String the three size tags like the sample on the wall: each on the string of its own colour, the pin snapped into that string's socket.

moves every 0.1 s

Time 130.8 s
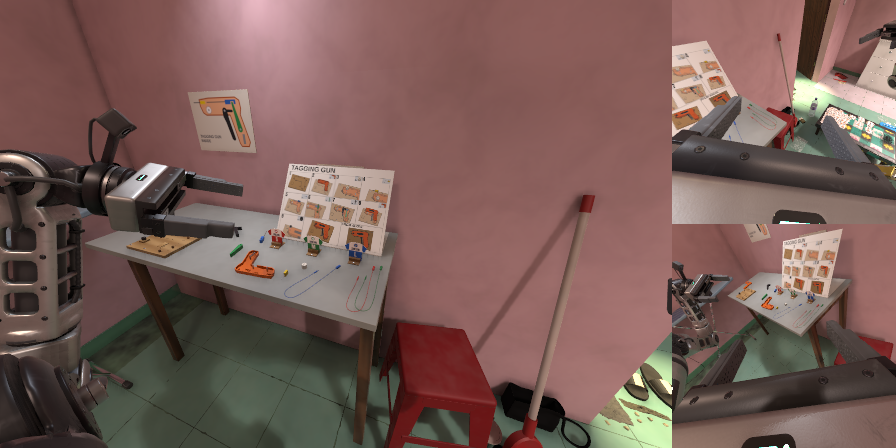C525 R559527281447534578585514552110e611572212 L461532328593527527523517404110e403584290

hold
R500498500 L500498500
R500492500e500492500 L500492500e500492500
R500484500e500484500 L500483500e500484500
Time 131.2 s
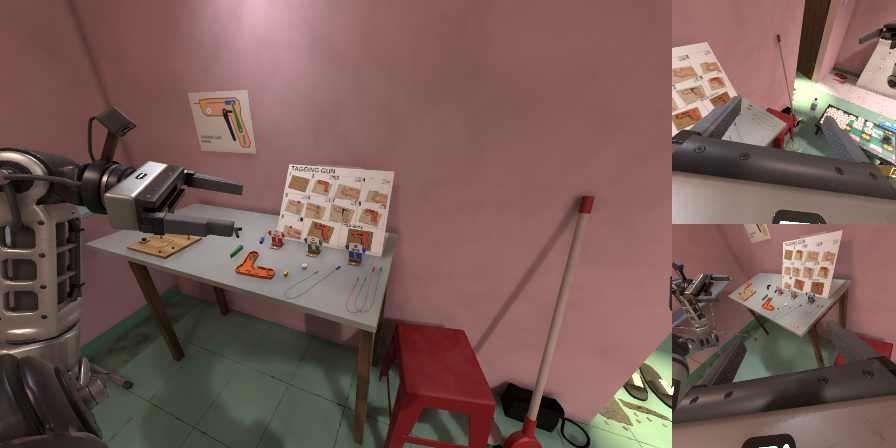C526 R559526281447534578585514552110e611571212 L461531328593527527523517404110e402584290

R500477500e501477501 L500477500e499477501
R500474500e502475503 L500474500e498475503
R500477500e501477502 L500477500e499477502
R500480500e500480500 L500480500e500480500
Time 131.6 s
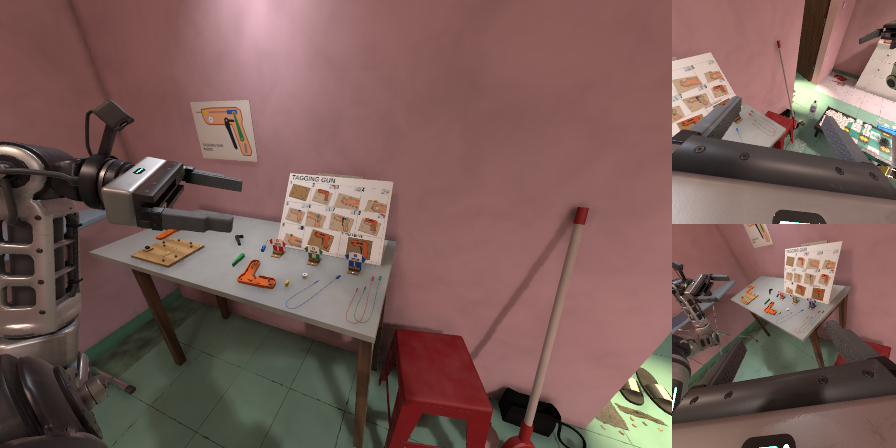C525 R559525281447534578585514551110e611571213 L461530328593527527523517404110e402584291

R500482500e499481499 L500482500e501482499
R500481500e500481499 L500481500e501481499
R500480500e500480500 L500480500e500480499
R500479500e500479500 L500480500e500480500
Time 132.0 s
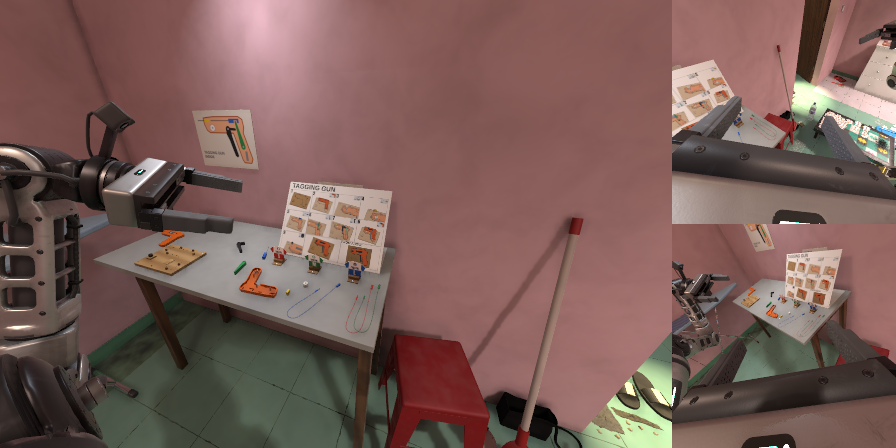C525 R559525281447534578585514551110e611570213 L461530328593527527523517404110e402583291

R500482500e499482498 L500483500e502483498
R500490500e498489496 L500490500e503489496
hold
hold
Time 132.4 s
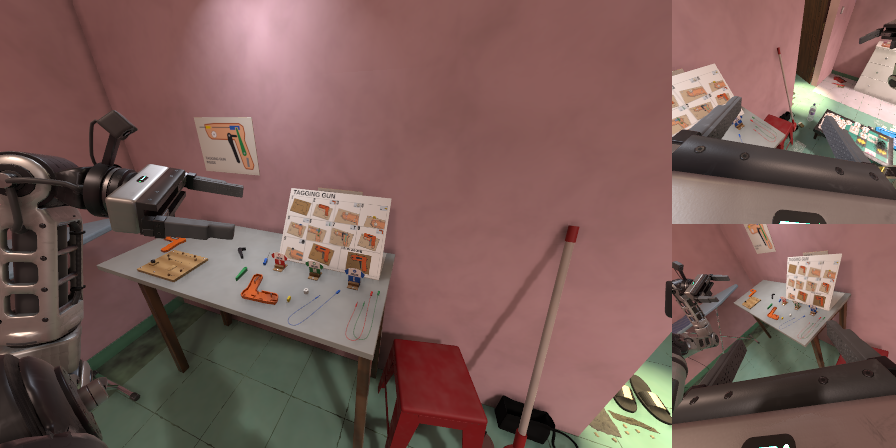C525 R559527281447534578585514551110e610572212 L461532328593527527523517404110e403585289

hold
hold
hold
B500500502
B500500508
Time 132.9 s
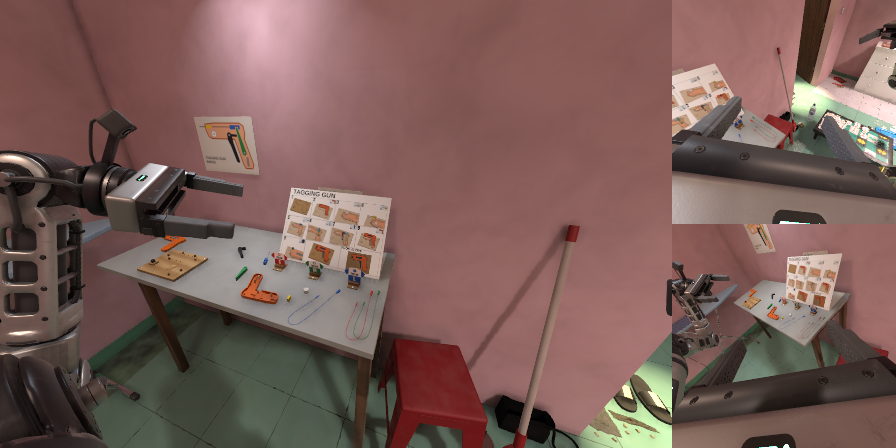C525 R559527281447534578585514551110e611572212 L461532328593527527523517404110e403585290

B500500516
B500500525
L499500500 B500500533
B500500541
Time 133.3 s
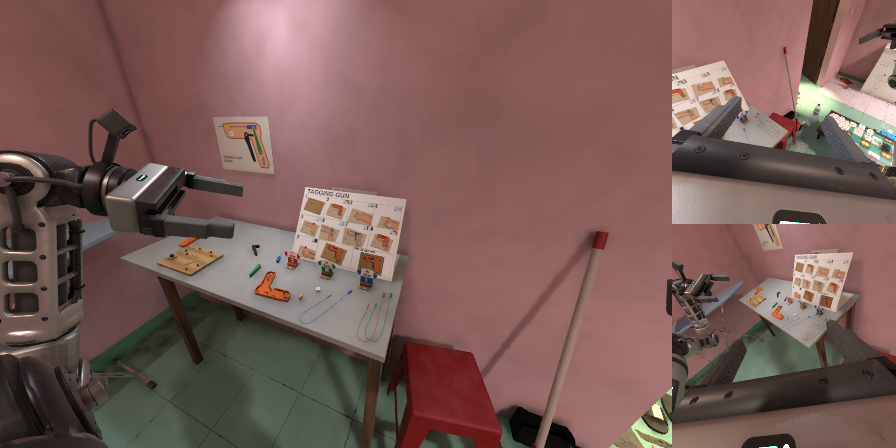C525 R559527281447534578585514552110e611572212 L461532328593527527523517404110e403585290

B500500549
R499500501 B500500556
B500500562
L499500500 B500500567
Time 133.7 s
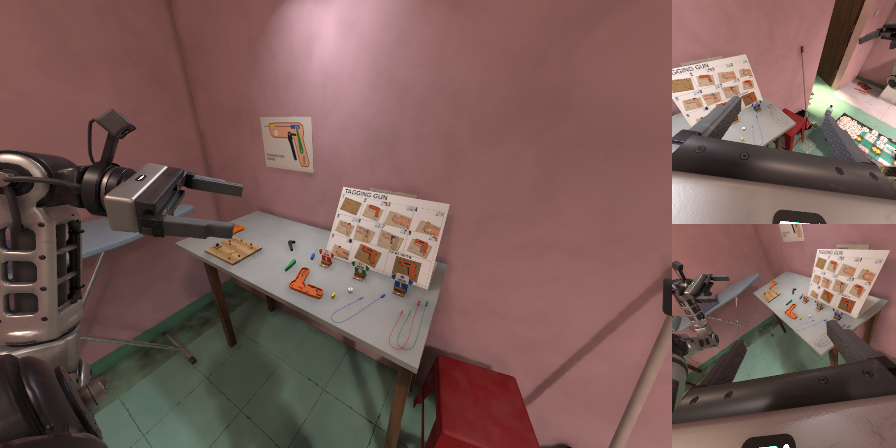C525 R559527281447534578585514552110e611572212 L461532328593527527523517404110e403585289

B500500572
B500500576
B500500579
B500500582
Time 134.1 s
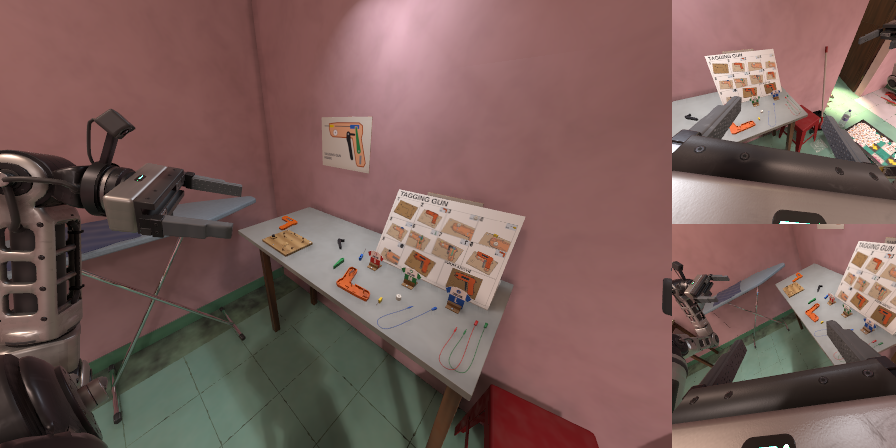C525 R559527281447534578585514552110e611572212 L460532328593527527523517404110e403585289

B500500583
B500500584
B500500583
B500500582
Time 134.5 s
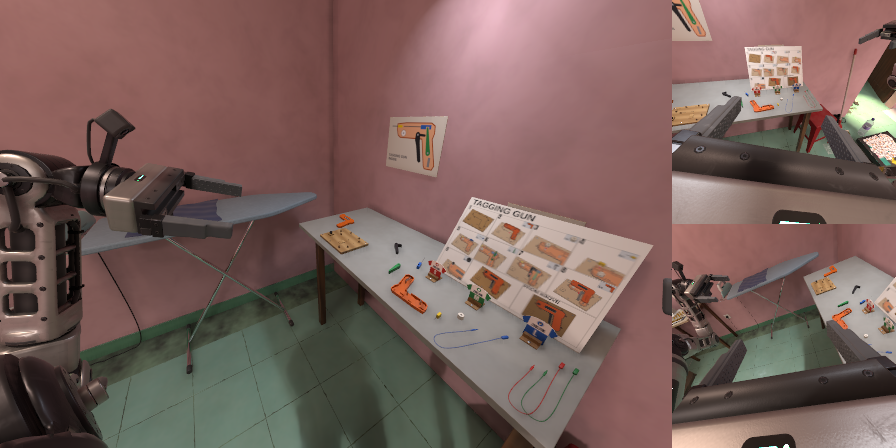C525 R559527281447534578585514552110e611572212 L460532328593527527523517404110e403585289

B500500580
B500500577
B500500573
B500500568
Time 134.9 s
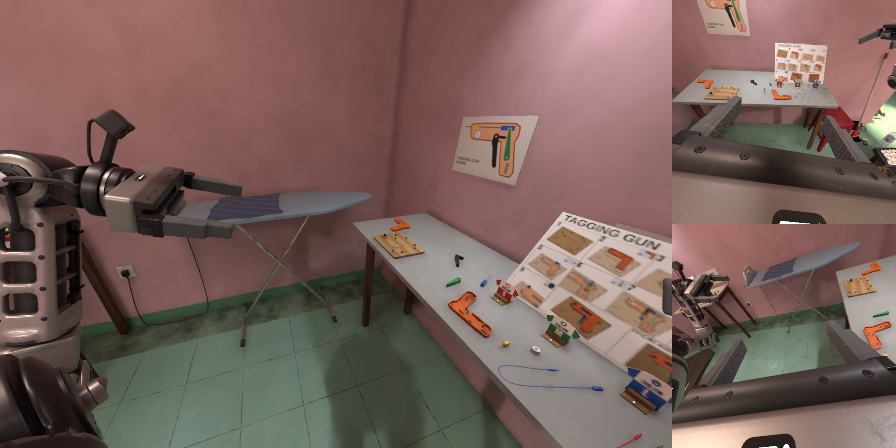C525 R559527281447534578585514552110e611572212 L460532328593527527523517404110e403585289

B500500562
B500500556
B500500550
L501500500 B500500542
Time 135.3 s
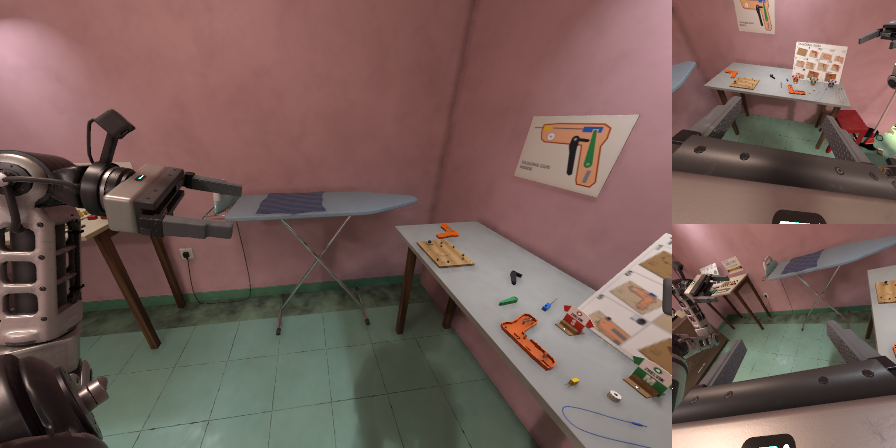C525 R559527281447534578585514552110e611572212 L460532328593527527523517404110e403585289

B500500534
R501500499 B500500526
B500500518
L501500500 B500500509
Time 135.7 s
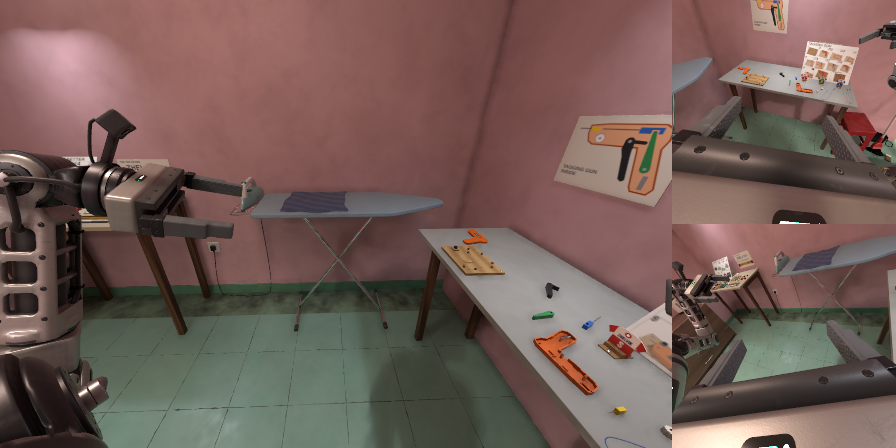C525 R559527281447534578585514552110e611572212 L461532328593527527523517404110e403585289

B502500502
B509500499
B519500499
B528500500
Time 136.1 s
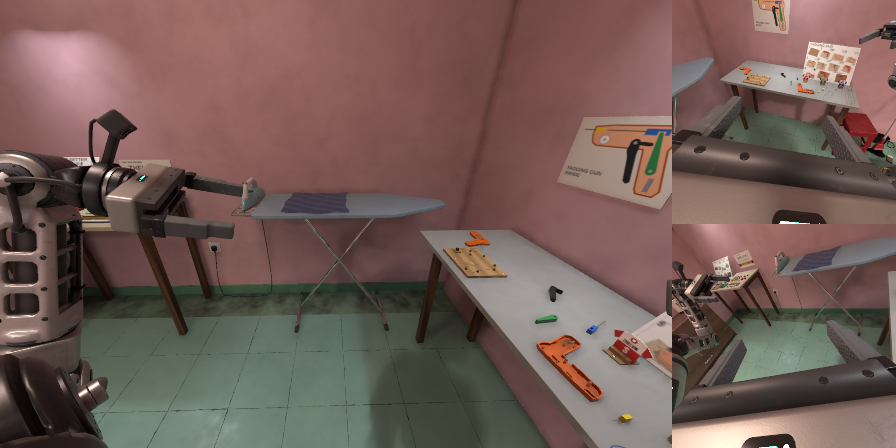C525 R559527281447533578585514551110e611572212 L461532329593527527523517404110e403585290

B537500500
B545500500
R501500501 L501500501 B552500499
B557500499
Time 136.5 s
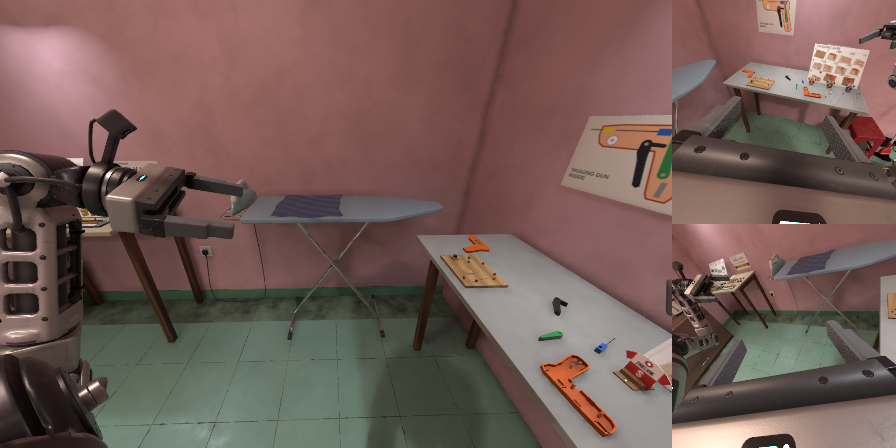C525 R559527281447534578585514551110e611572212 L461532328593527527523517404110e403585290

B562500499
B566500500
B569500499
B571500499
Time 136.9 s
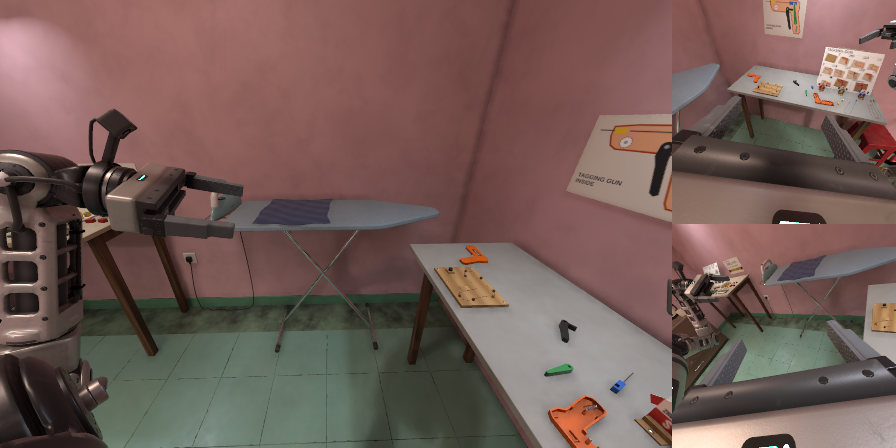C525 R559527281447534578585514551110e611572212 L461532328593527527523517404110e403585290

B571500499
B569500499
B567500499
B564500499
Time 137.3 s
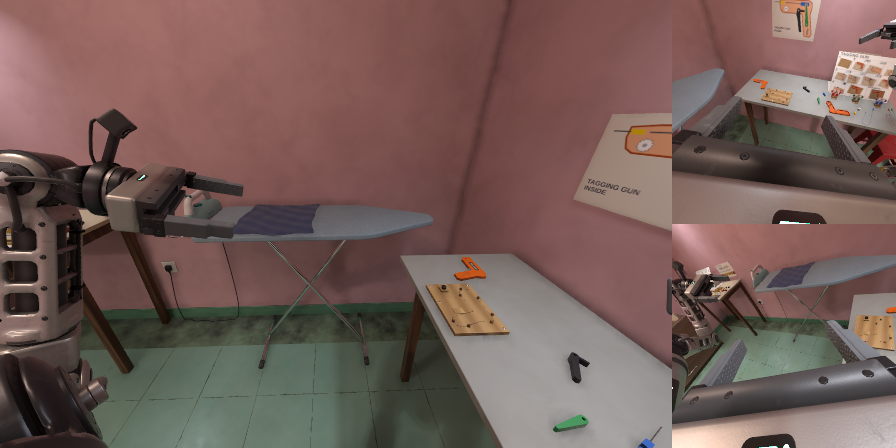C526 R559527281447534578585514551110e611572212 L461532328593527527523517404110e403584290

B559500500
B553500500
B546500500
B539500499
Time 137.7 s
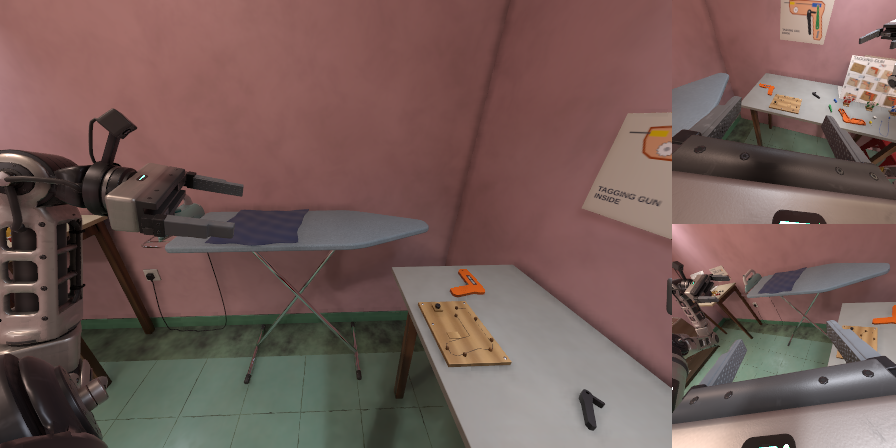C526 R559527281447534578585514552110e610572212 L461532328593527527523517404110e403584289

B530500499
B521500500
B512500500
B504500499
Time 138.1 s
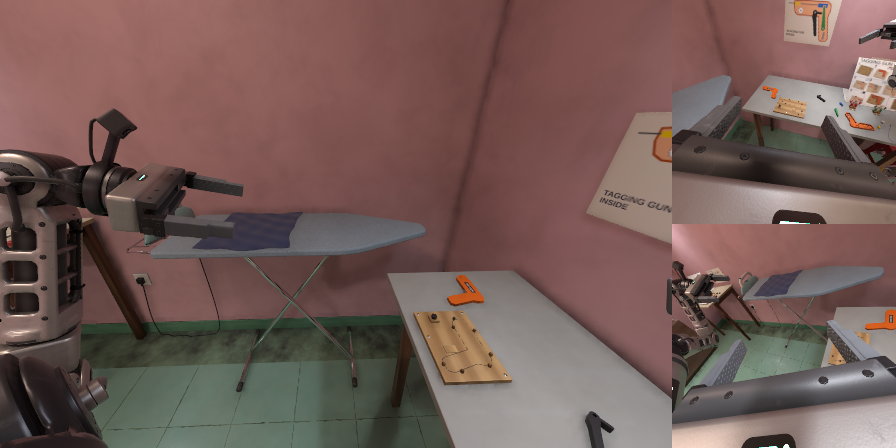C526 R559527281447534578585514552110e610572212 L461532328593527527523517404110e403584289

B500500494
B500500487
B500500478
B500500471
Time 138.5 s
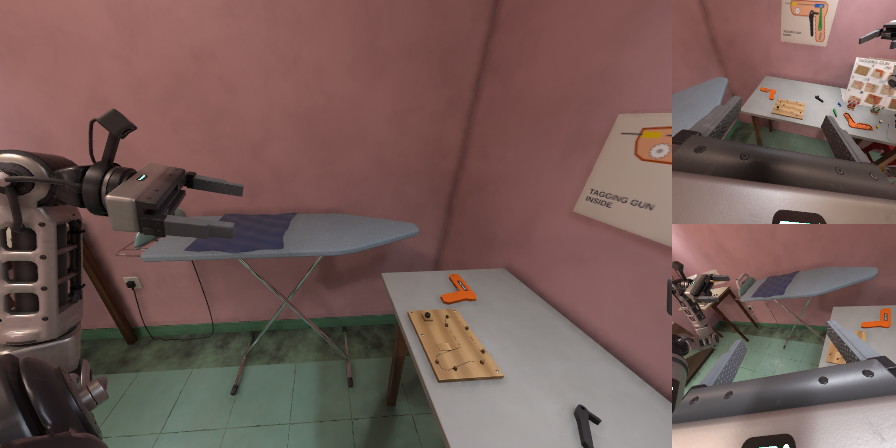C526 R559527281447534578585514551110e611572212 L461532328593527527523517404110e403584289

R500500499 B500500463
B501500456
R501500500 L501500500 B501500449
B500500443
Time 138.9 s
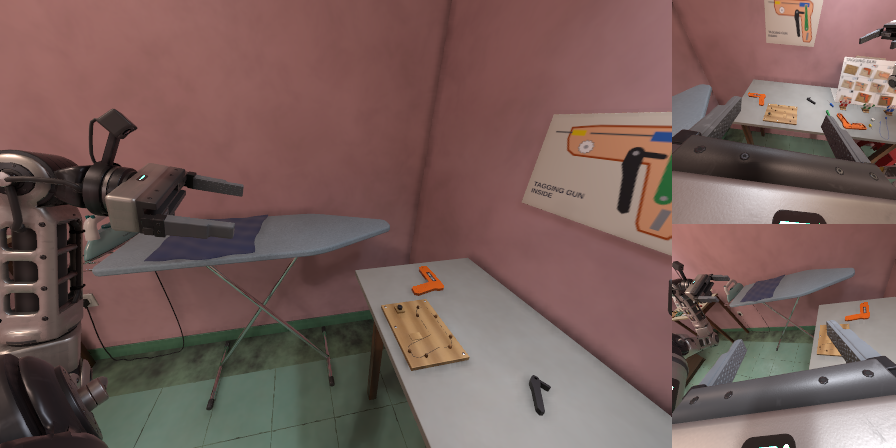C526 R560527281447534578585514551110e611572212 L461532328593527527523517404110e403584289

L501500500 B500500438
R500500499 B500500433
B500500428
B500500423
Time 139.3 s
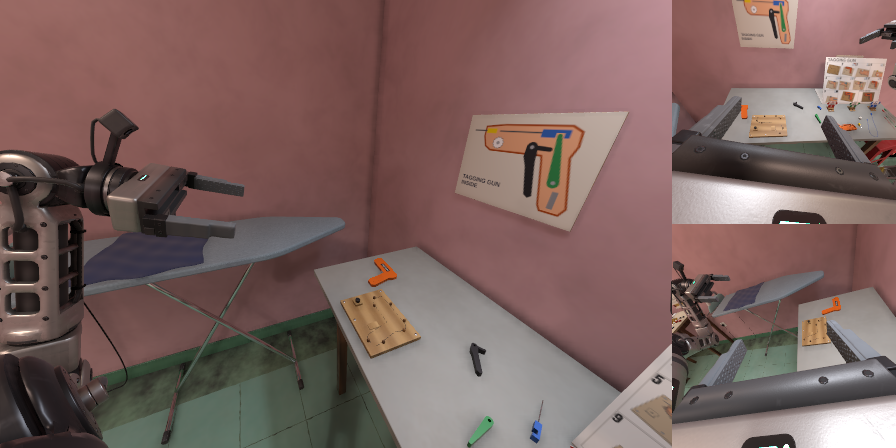C526 R560527280447534578585514551110e611572212 L461532329593527527523517404110e403584289

B500500420
B500500418
B500500417
B500500416
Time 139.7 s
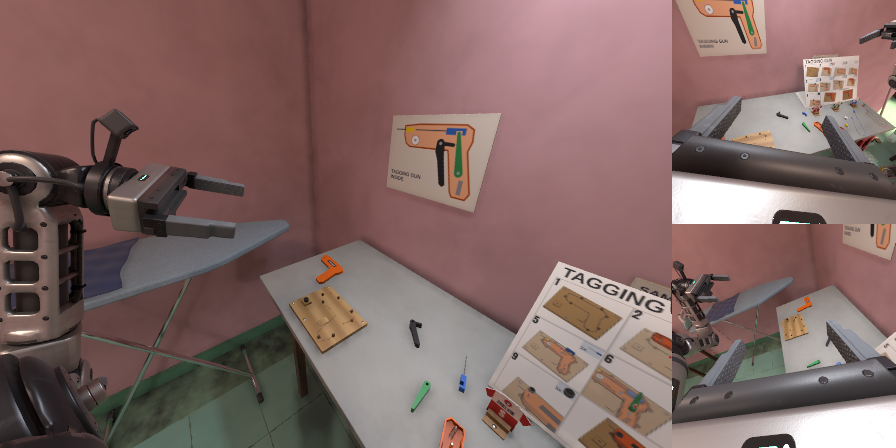C525 R560527280447534578585514551110e611572212 L461532329593527527523517404110e403584290

B500500415
B500500416
B500500417
B500500419
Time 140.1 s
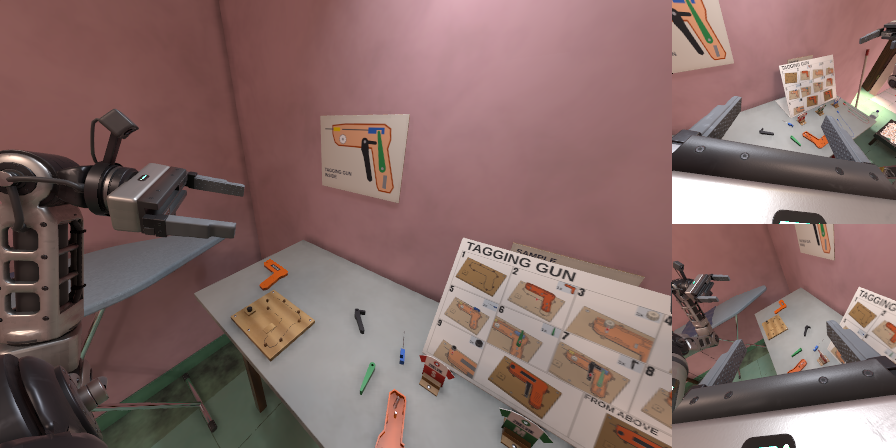C525 R560527280447534578585514551110e611572212 L461532329593527527523517404110e403584290

B500500422
B500500426
B500500430
B500500435
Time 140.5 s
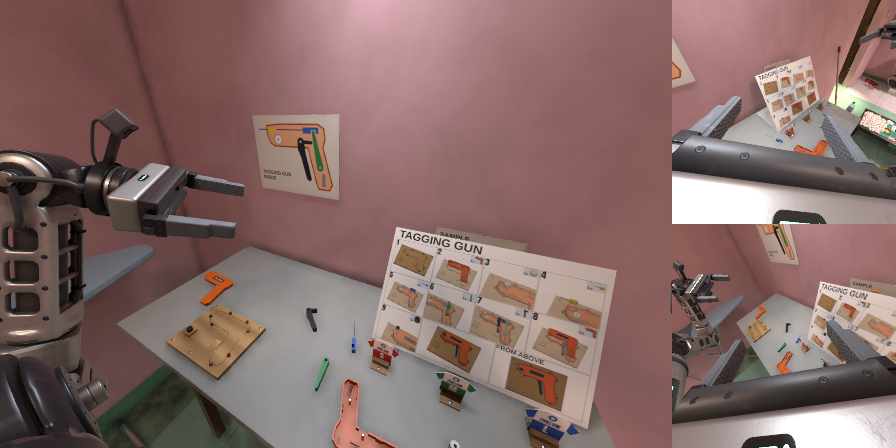C525 R560527280447534578585514551110e611572212 L461532329593527527523517404110e403584290

B500500440
B500500446
B500500452
B500500459
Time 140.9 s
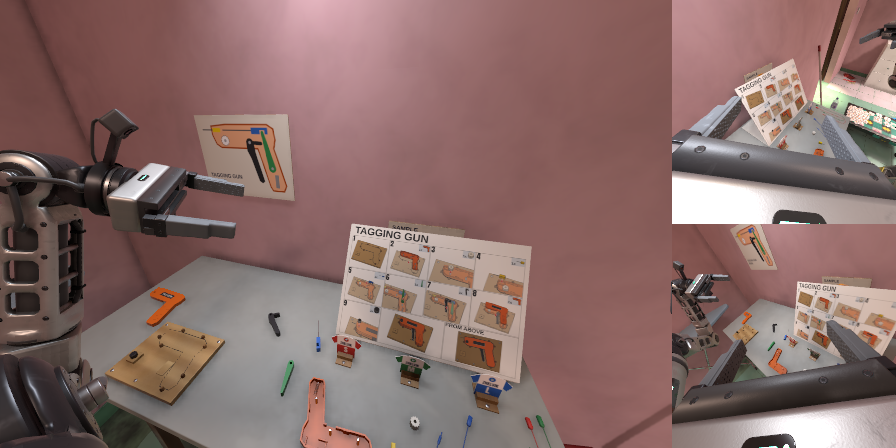C525 R560527280447534578585514551110e610572210 L461532329593527527523517404110e404584291

L499500500 B500500467
B500500475
R499500501 B500500482
L499500500 B500500490
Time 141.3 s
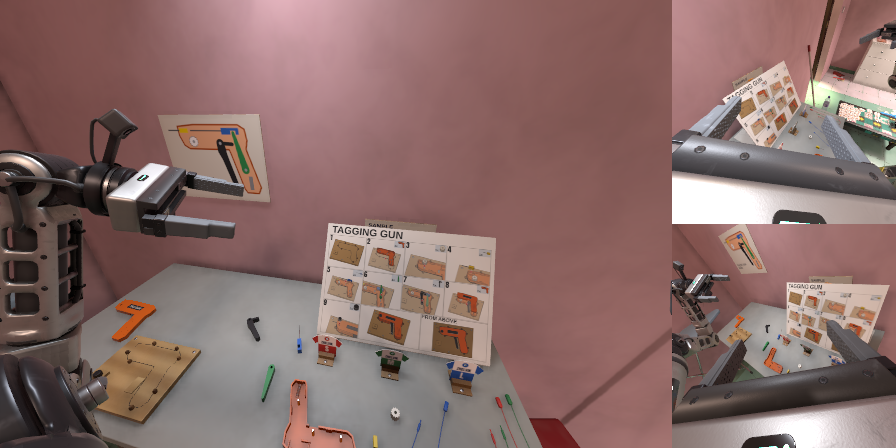C525 R560527281447534578585514551110e611572211 L461532329593527527523517404110e403584290

hold
hold
hold
R499500500500499500500
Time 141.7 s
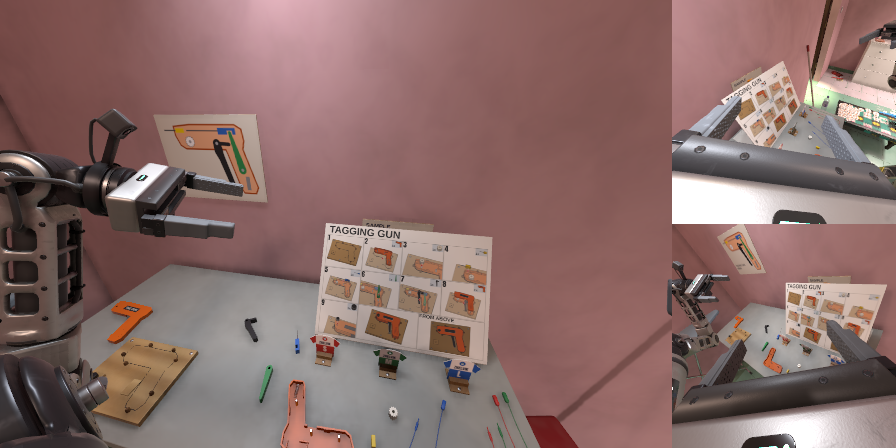C525 R559527281447534578585514551110e611572212 L461532329593527527523517404110e403585290

R496499499501497500500
R492498499503494500500e501500497
R488496498505491500500e502499495
R485494497506488501500e502499496 L501500500
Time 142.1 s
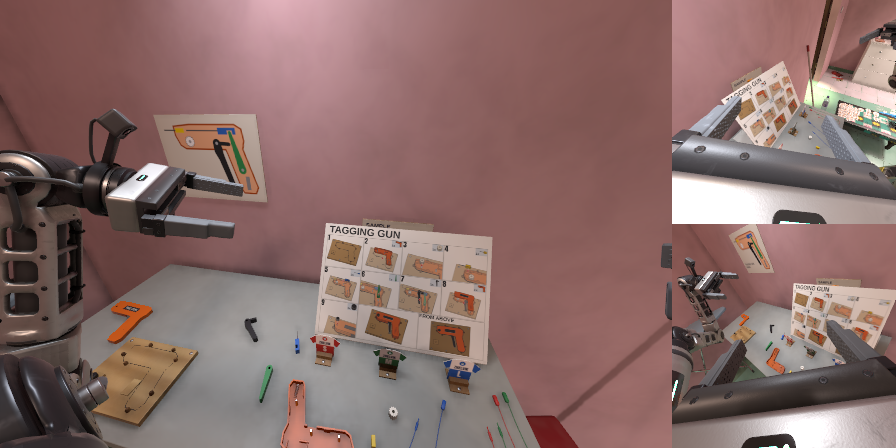C525 R556526280441531575580512559110e611572211 L461532329593527527523517404110e403585290

R482492496508485502500e501499497
R480489496510484503500e501499496
R480485495512484506500e501499496
R483482495513484508500e502499495
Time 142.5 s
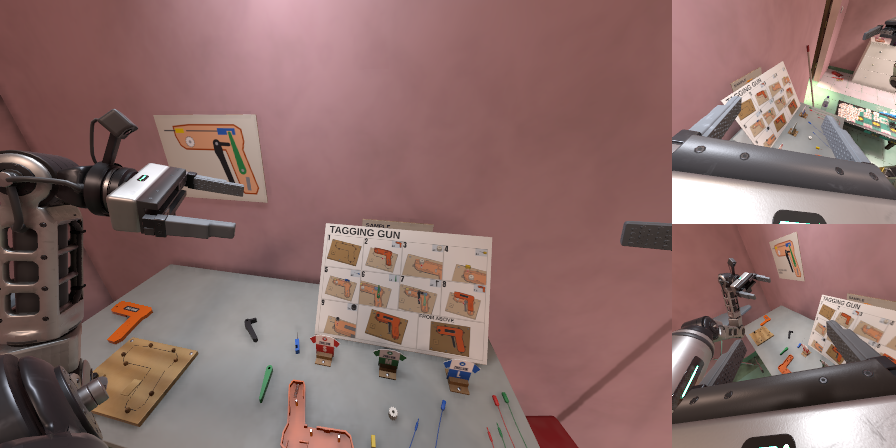C525 R549522279426520564567506574110e611571210 L461532329593527527523517404110e403585290

R487478497515485511500e502499494
R493474500516489514500e502497493
R500473505516493517500e502499493
R510472512515498519500e502500493
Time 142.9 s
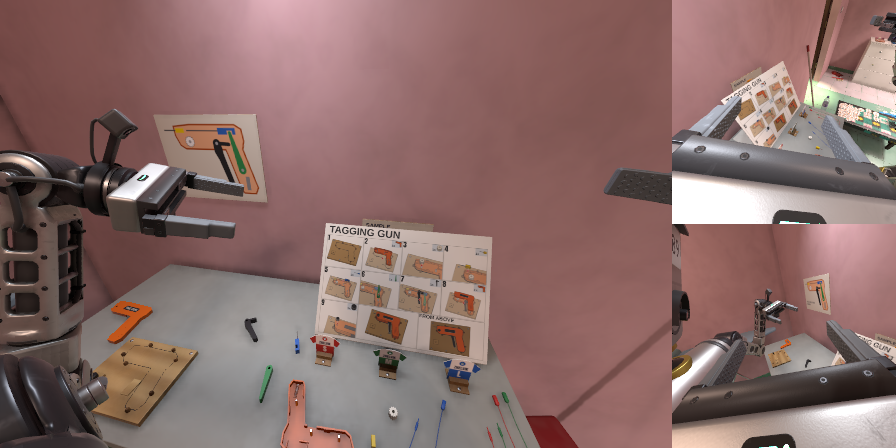C525 R545511279414489549550498587110e612570207 L461532329593527527523517404110e403585290

R520473519514504521500e501499493
R530479527511511521500e502498491
R539488536507518520500e502499491
R548499543503523518500e502498492
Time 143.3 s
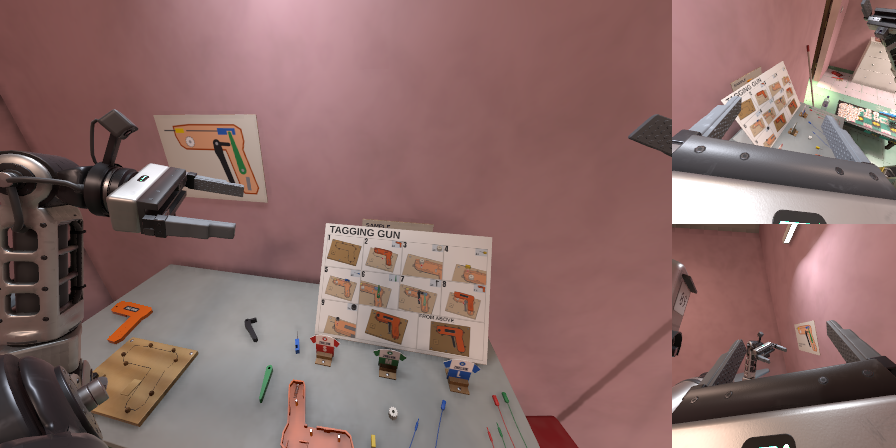C525 R557502290430456556562501578110e613569204 L461532329593527527523517404110e403585290

R555513547497527515500e502498491
R560530549491530512500e502498491
R562545548486531508500e502498491
R561560543480531503500e501497492
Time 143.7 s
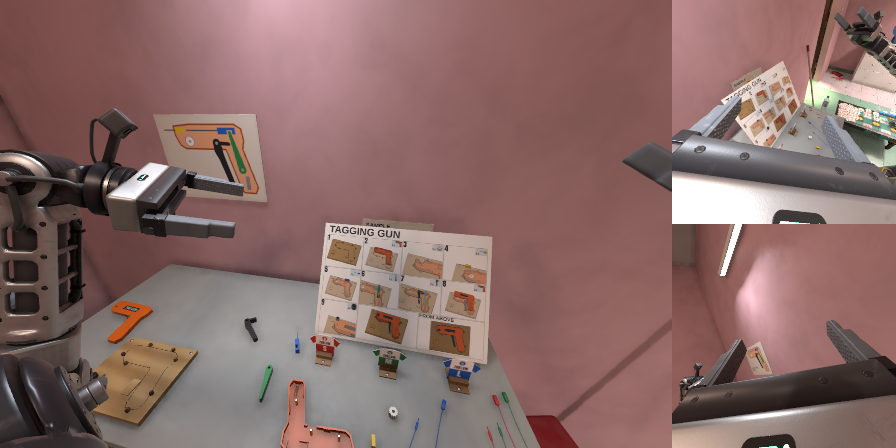C525 R582513310468455583587520545110e614568201 L461532329593527527523517404110e403584290

R557573535475528499500e501498491
R552581524471525496500e502497492
R545587514468520494500e502497492
R537587503468516493500e502495493
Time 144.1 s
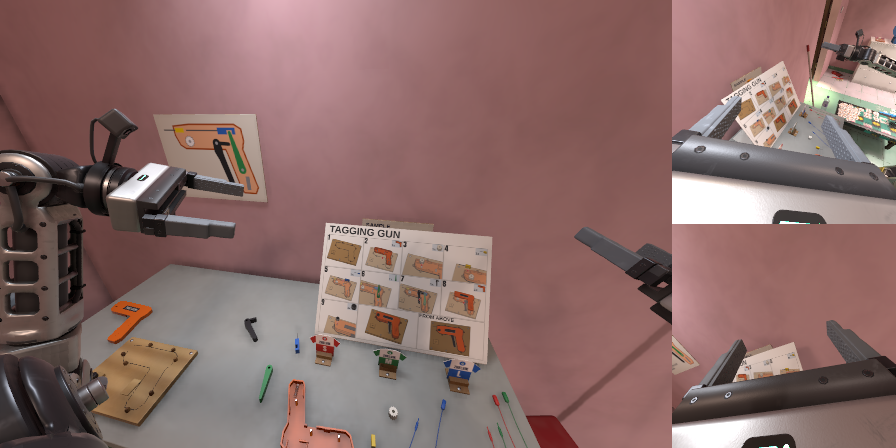C525 R604547321501494600597525500110e614568197 L461532329593527527523517404110e403584290

R530585494468511493500e501497493
R524579486469507494500e501497494
R517572481470504495500e501498495
R512561478473502495500e501498496
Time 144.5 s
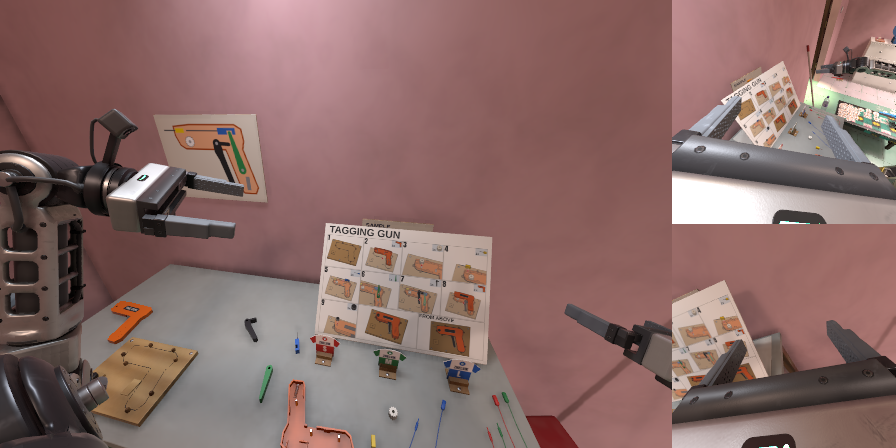C525 R615581316515537592597511480110e615567194 L461532329593527527523517404110e403585290

R507551478477499496500e501497496
R504541480482498498500e500498497
R503531483486499499500e500499498
R501521487490499499500e500500499
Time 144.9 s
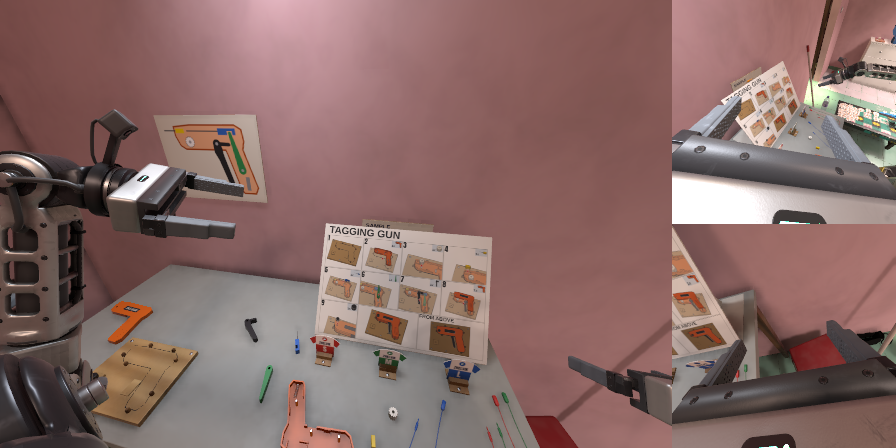C525 R617600308515561578598502480110e615566193 L461532329593527527523517404110e403585290

R500511493494499499500
R500504498
hold
hold
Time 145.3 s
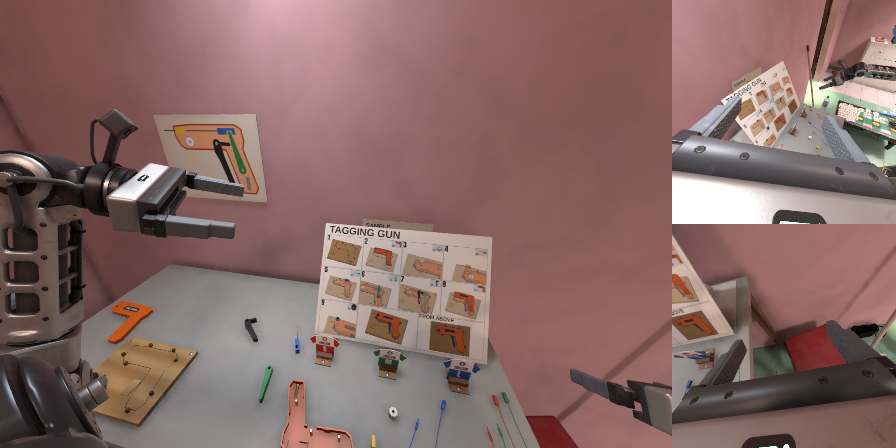C525 R617603306515565575598500480110e615566193 L461532329593527527523517404110e403585290

R500501500500500500460 L501501500499500500496
R500511500500500500460 L506507503492502498500
R500522500500500500460 L513514506483504497493
R499524500500500500460 L519520508476506495500
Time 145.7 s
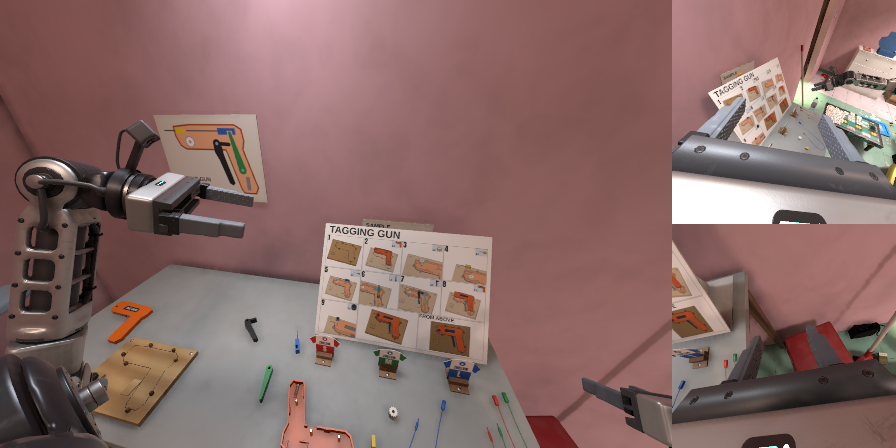C525 R617607306515565575598500481059e614568193 L464535330594528520520505402100e403585289

R500519500501500500465 L525523509471506494492
R500510500 L532526508467507495500
R500504500 L539527508465509498492
L545526505465510500500
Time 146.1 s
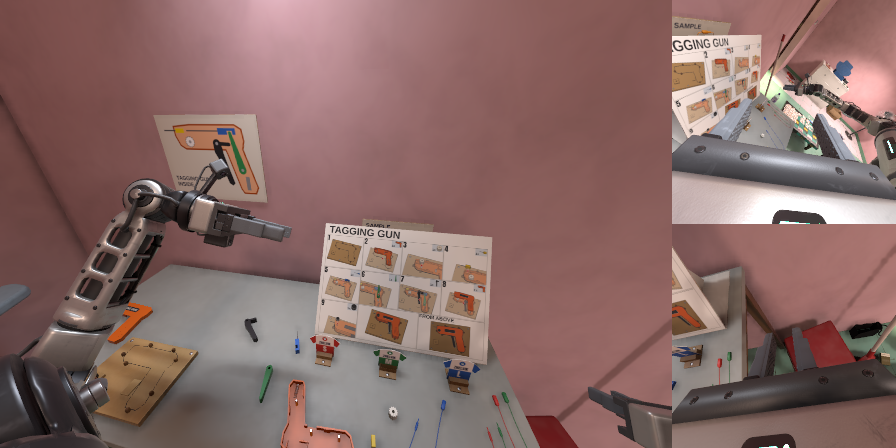C525 R617613306515564575598500480024e613570193 L480547334596526493506452412084e402583290

L550524502466509502492e504485523
L555523498467509505500e520495531
L559522493469510509492e532499536
L561521487473511513500e538497538
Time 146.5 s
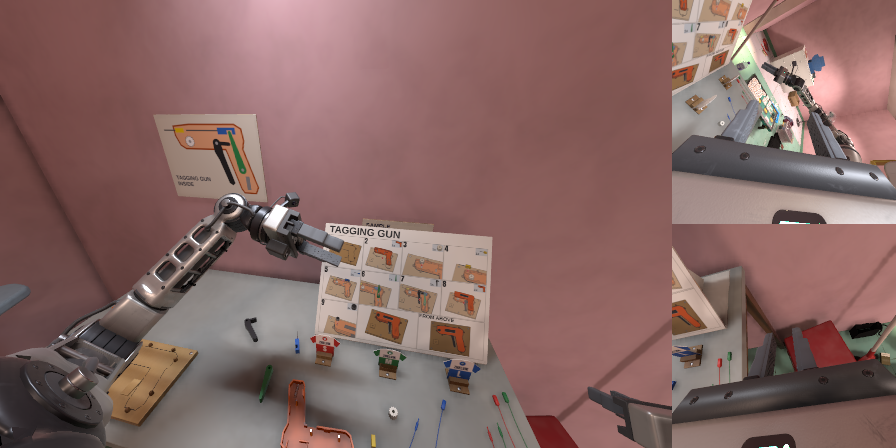C526 R617612306515564575598500480024e613570193 L504557332591526467503417444068e409580302

L561519483476510516493e543496536
L560518478479509518500e548498532
L558518474482509520492e553498527
L556519470486508522500e555496523
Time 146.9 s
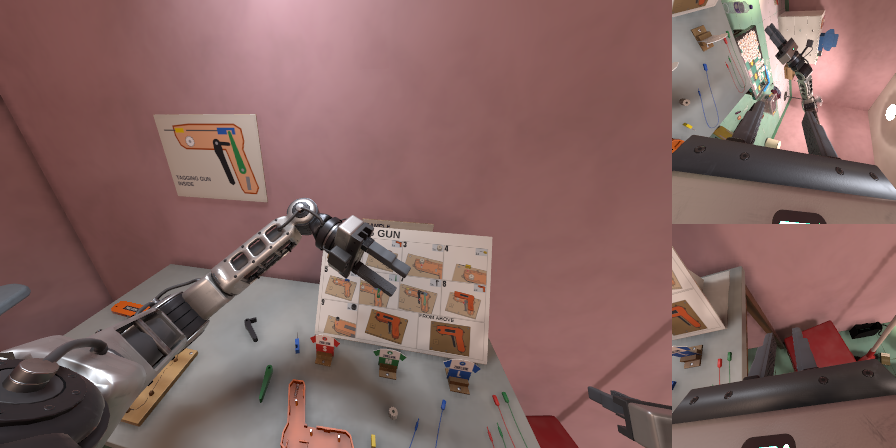C525 R617612306515564575598500480024e613570193 L529565322576535446521407469053e430579316

L554520467490506525492e557491520
R500500500 L551522465495504528500e558488516
L548524464498503530491
L545527463502501531500
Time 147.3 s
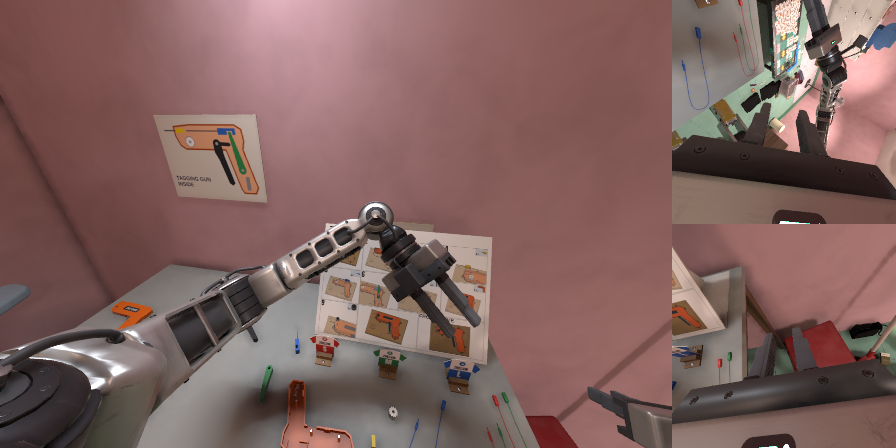C525 R617612306515564575598500480024e613570193 L550576307552558438556422474036e454575323

L540530464506499532492
L533531470512495532500
L526531478518491530496
L520529488522489526500
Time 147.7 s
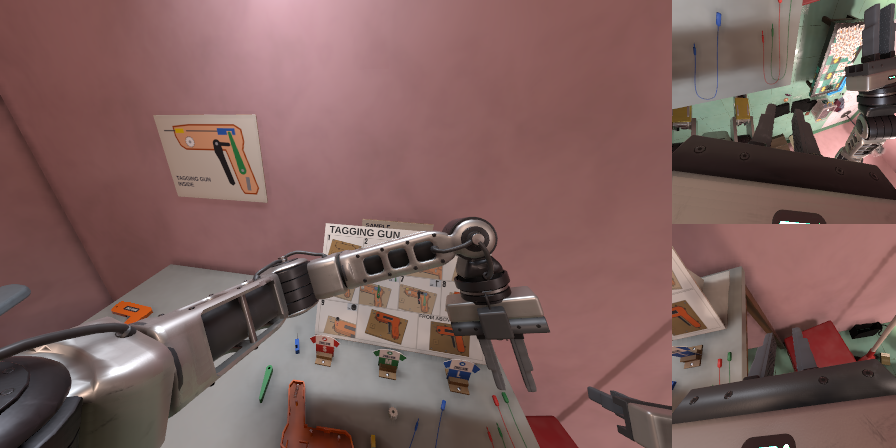C525 R617612306515564575598500480024e613570193 L563589295523587456586461468024e479565322

L515527496524488522500
L511524503526487519500
L508523507526487516500
L505531506519491510500
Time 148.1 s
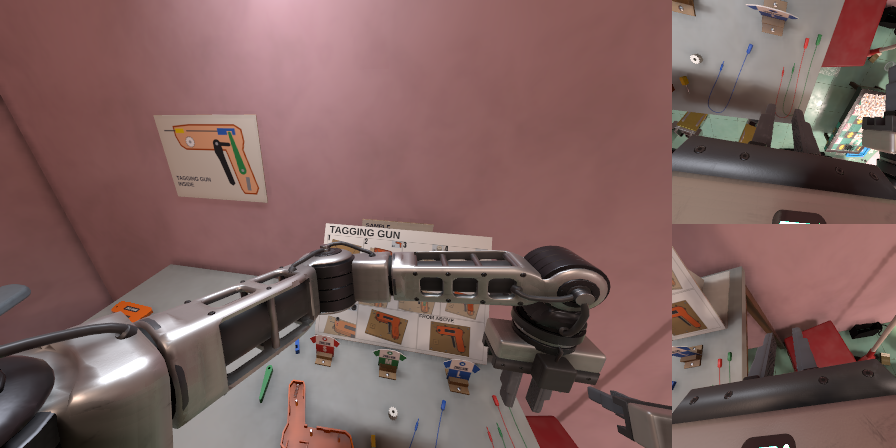C525 R617612306515564575598500480024e613570193 L568600296503600494597496477024e495556316

L504542504511495505500
L502546502504498502500
L500542500
L499533499
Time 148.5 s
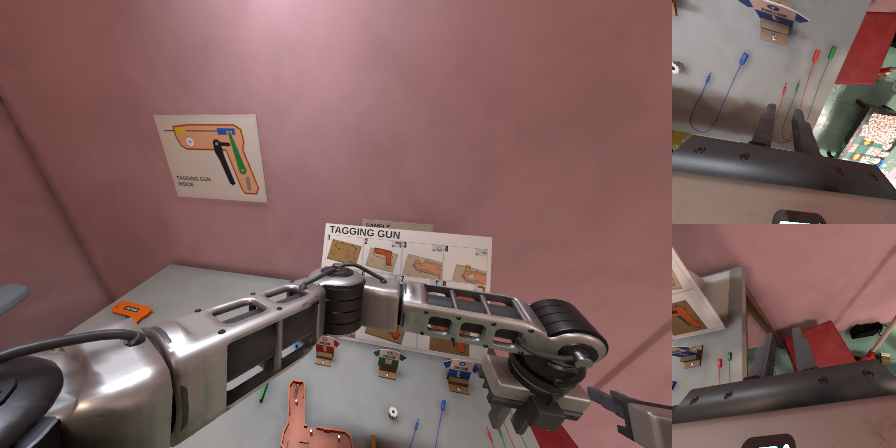C525 R617612306515564575598500481024e613570193 L568618297500600500598500480024e498562312

L500523500
L501512500
hold
hold
hold
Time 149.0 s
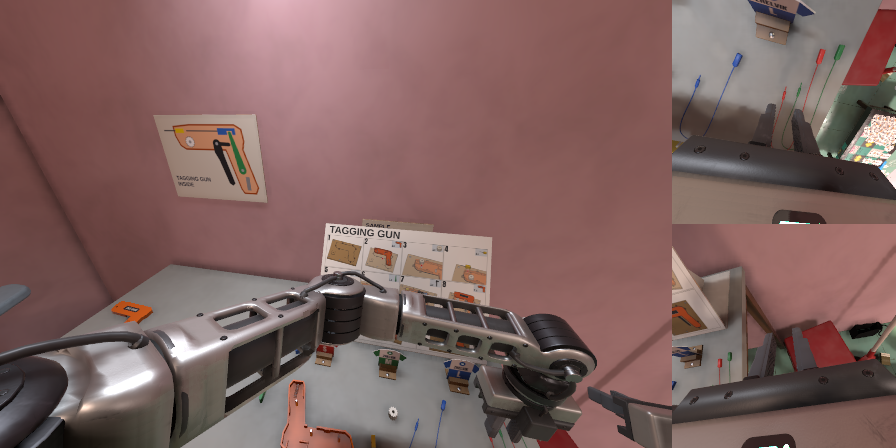C525 R617612306515564575598500481024e613570193 L568623297500600500598500480024e497564311

L499508501500500500497
L499516501500500500495
L498518501
L499515501
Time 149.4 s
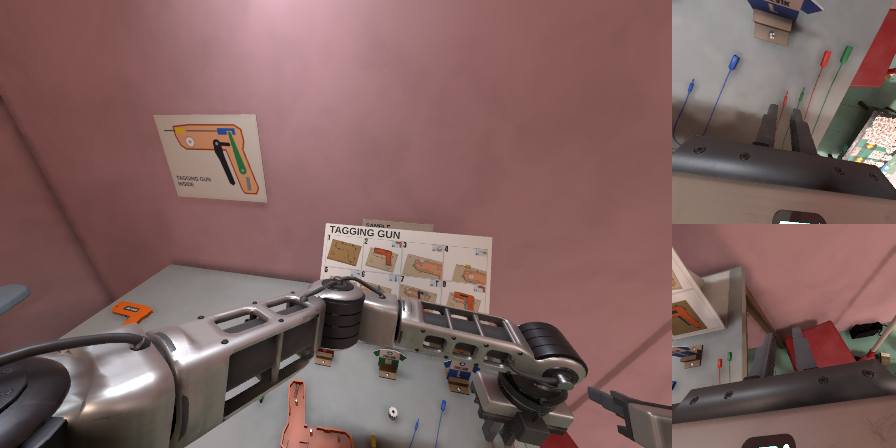C525 R617612306515564575598500480024e613570193 L568628297500600500598500480019e497567310

L499512501
L500510500500500500497
L500508500
L500507500
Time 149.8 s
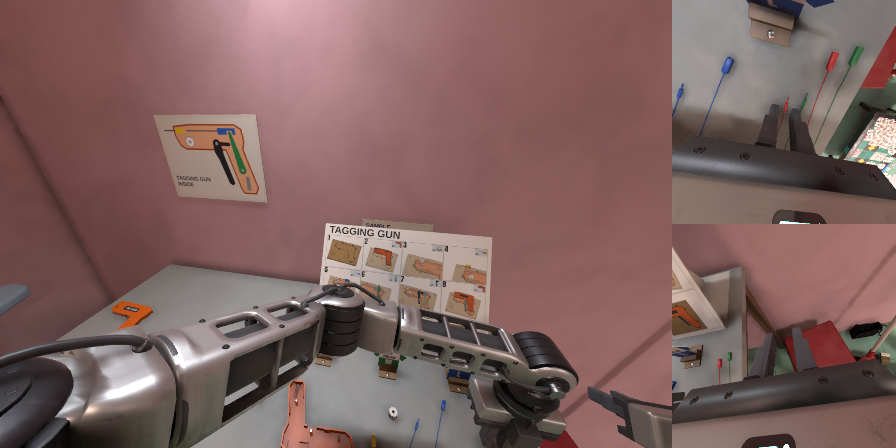C525 R617612306515564575598500481024e613570193 L568632297500600500598500480016e497569309

L500504500
hold
hold
L500502500
L500500500500500500484
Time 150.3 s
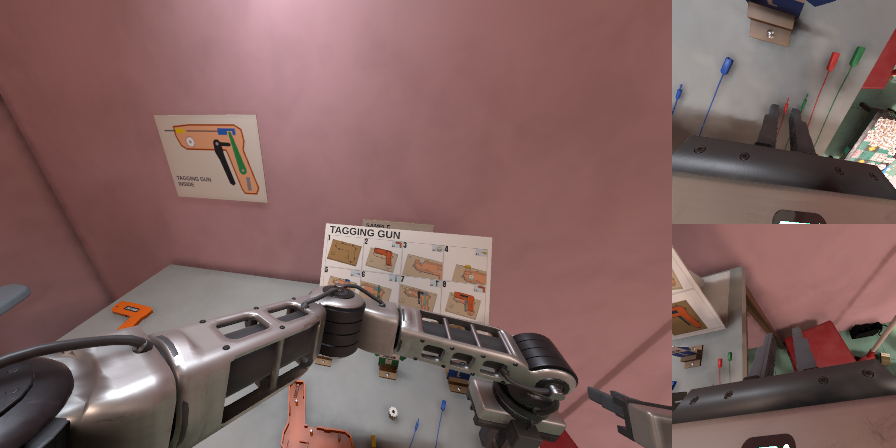C525 R617612306515564575598500480024e613570193 L568633298500600500598500480016e497569309

hold
hold
hold
R499501498 L500498500
R494504488 L500488502
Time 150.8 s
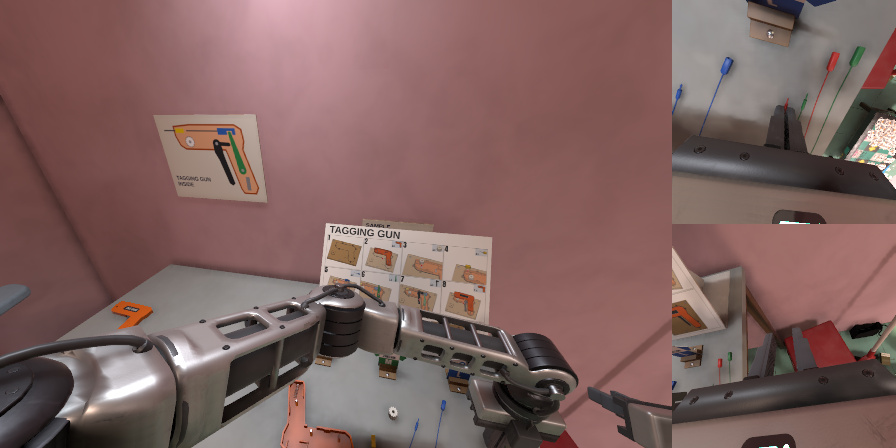C525 R617613306515564575598500481024e613570193 L568632297500600500598500480003e497569309

R487508479 L501475504
R474510480 L502465508
R462511487 L502461514
R454509499 L504462523
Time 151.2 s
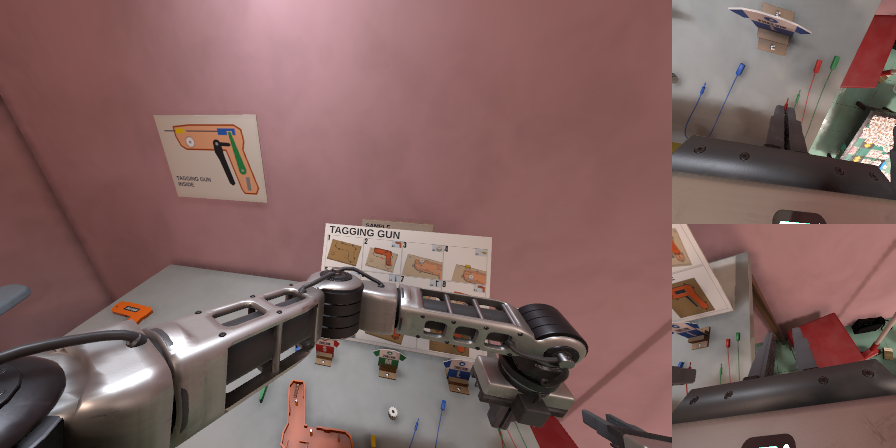C525 R606616298515564575598500481024e612572187 L568619301500600500598500480003e497562312

R451507509 L506465530
R450506513 L506470532
R452506513 L506474531
R462509515 L505478526
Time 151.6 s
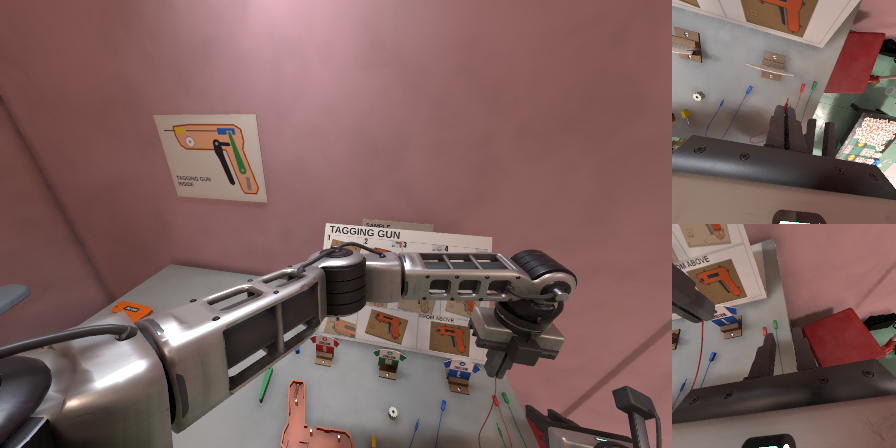C525 R586619303515564575598500480024e606583195 L571606314500600500598500480003e499553314

R474513517 L504483521
R488515516 L502491512
R497513513
R501507508
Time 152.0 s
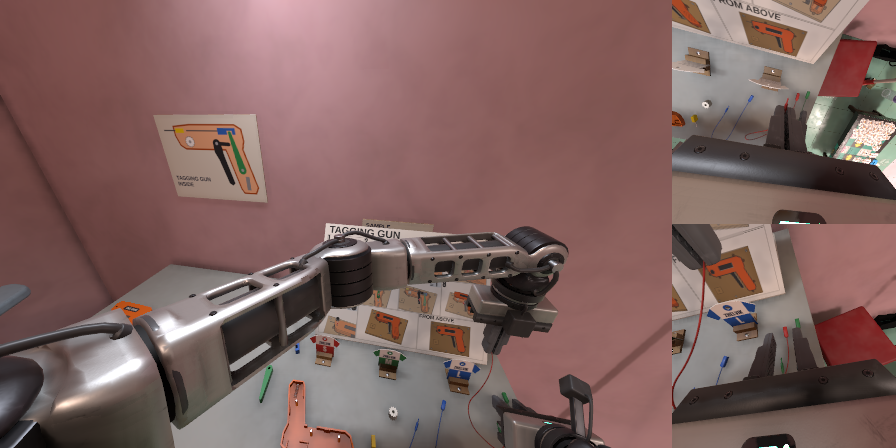C525 R579625309515564575598500480024e601588203 L572601320500600500598500480003e500550313

hold
hold
hold
hold
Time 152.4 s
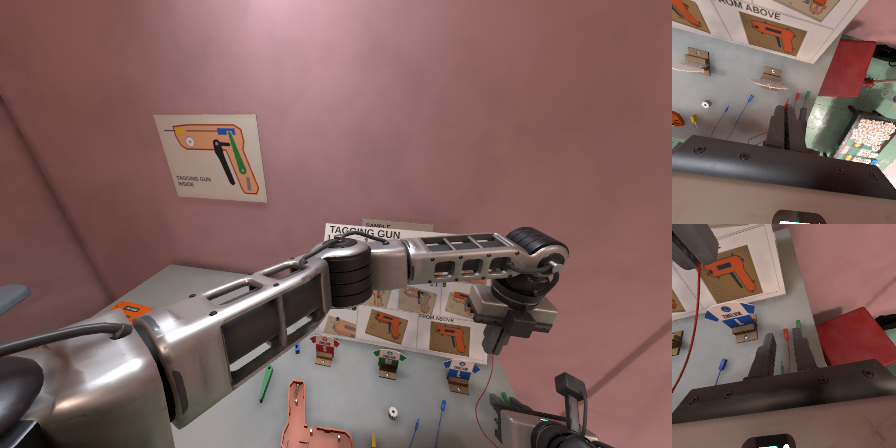C525 R579625310515564575598500481024e601589203 L572601320500600500598500480003e500550313

hold
hold
hold
hold
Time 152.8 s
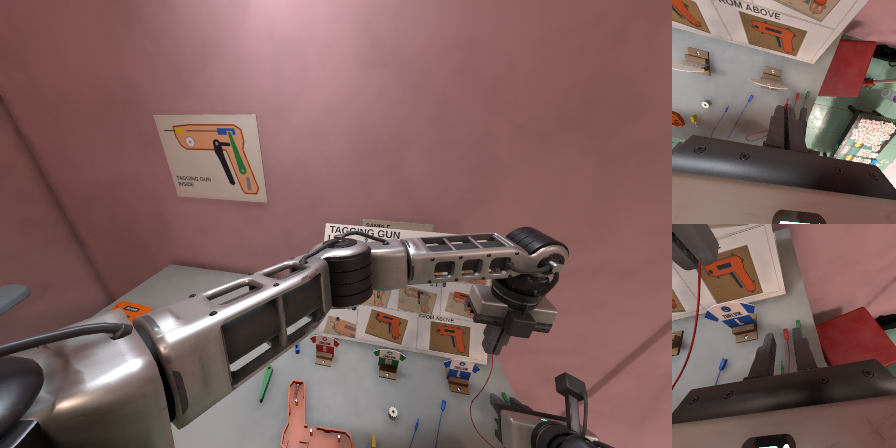C525 R579625310515564575598500481024e601588203 L572601320500600500598500480003e500550313

R502506504500500500497
R503512507500499500500
R502512508
R501508506500499500497
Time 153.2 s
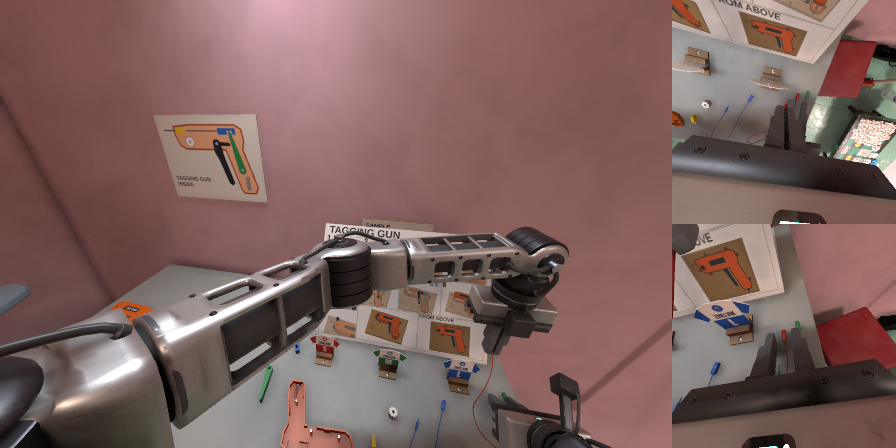C525 R580629312514564575598500481021e600589205 L572601320500600500598500480003e500550313

R501506504
R501506503
hold
hold
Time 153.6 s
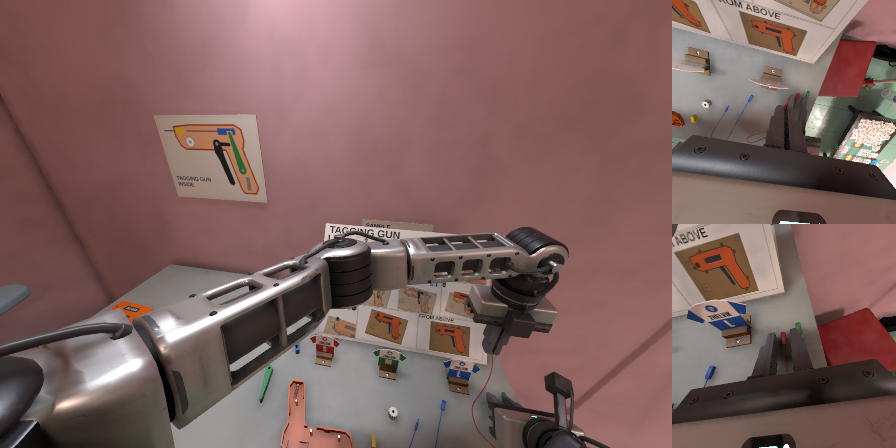C525 R580631314514564575598500482018e600590206 L572601320500600500598500480003e500550314

R500502500499500500482
hold
hold
hold
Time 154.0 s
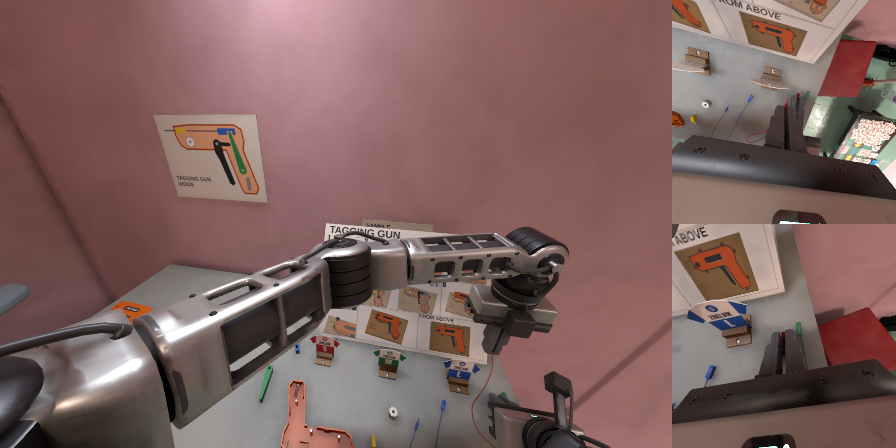C525 R580631314514565575598500482006e600590206 L572601320500600500598500480003e500550314

R500500500
R500492498e501500497
R500482495
R499476494
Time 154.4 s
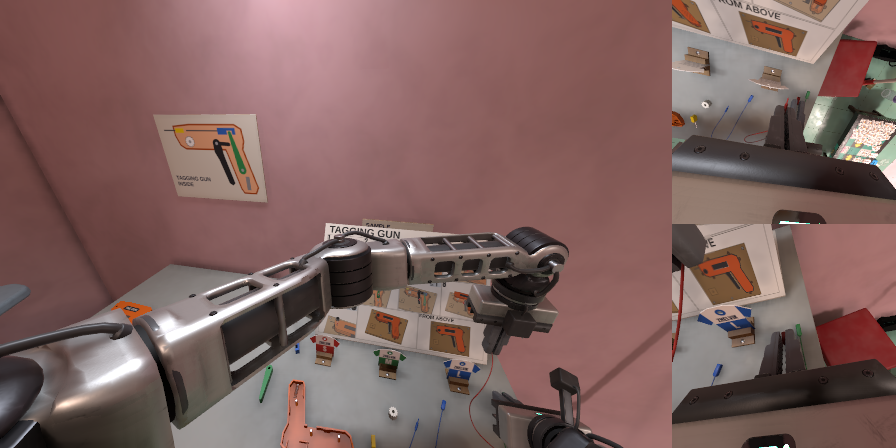C525 R580626312514565575598500482006e600589205 L572601320500600500598500480003e500550313

R499478495
R499487498
R500496499
hold
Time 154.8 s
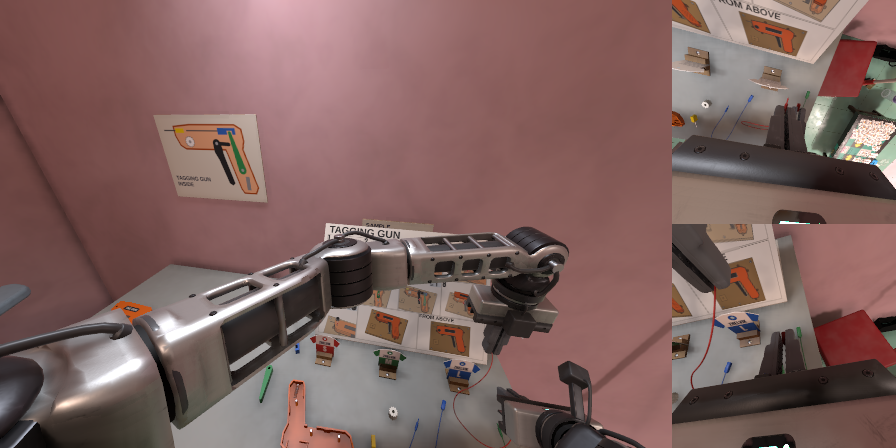C525 R580621311514565575598500482006e602587205 L572601320500600500598500480003e500550313

hold
R500500500
hold
hold
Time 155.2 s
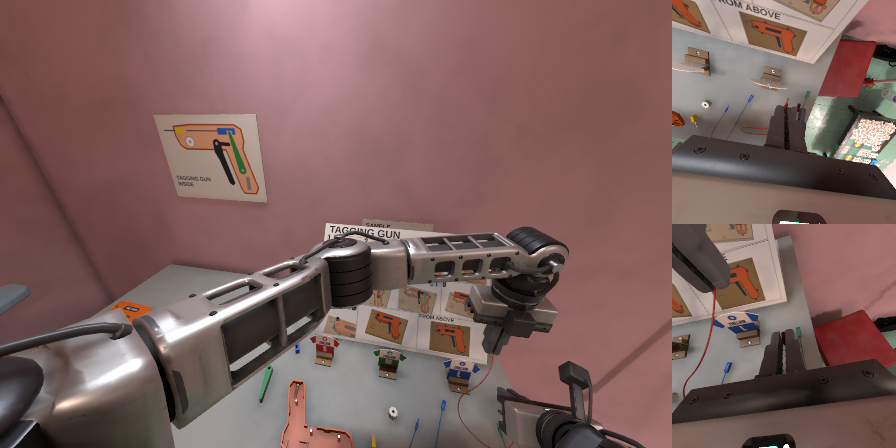C525 R580621311514565575598500482006e602587204 L572601320500600500598500480003e500550313

hold
hold
hold
hold
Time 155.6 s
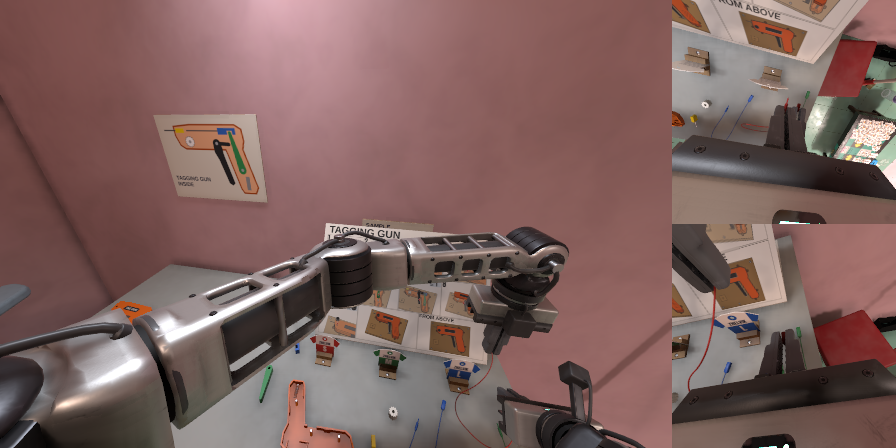C525 R580621311514565575598500482006e602587204 L572601320500600500598500480003e500550313

hold
hold
hold
hold
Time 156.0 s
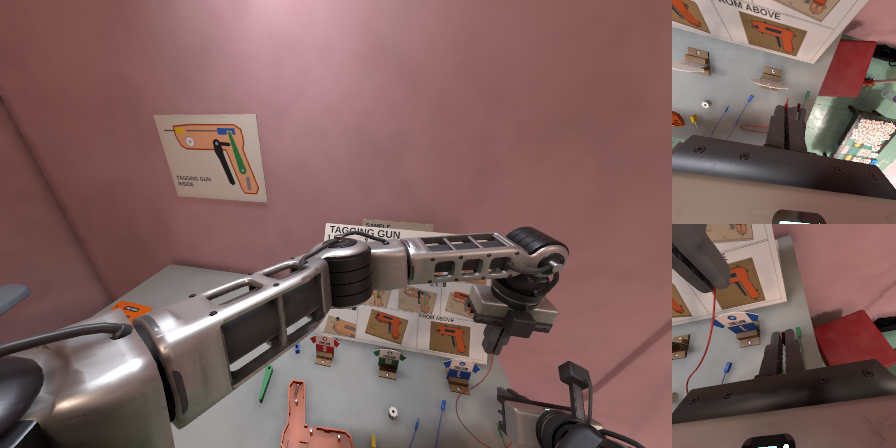C525 R580621311514565575598500482006e602587204 L572601320500600500598500480003e500550313

hold
hold
L498499503500507500500
L495498506500515501500
L492498508500522501500
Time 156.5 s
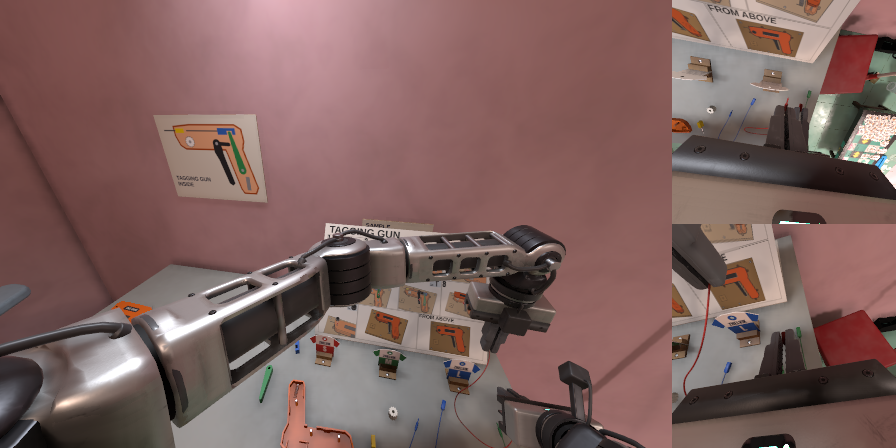C525 R580621311514565575598500482006e602587204 L571601321499600500595501470003e499550314

R500498500 L490497509501528501500
R501491499501501501500 L489497511501532502500
R502482498501502502500 L488496512501533502500
R502474497500503503500 L488496512502534501500
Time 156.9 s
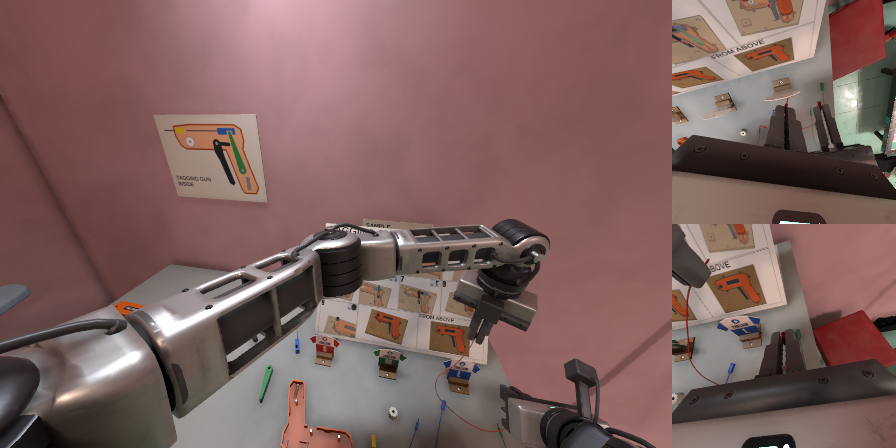C525 R580617311514564575598501481006e603586204 L566599325498600502573503432003e496548317

R502469497500503504500 L488496511502535501500e488501508
R503465497501503504500 L489496511502535501500e490501507
R504462496501504505500 L489496512502534501500e489498508
R503460496501505505500 L489496512502534501500e485494509
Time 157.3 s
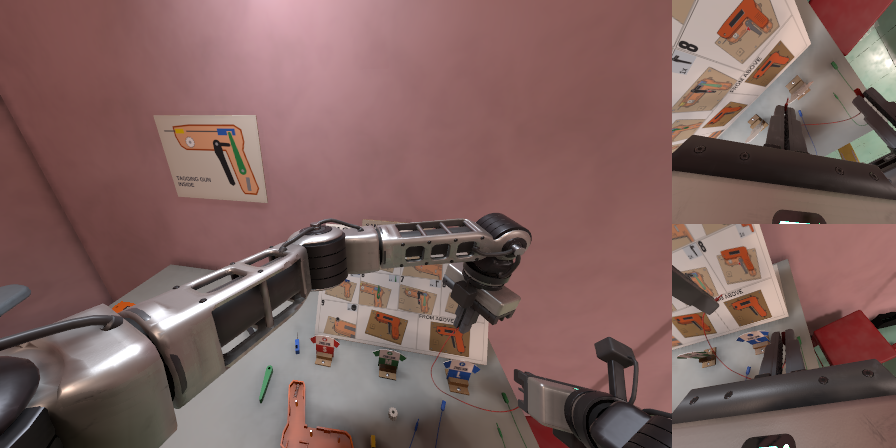C525 R581605309514564575597507477006e606581205 L562598329498600506536506407003e491548321

R503459496501504504500 L489496511502535501500e484495509
R503459496501504504500 L489496512502535500500e483496509
R504460495502504505500 L490496512502534500500e482497508
R509464489502505505500 L489496511502534500500e482497508
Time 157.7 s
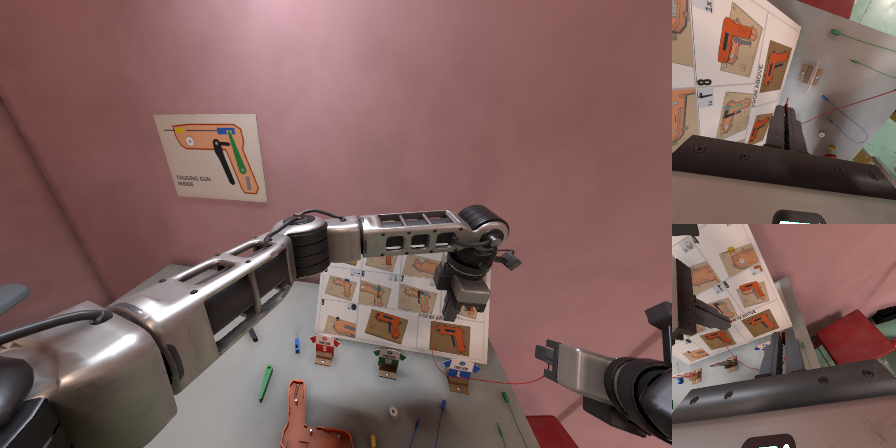C525 R583585307514564576594515470006e610575208 L557596335502600509480510403003e484546324

R512472483502506505500 L490496511502535499500e481498508
R507483481502506506500 L490496511501535499500e482499507
R498492485502506507500 L490496511501535499500
R484498498502506506500 L490497510501535499500
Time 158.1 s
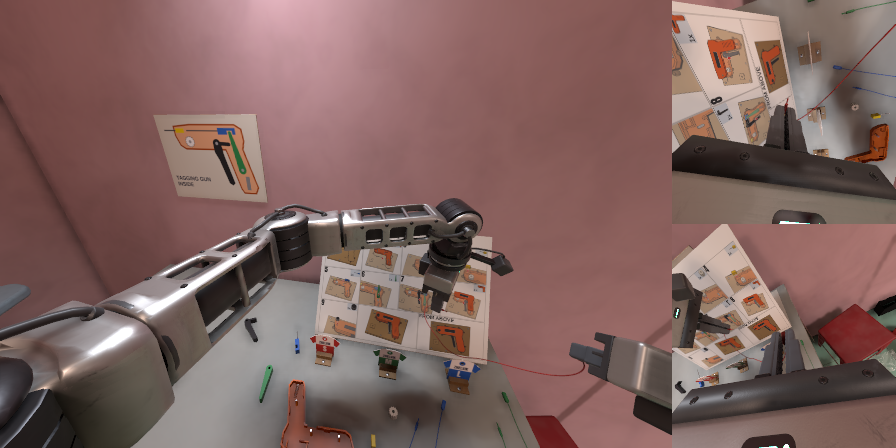C525 R586577301515563576590523463006e612572203 L553594339507599509439512421003e476545328

R471500512502505505500 L489496511502534498500
R463499520502505504500 L489496511501534498500
R463499520502505504500 L489496510501535498500
R464499519503504504500e476513540 L490496510501535498500
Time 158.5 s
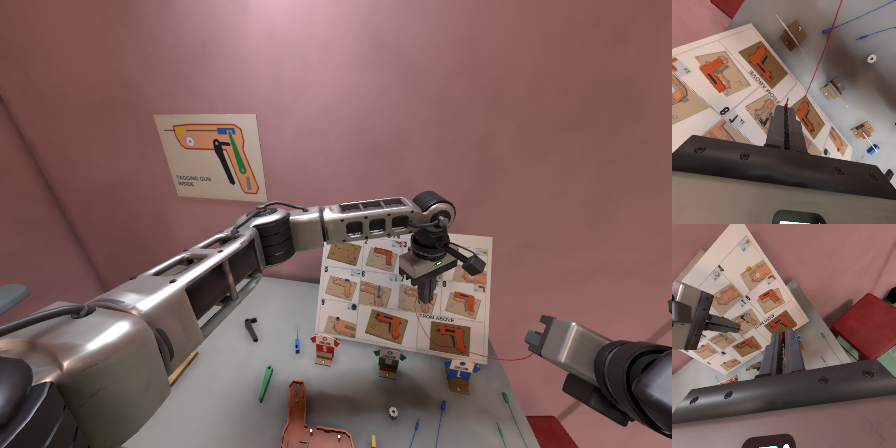C526 R571576307517562577584531456006e606577218 L548592344515599505407516467003e469545330

R464500519503504504500 L490496509500535498500
R463500520502504504500 L489496509500535498500
R464499520502504504500 L489496510500534498500
R464502519503504505500 L489497509500531499500
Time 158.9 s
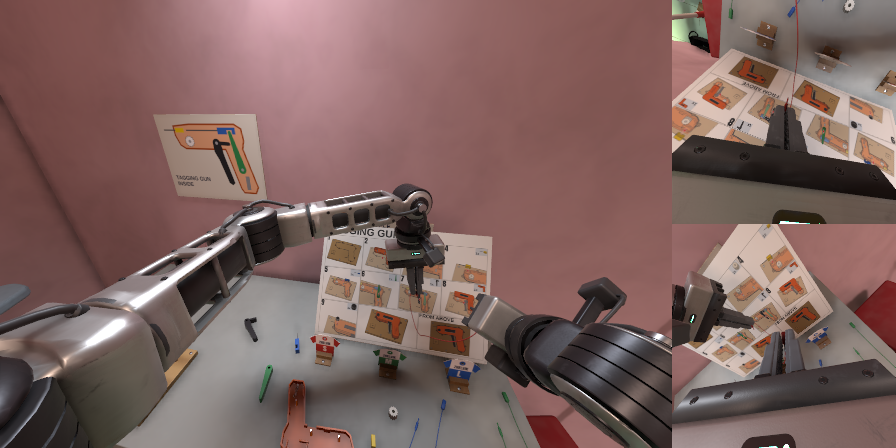C525 R556576315518560578580538453006e595581234 L543590348519598496403519517003e464545331

R466506517503504504500 L491497507500528499500
R471513513502503503500 L493497506500522499500
R478520509 L494498505500516499500
R485523505 L497499503500511499500
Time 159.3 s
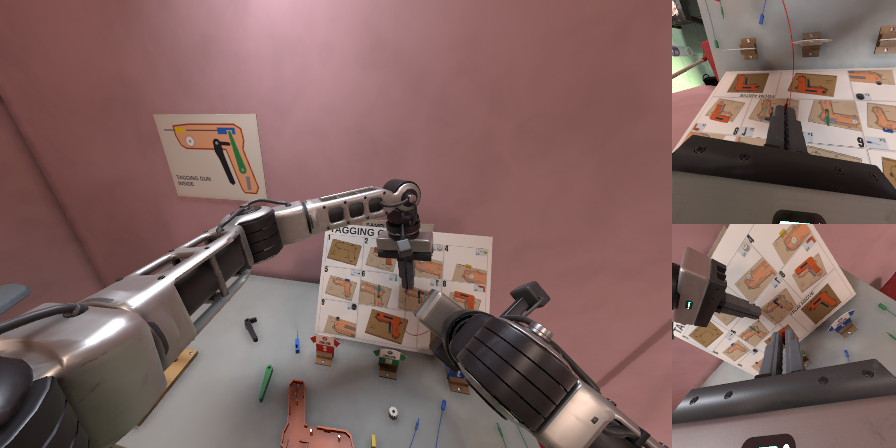C525 R543581321519559579576543450006e585584241 L540589351518598490414520548003e464544331

R489521503 L498500501500507500500
R492517502 L499500500500504500500
R494512501
hold
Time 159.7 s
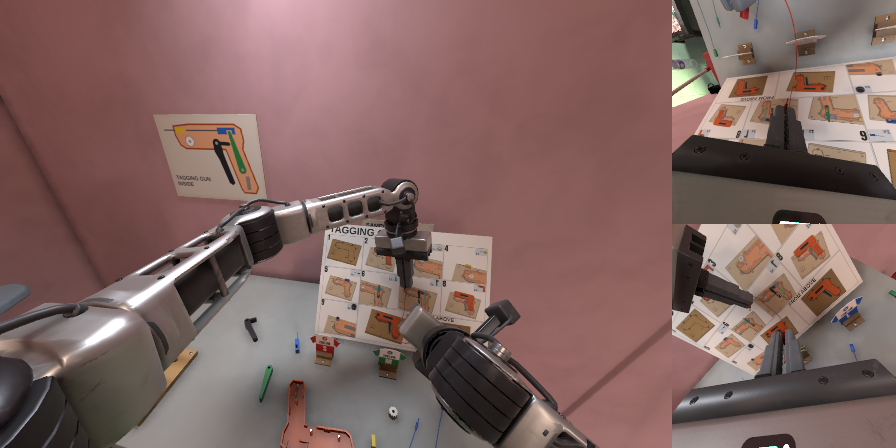C525 R540589322519558579576543450006e583587240 L540589351518598489418521554003e464544331

R499502500
hold
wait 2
R500500500 L499500501
B500500508
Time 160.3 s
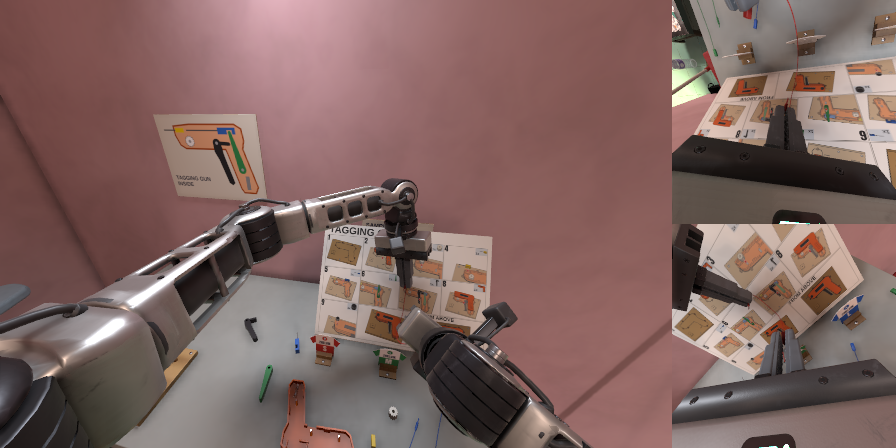C525 R539589322519559579576543450006e582587240 L539589352517598489418521553003e464544331

B500500524
R499500501 L499500500 B500500541
B500500555
L499500500 B500500564
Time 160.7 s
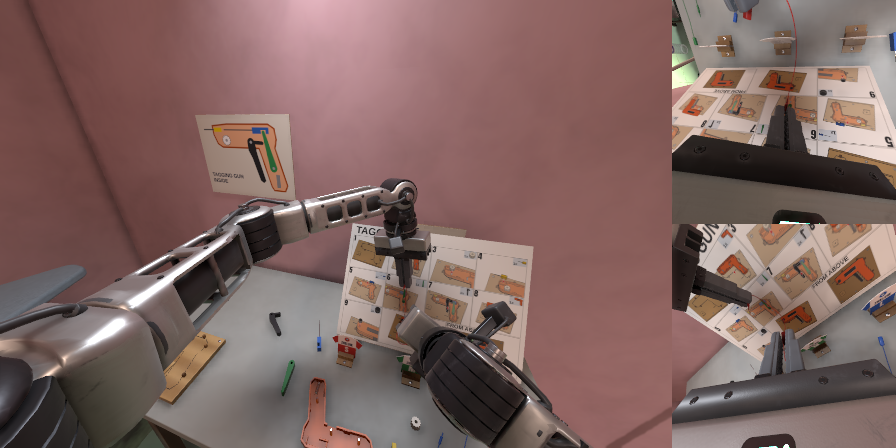C525 R539589322519559579576543450006e583587238 L539589352517598489418521553003e466544331

R499500500 L499500500 B500500568
B500500567
B500500561
B500500551
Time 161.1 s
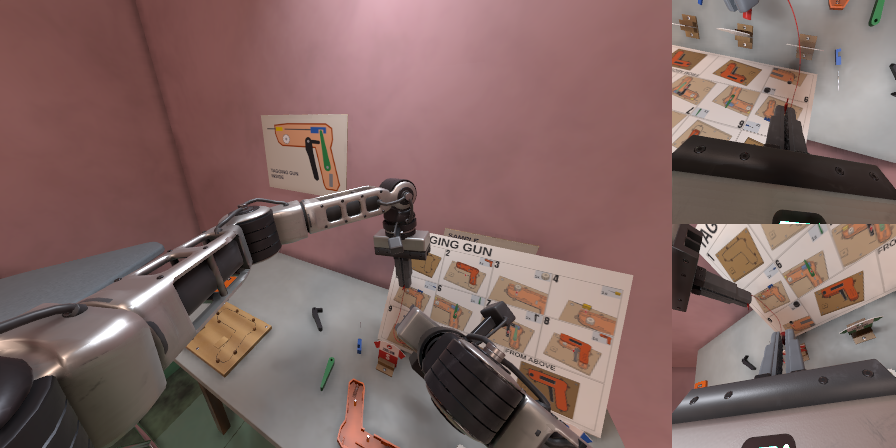C526 R539589322519559579576543450006e583587239 L539589352518598489418521553003e465544331

B500500537
B500500521
R501499499 L502500499
R502500499
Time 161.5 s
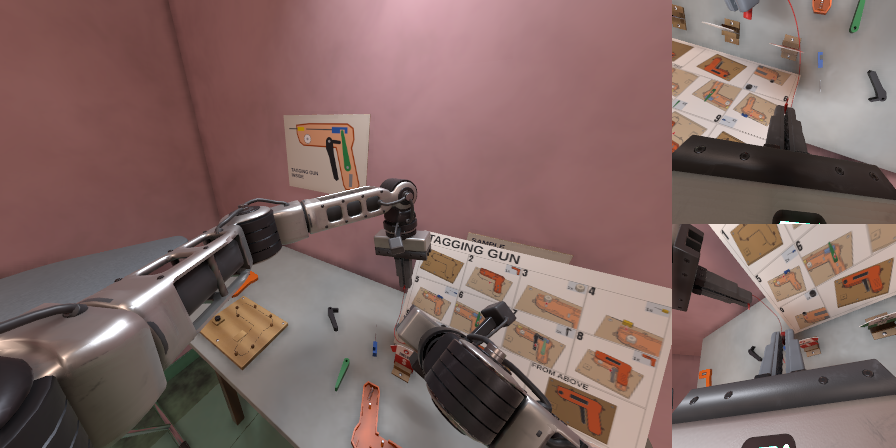C525 R539589322519559579576543450006e582587241 L539589351518598489418521553003e463544331

hold
R500500500
hold
hold
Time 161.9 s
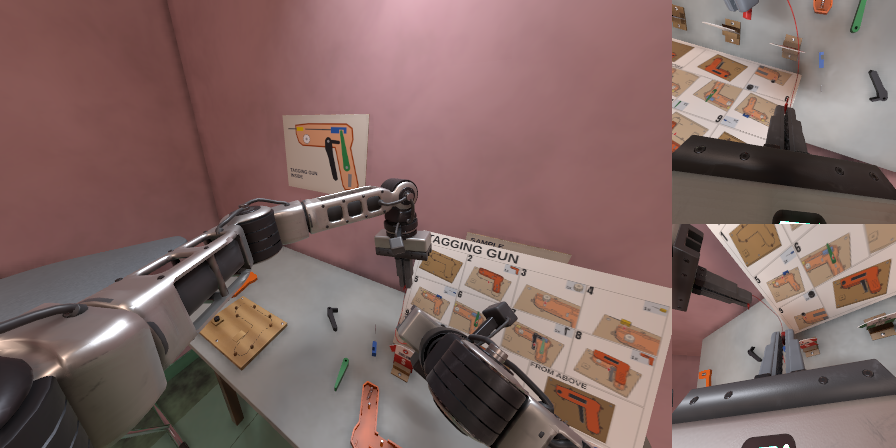C525 R539589322519559579576543450006e582587240 L539589351517598489418521553003e463544331

hold
hold
hold
hold
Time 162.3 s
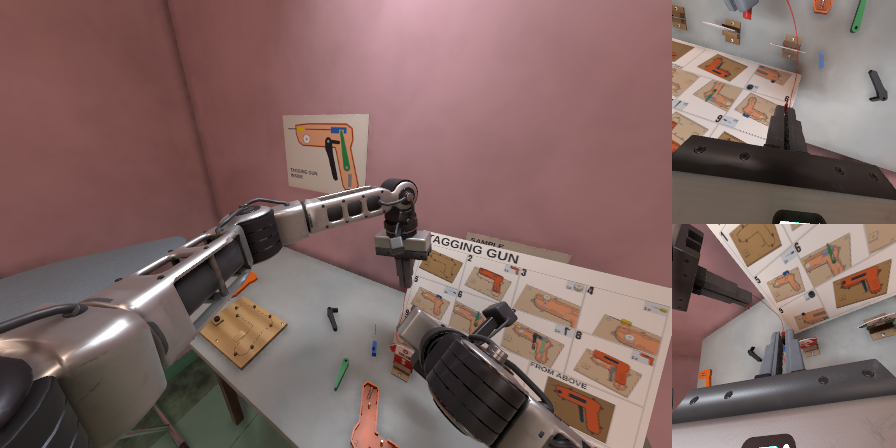C525 R539589322519559579576543450006e582587240 L539589351518598489418521553003e463544331

hold
hold
R491509501 L491498491
R482519503 L482499484
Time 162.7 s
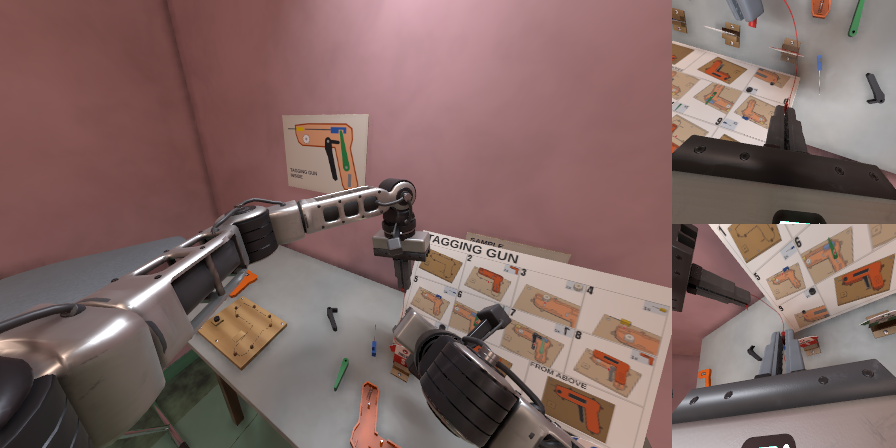C525 R537592322518559579576543450006e581587241 L537589349517598489418521553003e461544331

R474527504 L482515484
R474531505 L488534489
R484535503 L497543491497501497500
R496535500500500500500 L505541491495500493500
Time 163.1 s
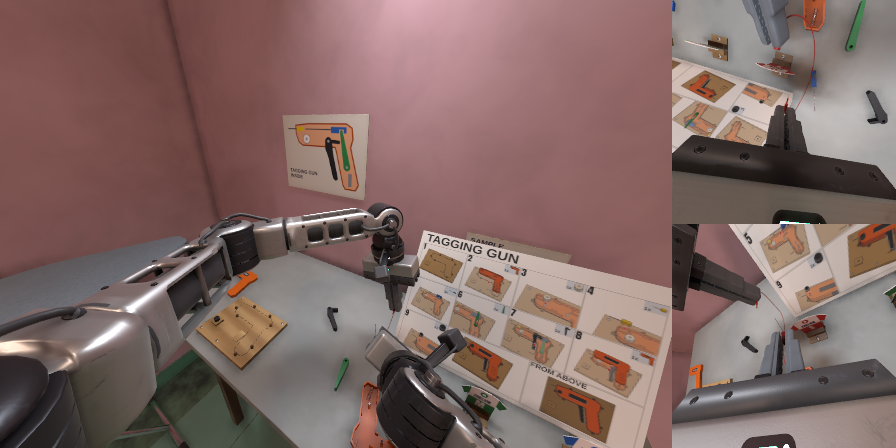C526 R529605324519559579576542450006e575592241 L533602344520597486419525553003e453551331

R506531497 L512536490492500487500
R512526496 L516530489490500484500
R511520498 L515524490491500486500
R508516500 L513518491493500489500
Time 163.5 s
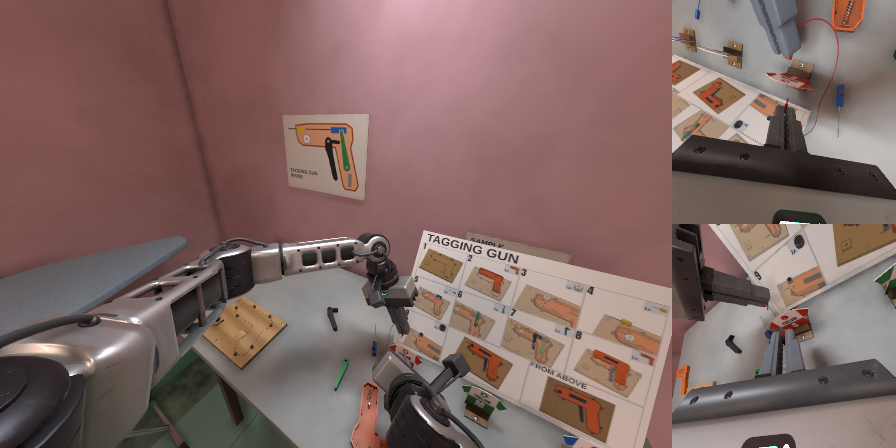C525 R532615323519558579576543450006e577595235 L538614340537590475425545549003e451561328

R505509501 L512513492
L510510494499500498500
L507506496
hold
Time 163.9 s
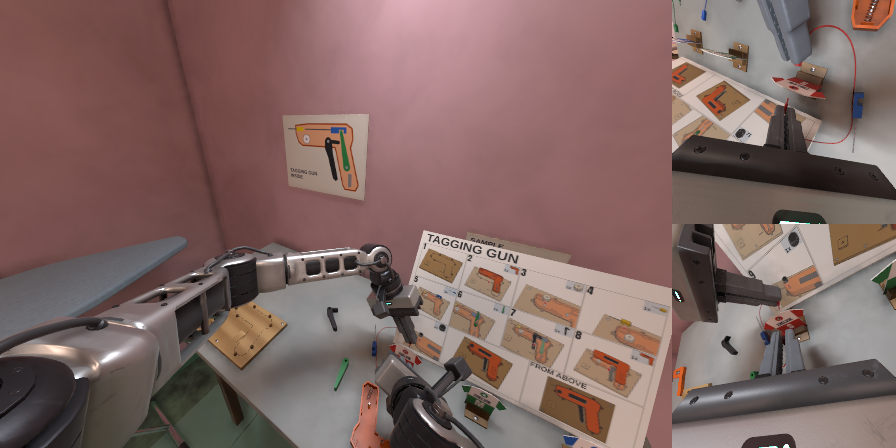C525 R533617323519559579576542450006e578595234 L543618338542586472428550548003e452565327

hold
hold
R499499500 L496500497
R498499501 L492500494
R498499501 L492500493
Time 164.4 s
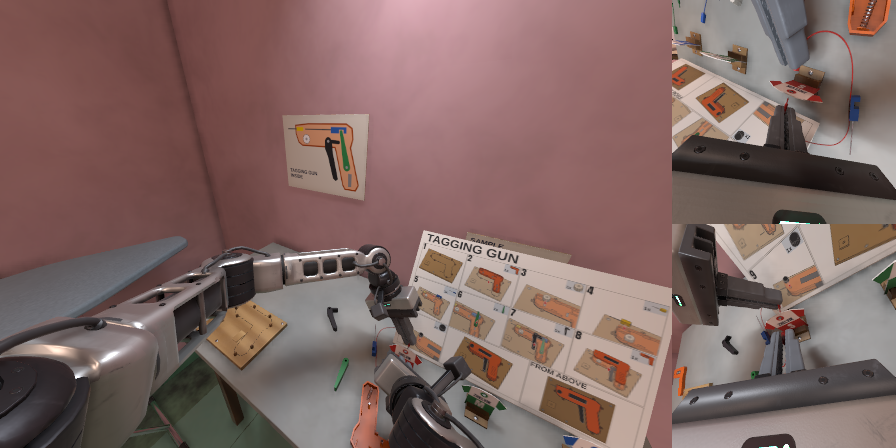C525 R533617323519559579576543450006e577595234 L541618336542587472428550548003e450565327

R499500501 L494500494
R500500501 L496500494
L496500493
R501500501 L496500493
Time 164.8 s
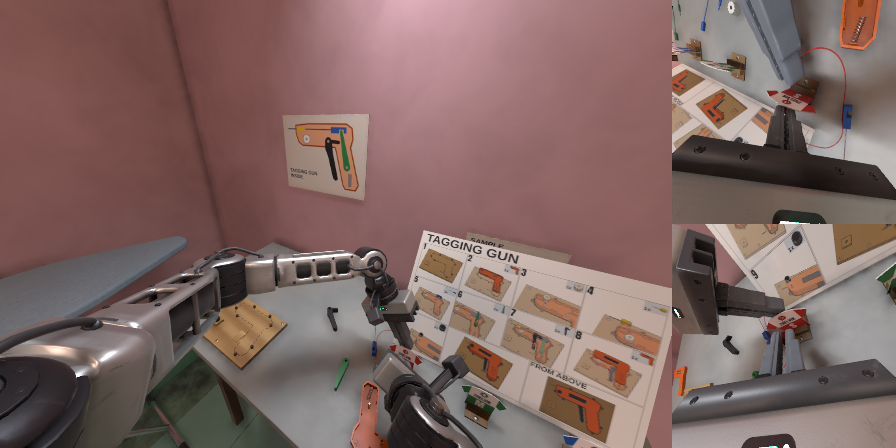C525 R533617324519559579576543450006e577595235 L539618334542587472428550548003e447565327

R501500502 L496500494
hold
L499500499
hold
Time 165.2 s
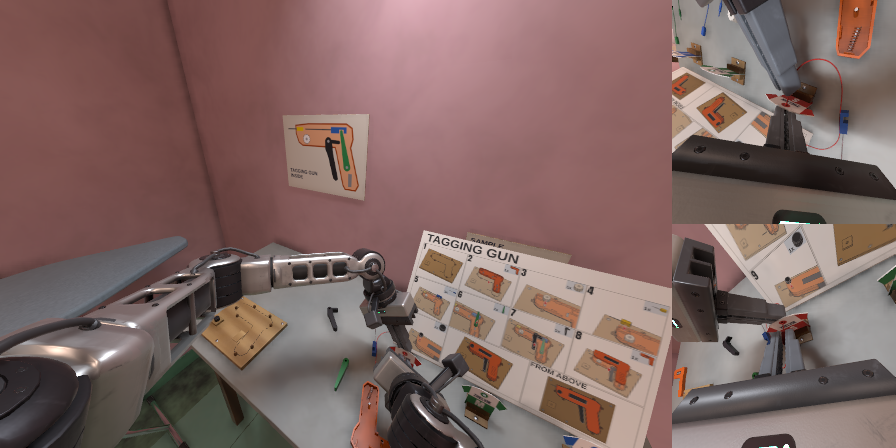C525 R533617324519559579576542450006e577595235 L538618332542587472428550548003e446565327

hold
R501500500
R502501501
R502501503
R502501503
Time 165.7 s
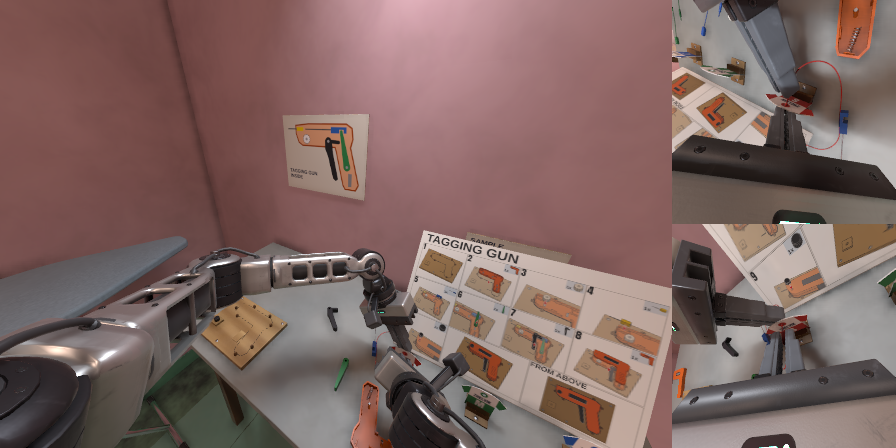C525 R534617325519559579576543450006e577595235 L538618332542587472428550548003e446565327

R501500503 L500500499
R502500503
R503500504 L499500498
R504500505 L498500497499501501500
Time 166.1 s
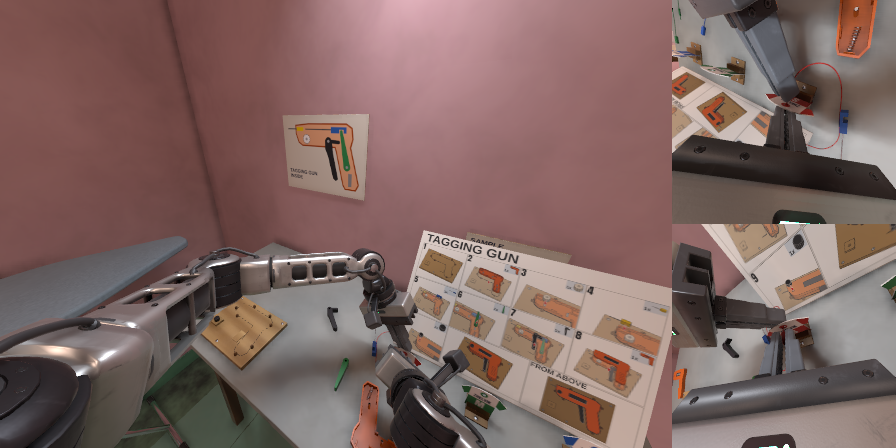C525 R534617326518559579576543450006e577594235 L538618332542587473428550548003e445565327

R505500506500501499500 L498500496
R506500507 L498500495
R507500507501501499500 L498500494498501501500
R507500508 L497500493
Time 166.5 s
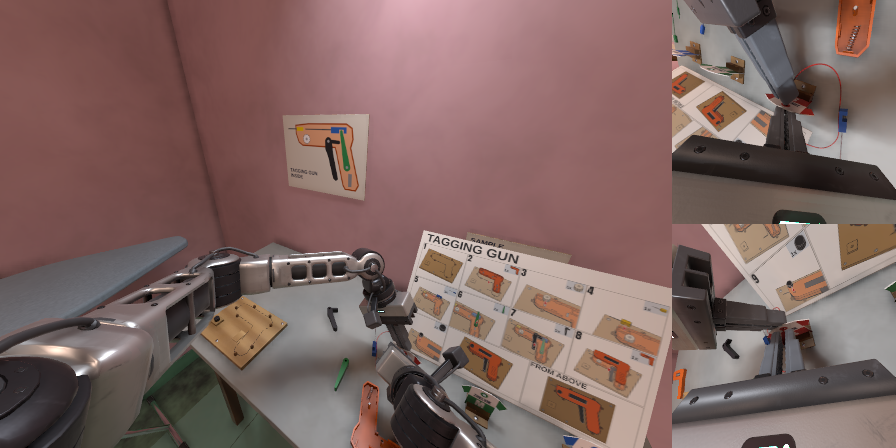C525 R534617327518559579576542451006e577594236 L538618332542587474428550548003e445565327

hold
hold
hold
R505500503 L499500495
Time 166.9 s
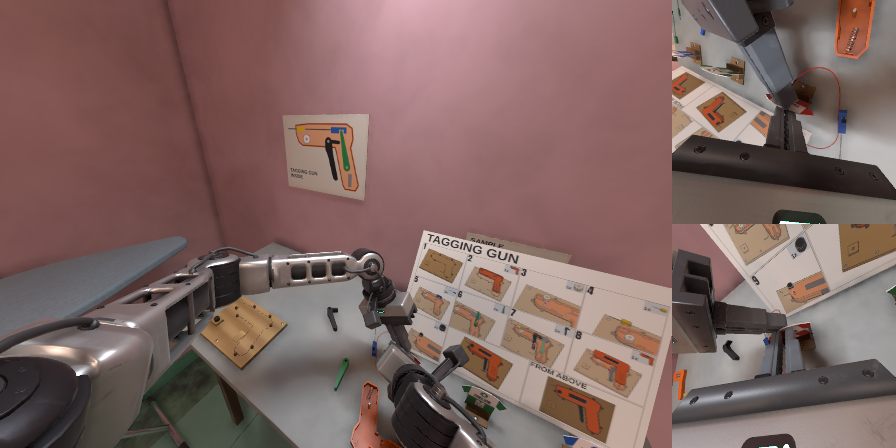C525 R535617328518559579576542450006e577594236 L537618332542587473428550548003e445565327

R504501502 L500500497499501500500
R502501500500501500500 L501501499
R500501498 L501501500
hold
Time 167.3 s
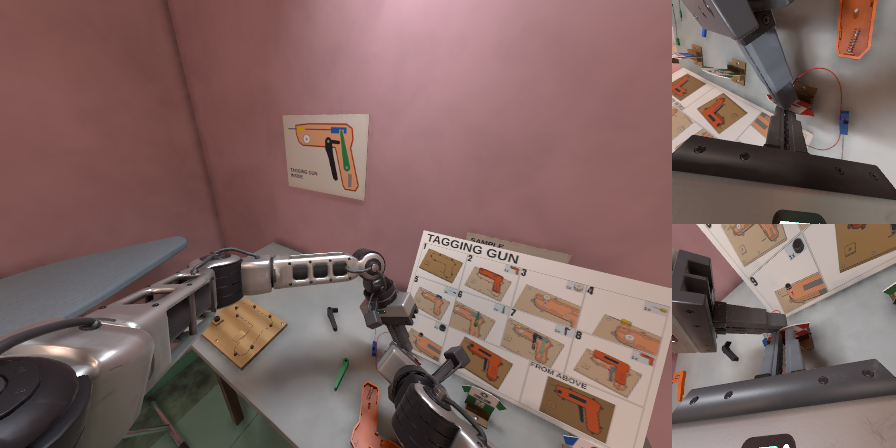C525 R535617327519559579575542450006e577594236 L538618332542586472428550548003e446565327

hold
hold
R499500499 L500500501501499500514
hold
hold
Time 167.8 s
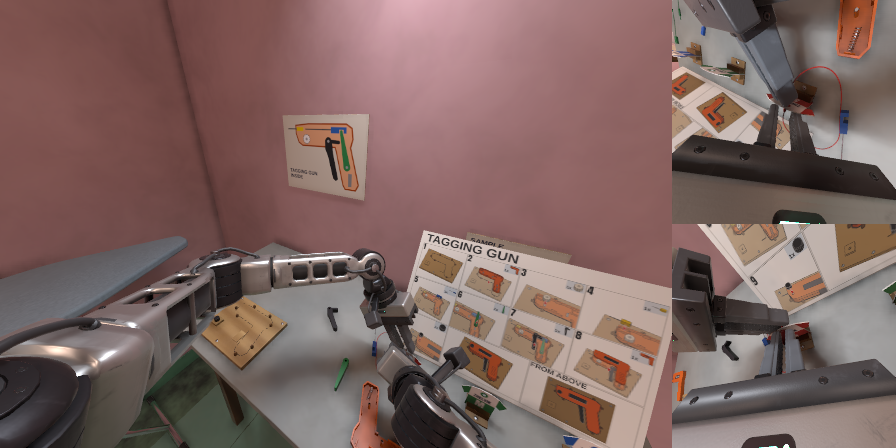C525 R535617327519559578575542450006e577594236 L538618332542587473428550548017e446565327

hold
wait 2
L497491505500500500505
L494483509500500501507
R497500496 L492479510502500504500
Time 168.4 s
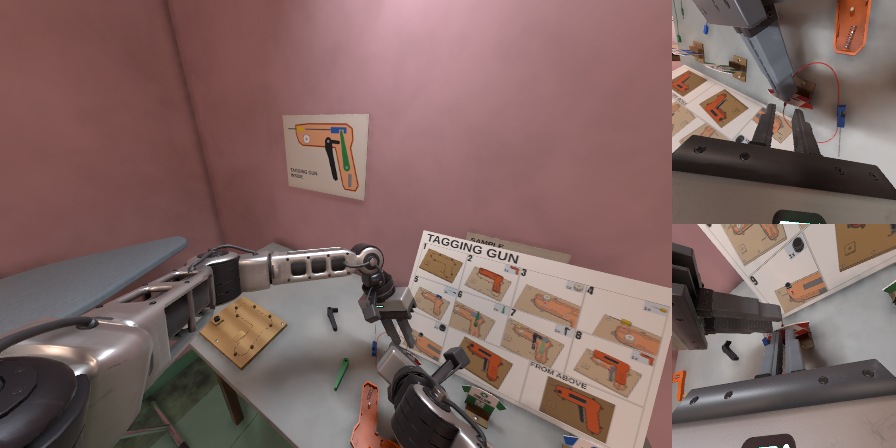C525 R535617327519559578575542450006e577594236 L537615334541587473427550548024e445563327

R494500491500500499500 L491479509505500509500
R493502488499500498500 L488476508509500514500
R494505489498500496500 L487476506512499518500
R496509491494500491500 L493484502508493513500
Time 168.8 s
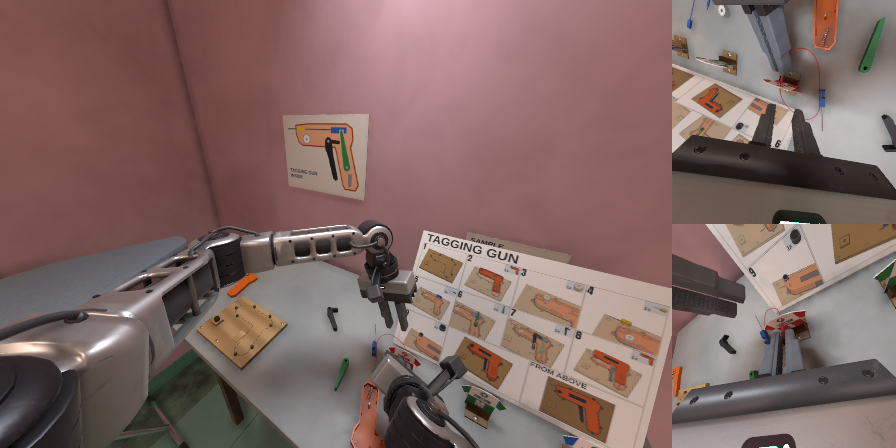C525 R532618323521559578577539449006e576595235 L532605337524596484420529552024e448555330

R498513492491500486500 L502494498503486506500
R498516492488500483500 L507500496501478502500
R499518491488500482500 L510500493501472502500
R499516493490500485500 L511499492500468502500
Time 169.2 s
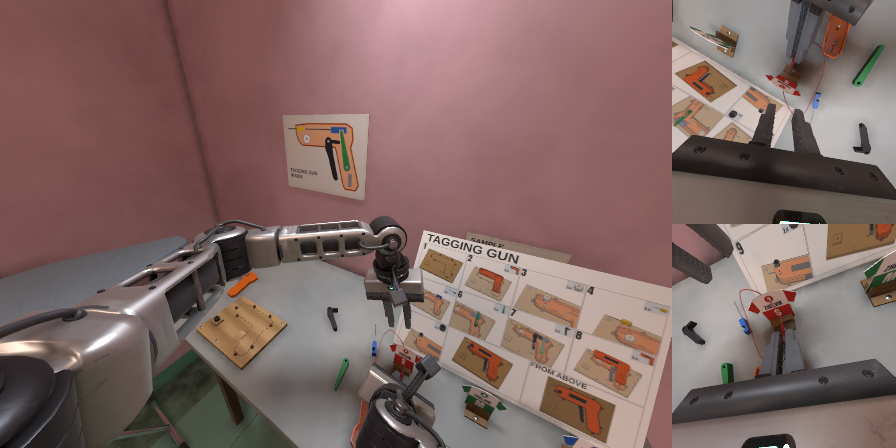C525 R531624319535564568583512445006e571594240 L534603336521598494406522526024e451553330

R500513495493500489500 L511499492500466502500
R500511497496500494500 L511499492500465502500
R500510499499500498512 L511499491499465502500
R500507500 L510499491499465502500
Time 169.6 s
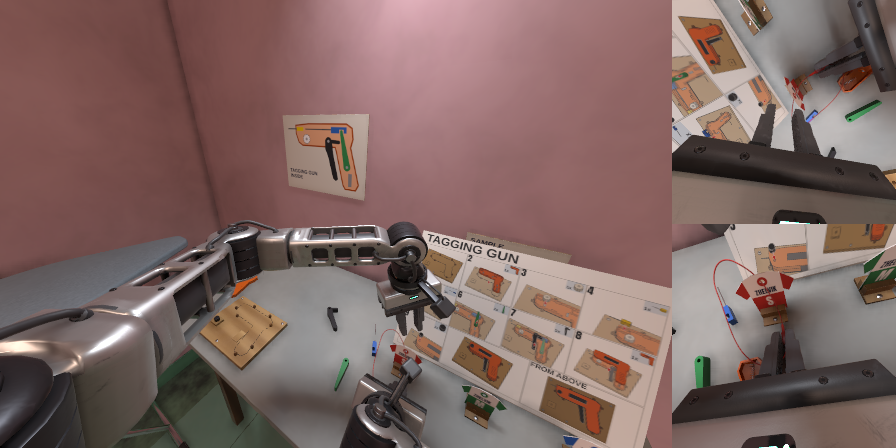C525 R531629318542564564583500445006e567594242 L539603332518598504404519477024e456553330

R499502499500500501515 L510499491499465502500
R498494497 L510499491499465502500
R498486495 L510499490498465502500
R500477494500498500500 L510499490498465502500
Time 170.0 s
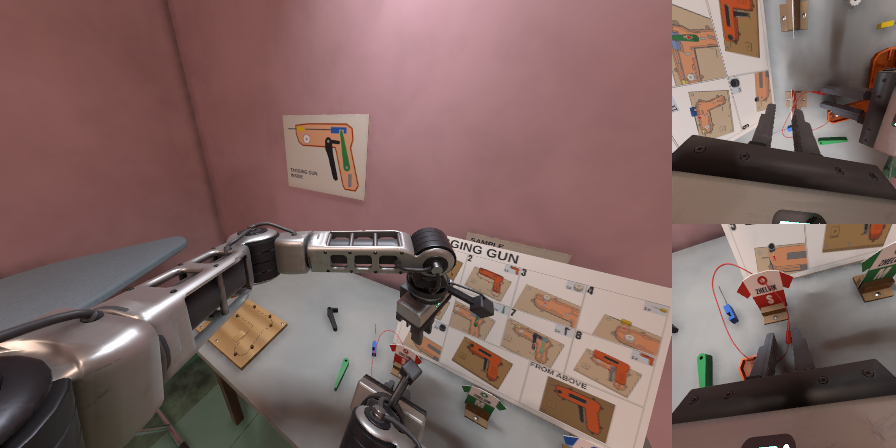C525 R531627317542565564584500445021e568594242 L543602328511599510428515433024e465554329

R504470492500496500500 L510499490498465502500
R510463487500493500500 L511499490498465501500
R515460482499492500503 L510500490498465501500
R525468476499491500500 L510500489498465501500
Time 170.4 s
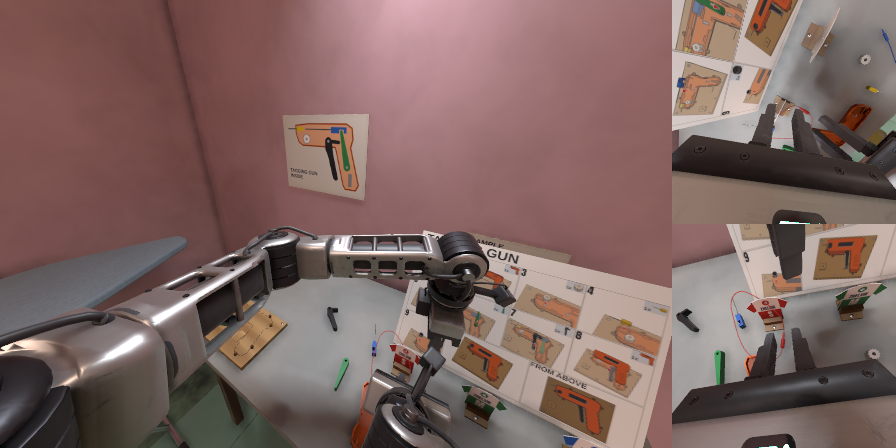C525 R533614312537565567587500452022e577590240 L547602324505599511464512407024e474554327

R536480472500491500500 L510499489498465500500
R544491470500491500500 L511499489498466500500
R547497472499491500500 L511499489498466500500
R549499478499491500500 L511499489498465500500
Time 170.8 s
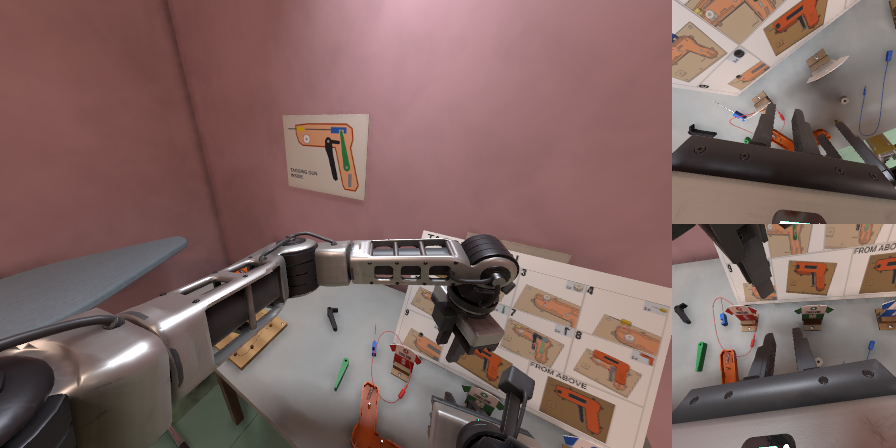C525 R551607299526566571594500465024e598584224 L552602319498600508520509402024e482556324

R552498484500491500500 L511499489498465499500
R554498492500491500500 L511500489498465498500
R555499498499492500500 L511500489498465498500
R554499501499492500500 L511499490498465498500
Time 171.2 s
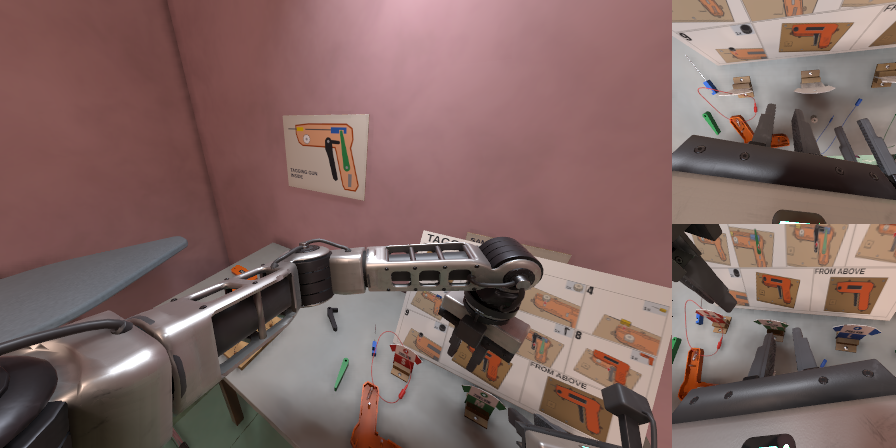C525 R574606295517566573598500478024e613570201 L556602314497600504566505425024e487558321

R552499502500492500500 L511499490498465498500
R546498502500493500500 L512499489499465498500
R538498502500494500500 L511500489499466498500
R528498501500496500500 L510503491499470499500
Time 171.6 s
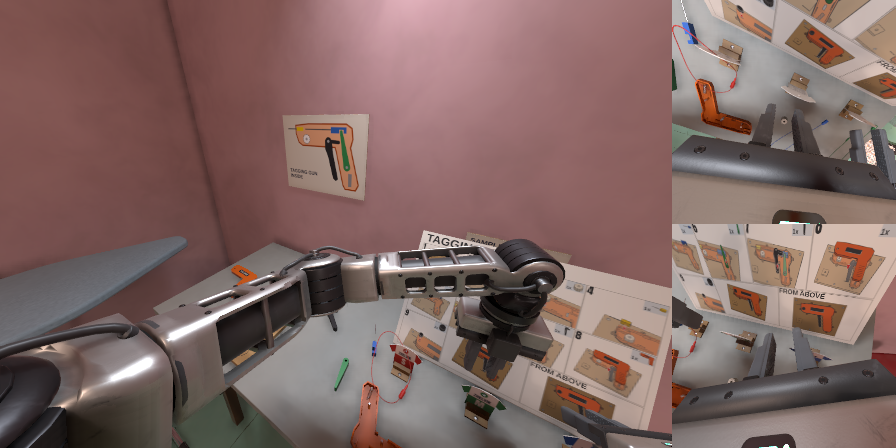C525 R594605295509566574599500489024e617559189 L561601310499600501595501467024e491559318

R519499501500497500500 L508506493499475499500
R509500501 L505512496500485499500
L502517498
R500500500 L501513499
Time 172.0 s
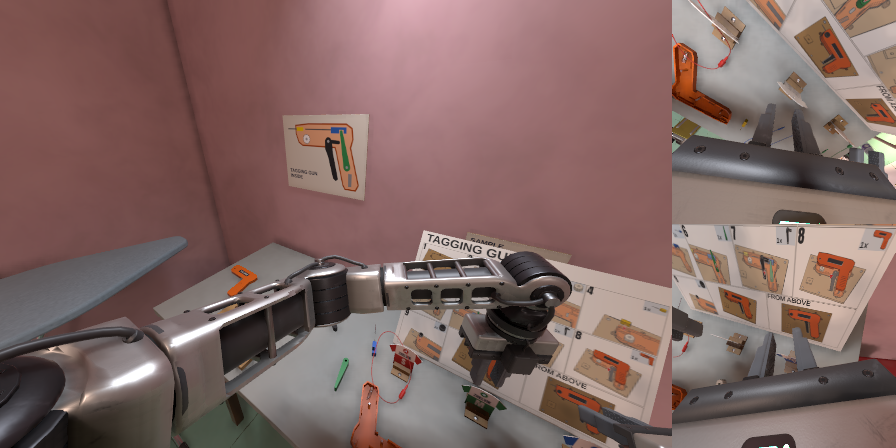C525 R599605295507566574600500491024e617557187 L564606308500600500600500491024e493562315

hold
hold
hold
B500500496
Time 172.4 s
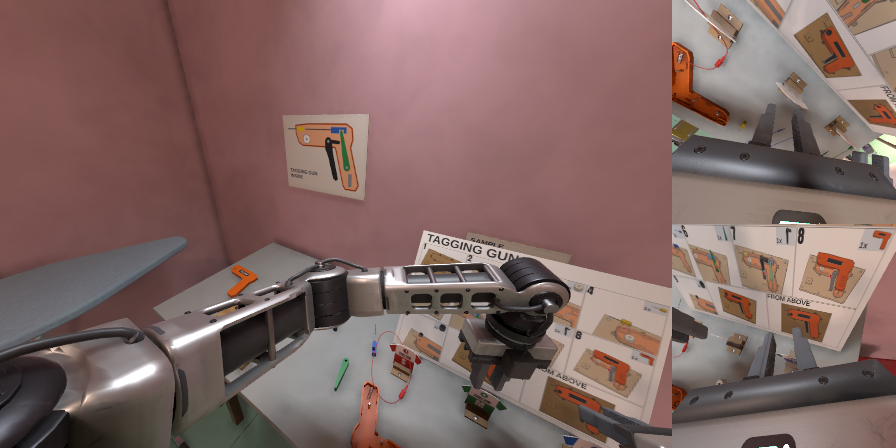C525 R599605295507566574600500491024e617557187 L564607308500600500600500491024e493563315

B500500486
B500500471
B500500457
R501500499 B500500445
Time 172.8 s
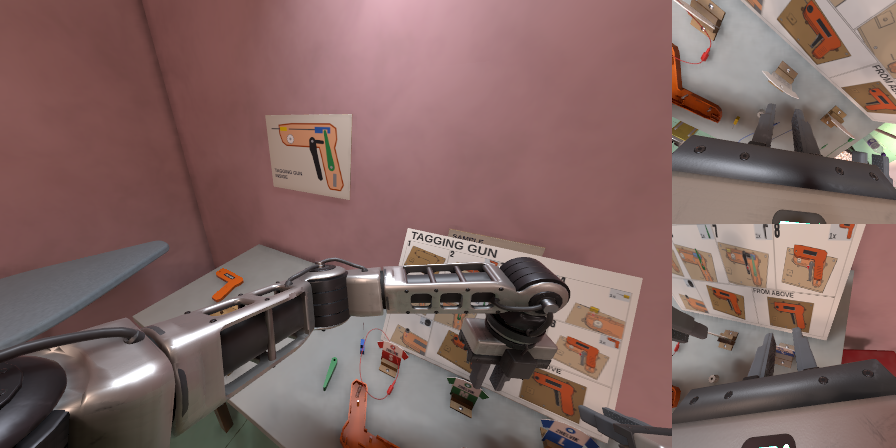C526 R599605295507567574600500491024e617557187 L564607308500600500600500490024e493563315

L501500499 B500500435
R500500499 B500500429
R500500499 B500500427
B500500428
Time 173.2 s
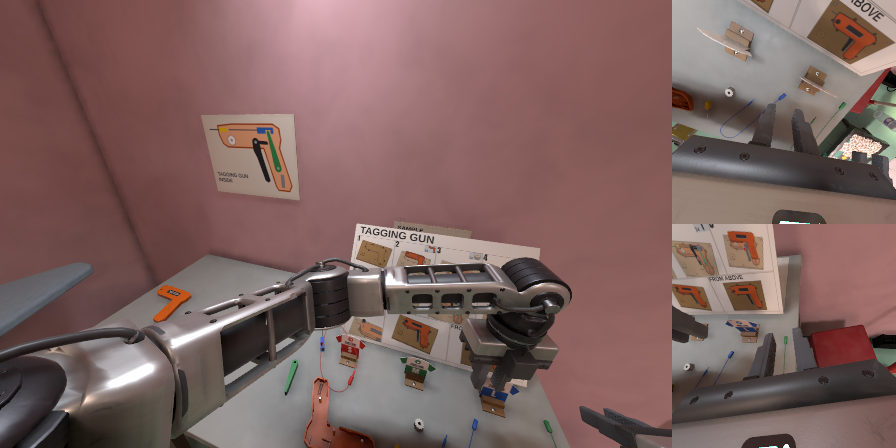C525 R599605295507566574600500491024e617557186 L564607307500600500600500490024e493563315

B500500432
B500500440
B500500451
B500500464
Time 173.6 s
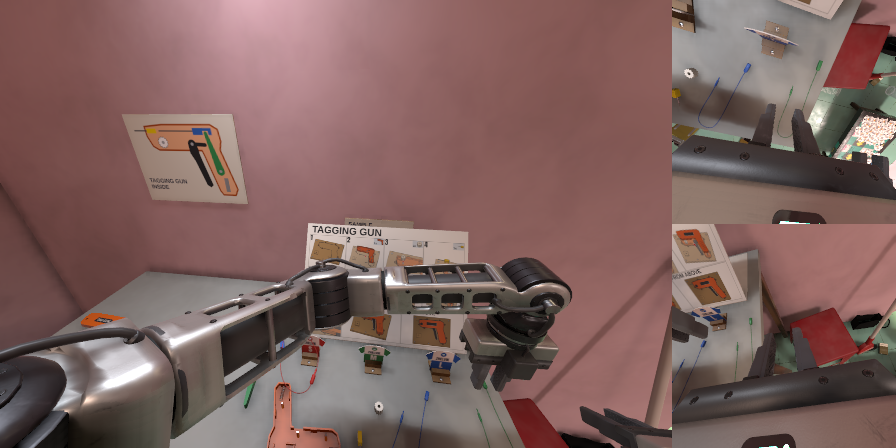C525 R599605295507566574600500491024e617557186 L564607307500600500600500490024e493563315

L499500501 B500500479
R499500501
R499500502 L499500501
hold
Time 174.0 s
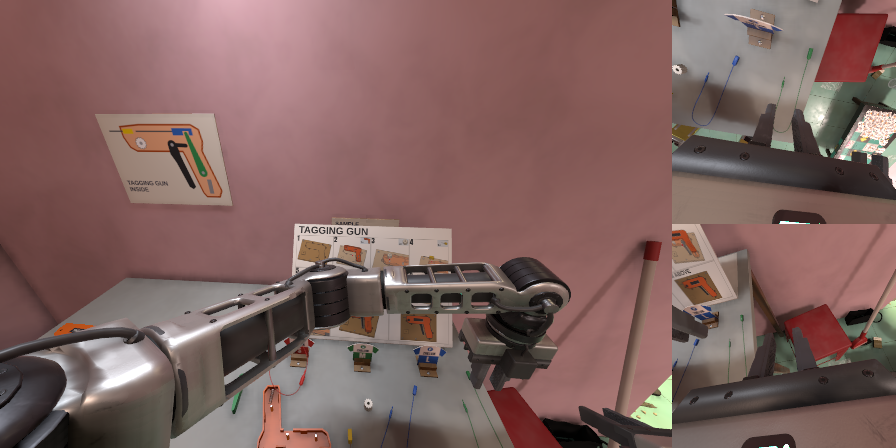C525 R599605295507566574600500491024e617557187 L564607308500600500600500490024e493563315

hold
hold
R499509501501500500500 L499513500
R498518502502499500500 L499527501
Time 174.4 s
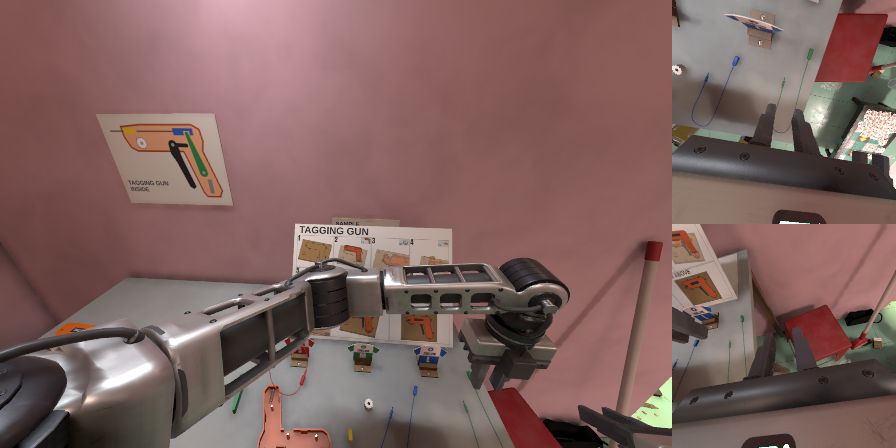C525 R599606296507566575600500491024e617558187 L564609308500600500600500490024e493564315

R498520502502499500500 L498534502
R499514502502500500500 L498533501
R499507501502500500500 L498528501
R500503500 L499520501500499500500
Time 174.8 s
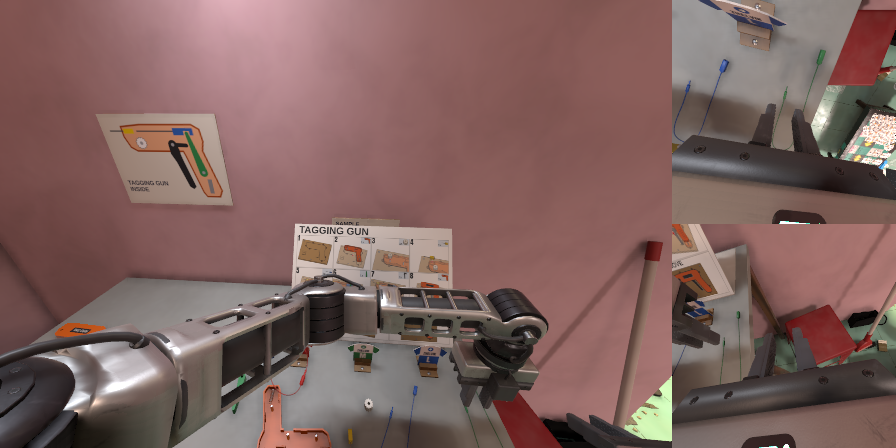C525 R598613296506564577600500492024e616561187 L563623308500600500600500490024e491569313

L499510500
hold
hold
hold
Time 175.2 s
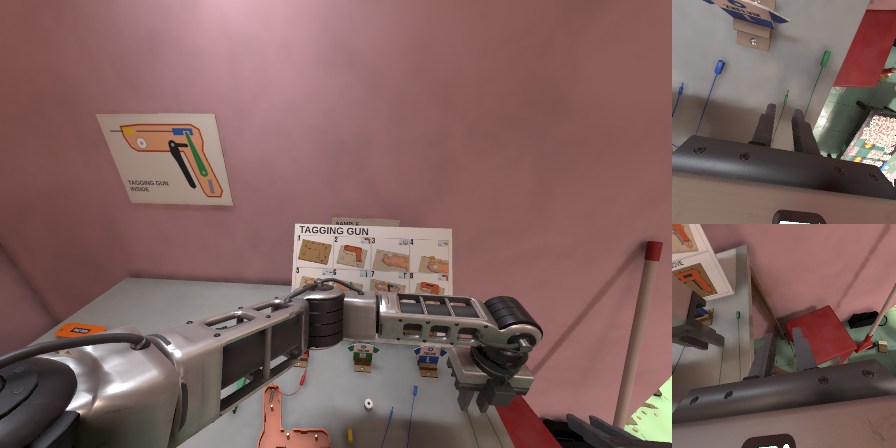C525 R598613296506564577600500492024e616561187 L563625308500600500600500491024e491570313

L501507501500500500496
L501514501500500500494
L500515500
L500511500
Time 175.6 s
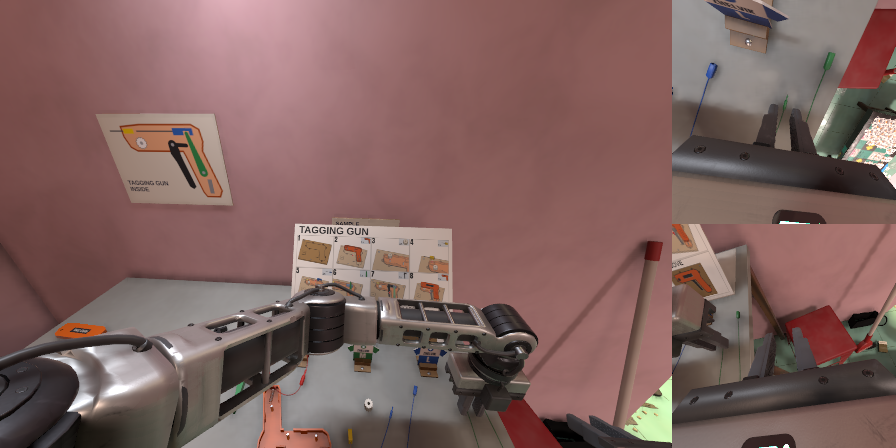C525 R598613296506564577600500492024e616561187 L563630308500600500600500491018e491572312

L500508500
L500507500
hold
L500501500500500499497
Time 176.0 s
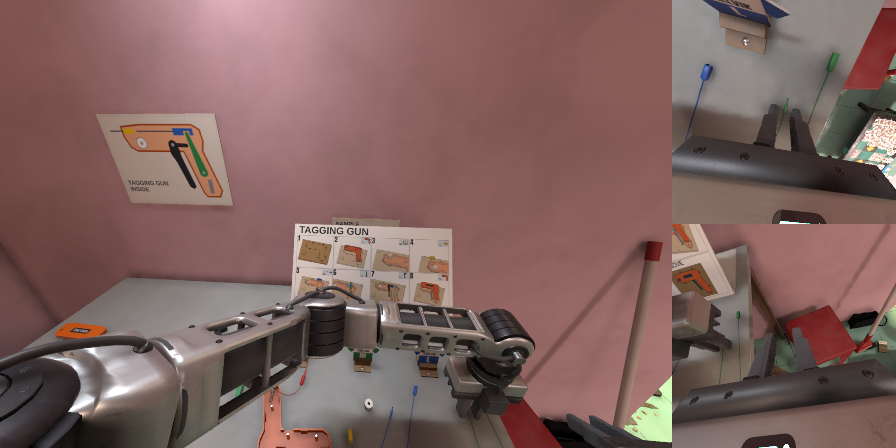C525 R598613296506564577600500492024e616561187 L563632308500600500600500491018e491573311

L500501500500500500482
hold
R500500500
hold
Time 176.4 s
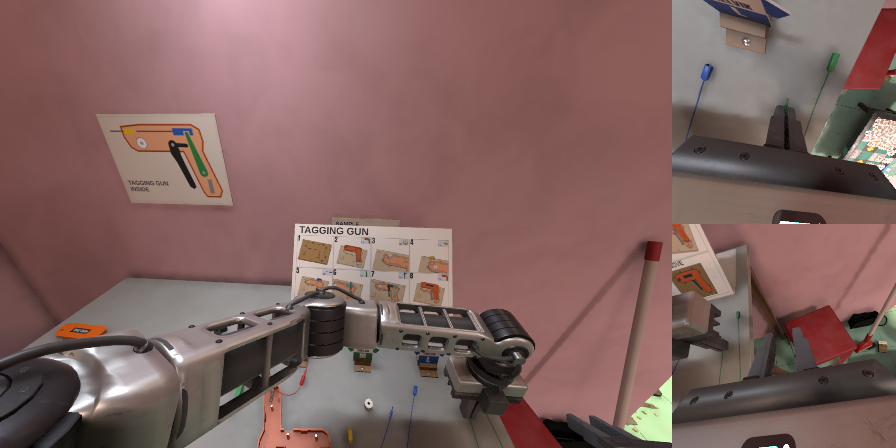C525 R598613296506564577600500492024e616561187 L563632309500600500600500491003e491573311

R494501505 L500494501
R484504512 L500482502
R473507520 L499470507
R466509526 L497462511
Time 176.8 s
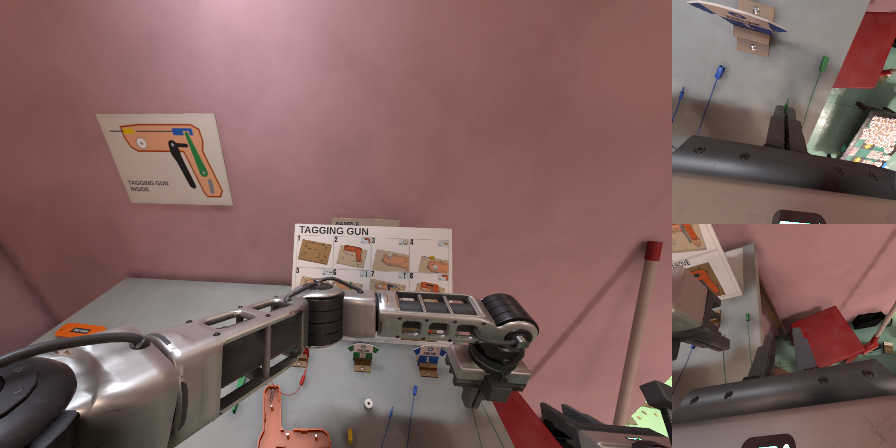C525 R590615303506564577600500492024e615566193 L562623310500600500600500491003e491570313

R462511530500501500500 L496460519
R460511530 L495464528
R466512529 L494468533
R475514527 L493472534
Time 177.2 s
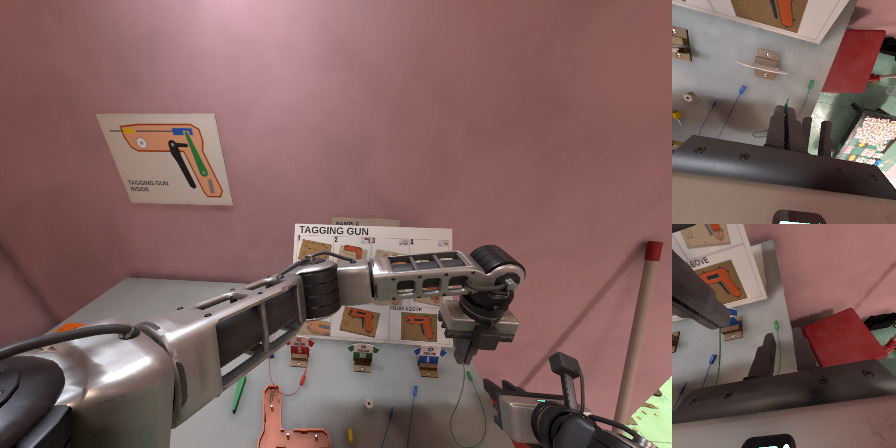C525 R575620315507564577600500491024e609576210 L560608322500600500600500491003e489562318

R486515522 L494476530
R495514517 L495481525
R500511511 L497487516
R500505505500500500500 L498494507
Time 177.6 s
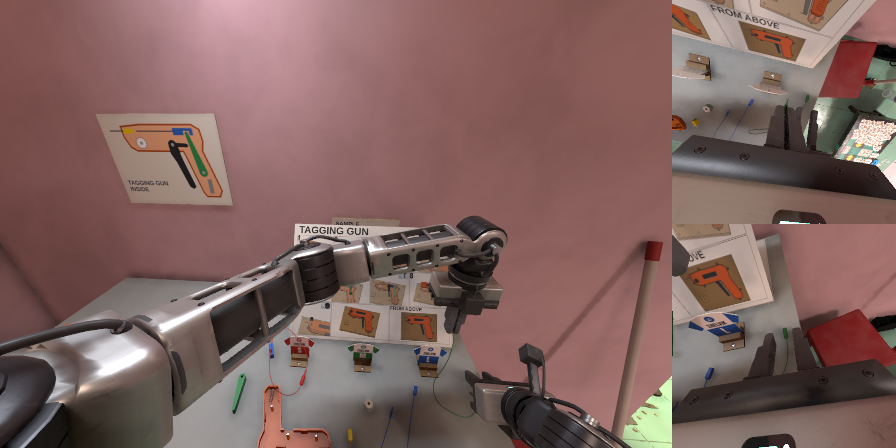C525 R573625322507564577600500491024e604580217 L558601331500600500600500491003e488556321

R500501501
L500500500
hold
hold
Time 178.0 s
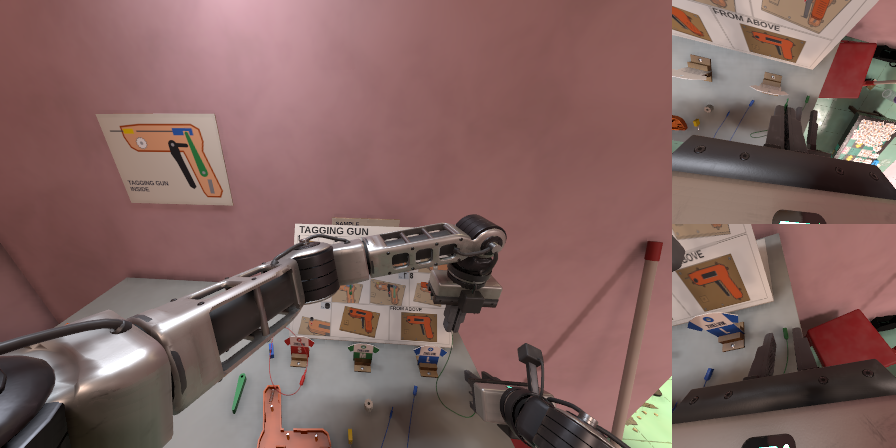C525 R573625322507564577600500491024e604580217 L558601331500600500600500491003e488556321

hold
hold
hold
hold
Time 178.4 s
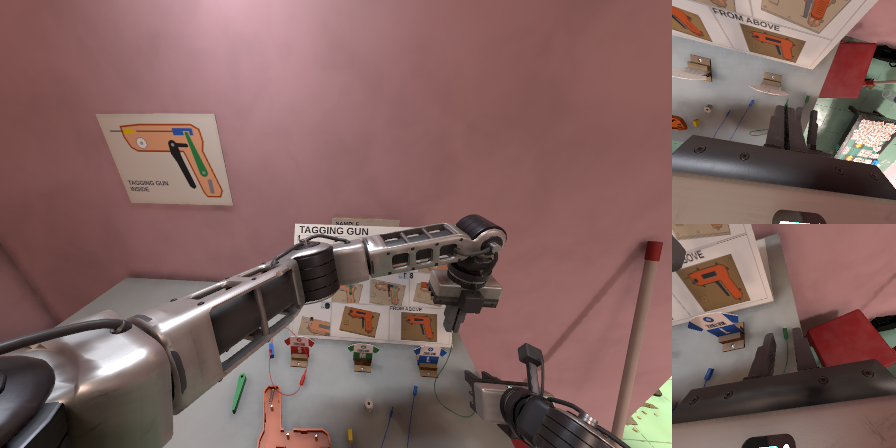C525 R573625322507564577600500491024e604580217 L558601331500600500600500491003e488556321

hold
hold
R501505504500499500497
R501510508500498500500
R501511509500498500497
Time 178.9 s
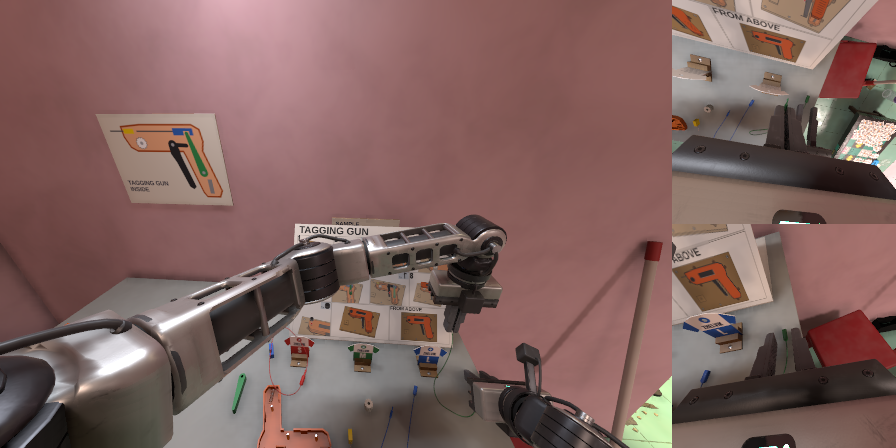C525 R573627323506564577600500492021e603581219 L558601331500600500600500491003e488556321

R501509506500499500496
R500507504
R500505503
R500503502
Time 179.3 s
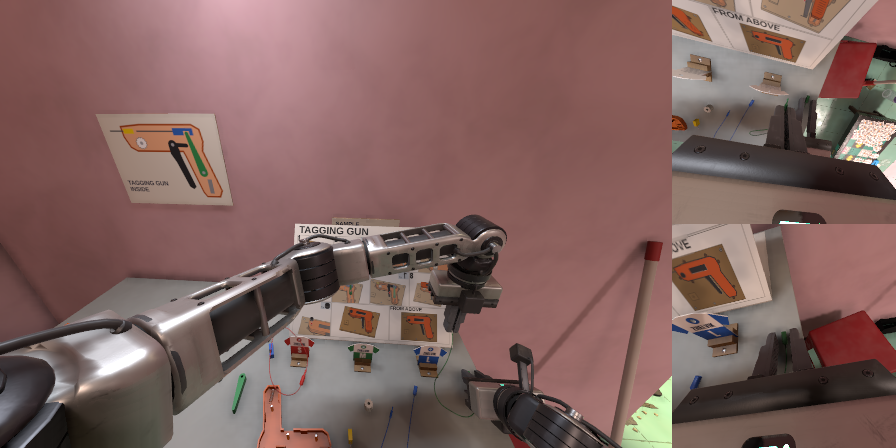C525 R573630326505564577600500493017e602581220 L558601331500600500600500491003e488556321

hold
hold
R500502500500500500483
hold
hold
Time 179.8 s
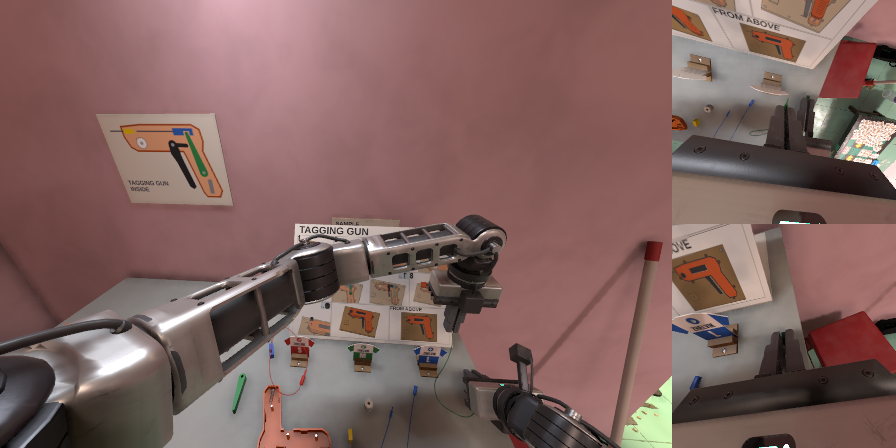C525 R573630326505563577600500494006e602582220 L558601331500600500600500491003e488556321

hold
R501500500
R500492498
R500482495
R500476494
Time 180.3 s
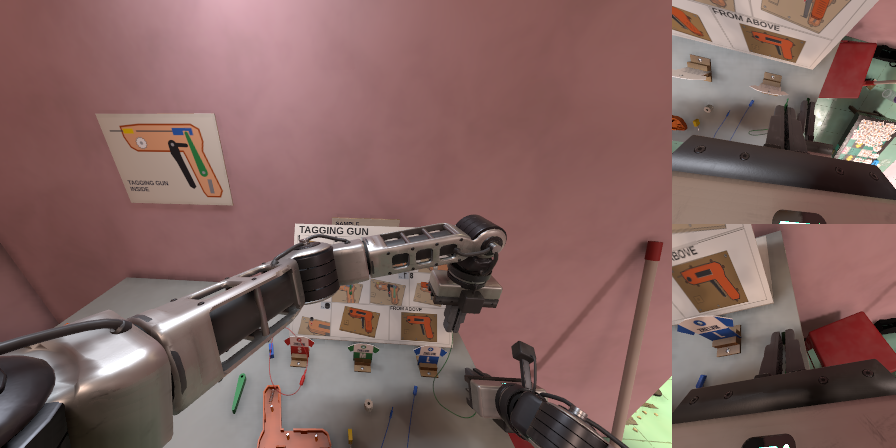C526 R573627325505564577600500493006e603580219 L558601331500600500600500491003e488556321

R500478495
R500487497
R499495499
hold
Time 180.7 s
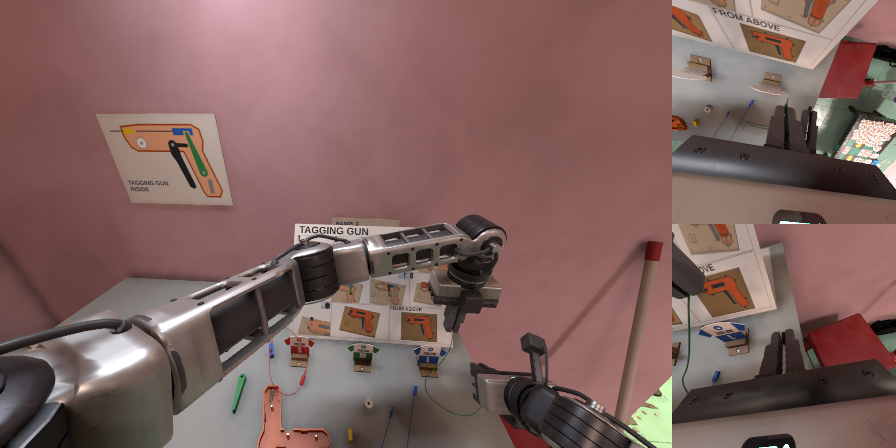C525 R573621323505564577600500493006e606577219 L558601331500600500600500491003e488556321

hold
hold
hold
R496494500500500501500 L495497501500509500500
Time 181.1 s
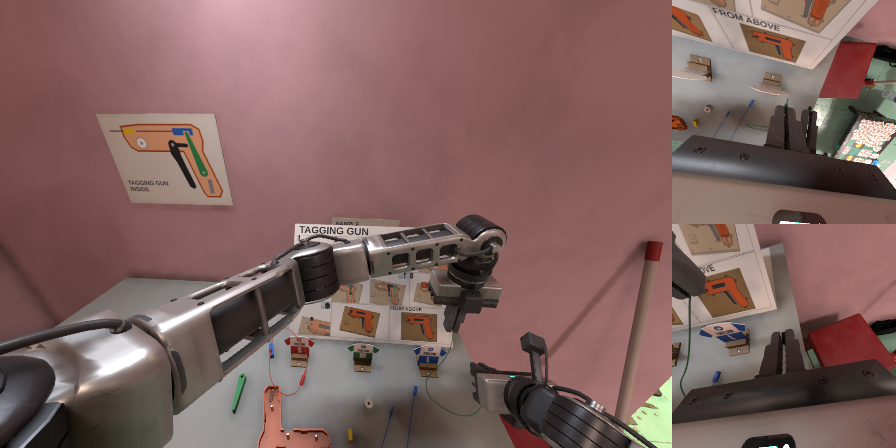C525 R573621323505564577600500493006e606577219 L558601331500600500600500491003e488556321

R492487500500500502500 L489492502500517501500
R488481500500500503500 L484488504501524501500
R486478500500500504500 L482486504501529502500
R484475500500500504500 L480485505501532502500
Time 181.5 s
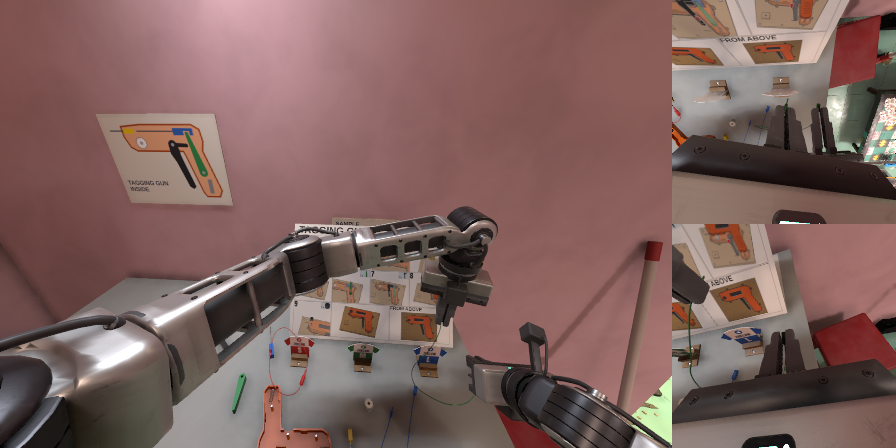C525 R569615323503564577600503493006e606575220 L553597332499600501593502465003e483553324

R482472500500500505500 L479485505501533502500e481487510
R481471500500500505500 L477487505501534502500e479487510
R480470500500500505500 L477489505501534502500e478489509
R478472500501500505500 L477491506501534502500
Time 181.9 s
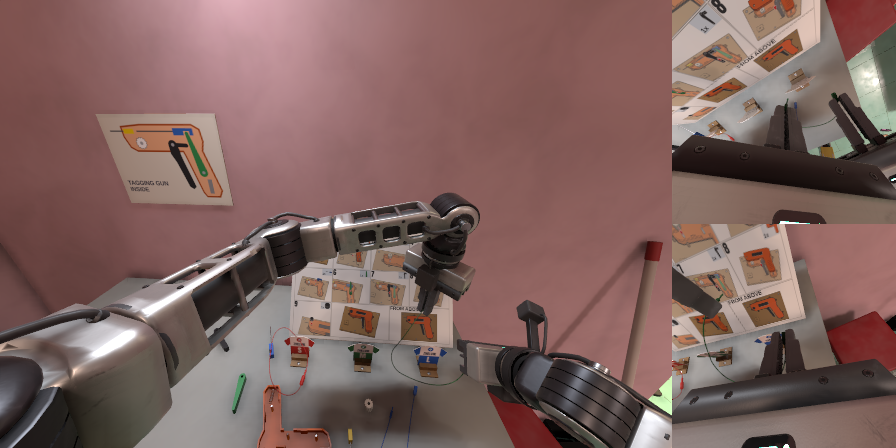C525 R560601323498564577599511493006e606572224 L543591335497600505560506421003e474548328

R475474500501501505500 L477492506502534501500
R472478500500501506500 L477494506502534501500
R468482500500500506500 L476496506502534501500
R467487500501500506500 L475498506502533501500
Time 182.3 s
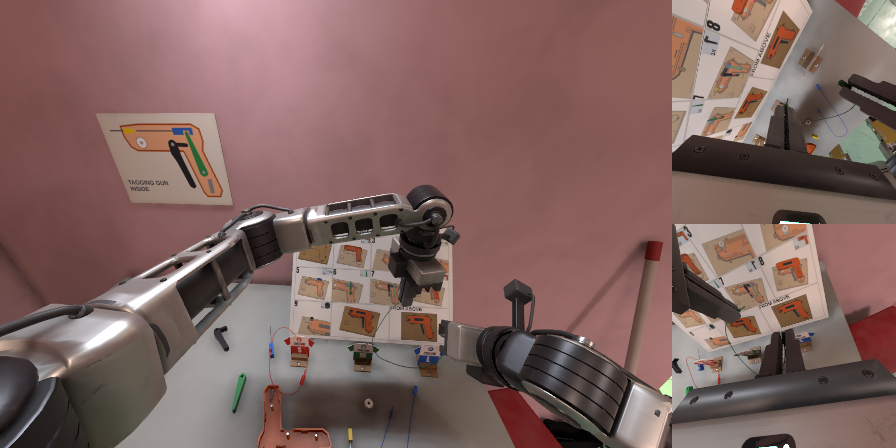C525 R550592323494563578598519493006e603571231 L534588337498600508521509403003e463546331

R465491500501500505500e483508517 L475499506502533500500
R464495500500500505500e481510517 L475500506502534500500
R464498500500500505500 L475501506502534499500
R464502500500500505500 L477503505502534499500
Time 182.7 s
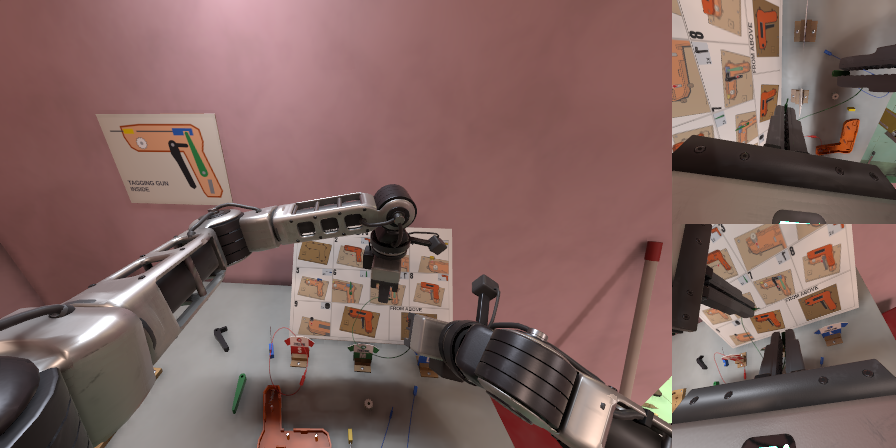C525 R533589323488561578596527493006e595575239 L522588340504599512466512407003e449546331

R464504500501500505500 L478504505502534499500
R465508499501500506500 L479506504501534499500
R467513499500500506500 L480509504501534499500
R470518500500500505500 L482513503502534498500
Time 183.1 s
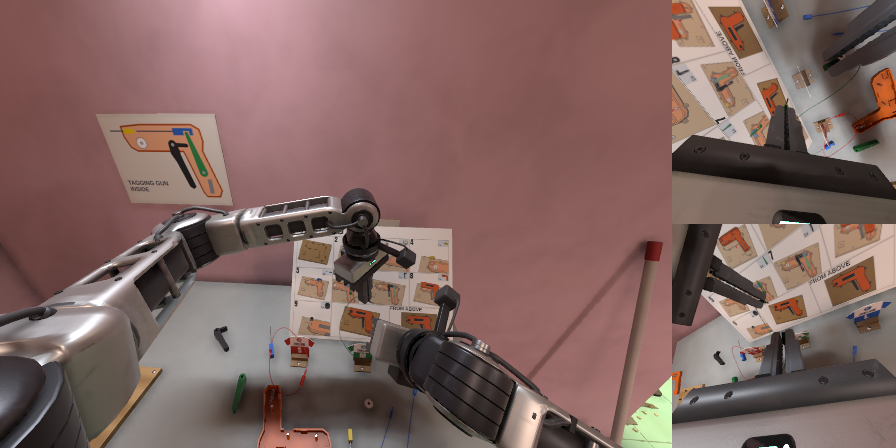C525 R518592323484560578593535493006e586580244 L513591342512599510425515435003e436547329

R474523500500500505500 L483516503501534498500
R479525500501500505500 L484519503501534498500
R486525500501500504500 L486520502501534498500
R495524501500500503500 L490521501501533498500
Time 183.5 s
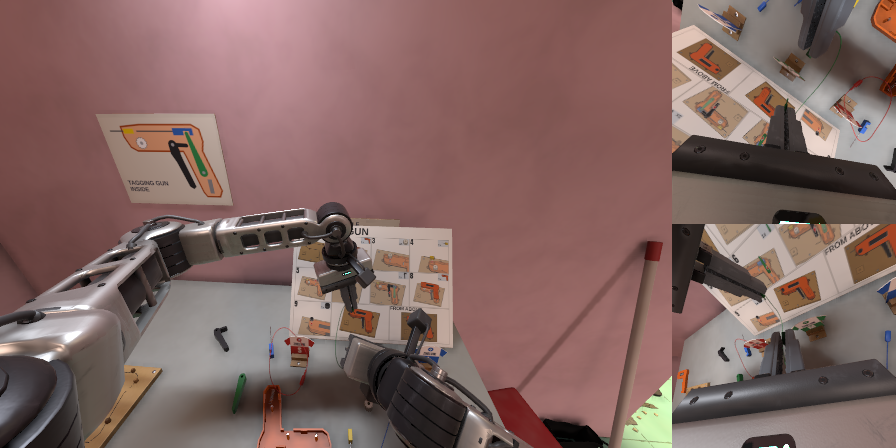C525 R509602323480558579591541493006e580587242 L506598343519598504404519479003e426550326

R503523502 L495523501500531496500
R509522503 L505528500500520487500
R510519502 L514531499499507478500
R508516502 L518527498499501478500
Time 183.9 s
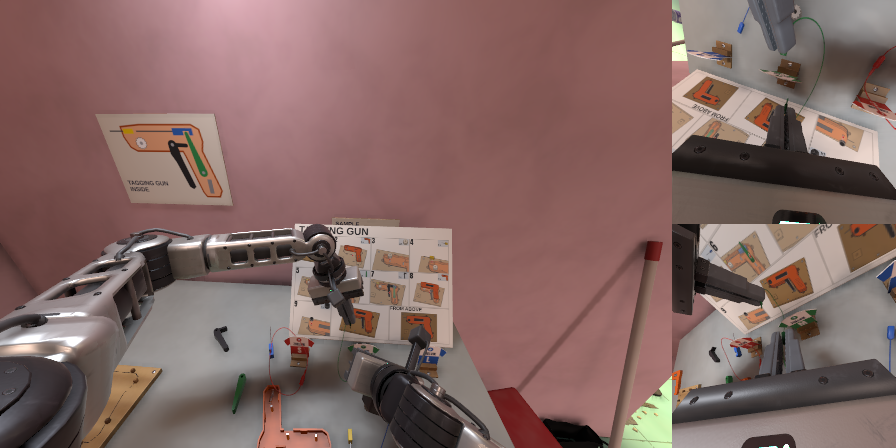C525 R512611324479558579590543493006e581589239 L508610343536593496407536508003e420554322

R507513503 L518522499500499484500
R505511503 L516517499500499491500
R504509502 L514513499
R502505501 L508507499
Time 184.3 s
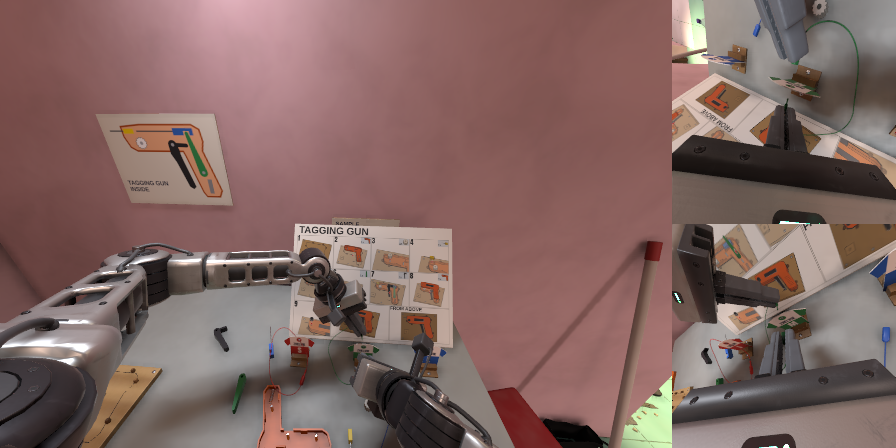C525 R514616325479558579590542493006e582590237 L515618343550587496414550507003e420559321

hold
hold
L500500500
hold
R500500501 L499500498500501500500
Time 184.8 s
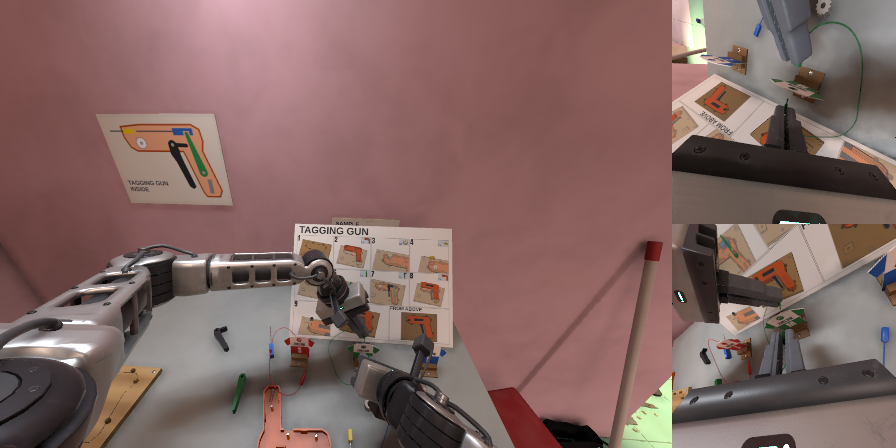C525 R514617325479558579590542493006e581590237 L515618342550587496414550507003e420560321

R499500503 L498499494
R499500505 L497499491
R499499505 L498500491
R500499504 L499501492
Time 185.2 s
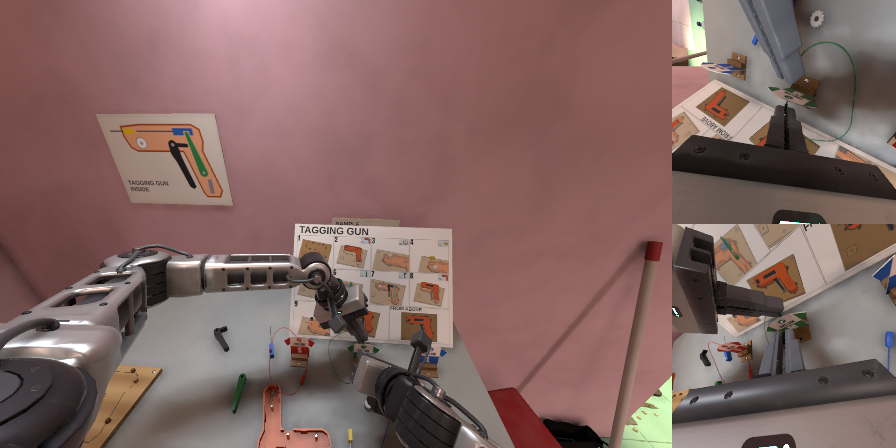C525 R514617327479558579590542493006e581590238 L514618339550587496414550508003e419559321

R500500503 L499500492
L499500493
hold
R500500500
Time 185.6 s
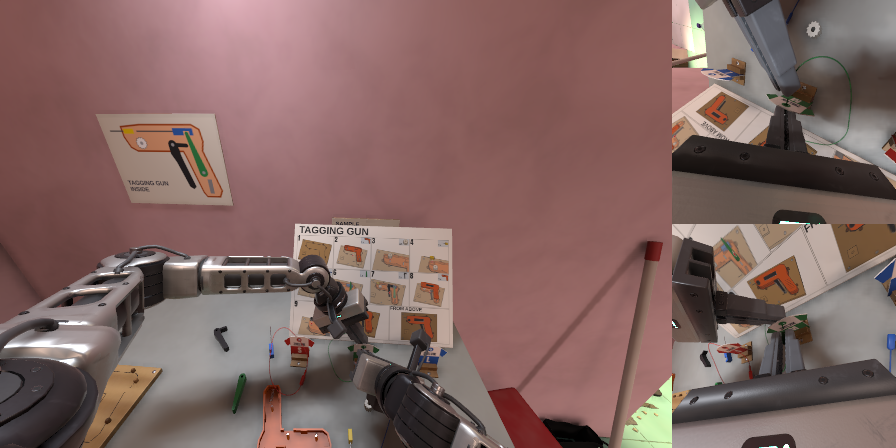C525 R514617328479558579590543493006e581590239 L514618337550587496414550508003e418559320

hold
hold
R500500502
R500500503
R500500503
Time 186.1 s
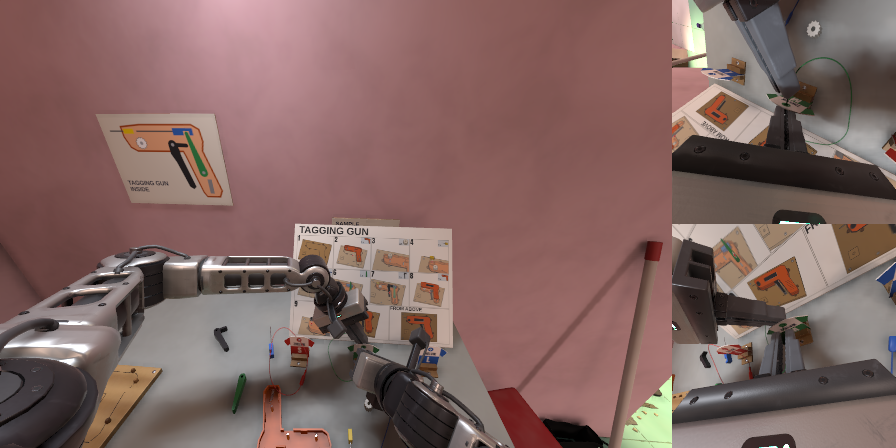C525 R514617329479558579590542493006e580590239 L514618337550587496414550508003e418559320

R500500503
R500500503
R500500504 L500500499
R501500505501501500500 L500500498499500500500
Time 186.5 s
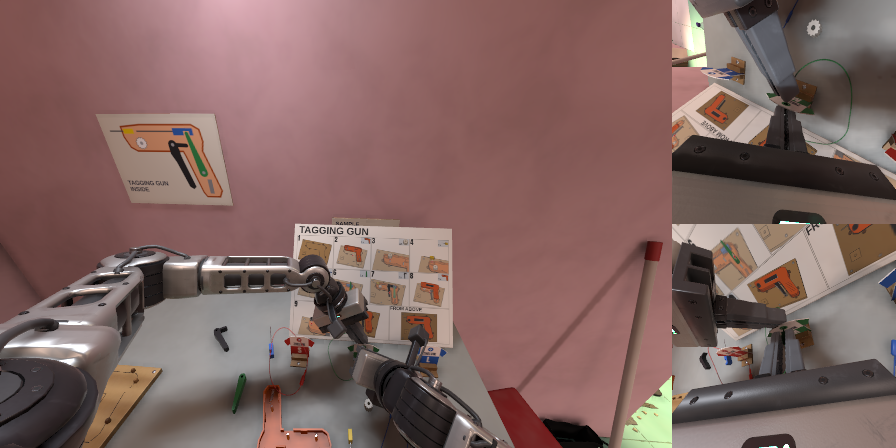C525 R514617330479558579590542493006e580589240 L514618337550587496414550508003e418559320

R501500506 L500500496
R501500507 L500500495498501500500
R501500508 L501500494
R502500509 L501500493
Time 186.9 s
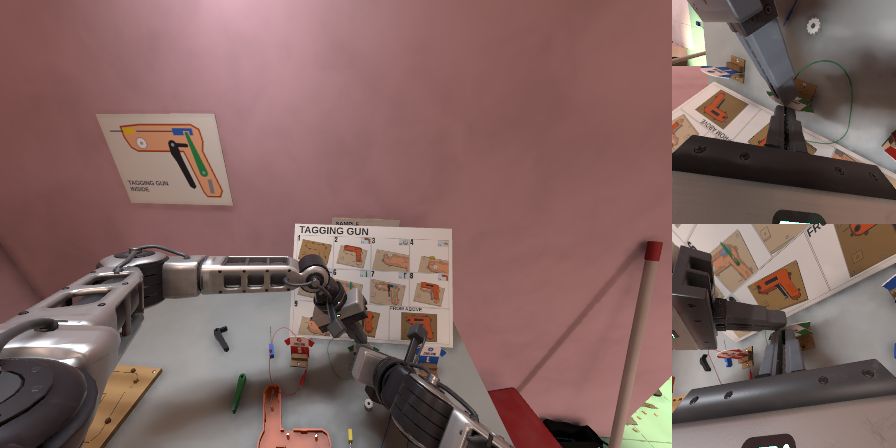C525 R513617331479558579590543492006e579589240 L514618338550587497414550507003e418559320

R502500509 L501500491
R502500509
hold
L502500492497502500500
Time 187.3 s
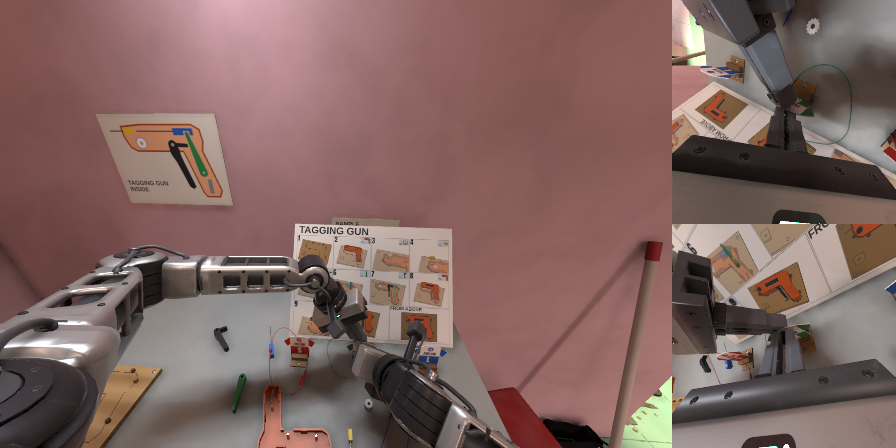C525 R513617332479558579590543492006e579588241 L514618337550587497414550507003e418559320

hold
R502500505
L501500492
R502500504 L501500494498501500500
R502500502 L502500495499500500500
R501500499500500500500 L502500497
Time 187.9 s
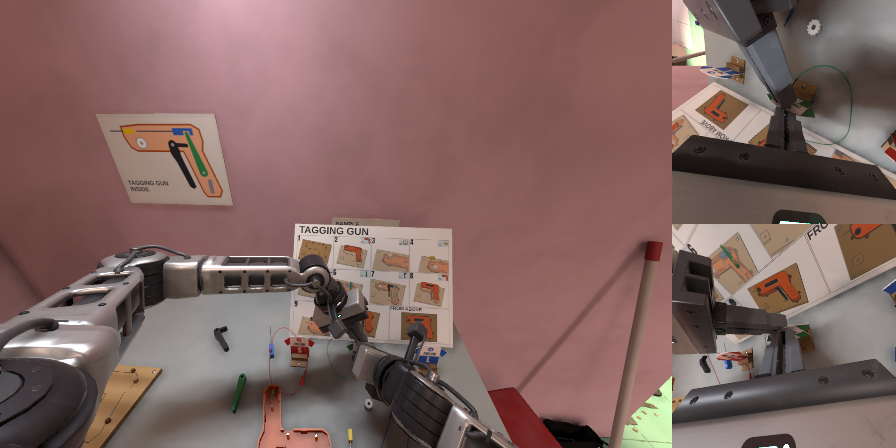C525 R514617332479558579590543492006e579589241 L514618337549587497413549507003e418559320

R500500498500500500500 L501500499
R500500498
L500500501
hold
hold
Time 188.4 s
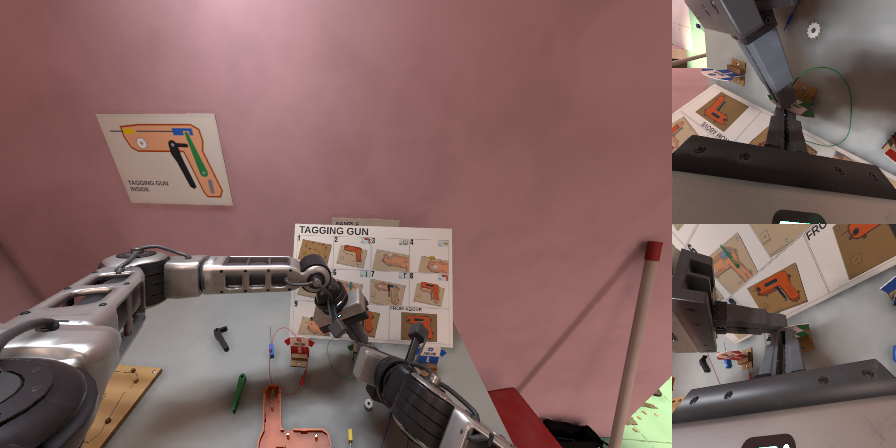C525 R514617332479558579590543492006e579589240 L514618337549587495414550507003e418559320

L500500502501500500514
hold
hold
R500500500
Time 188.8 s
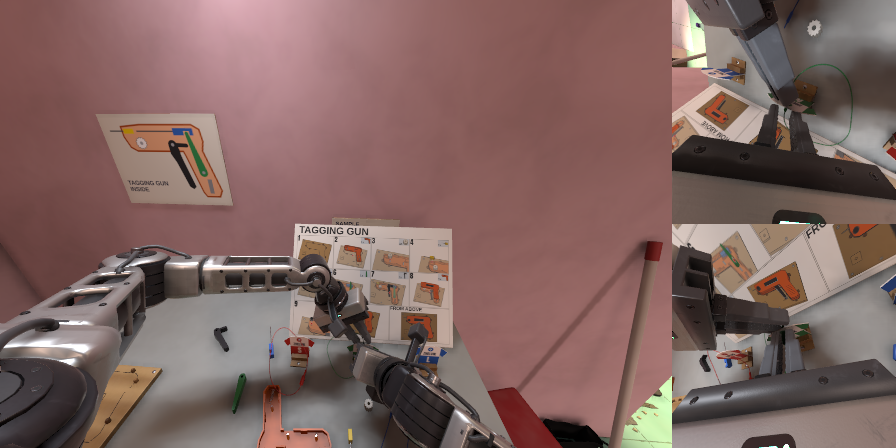C525 R514617331479558579590543492006e580589240 L514618337549587496414550508017e418559320

hold
hold
R500500501 L495492502500500500505
R500500500 L491484505500500500507
R499500495e499505495 L488479505500500504500
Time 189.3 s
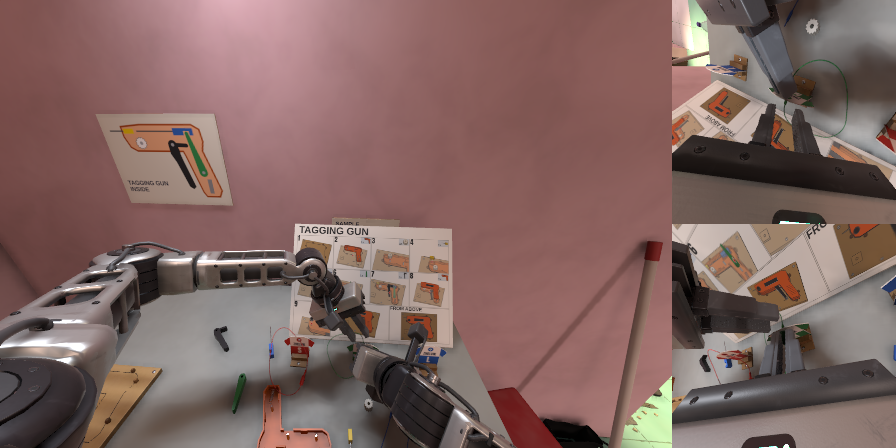C525 R514617331479558579590543493006e580589240 L512614338549587496413549507024e417558320

R499500489500500499500 L488478503500500510500
R499502486500500498500 L486476501501500518500
R499505487500500496500 L484476500502499522500
R499510490499500490500 L483485501501492516500
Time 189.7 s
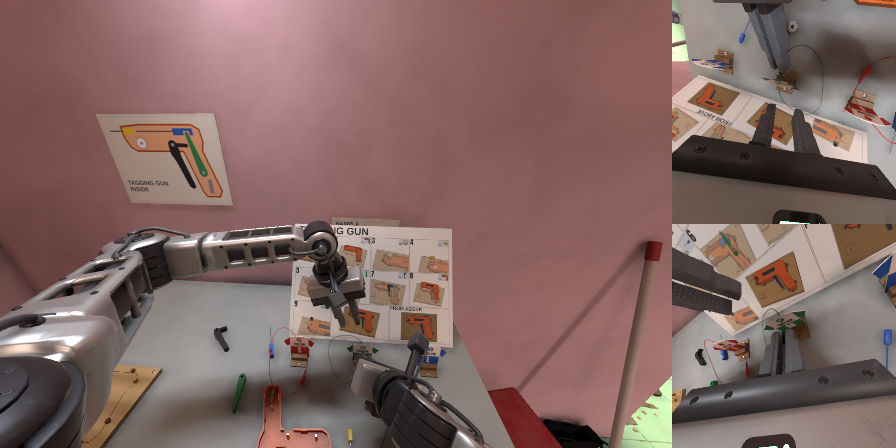C525 R513618326482559579592538492006e580591238 L505604339526597499404526506024e420553323

R499513491498500483500 L481496503500484507500
R498516492498500479500 L476502505499476503500
R498517492498500478500 L474502507499471502500
R500516494499500482500 L474503506499468503500
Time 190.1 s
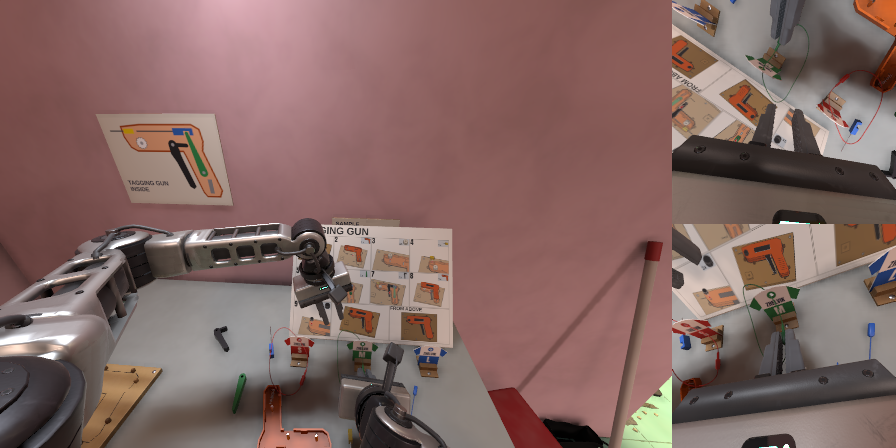C525 R513624323498563577599513492006e575591242 L497604341521598505405521476024e415551321

R500513495499500487500 L476503504499467503500
R500512497499500493500 L481502500499467503500
R499511499500500498512 L488502497498467502500
R500507500 L497502493498466502500
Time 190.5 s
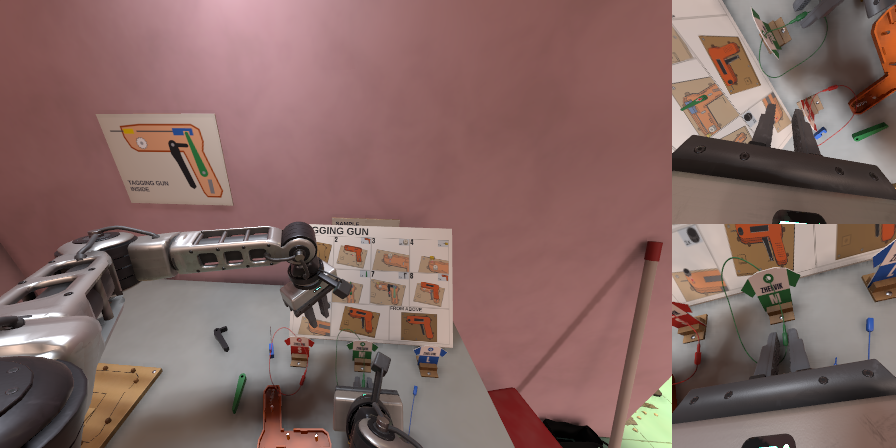C525 R513630321506564577600500492018e572591243 L488605341512599512431517429024e411550318

R500501499500500500507 L505502489498466502500
R500494497 L512501486497467502500
R501486494 L518501483497467502500
R506478491500502500500 L521501481497466501500e528507513
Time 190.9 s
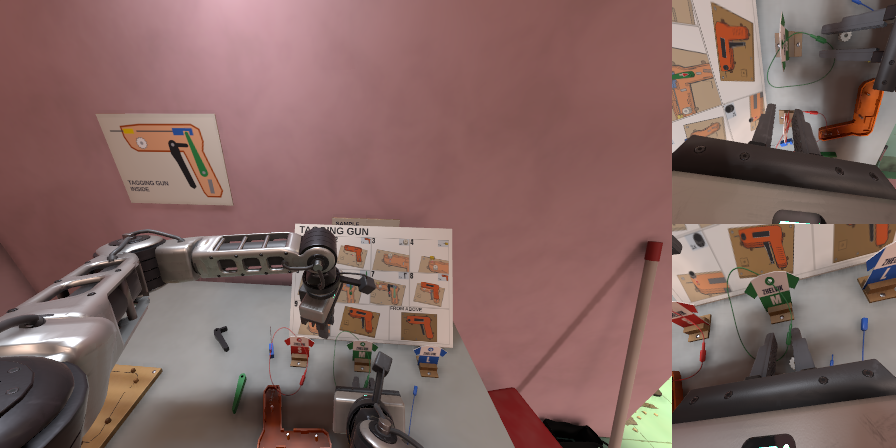C525 R513626320506564577600500492021e572591243 L494606335503599512472512405024e419553322

R513472489500505500503 L522501480497466500500
R521466484499507500500 L522500480497466500500
R529463480499508500500 L523500480497466500500
R539471475500508500500 L523501480497466500500
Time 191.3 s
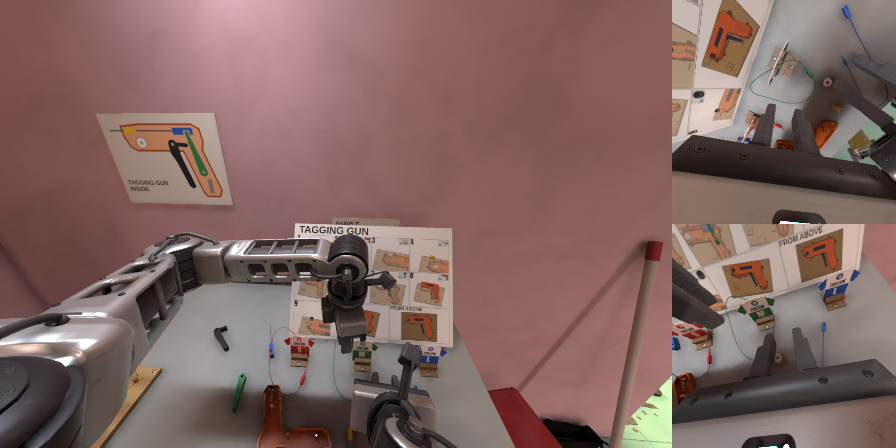C525 R523611312514564576598500482024e579588242 L504606326498600508522508403024e431557326

R547484472500509500500 L523501480497466499500
R553494472500509500500 L524501480497466498500
R555499476500509500500 L523501480497466498500
R556501488499510500500 L522503481498466498500
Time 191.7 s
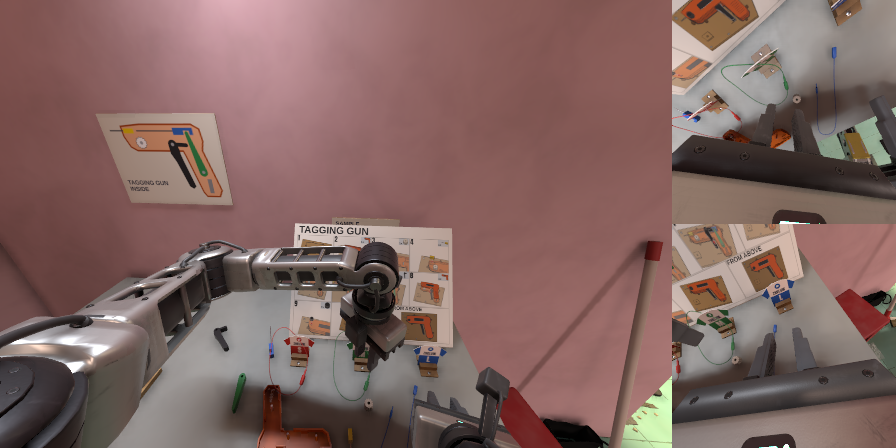C525 R545609301523564573595500469024e594586229 L513606317498600502566503425024e443561328

R556500503499510500500 L521506482498468498500
R552500521500509500500 L521514481498473498500
R546501533500509500500 L520523481499480499500
R540503533500507500500 L515531484500489499500
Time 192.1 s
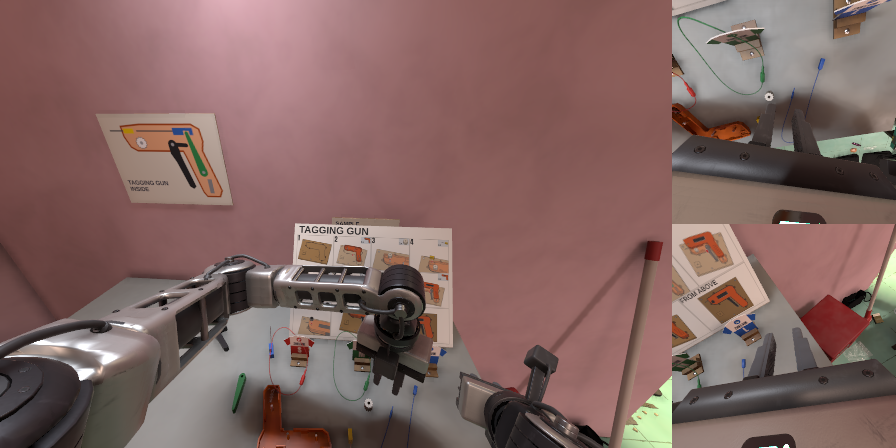C525 R567609311533565569590500456024e601580223 L522613309500600500588500452024e452568326

R534505526500505500500 L509534487500496499500
R527508513 L505529491
R519509504 L504521494
R511506499 L502511497
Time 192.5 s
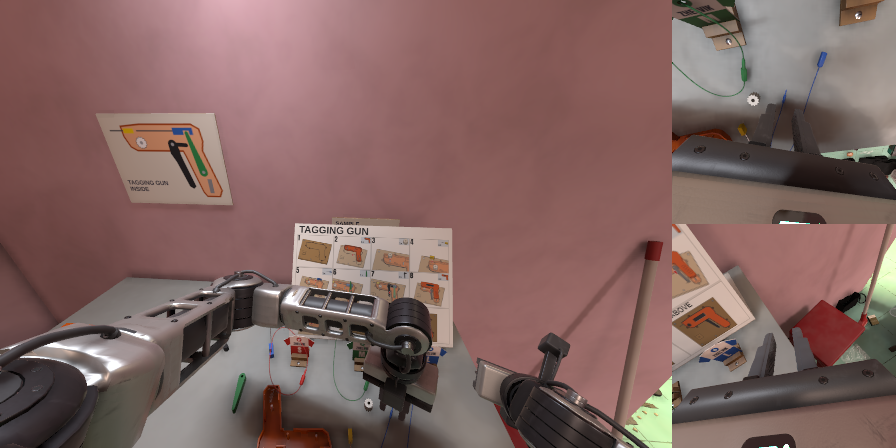C525 R577612316535565568589501454024e603578223 L524625306500600500589500454024e454574323

hold
L500500500500500500500
hold
L500501500500500500496
L499507501
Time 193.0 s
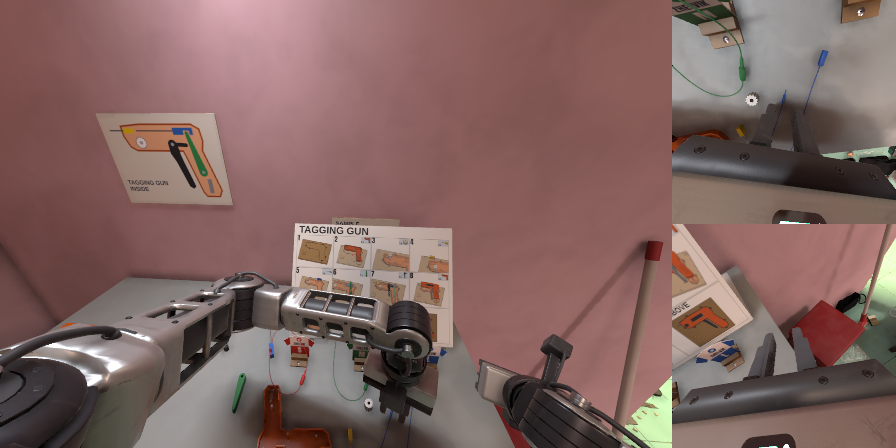C525 R578612315535565568589501454024e604578222 L524625306500600500589500454020e454574323

L499513502
L499514502
L499511500500500500496
L499509500
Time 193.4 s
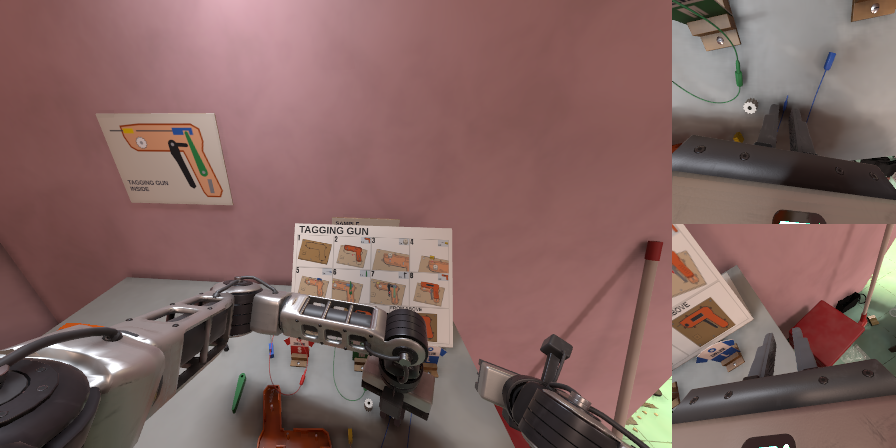C525 R578612315535565568589500454024e604578222 L524630306500600500589500454016e453576322

L500507500
L500504500
hold
L500501500500500500484
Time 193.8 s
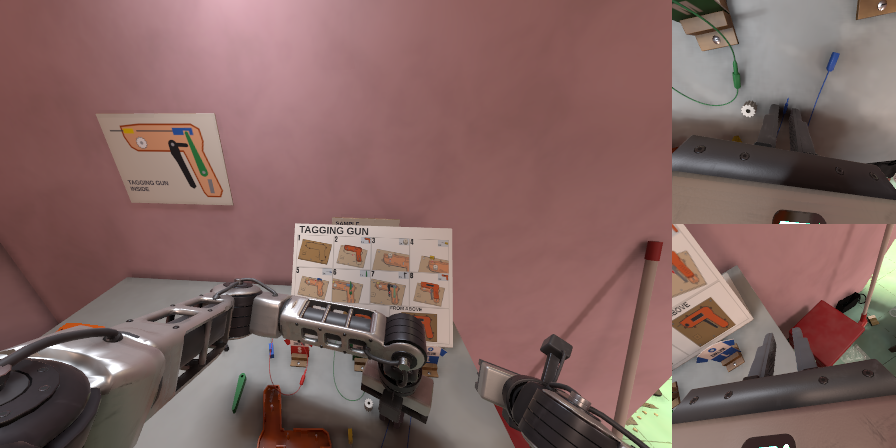C525 R578612315535565568589500454024e604578222 L524632306500600500589500454016e453577322

hold
hold
hold
R497502494 L501494501
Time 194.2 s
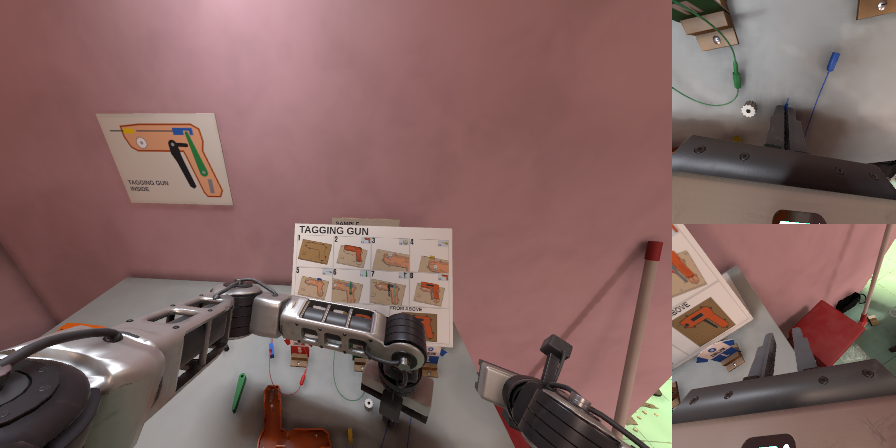C525 R577612315535565568589500454024e604578222 L524632306500600500589500454003e453577322

R490506482 L502483502
R479509474 L503470506
R467510475 L505462510
R457509485 L508461517
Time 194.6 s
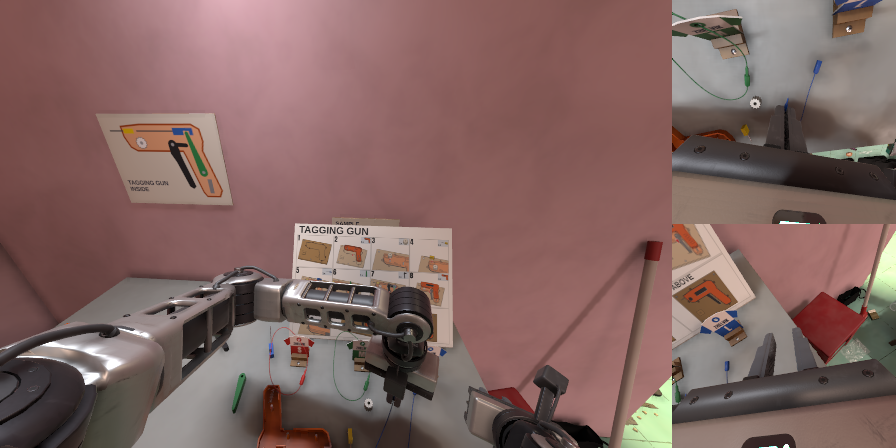C525 R569616306535565568589501454024e602582219 L525621309500600500589500454003e455572324

R450507499 L512464524
R447506508 L514468528
R447506510 L515471529
R454507511 L514475527
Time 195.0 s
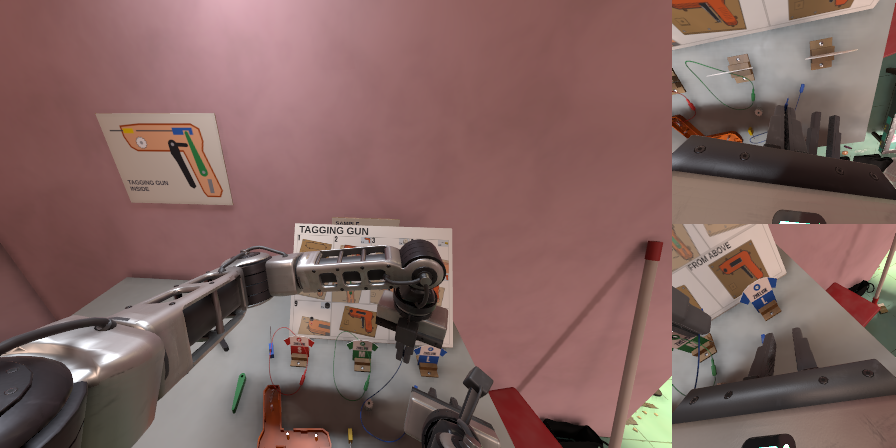C525 R547618308535565568589500454024e588590231 L531607320500600500589500454003e460564327

R465510514 L511480522
R480513515 L508487515
R494515514500500500500 L504494507
R503511510
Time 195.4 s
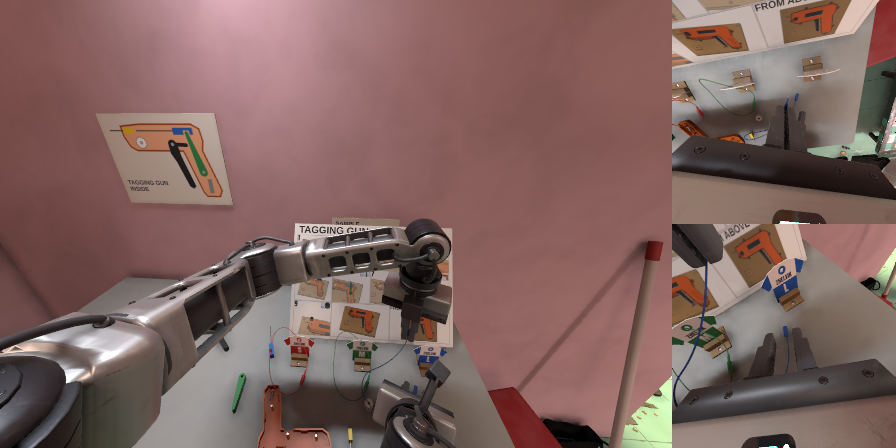C525 R538624314536565567588500453024e578592237 L534600326500600500589500454003e464560328

R503505505
hold
hold
hold
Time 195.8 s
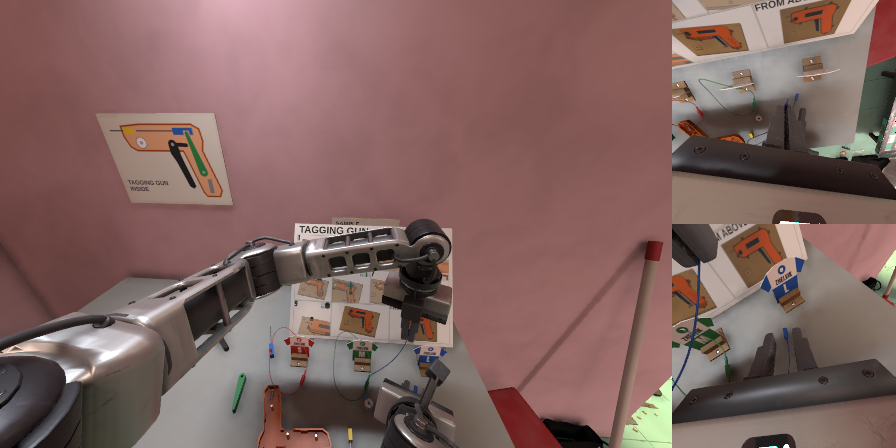C525 R538625315535565568589500454024e578592237 L534601326500600500589500454003e464560328

R503505503500499500497
R505510507500498500496
R505511507
R503509505500499500500
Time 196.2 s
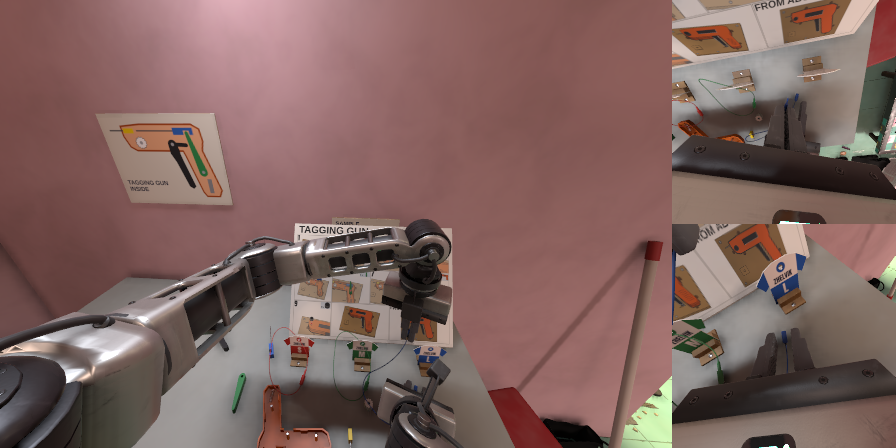C525 R540629317534565568589500455020e579592237 L534601326500600500589500454003e463560328

R502507503500499500500
R501505503
R501503502
R500502500500500500497
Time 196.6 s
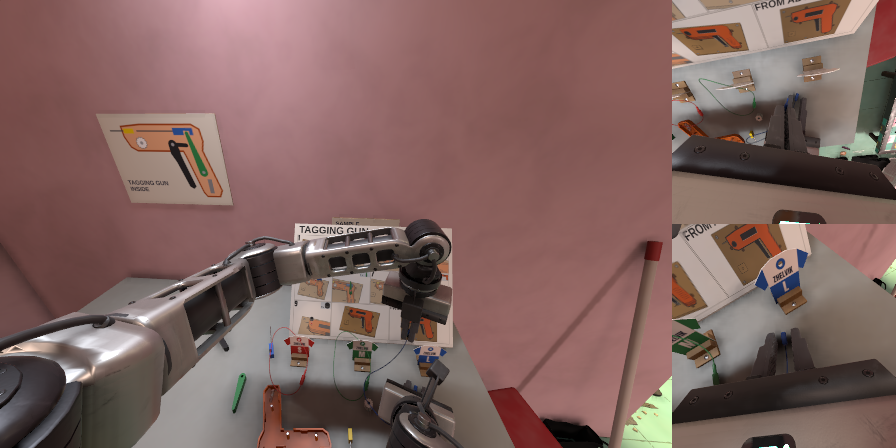C525 R540630318534565569590500456019e579592237 L534601326500600500589500454003e464560328

R500502500500500500480
hold
hold
hold
R499500500
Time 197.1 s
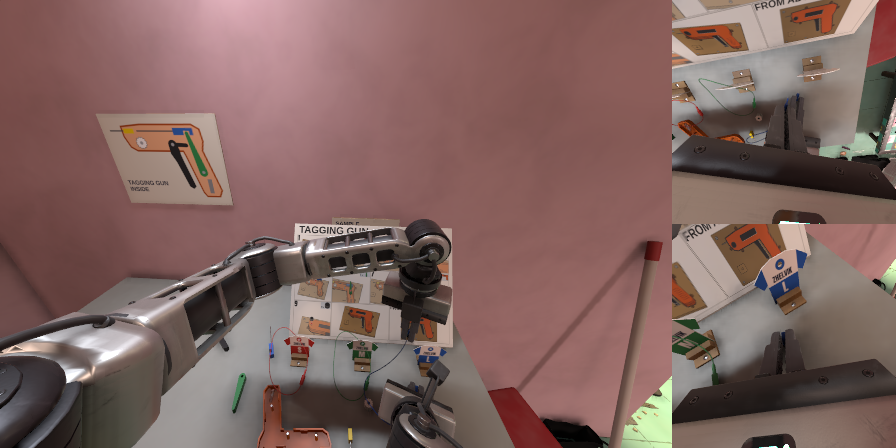C525 R541630318534564569590500456006e579592237 L534601326500600500589500454003e464560328

R498492498
R498482496
R498476495
R498478495
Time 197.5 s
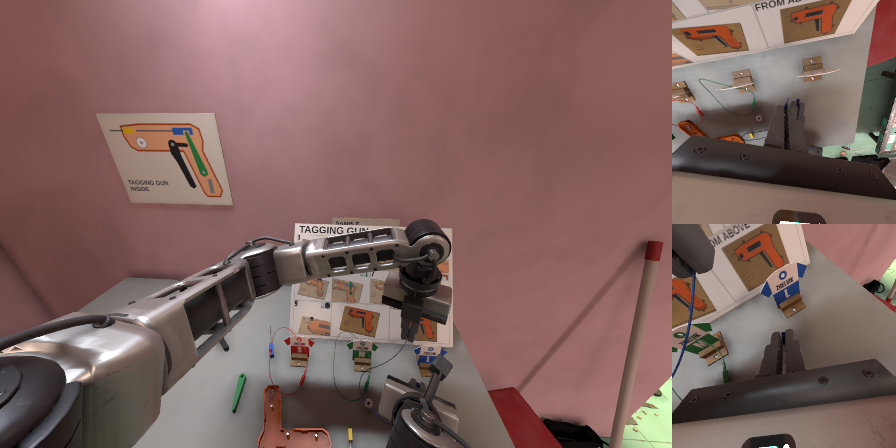C525 R540624317533565569590500456006e580591237 L534601326500600500589500454003e463560328

R498487497
hold
hold
hold
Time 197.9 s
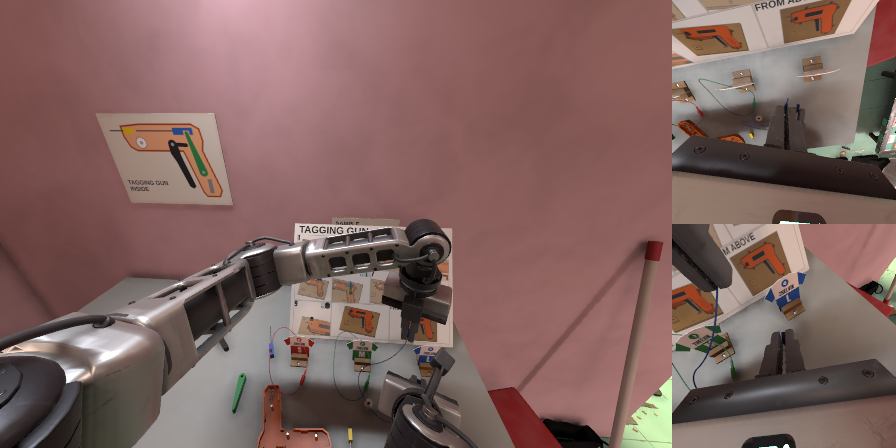C525 R539621316534565569590500456006e580590238 L534601326500600500589500454003e464560328

R500500500
hold
hold
R505496499500499501500 L500500502500508501500
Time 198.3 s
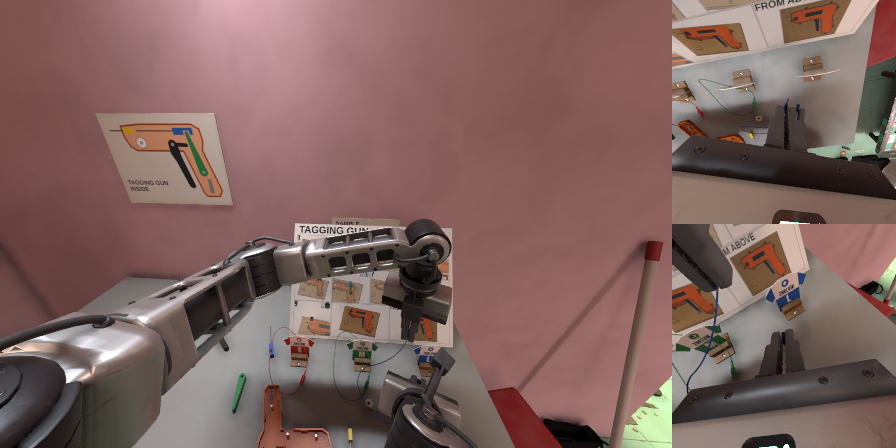C525 R539621316534565569590500456006e580590238 L534601326500600500589500454003e464560328

R510493497500498503500 L500501504501518501500
R514490496501497504500 L501501505501526501500
R515489495501496504500 L501501507502530502500
R517488495501495505500 L502500507502533502500
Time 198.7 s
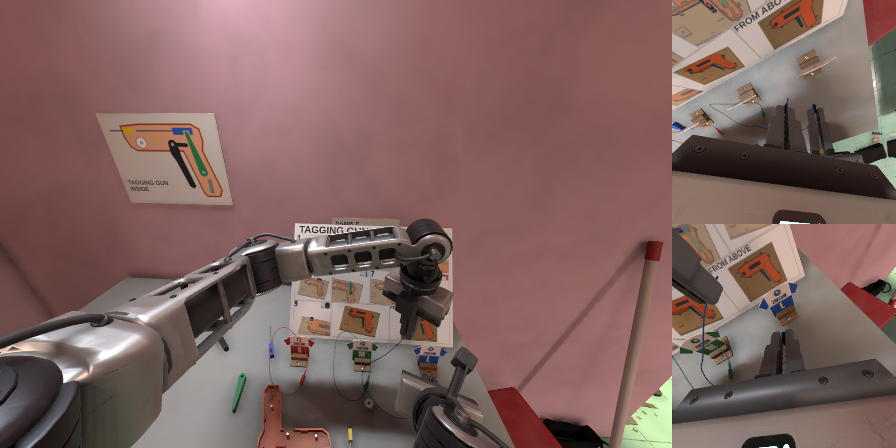C525 R544617314527565571591505460006e587588234 L535601329498600502568503427003e464558328

R519487494502495506500 L502501507502534501500
R521485493502495506500 L502501508502535501500
R521484493502495506500 L502501509503535501500
R522483493502495506500 L502501508503535500500
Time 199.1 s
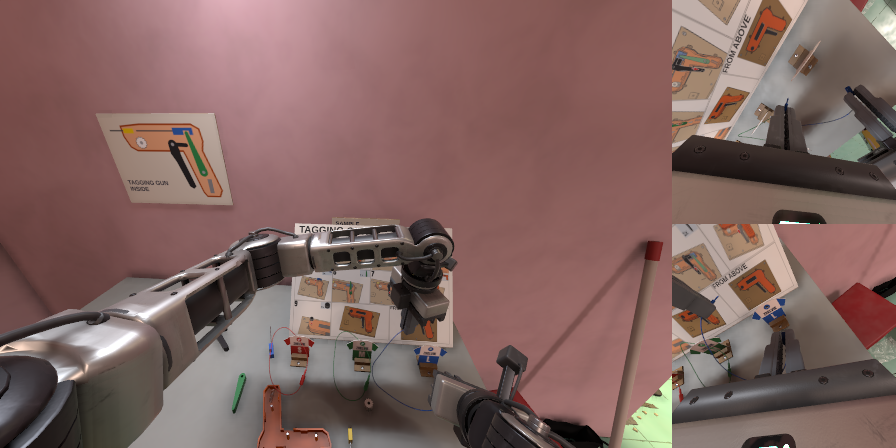C525 R553610312516565574593514467006e598584224 L535601332498600506523507403003e465556329

R523484493501495506500 L502501508503535500500
R523486497501494506500 L502501507503535500500
R521489501502494507500 L503501507502535500500
R507493508502494508500 L503501507502535499500
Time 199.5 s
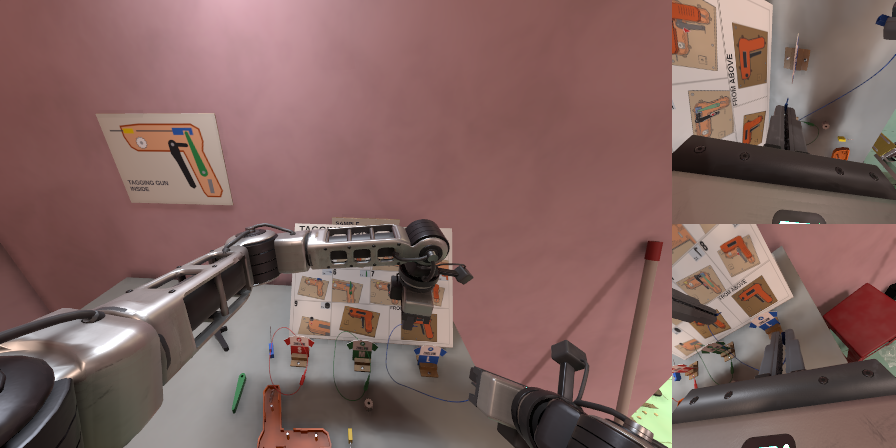C525 R562604310504565576594524475006e608576214 L537602335503599510472510405003e463554329

R490497514502493508500 L503501507502535498500
R478499517502494507500 L503502507502535498500
R473499515502494506500 L503501507502535498500
R472499513502494506500e488510514 L503501507502535498500
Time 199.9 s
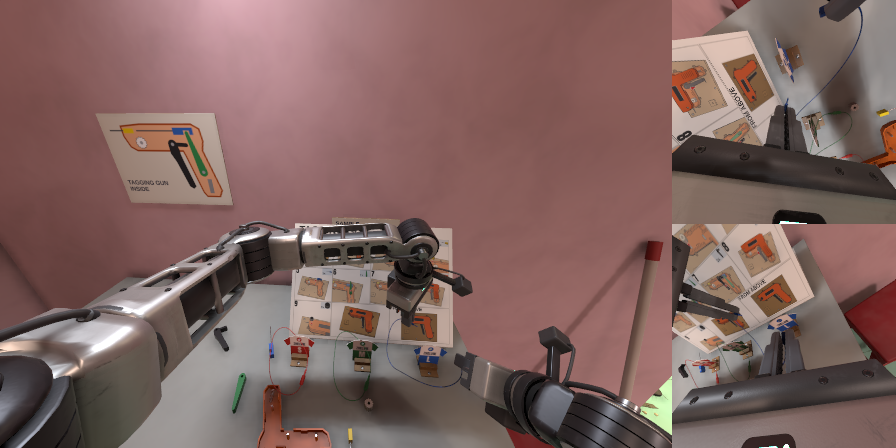C525 R555603316490562578593534485006e606577218 L538602338511599510429514431003e460553330

R474501512502495506500e488510512 L503501506502535498500
R480506511502496506500 L503502504502535498500
R489512510501497504500 L503503504501535497500
R499516507500498502500 L503504503500536497500
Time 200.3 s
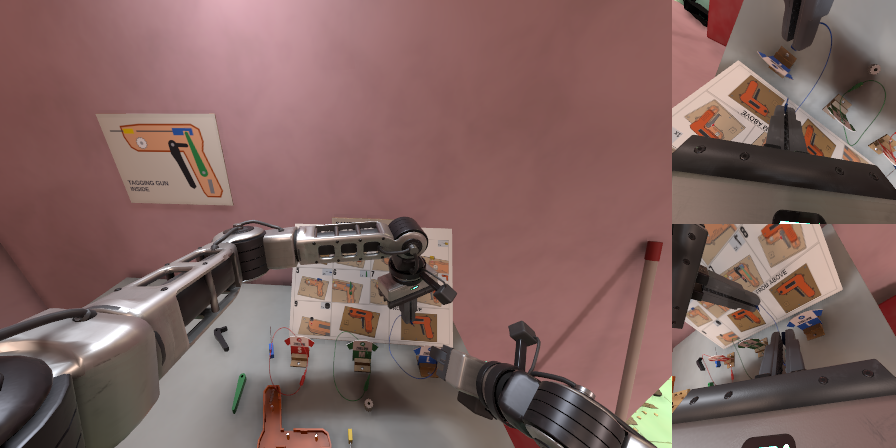C525 R547606321480559578590542492006e602581222 L539603340518598504405518476003e458553330

R505517504 L505505502500533495500
R509516502 L514515502501521487500
R508514502 L522525503500509479500
R506512502 L522527502499502479500
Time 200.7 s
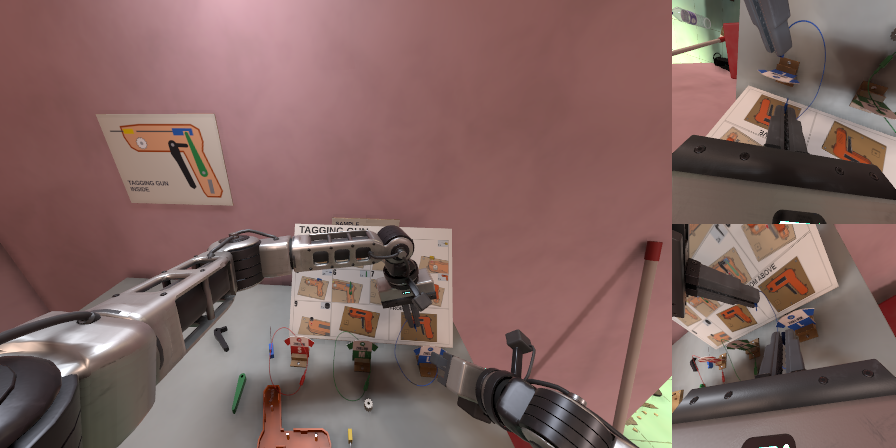C525 R550613323479559578590542492006e602582220 L545610341535594497407535507003e454559329

R505510502 L519522500499500483500
R504509502 L517517499500500490500
R503507502 L514514499
R502504502 L509508499
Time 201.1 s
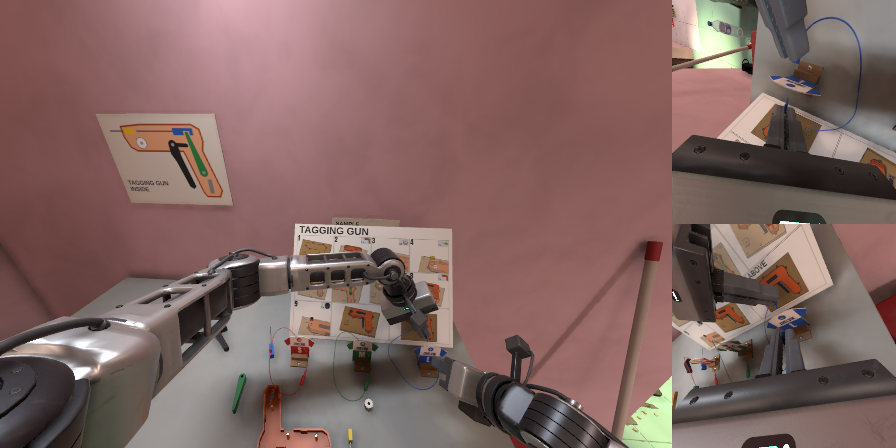C525 R551616324479559578590542492006e601582220 L552617341550587496414550507003e454566327

hold
R499500500
hold
L499500499
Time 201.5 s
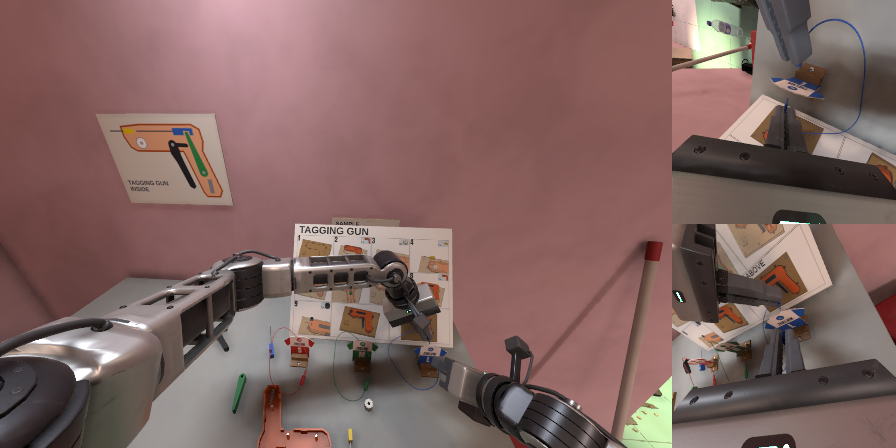C525 R551617324479559578590542492006e601583220 L553618341550587496414550507003e455566327

L498499496
R499499500 L497499492
R498499501 L497500491
L498500492
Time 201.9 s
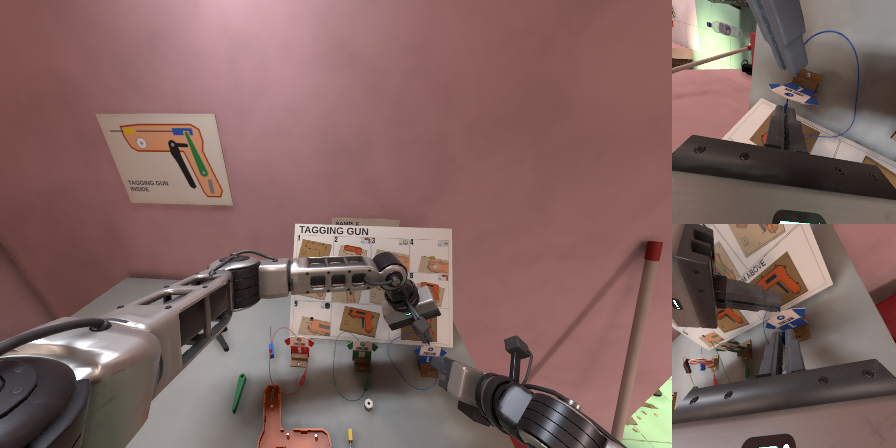C525 R551617324479559578590542492006e601583220 L552618339550587496414550507003e454566327

R500500501 L500500492
R501500501 L500500492
R500500501 L500500492
R500500501 L499500493
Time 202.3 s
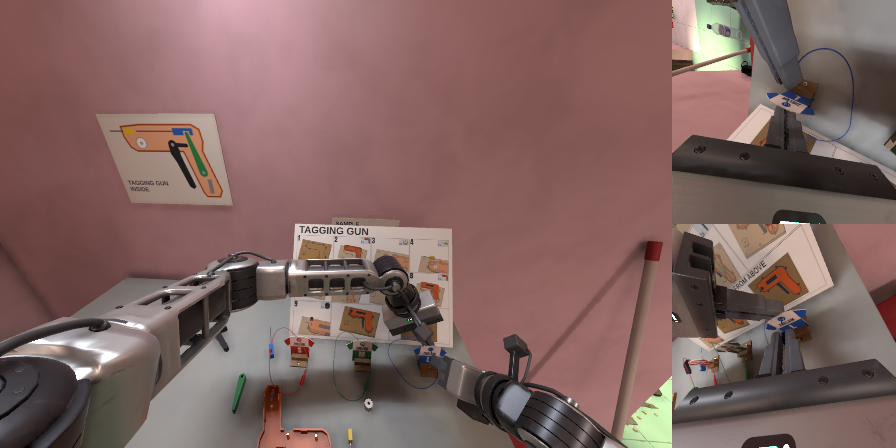C525 R551617324479559578590542492006e601583221 L552618335550587496414550507003e453566327

R500500501
hold
hold
hold
R500501501
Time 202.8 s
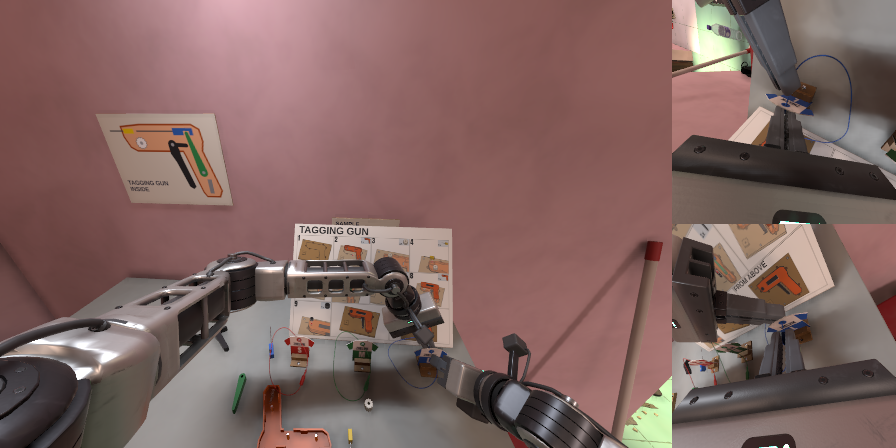C525 R551617325479559578590542492006e601582221 L551618334550587496414550507003e453566327

R500501503
R500501503
R500500503
R500500503 L500500499
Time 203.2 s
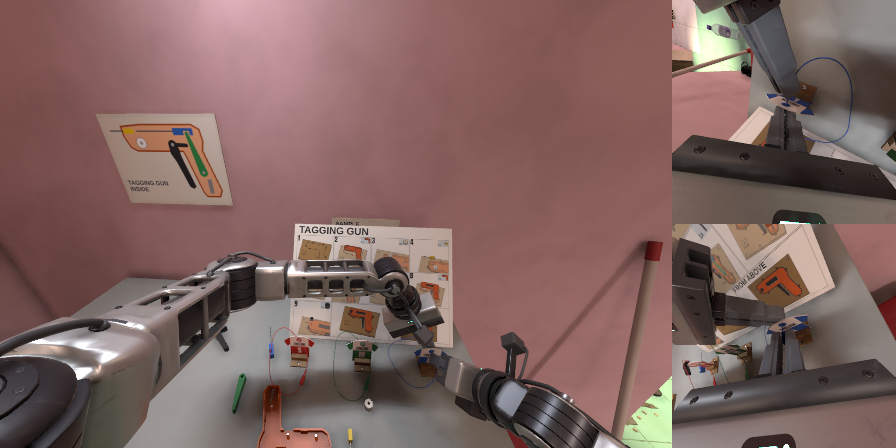C525 R551617326479559578590542492006e601582222 L551618334550587496414550507003e453566327

R501500504 L500500498499500500500
R501500505
R501500506501500500500 L500499497499501500500
R501500507 L500499495
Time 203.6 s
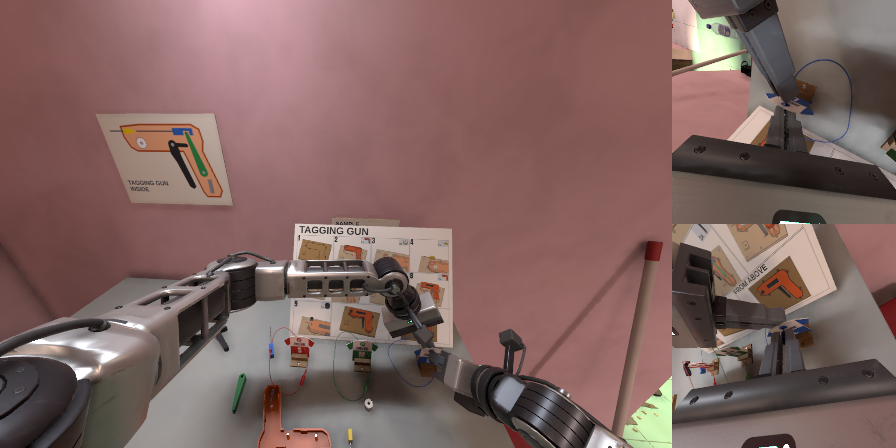C525 R551617327478559578590543493006e600582223 L551618334550587497413550507003e452566327

R502500508
R502500508 L501500492497502500500
R502500509
L501499490
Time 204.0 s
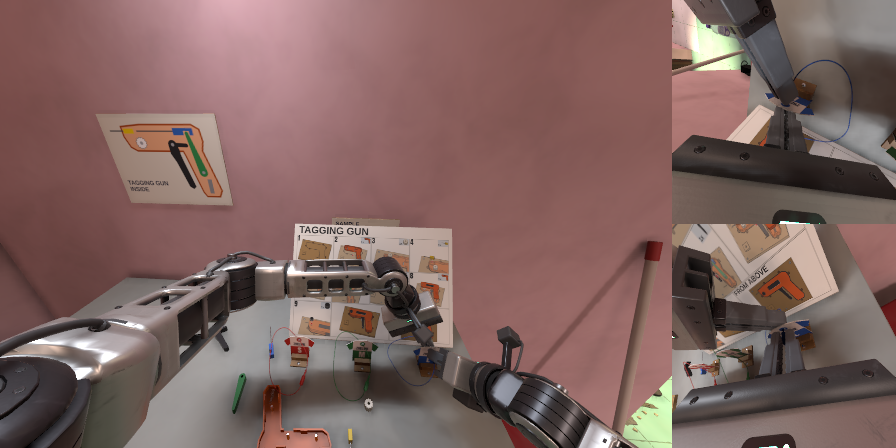C525 R551617329478559578590543493006e600582224 L551618334549587496413550507003e452566327

hold
R502500505
hold
hold
R502500503 L501500494499501499500
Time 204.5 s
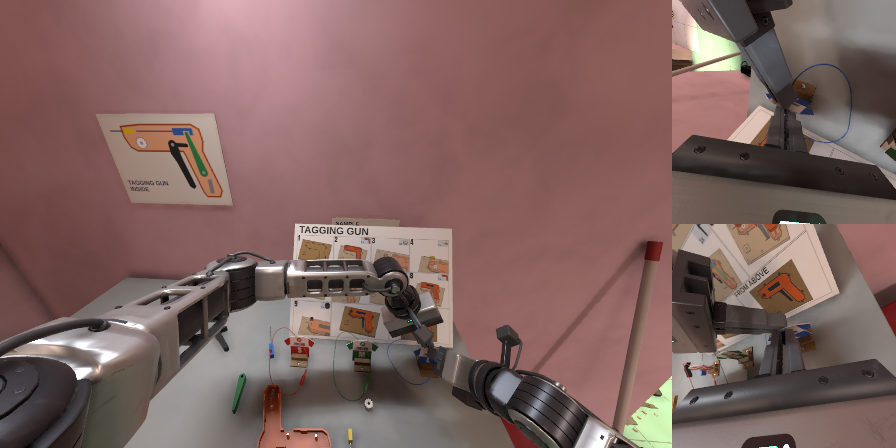C525 R551617329478559578590543493006e600581224 L551618334549587496413550507003e452566327

R502500502 L501500495
R501501500 L501500497499500500500
R501501498 L501500499
R500500498 L500500500
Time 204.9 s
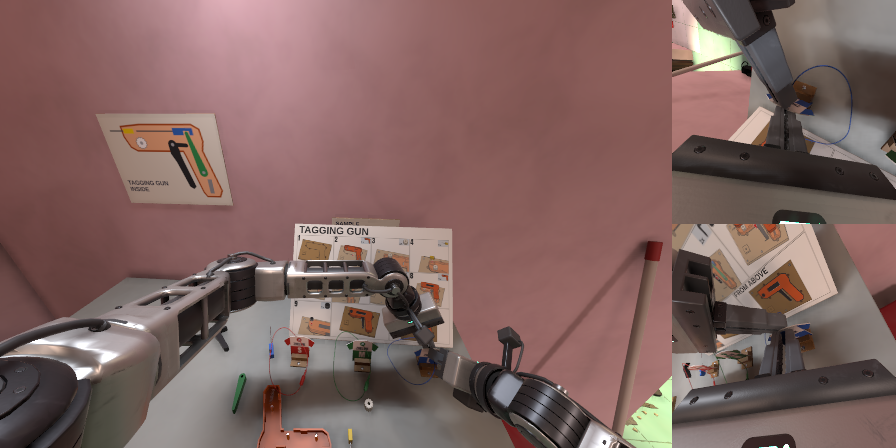C525 R551617328479558578590542493006e600582223 L551618334550587496414550507003e453566327

hold
R500500499499500500500
R500501499
hold
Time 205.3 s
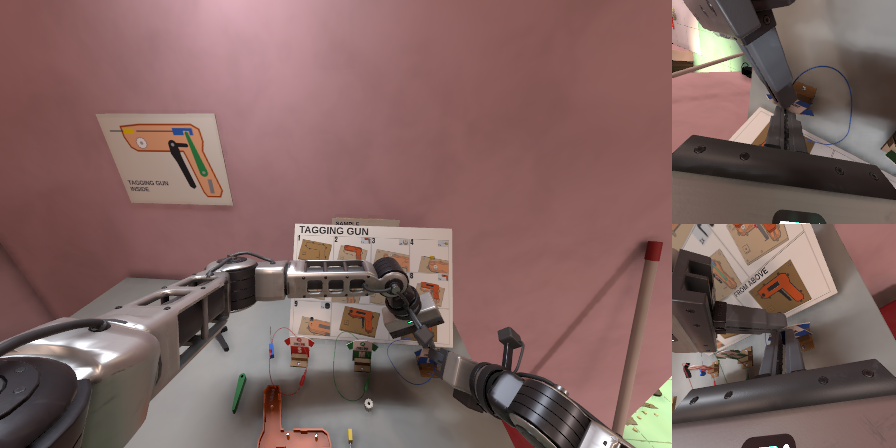C525 R551617328479558578590542493006e600582224 L551618333550587495414550507003e452566327

L500500501500500500514
hold
hold
hold
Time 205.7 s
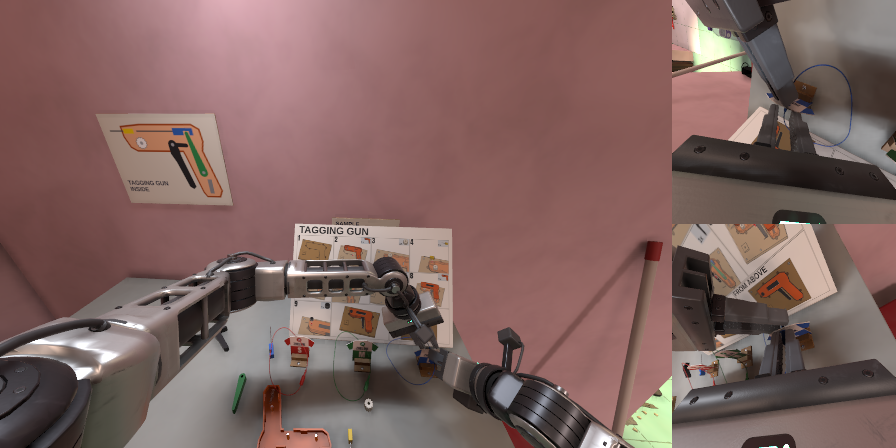C525 R551617328479559578590542493006e600582223 L551618334550587495414550507017e452566327

L500500500
hold
hold
L496492503501500500505
L491483505501500501507
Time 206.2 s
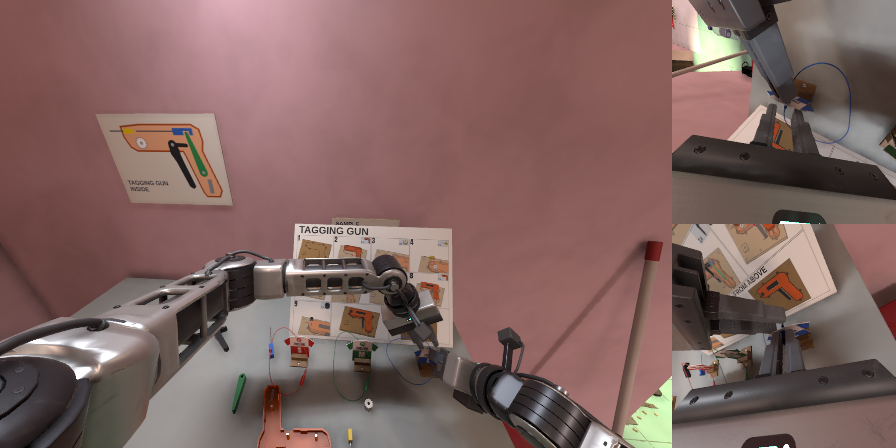C525 R551617328479559578590542493006e600582223 L550616335550587496414550507024e452566327

R500499495 L488479505500500505500
R499500489 L487479503500500510500
R499502487500500498500 L486476501501500517500
R499504488500500495500 L484474499502500521507
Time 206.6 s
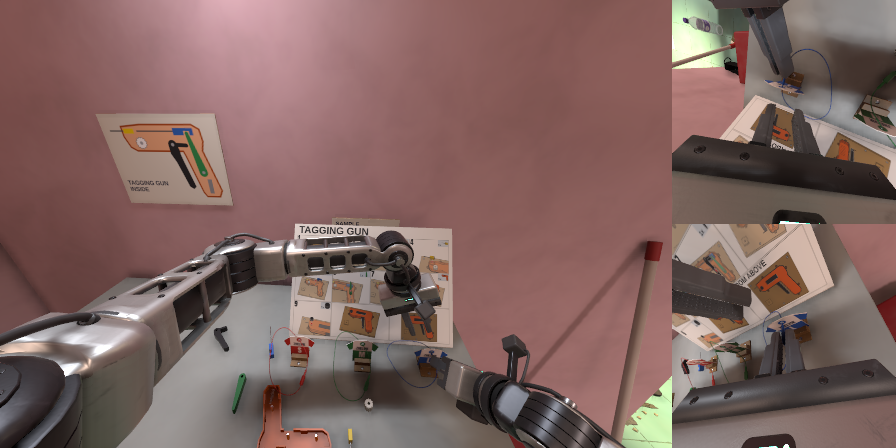C525 R551617324480559578591540493006e601583221 L544606336533594497406533508031e453559329

R499509490499500490500 L481474498501500515500
R498514491498500484500 L477476498500500506505
R498517492498500479500 L471483498
R498517492499500478500 L469490497500500500503
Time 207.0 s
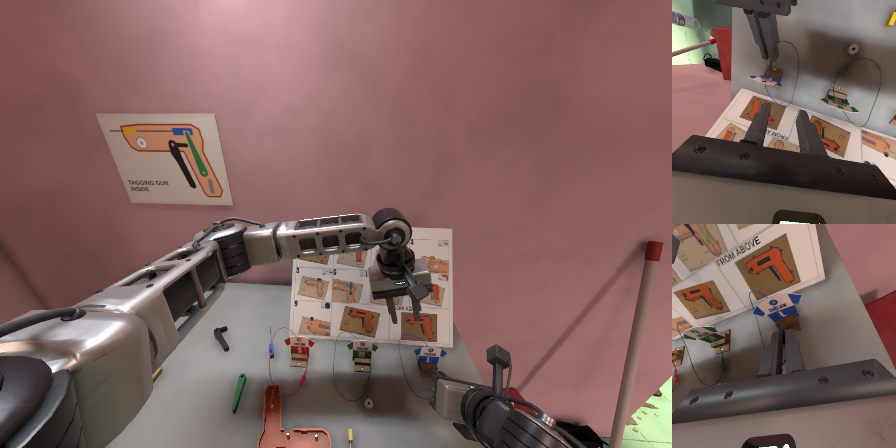C525 R550623320496564577598516492006e599585221 L534597335525597498403525508039e450552331

R499515494499500482500 L473495497
R500513496499500487500 L480497498
R500512498499500493500 L490498499
R500511498499500497512
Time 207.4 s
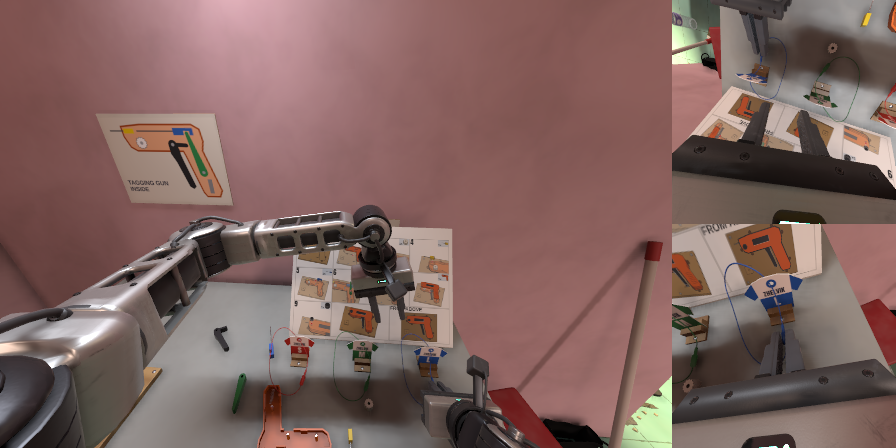C525 R550628319506565576600500492006e596587224 L527596334524597498403525508039e442551330

R500507499
hold
hold
R500499500500500501503
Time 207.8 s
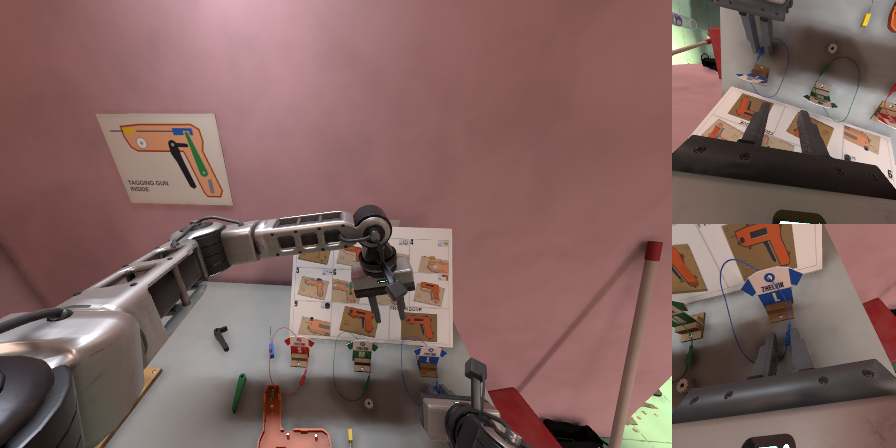C525 R550630318506565576600500492021e595588224 L527596334524597498403524508039e442551330

R500493497
R500486495e503499496
R500476496
R500467498500500500506
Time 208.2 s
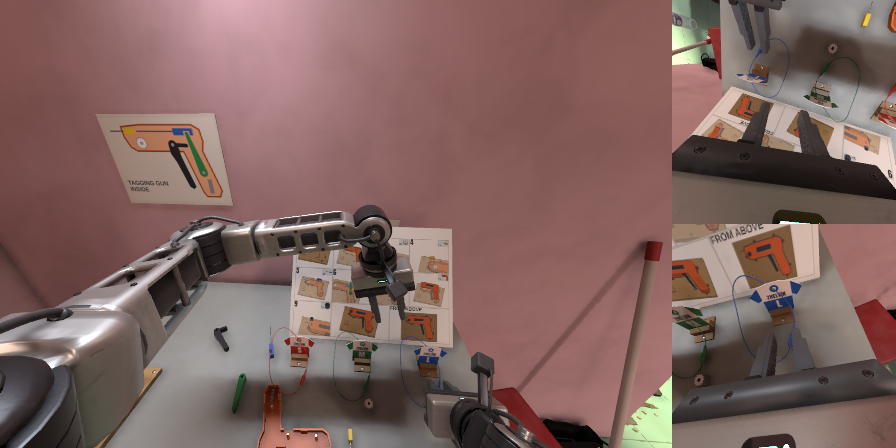C525 R550622317506565576600500492028e596587223 L527596334524597498403524508039e442551330

R501459497
R503456492500500500506
R506458484
R508464477500500500503
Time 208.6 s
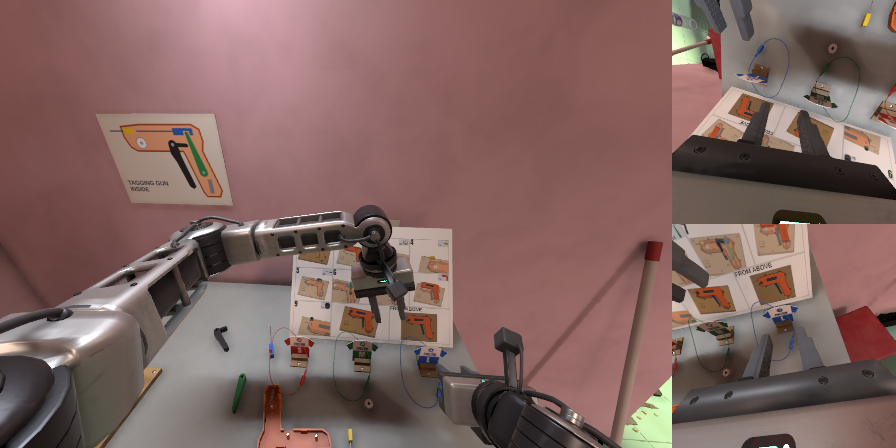C525 R552604312506565576600500492036e602580224 L527596334524597498403524508039e442551330

R508472475
R508479477
R506485482
R504490488
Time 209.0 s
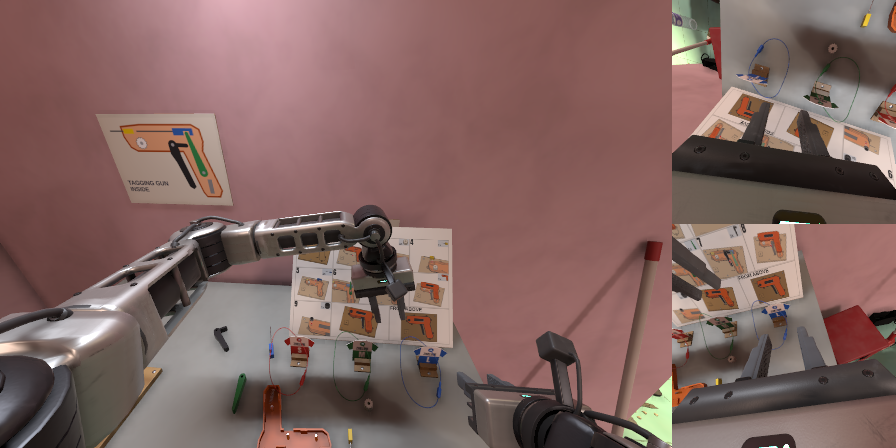C525 R555596303506565576600500492036e607575218 L527596334524597498403524508039e442551330

R502495494
R501499498500500500503
hold
hold
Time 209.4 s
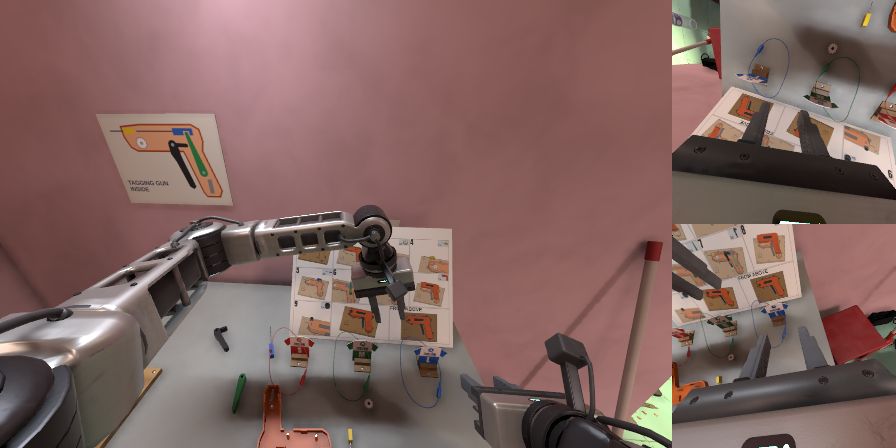C525 R555595302506565576600500492039e608574217 L527596334524597498403524508039e442551330

hold
hold
hold
hold
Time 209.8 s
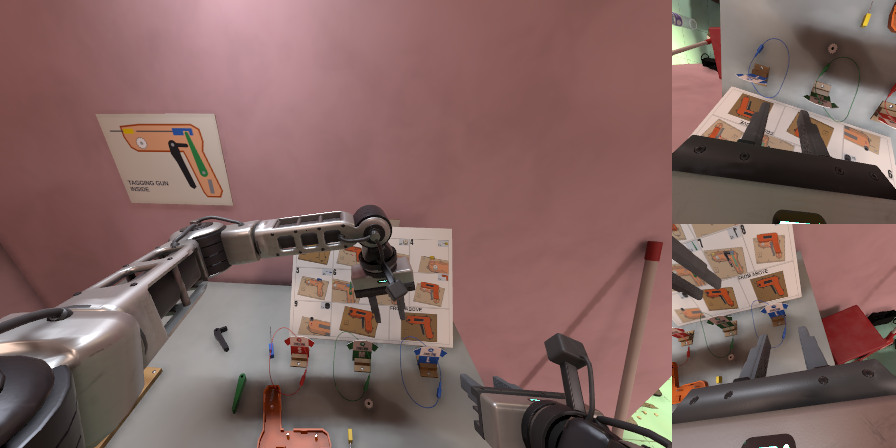C525 R555595302506565576600500492039e608574217 L527596334524597498403524508039e442551330

hold
hold
hold
hold
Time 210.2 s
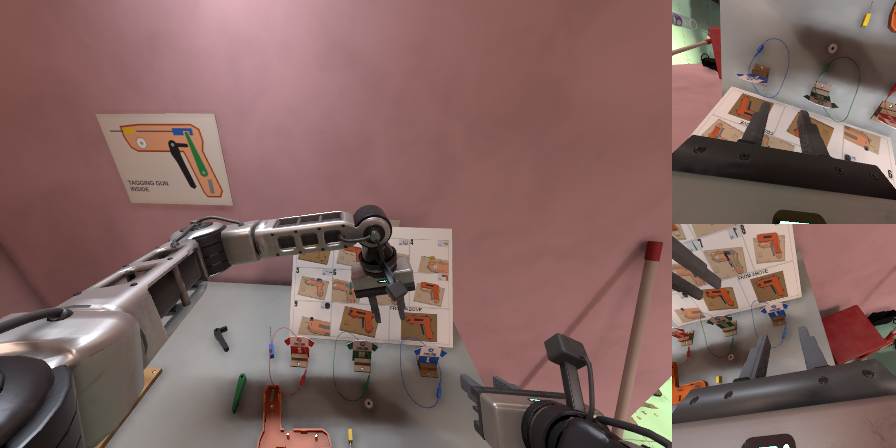C525 R555595302506565576600500492039e608574217 L527596334524597498403524508039e442551330

done
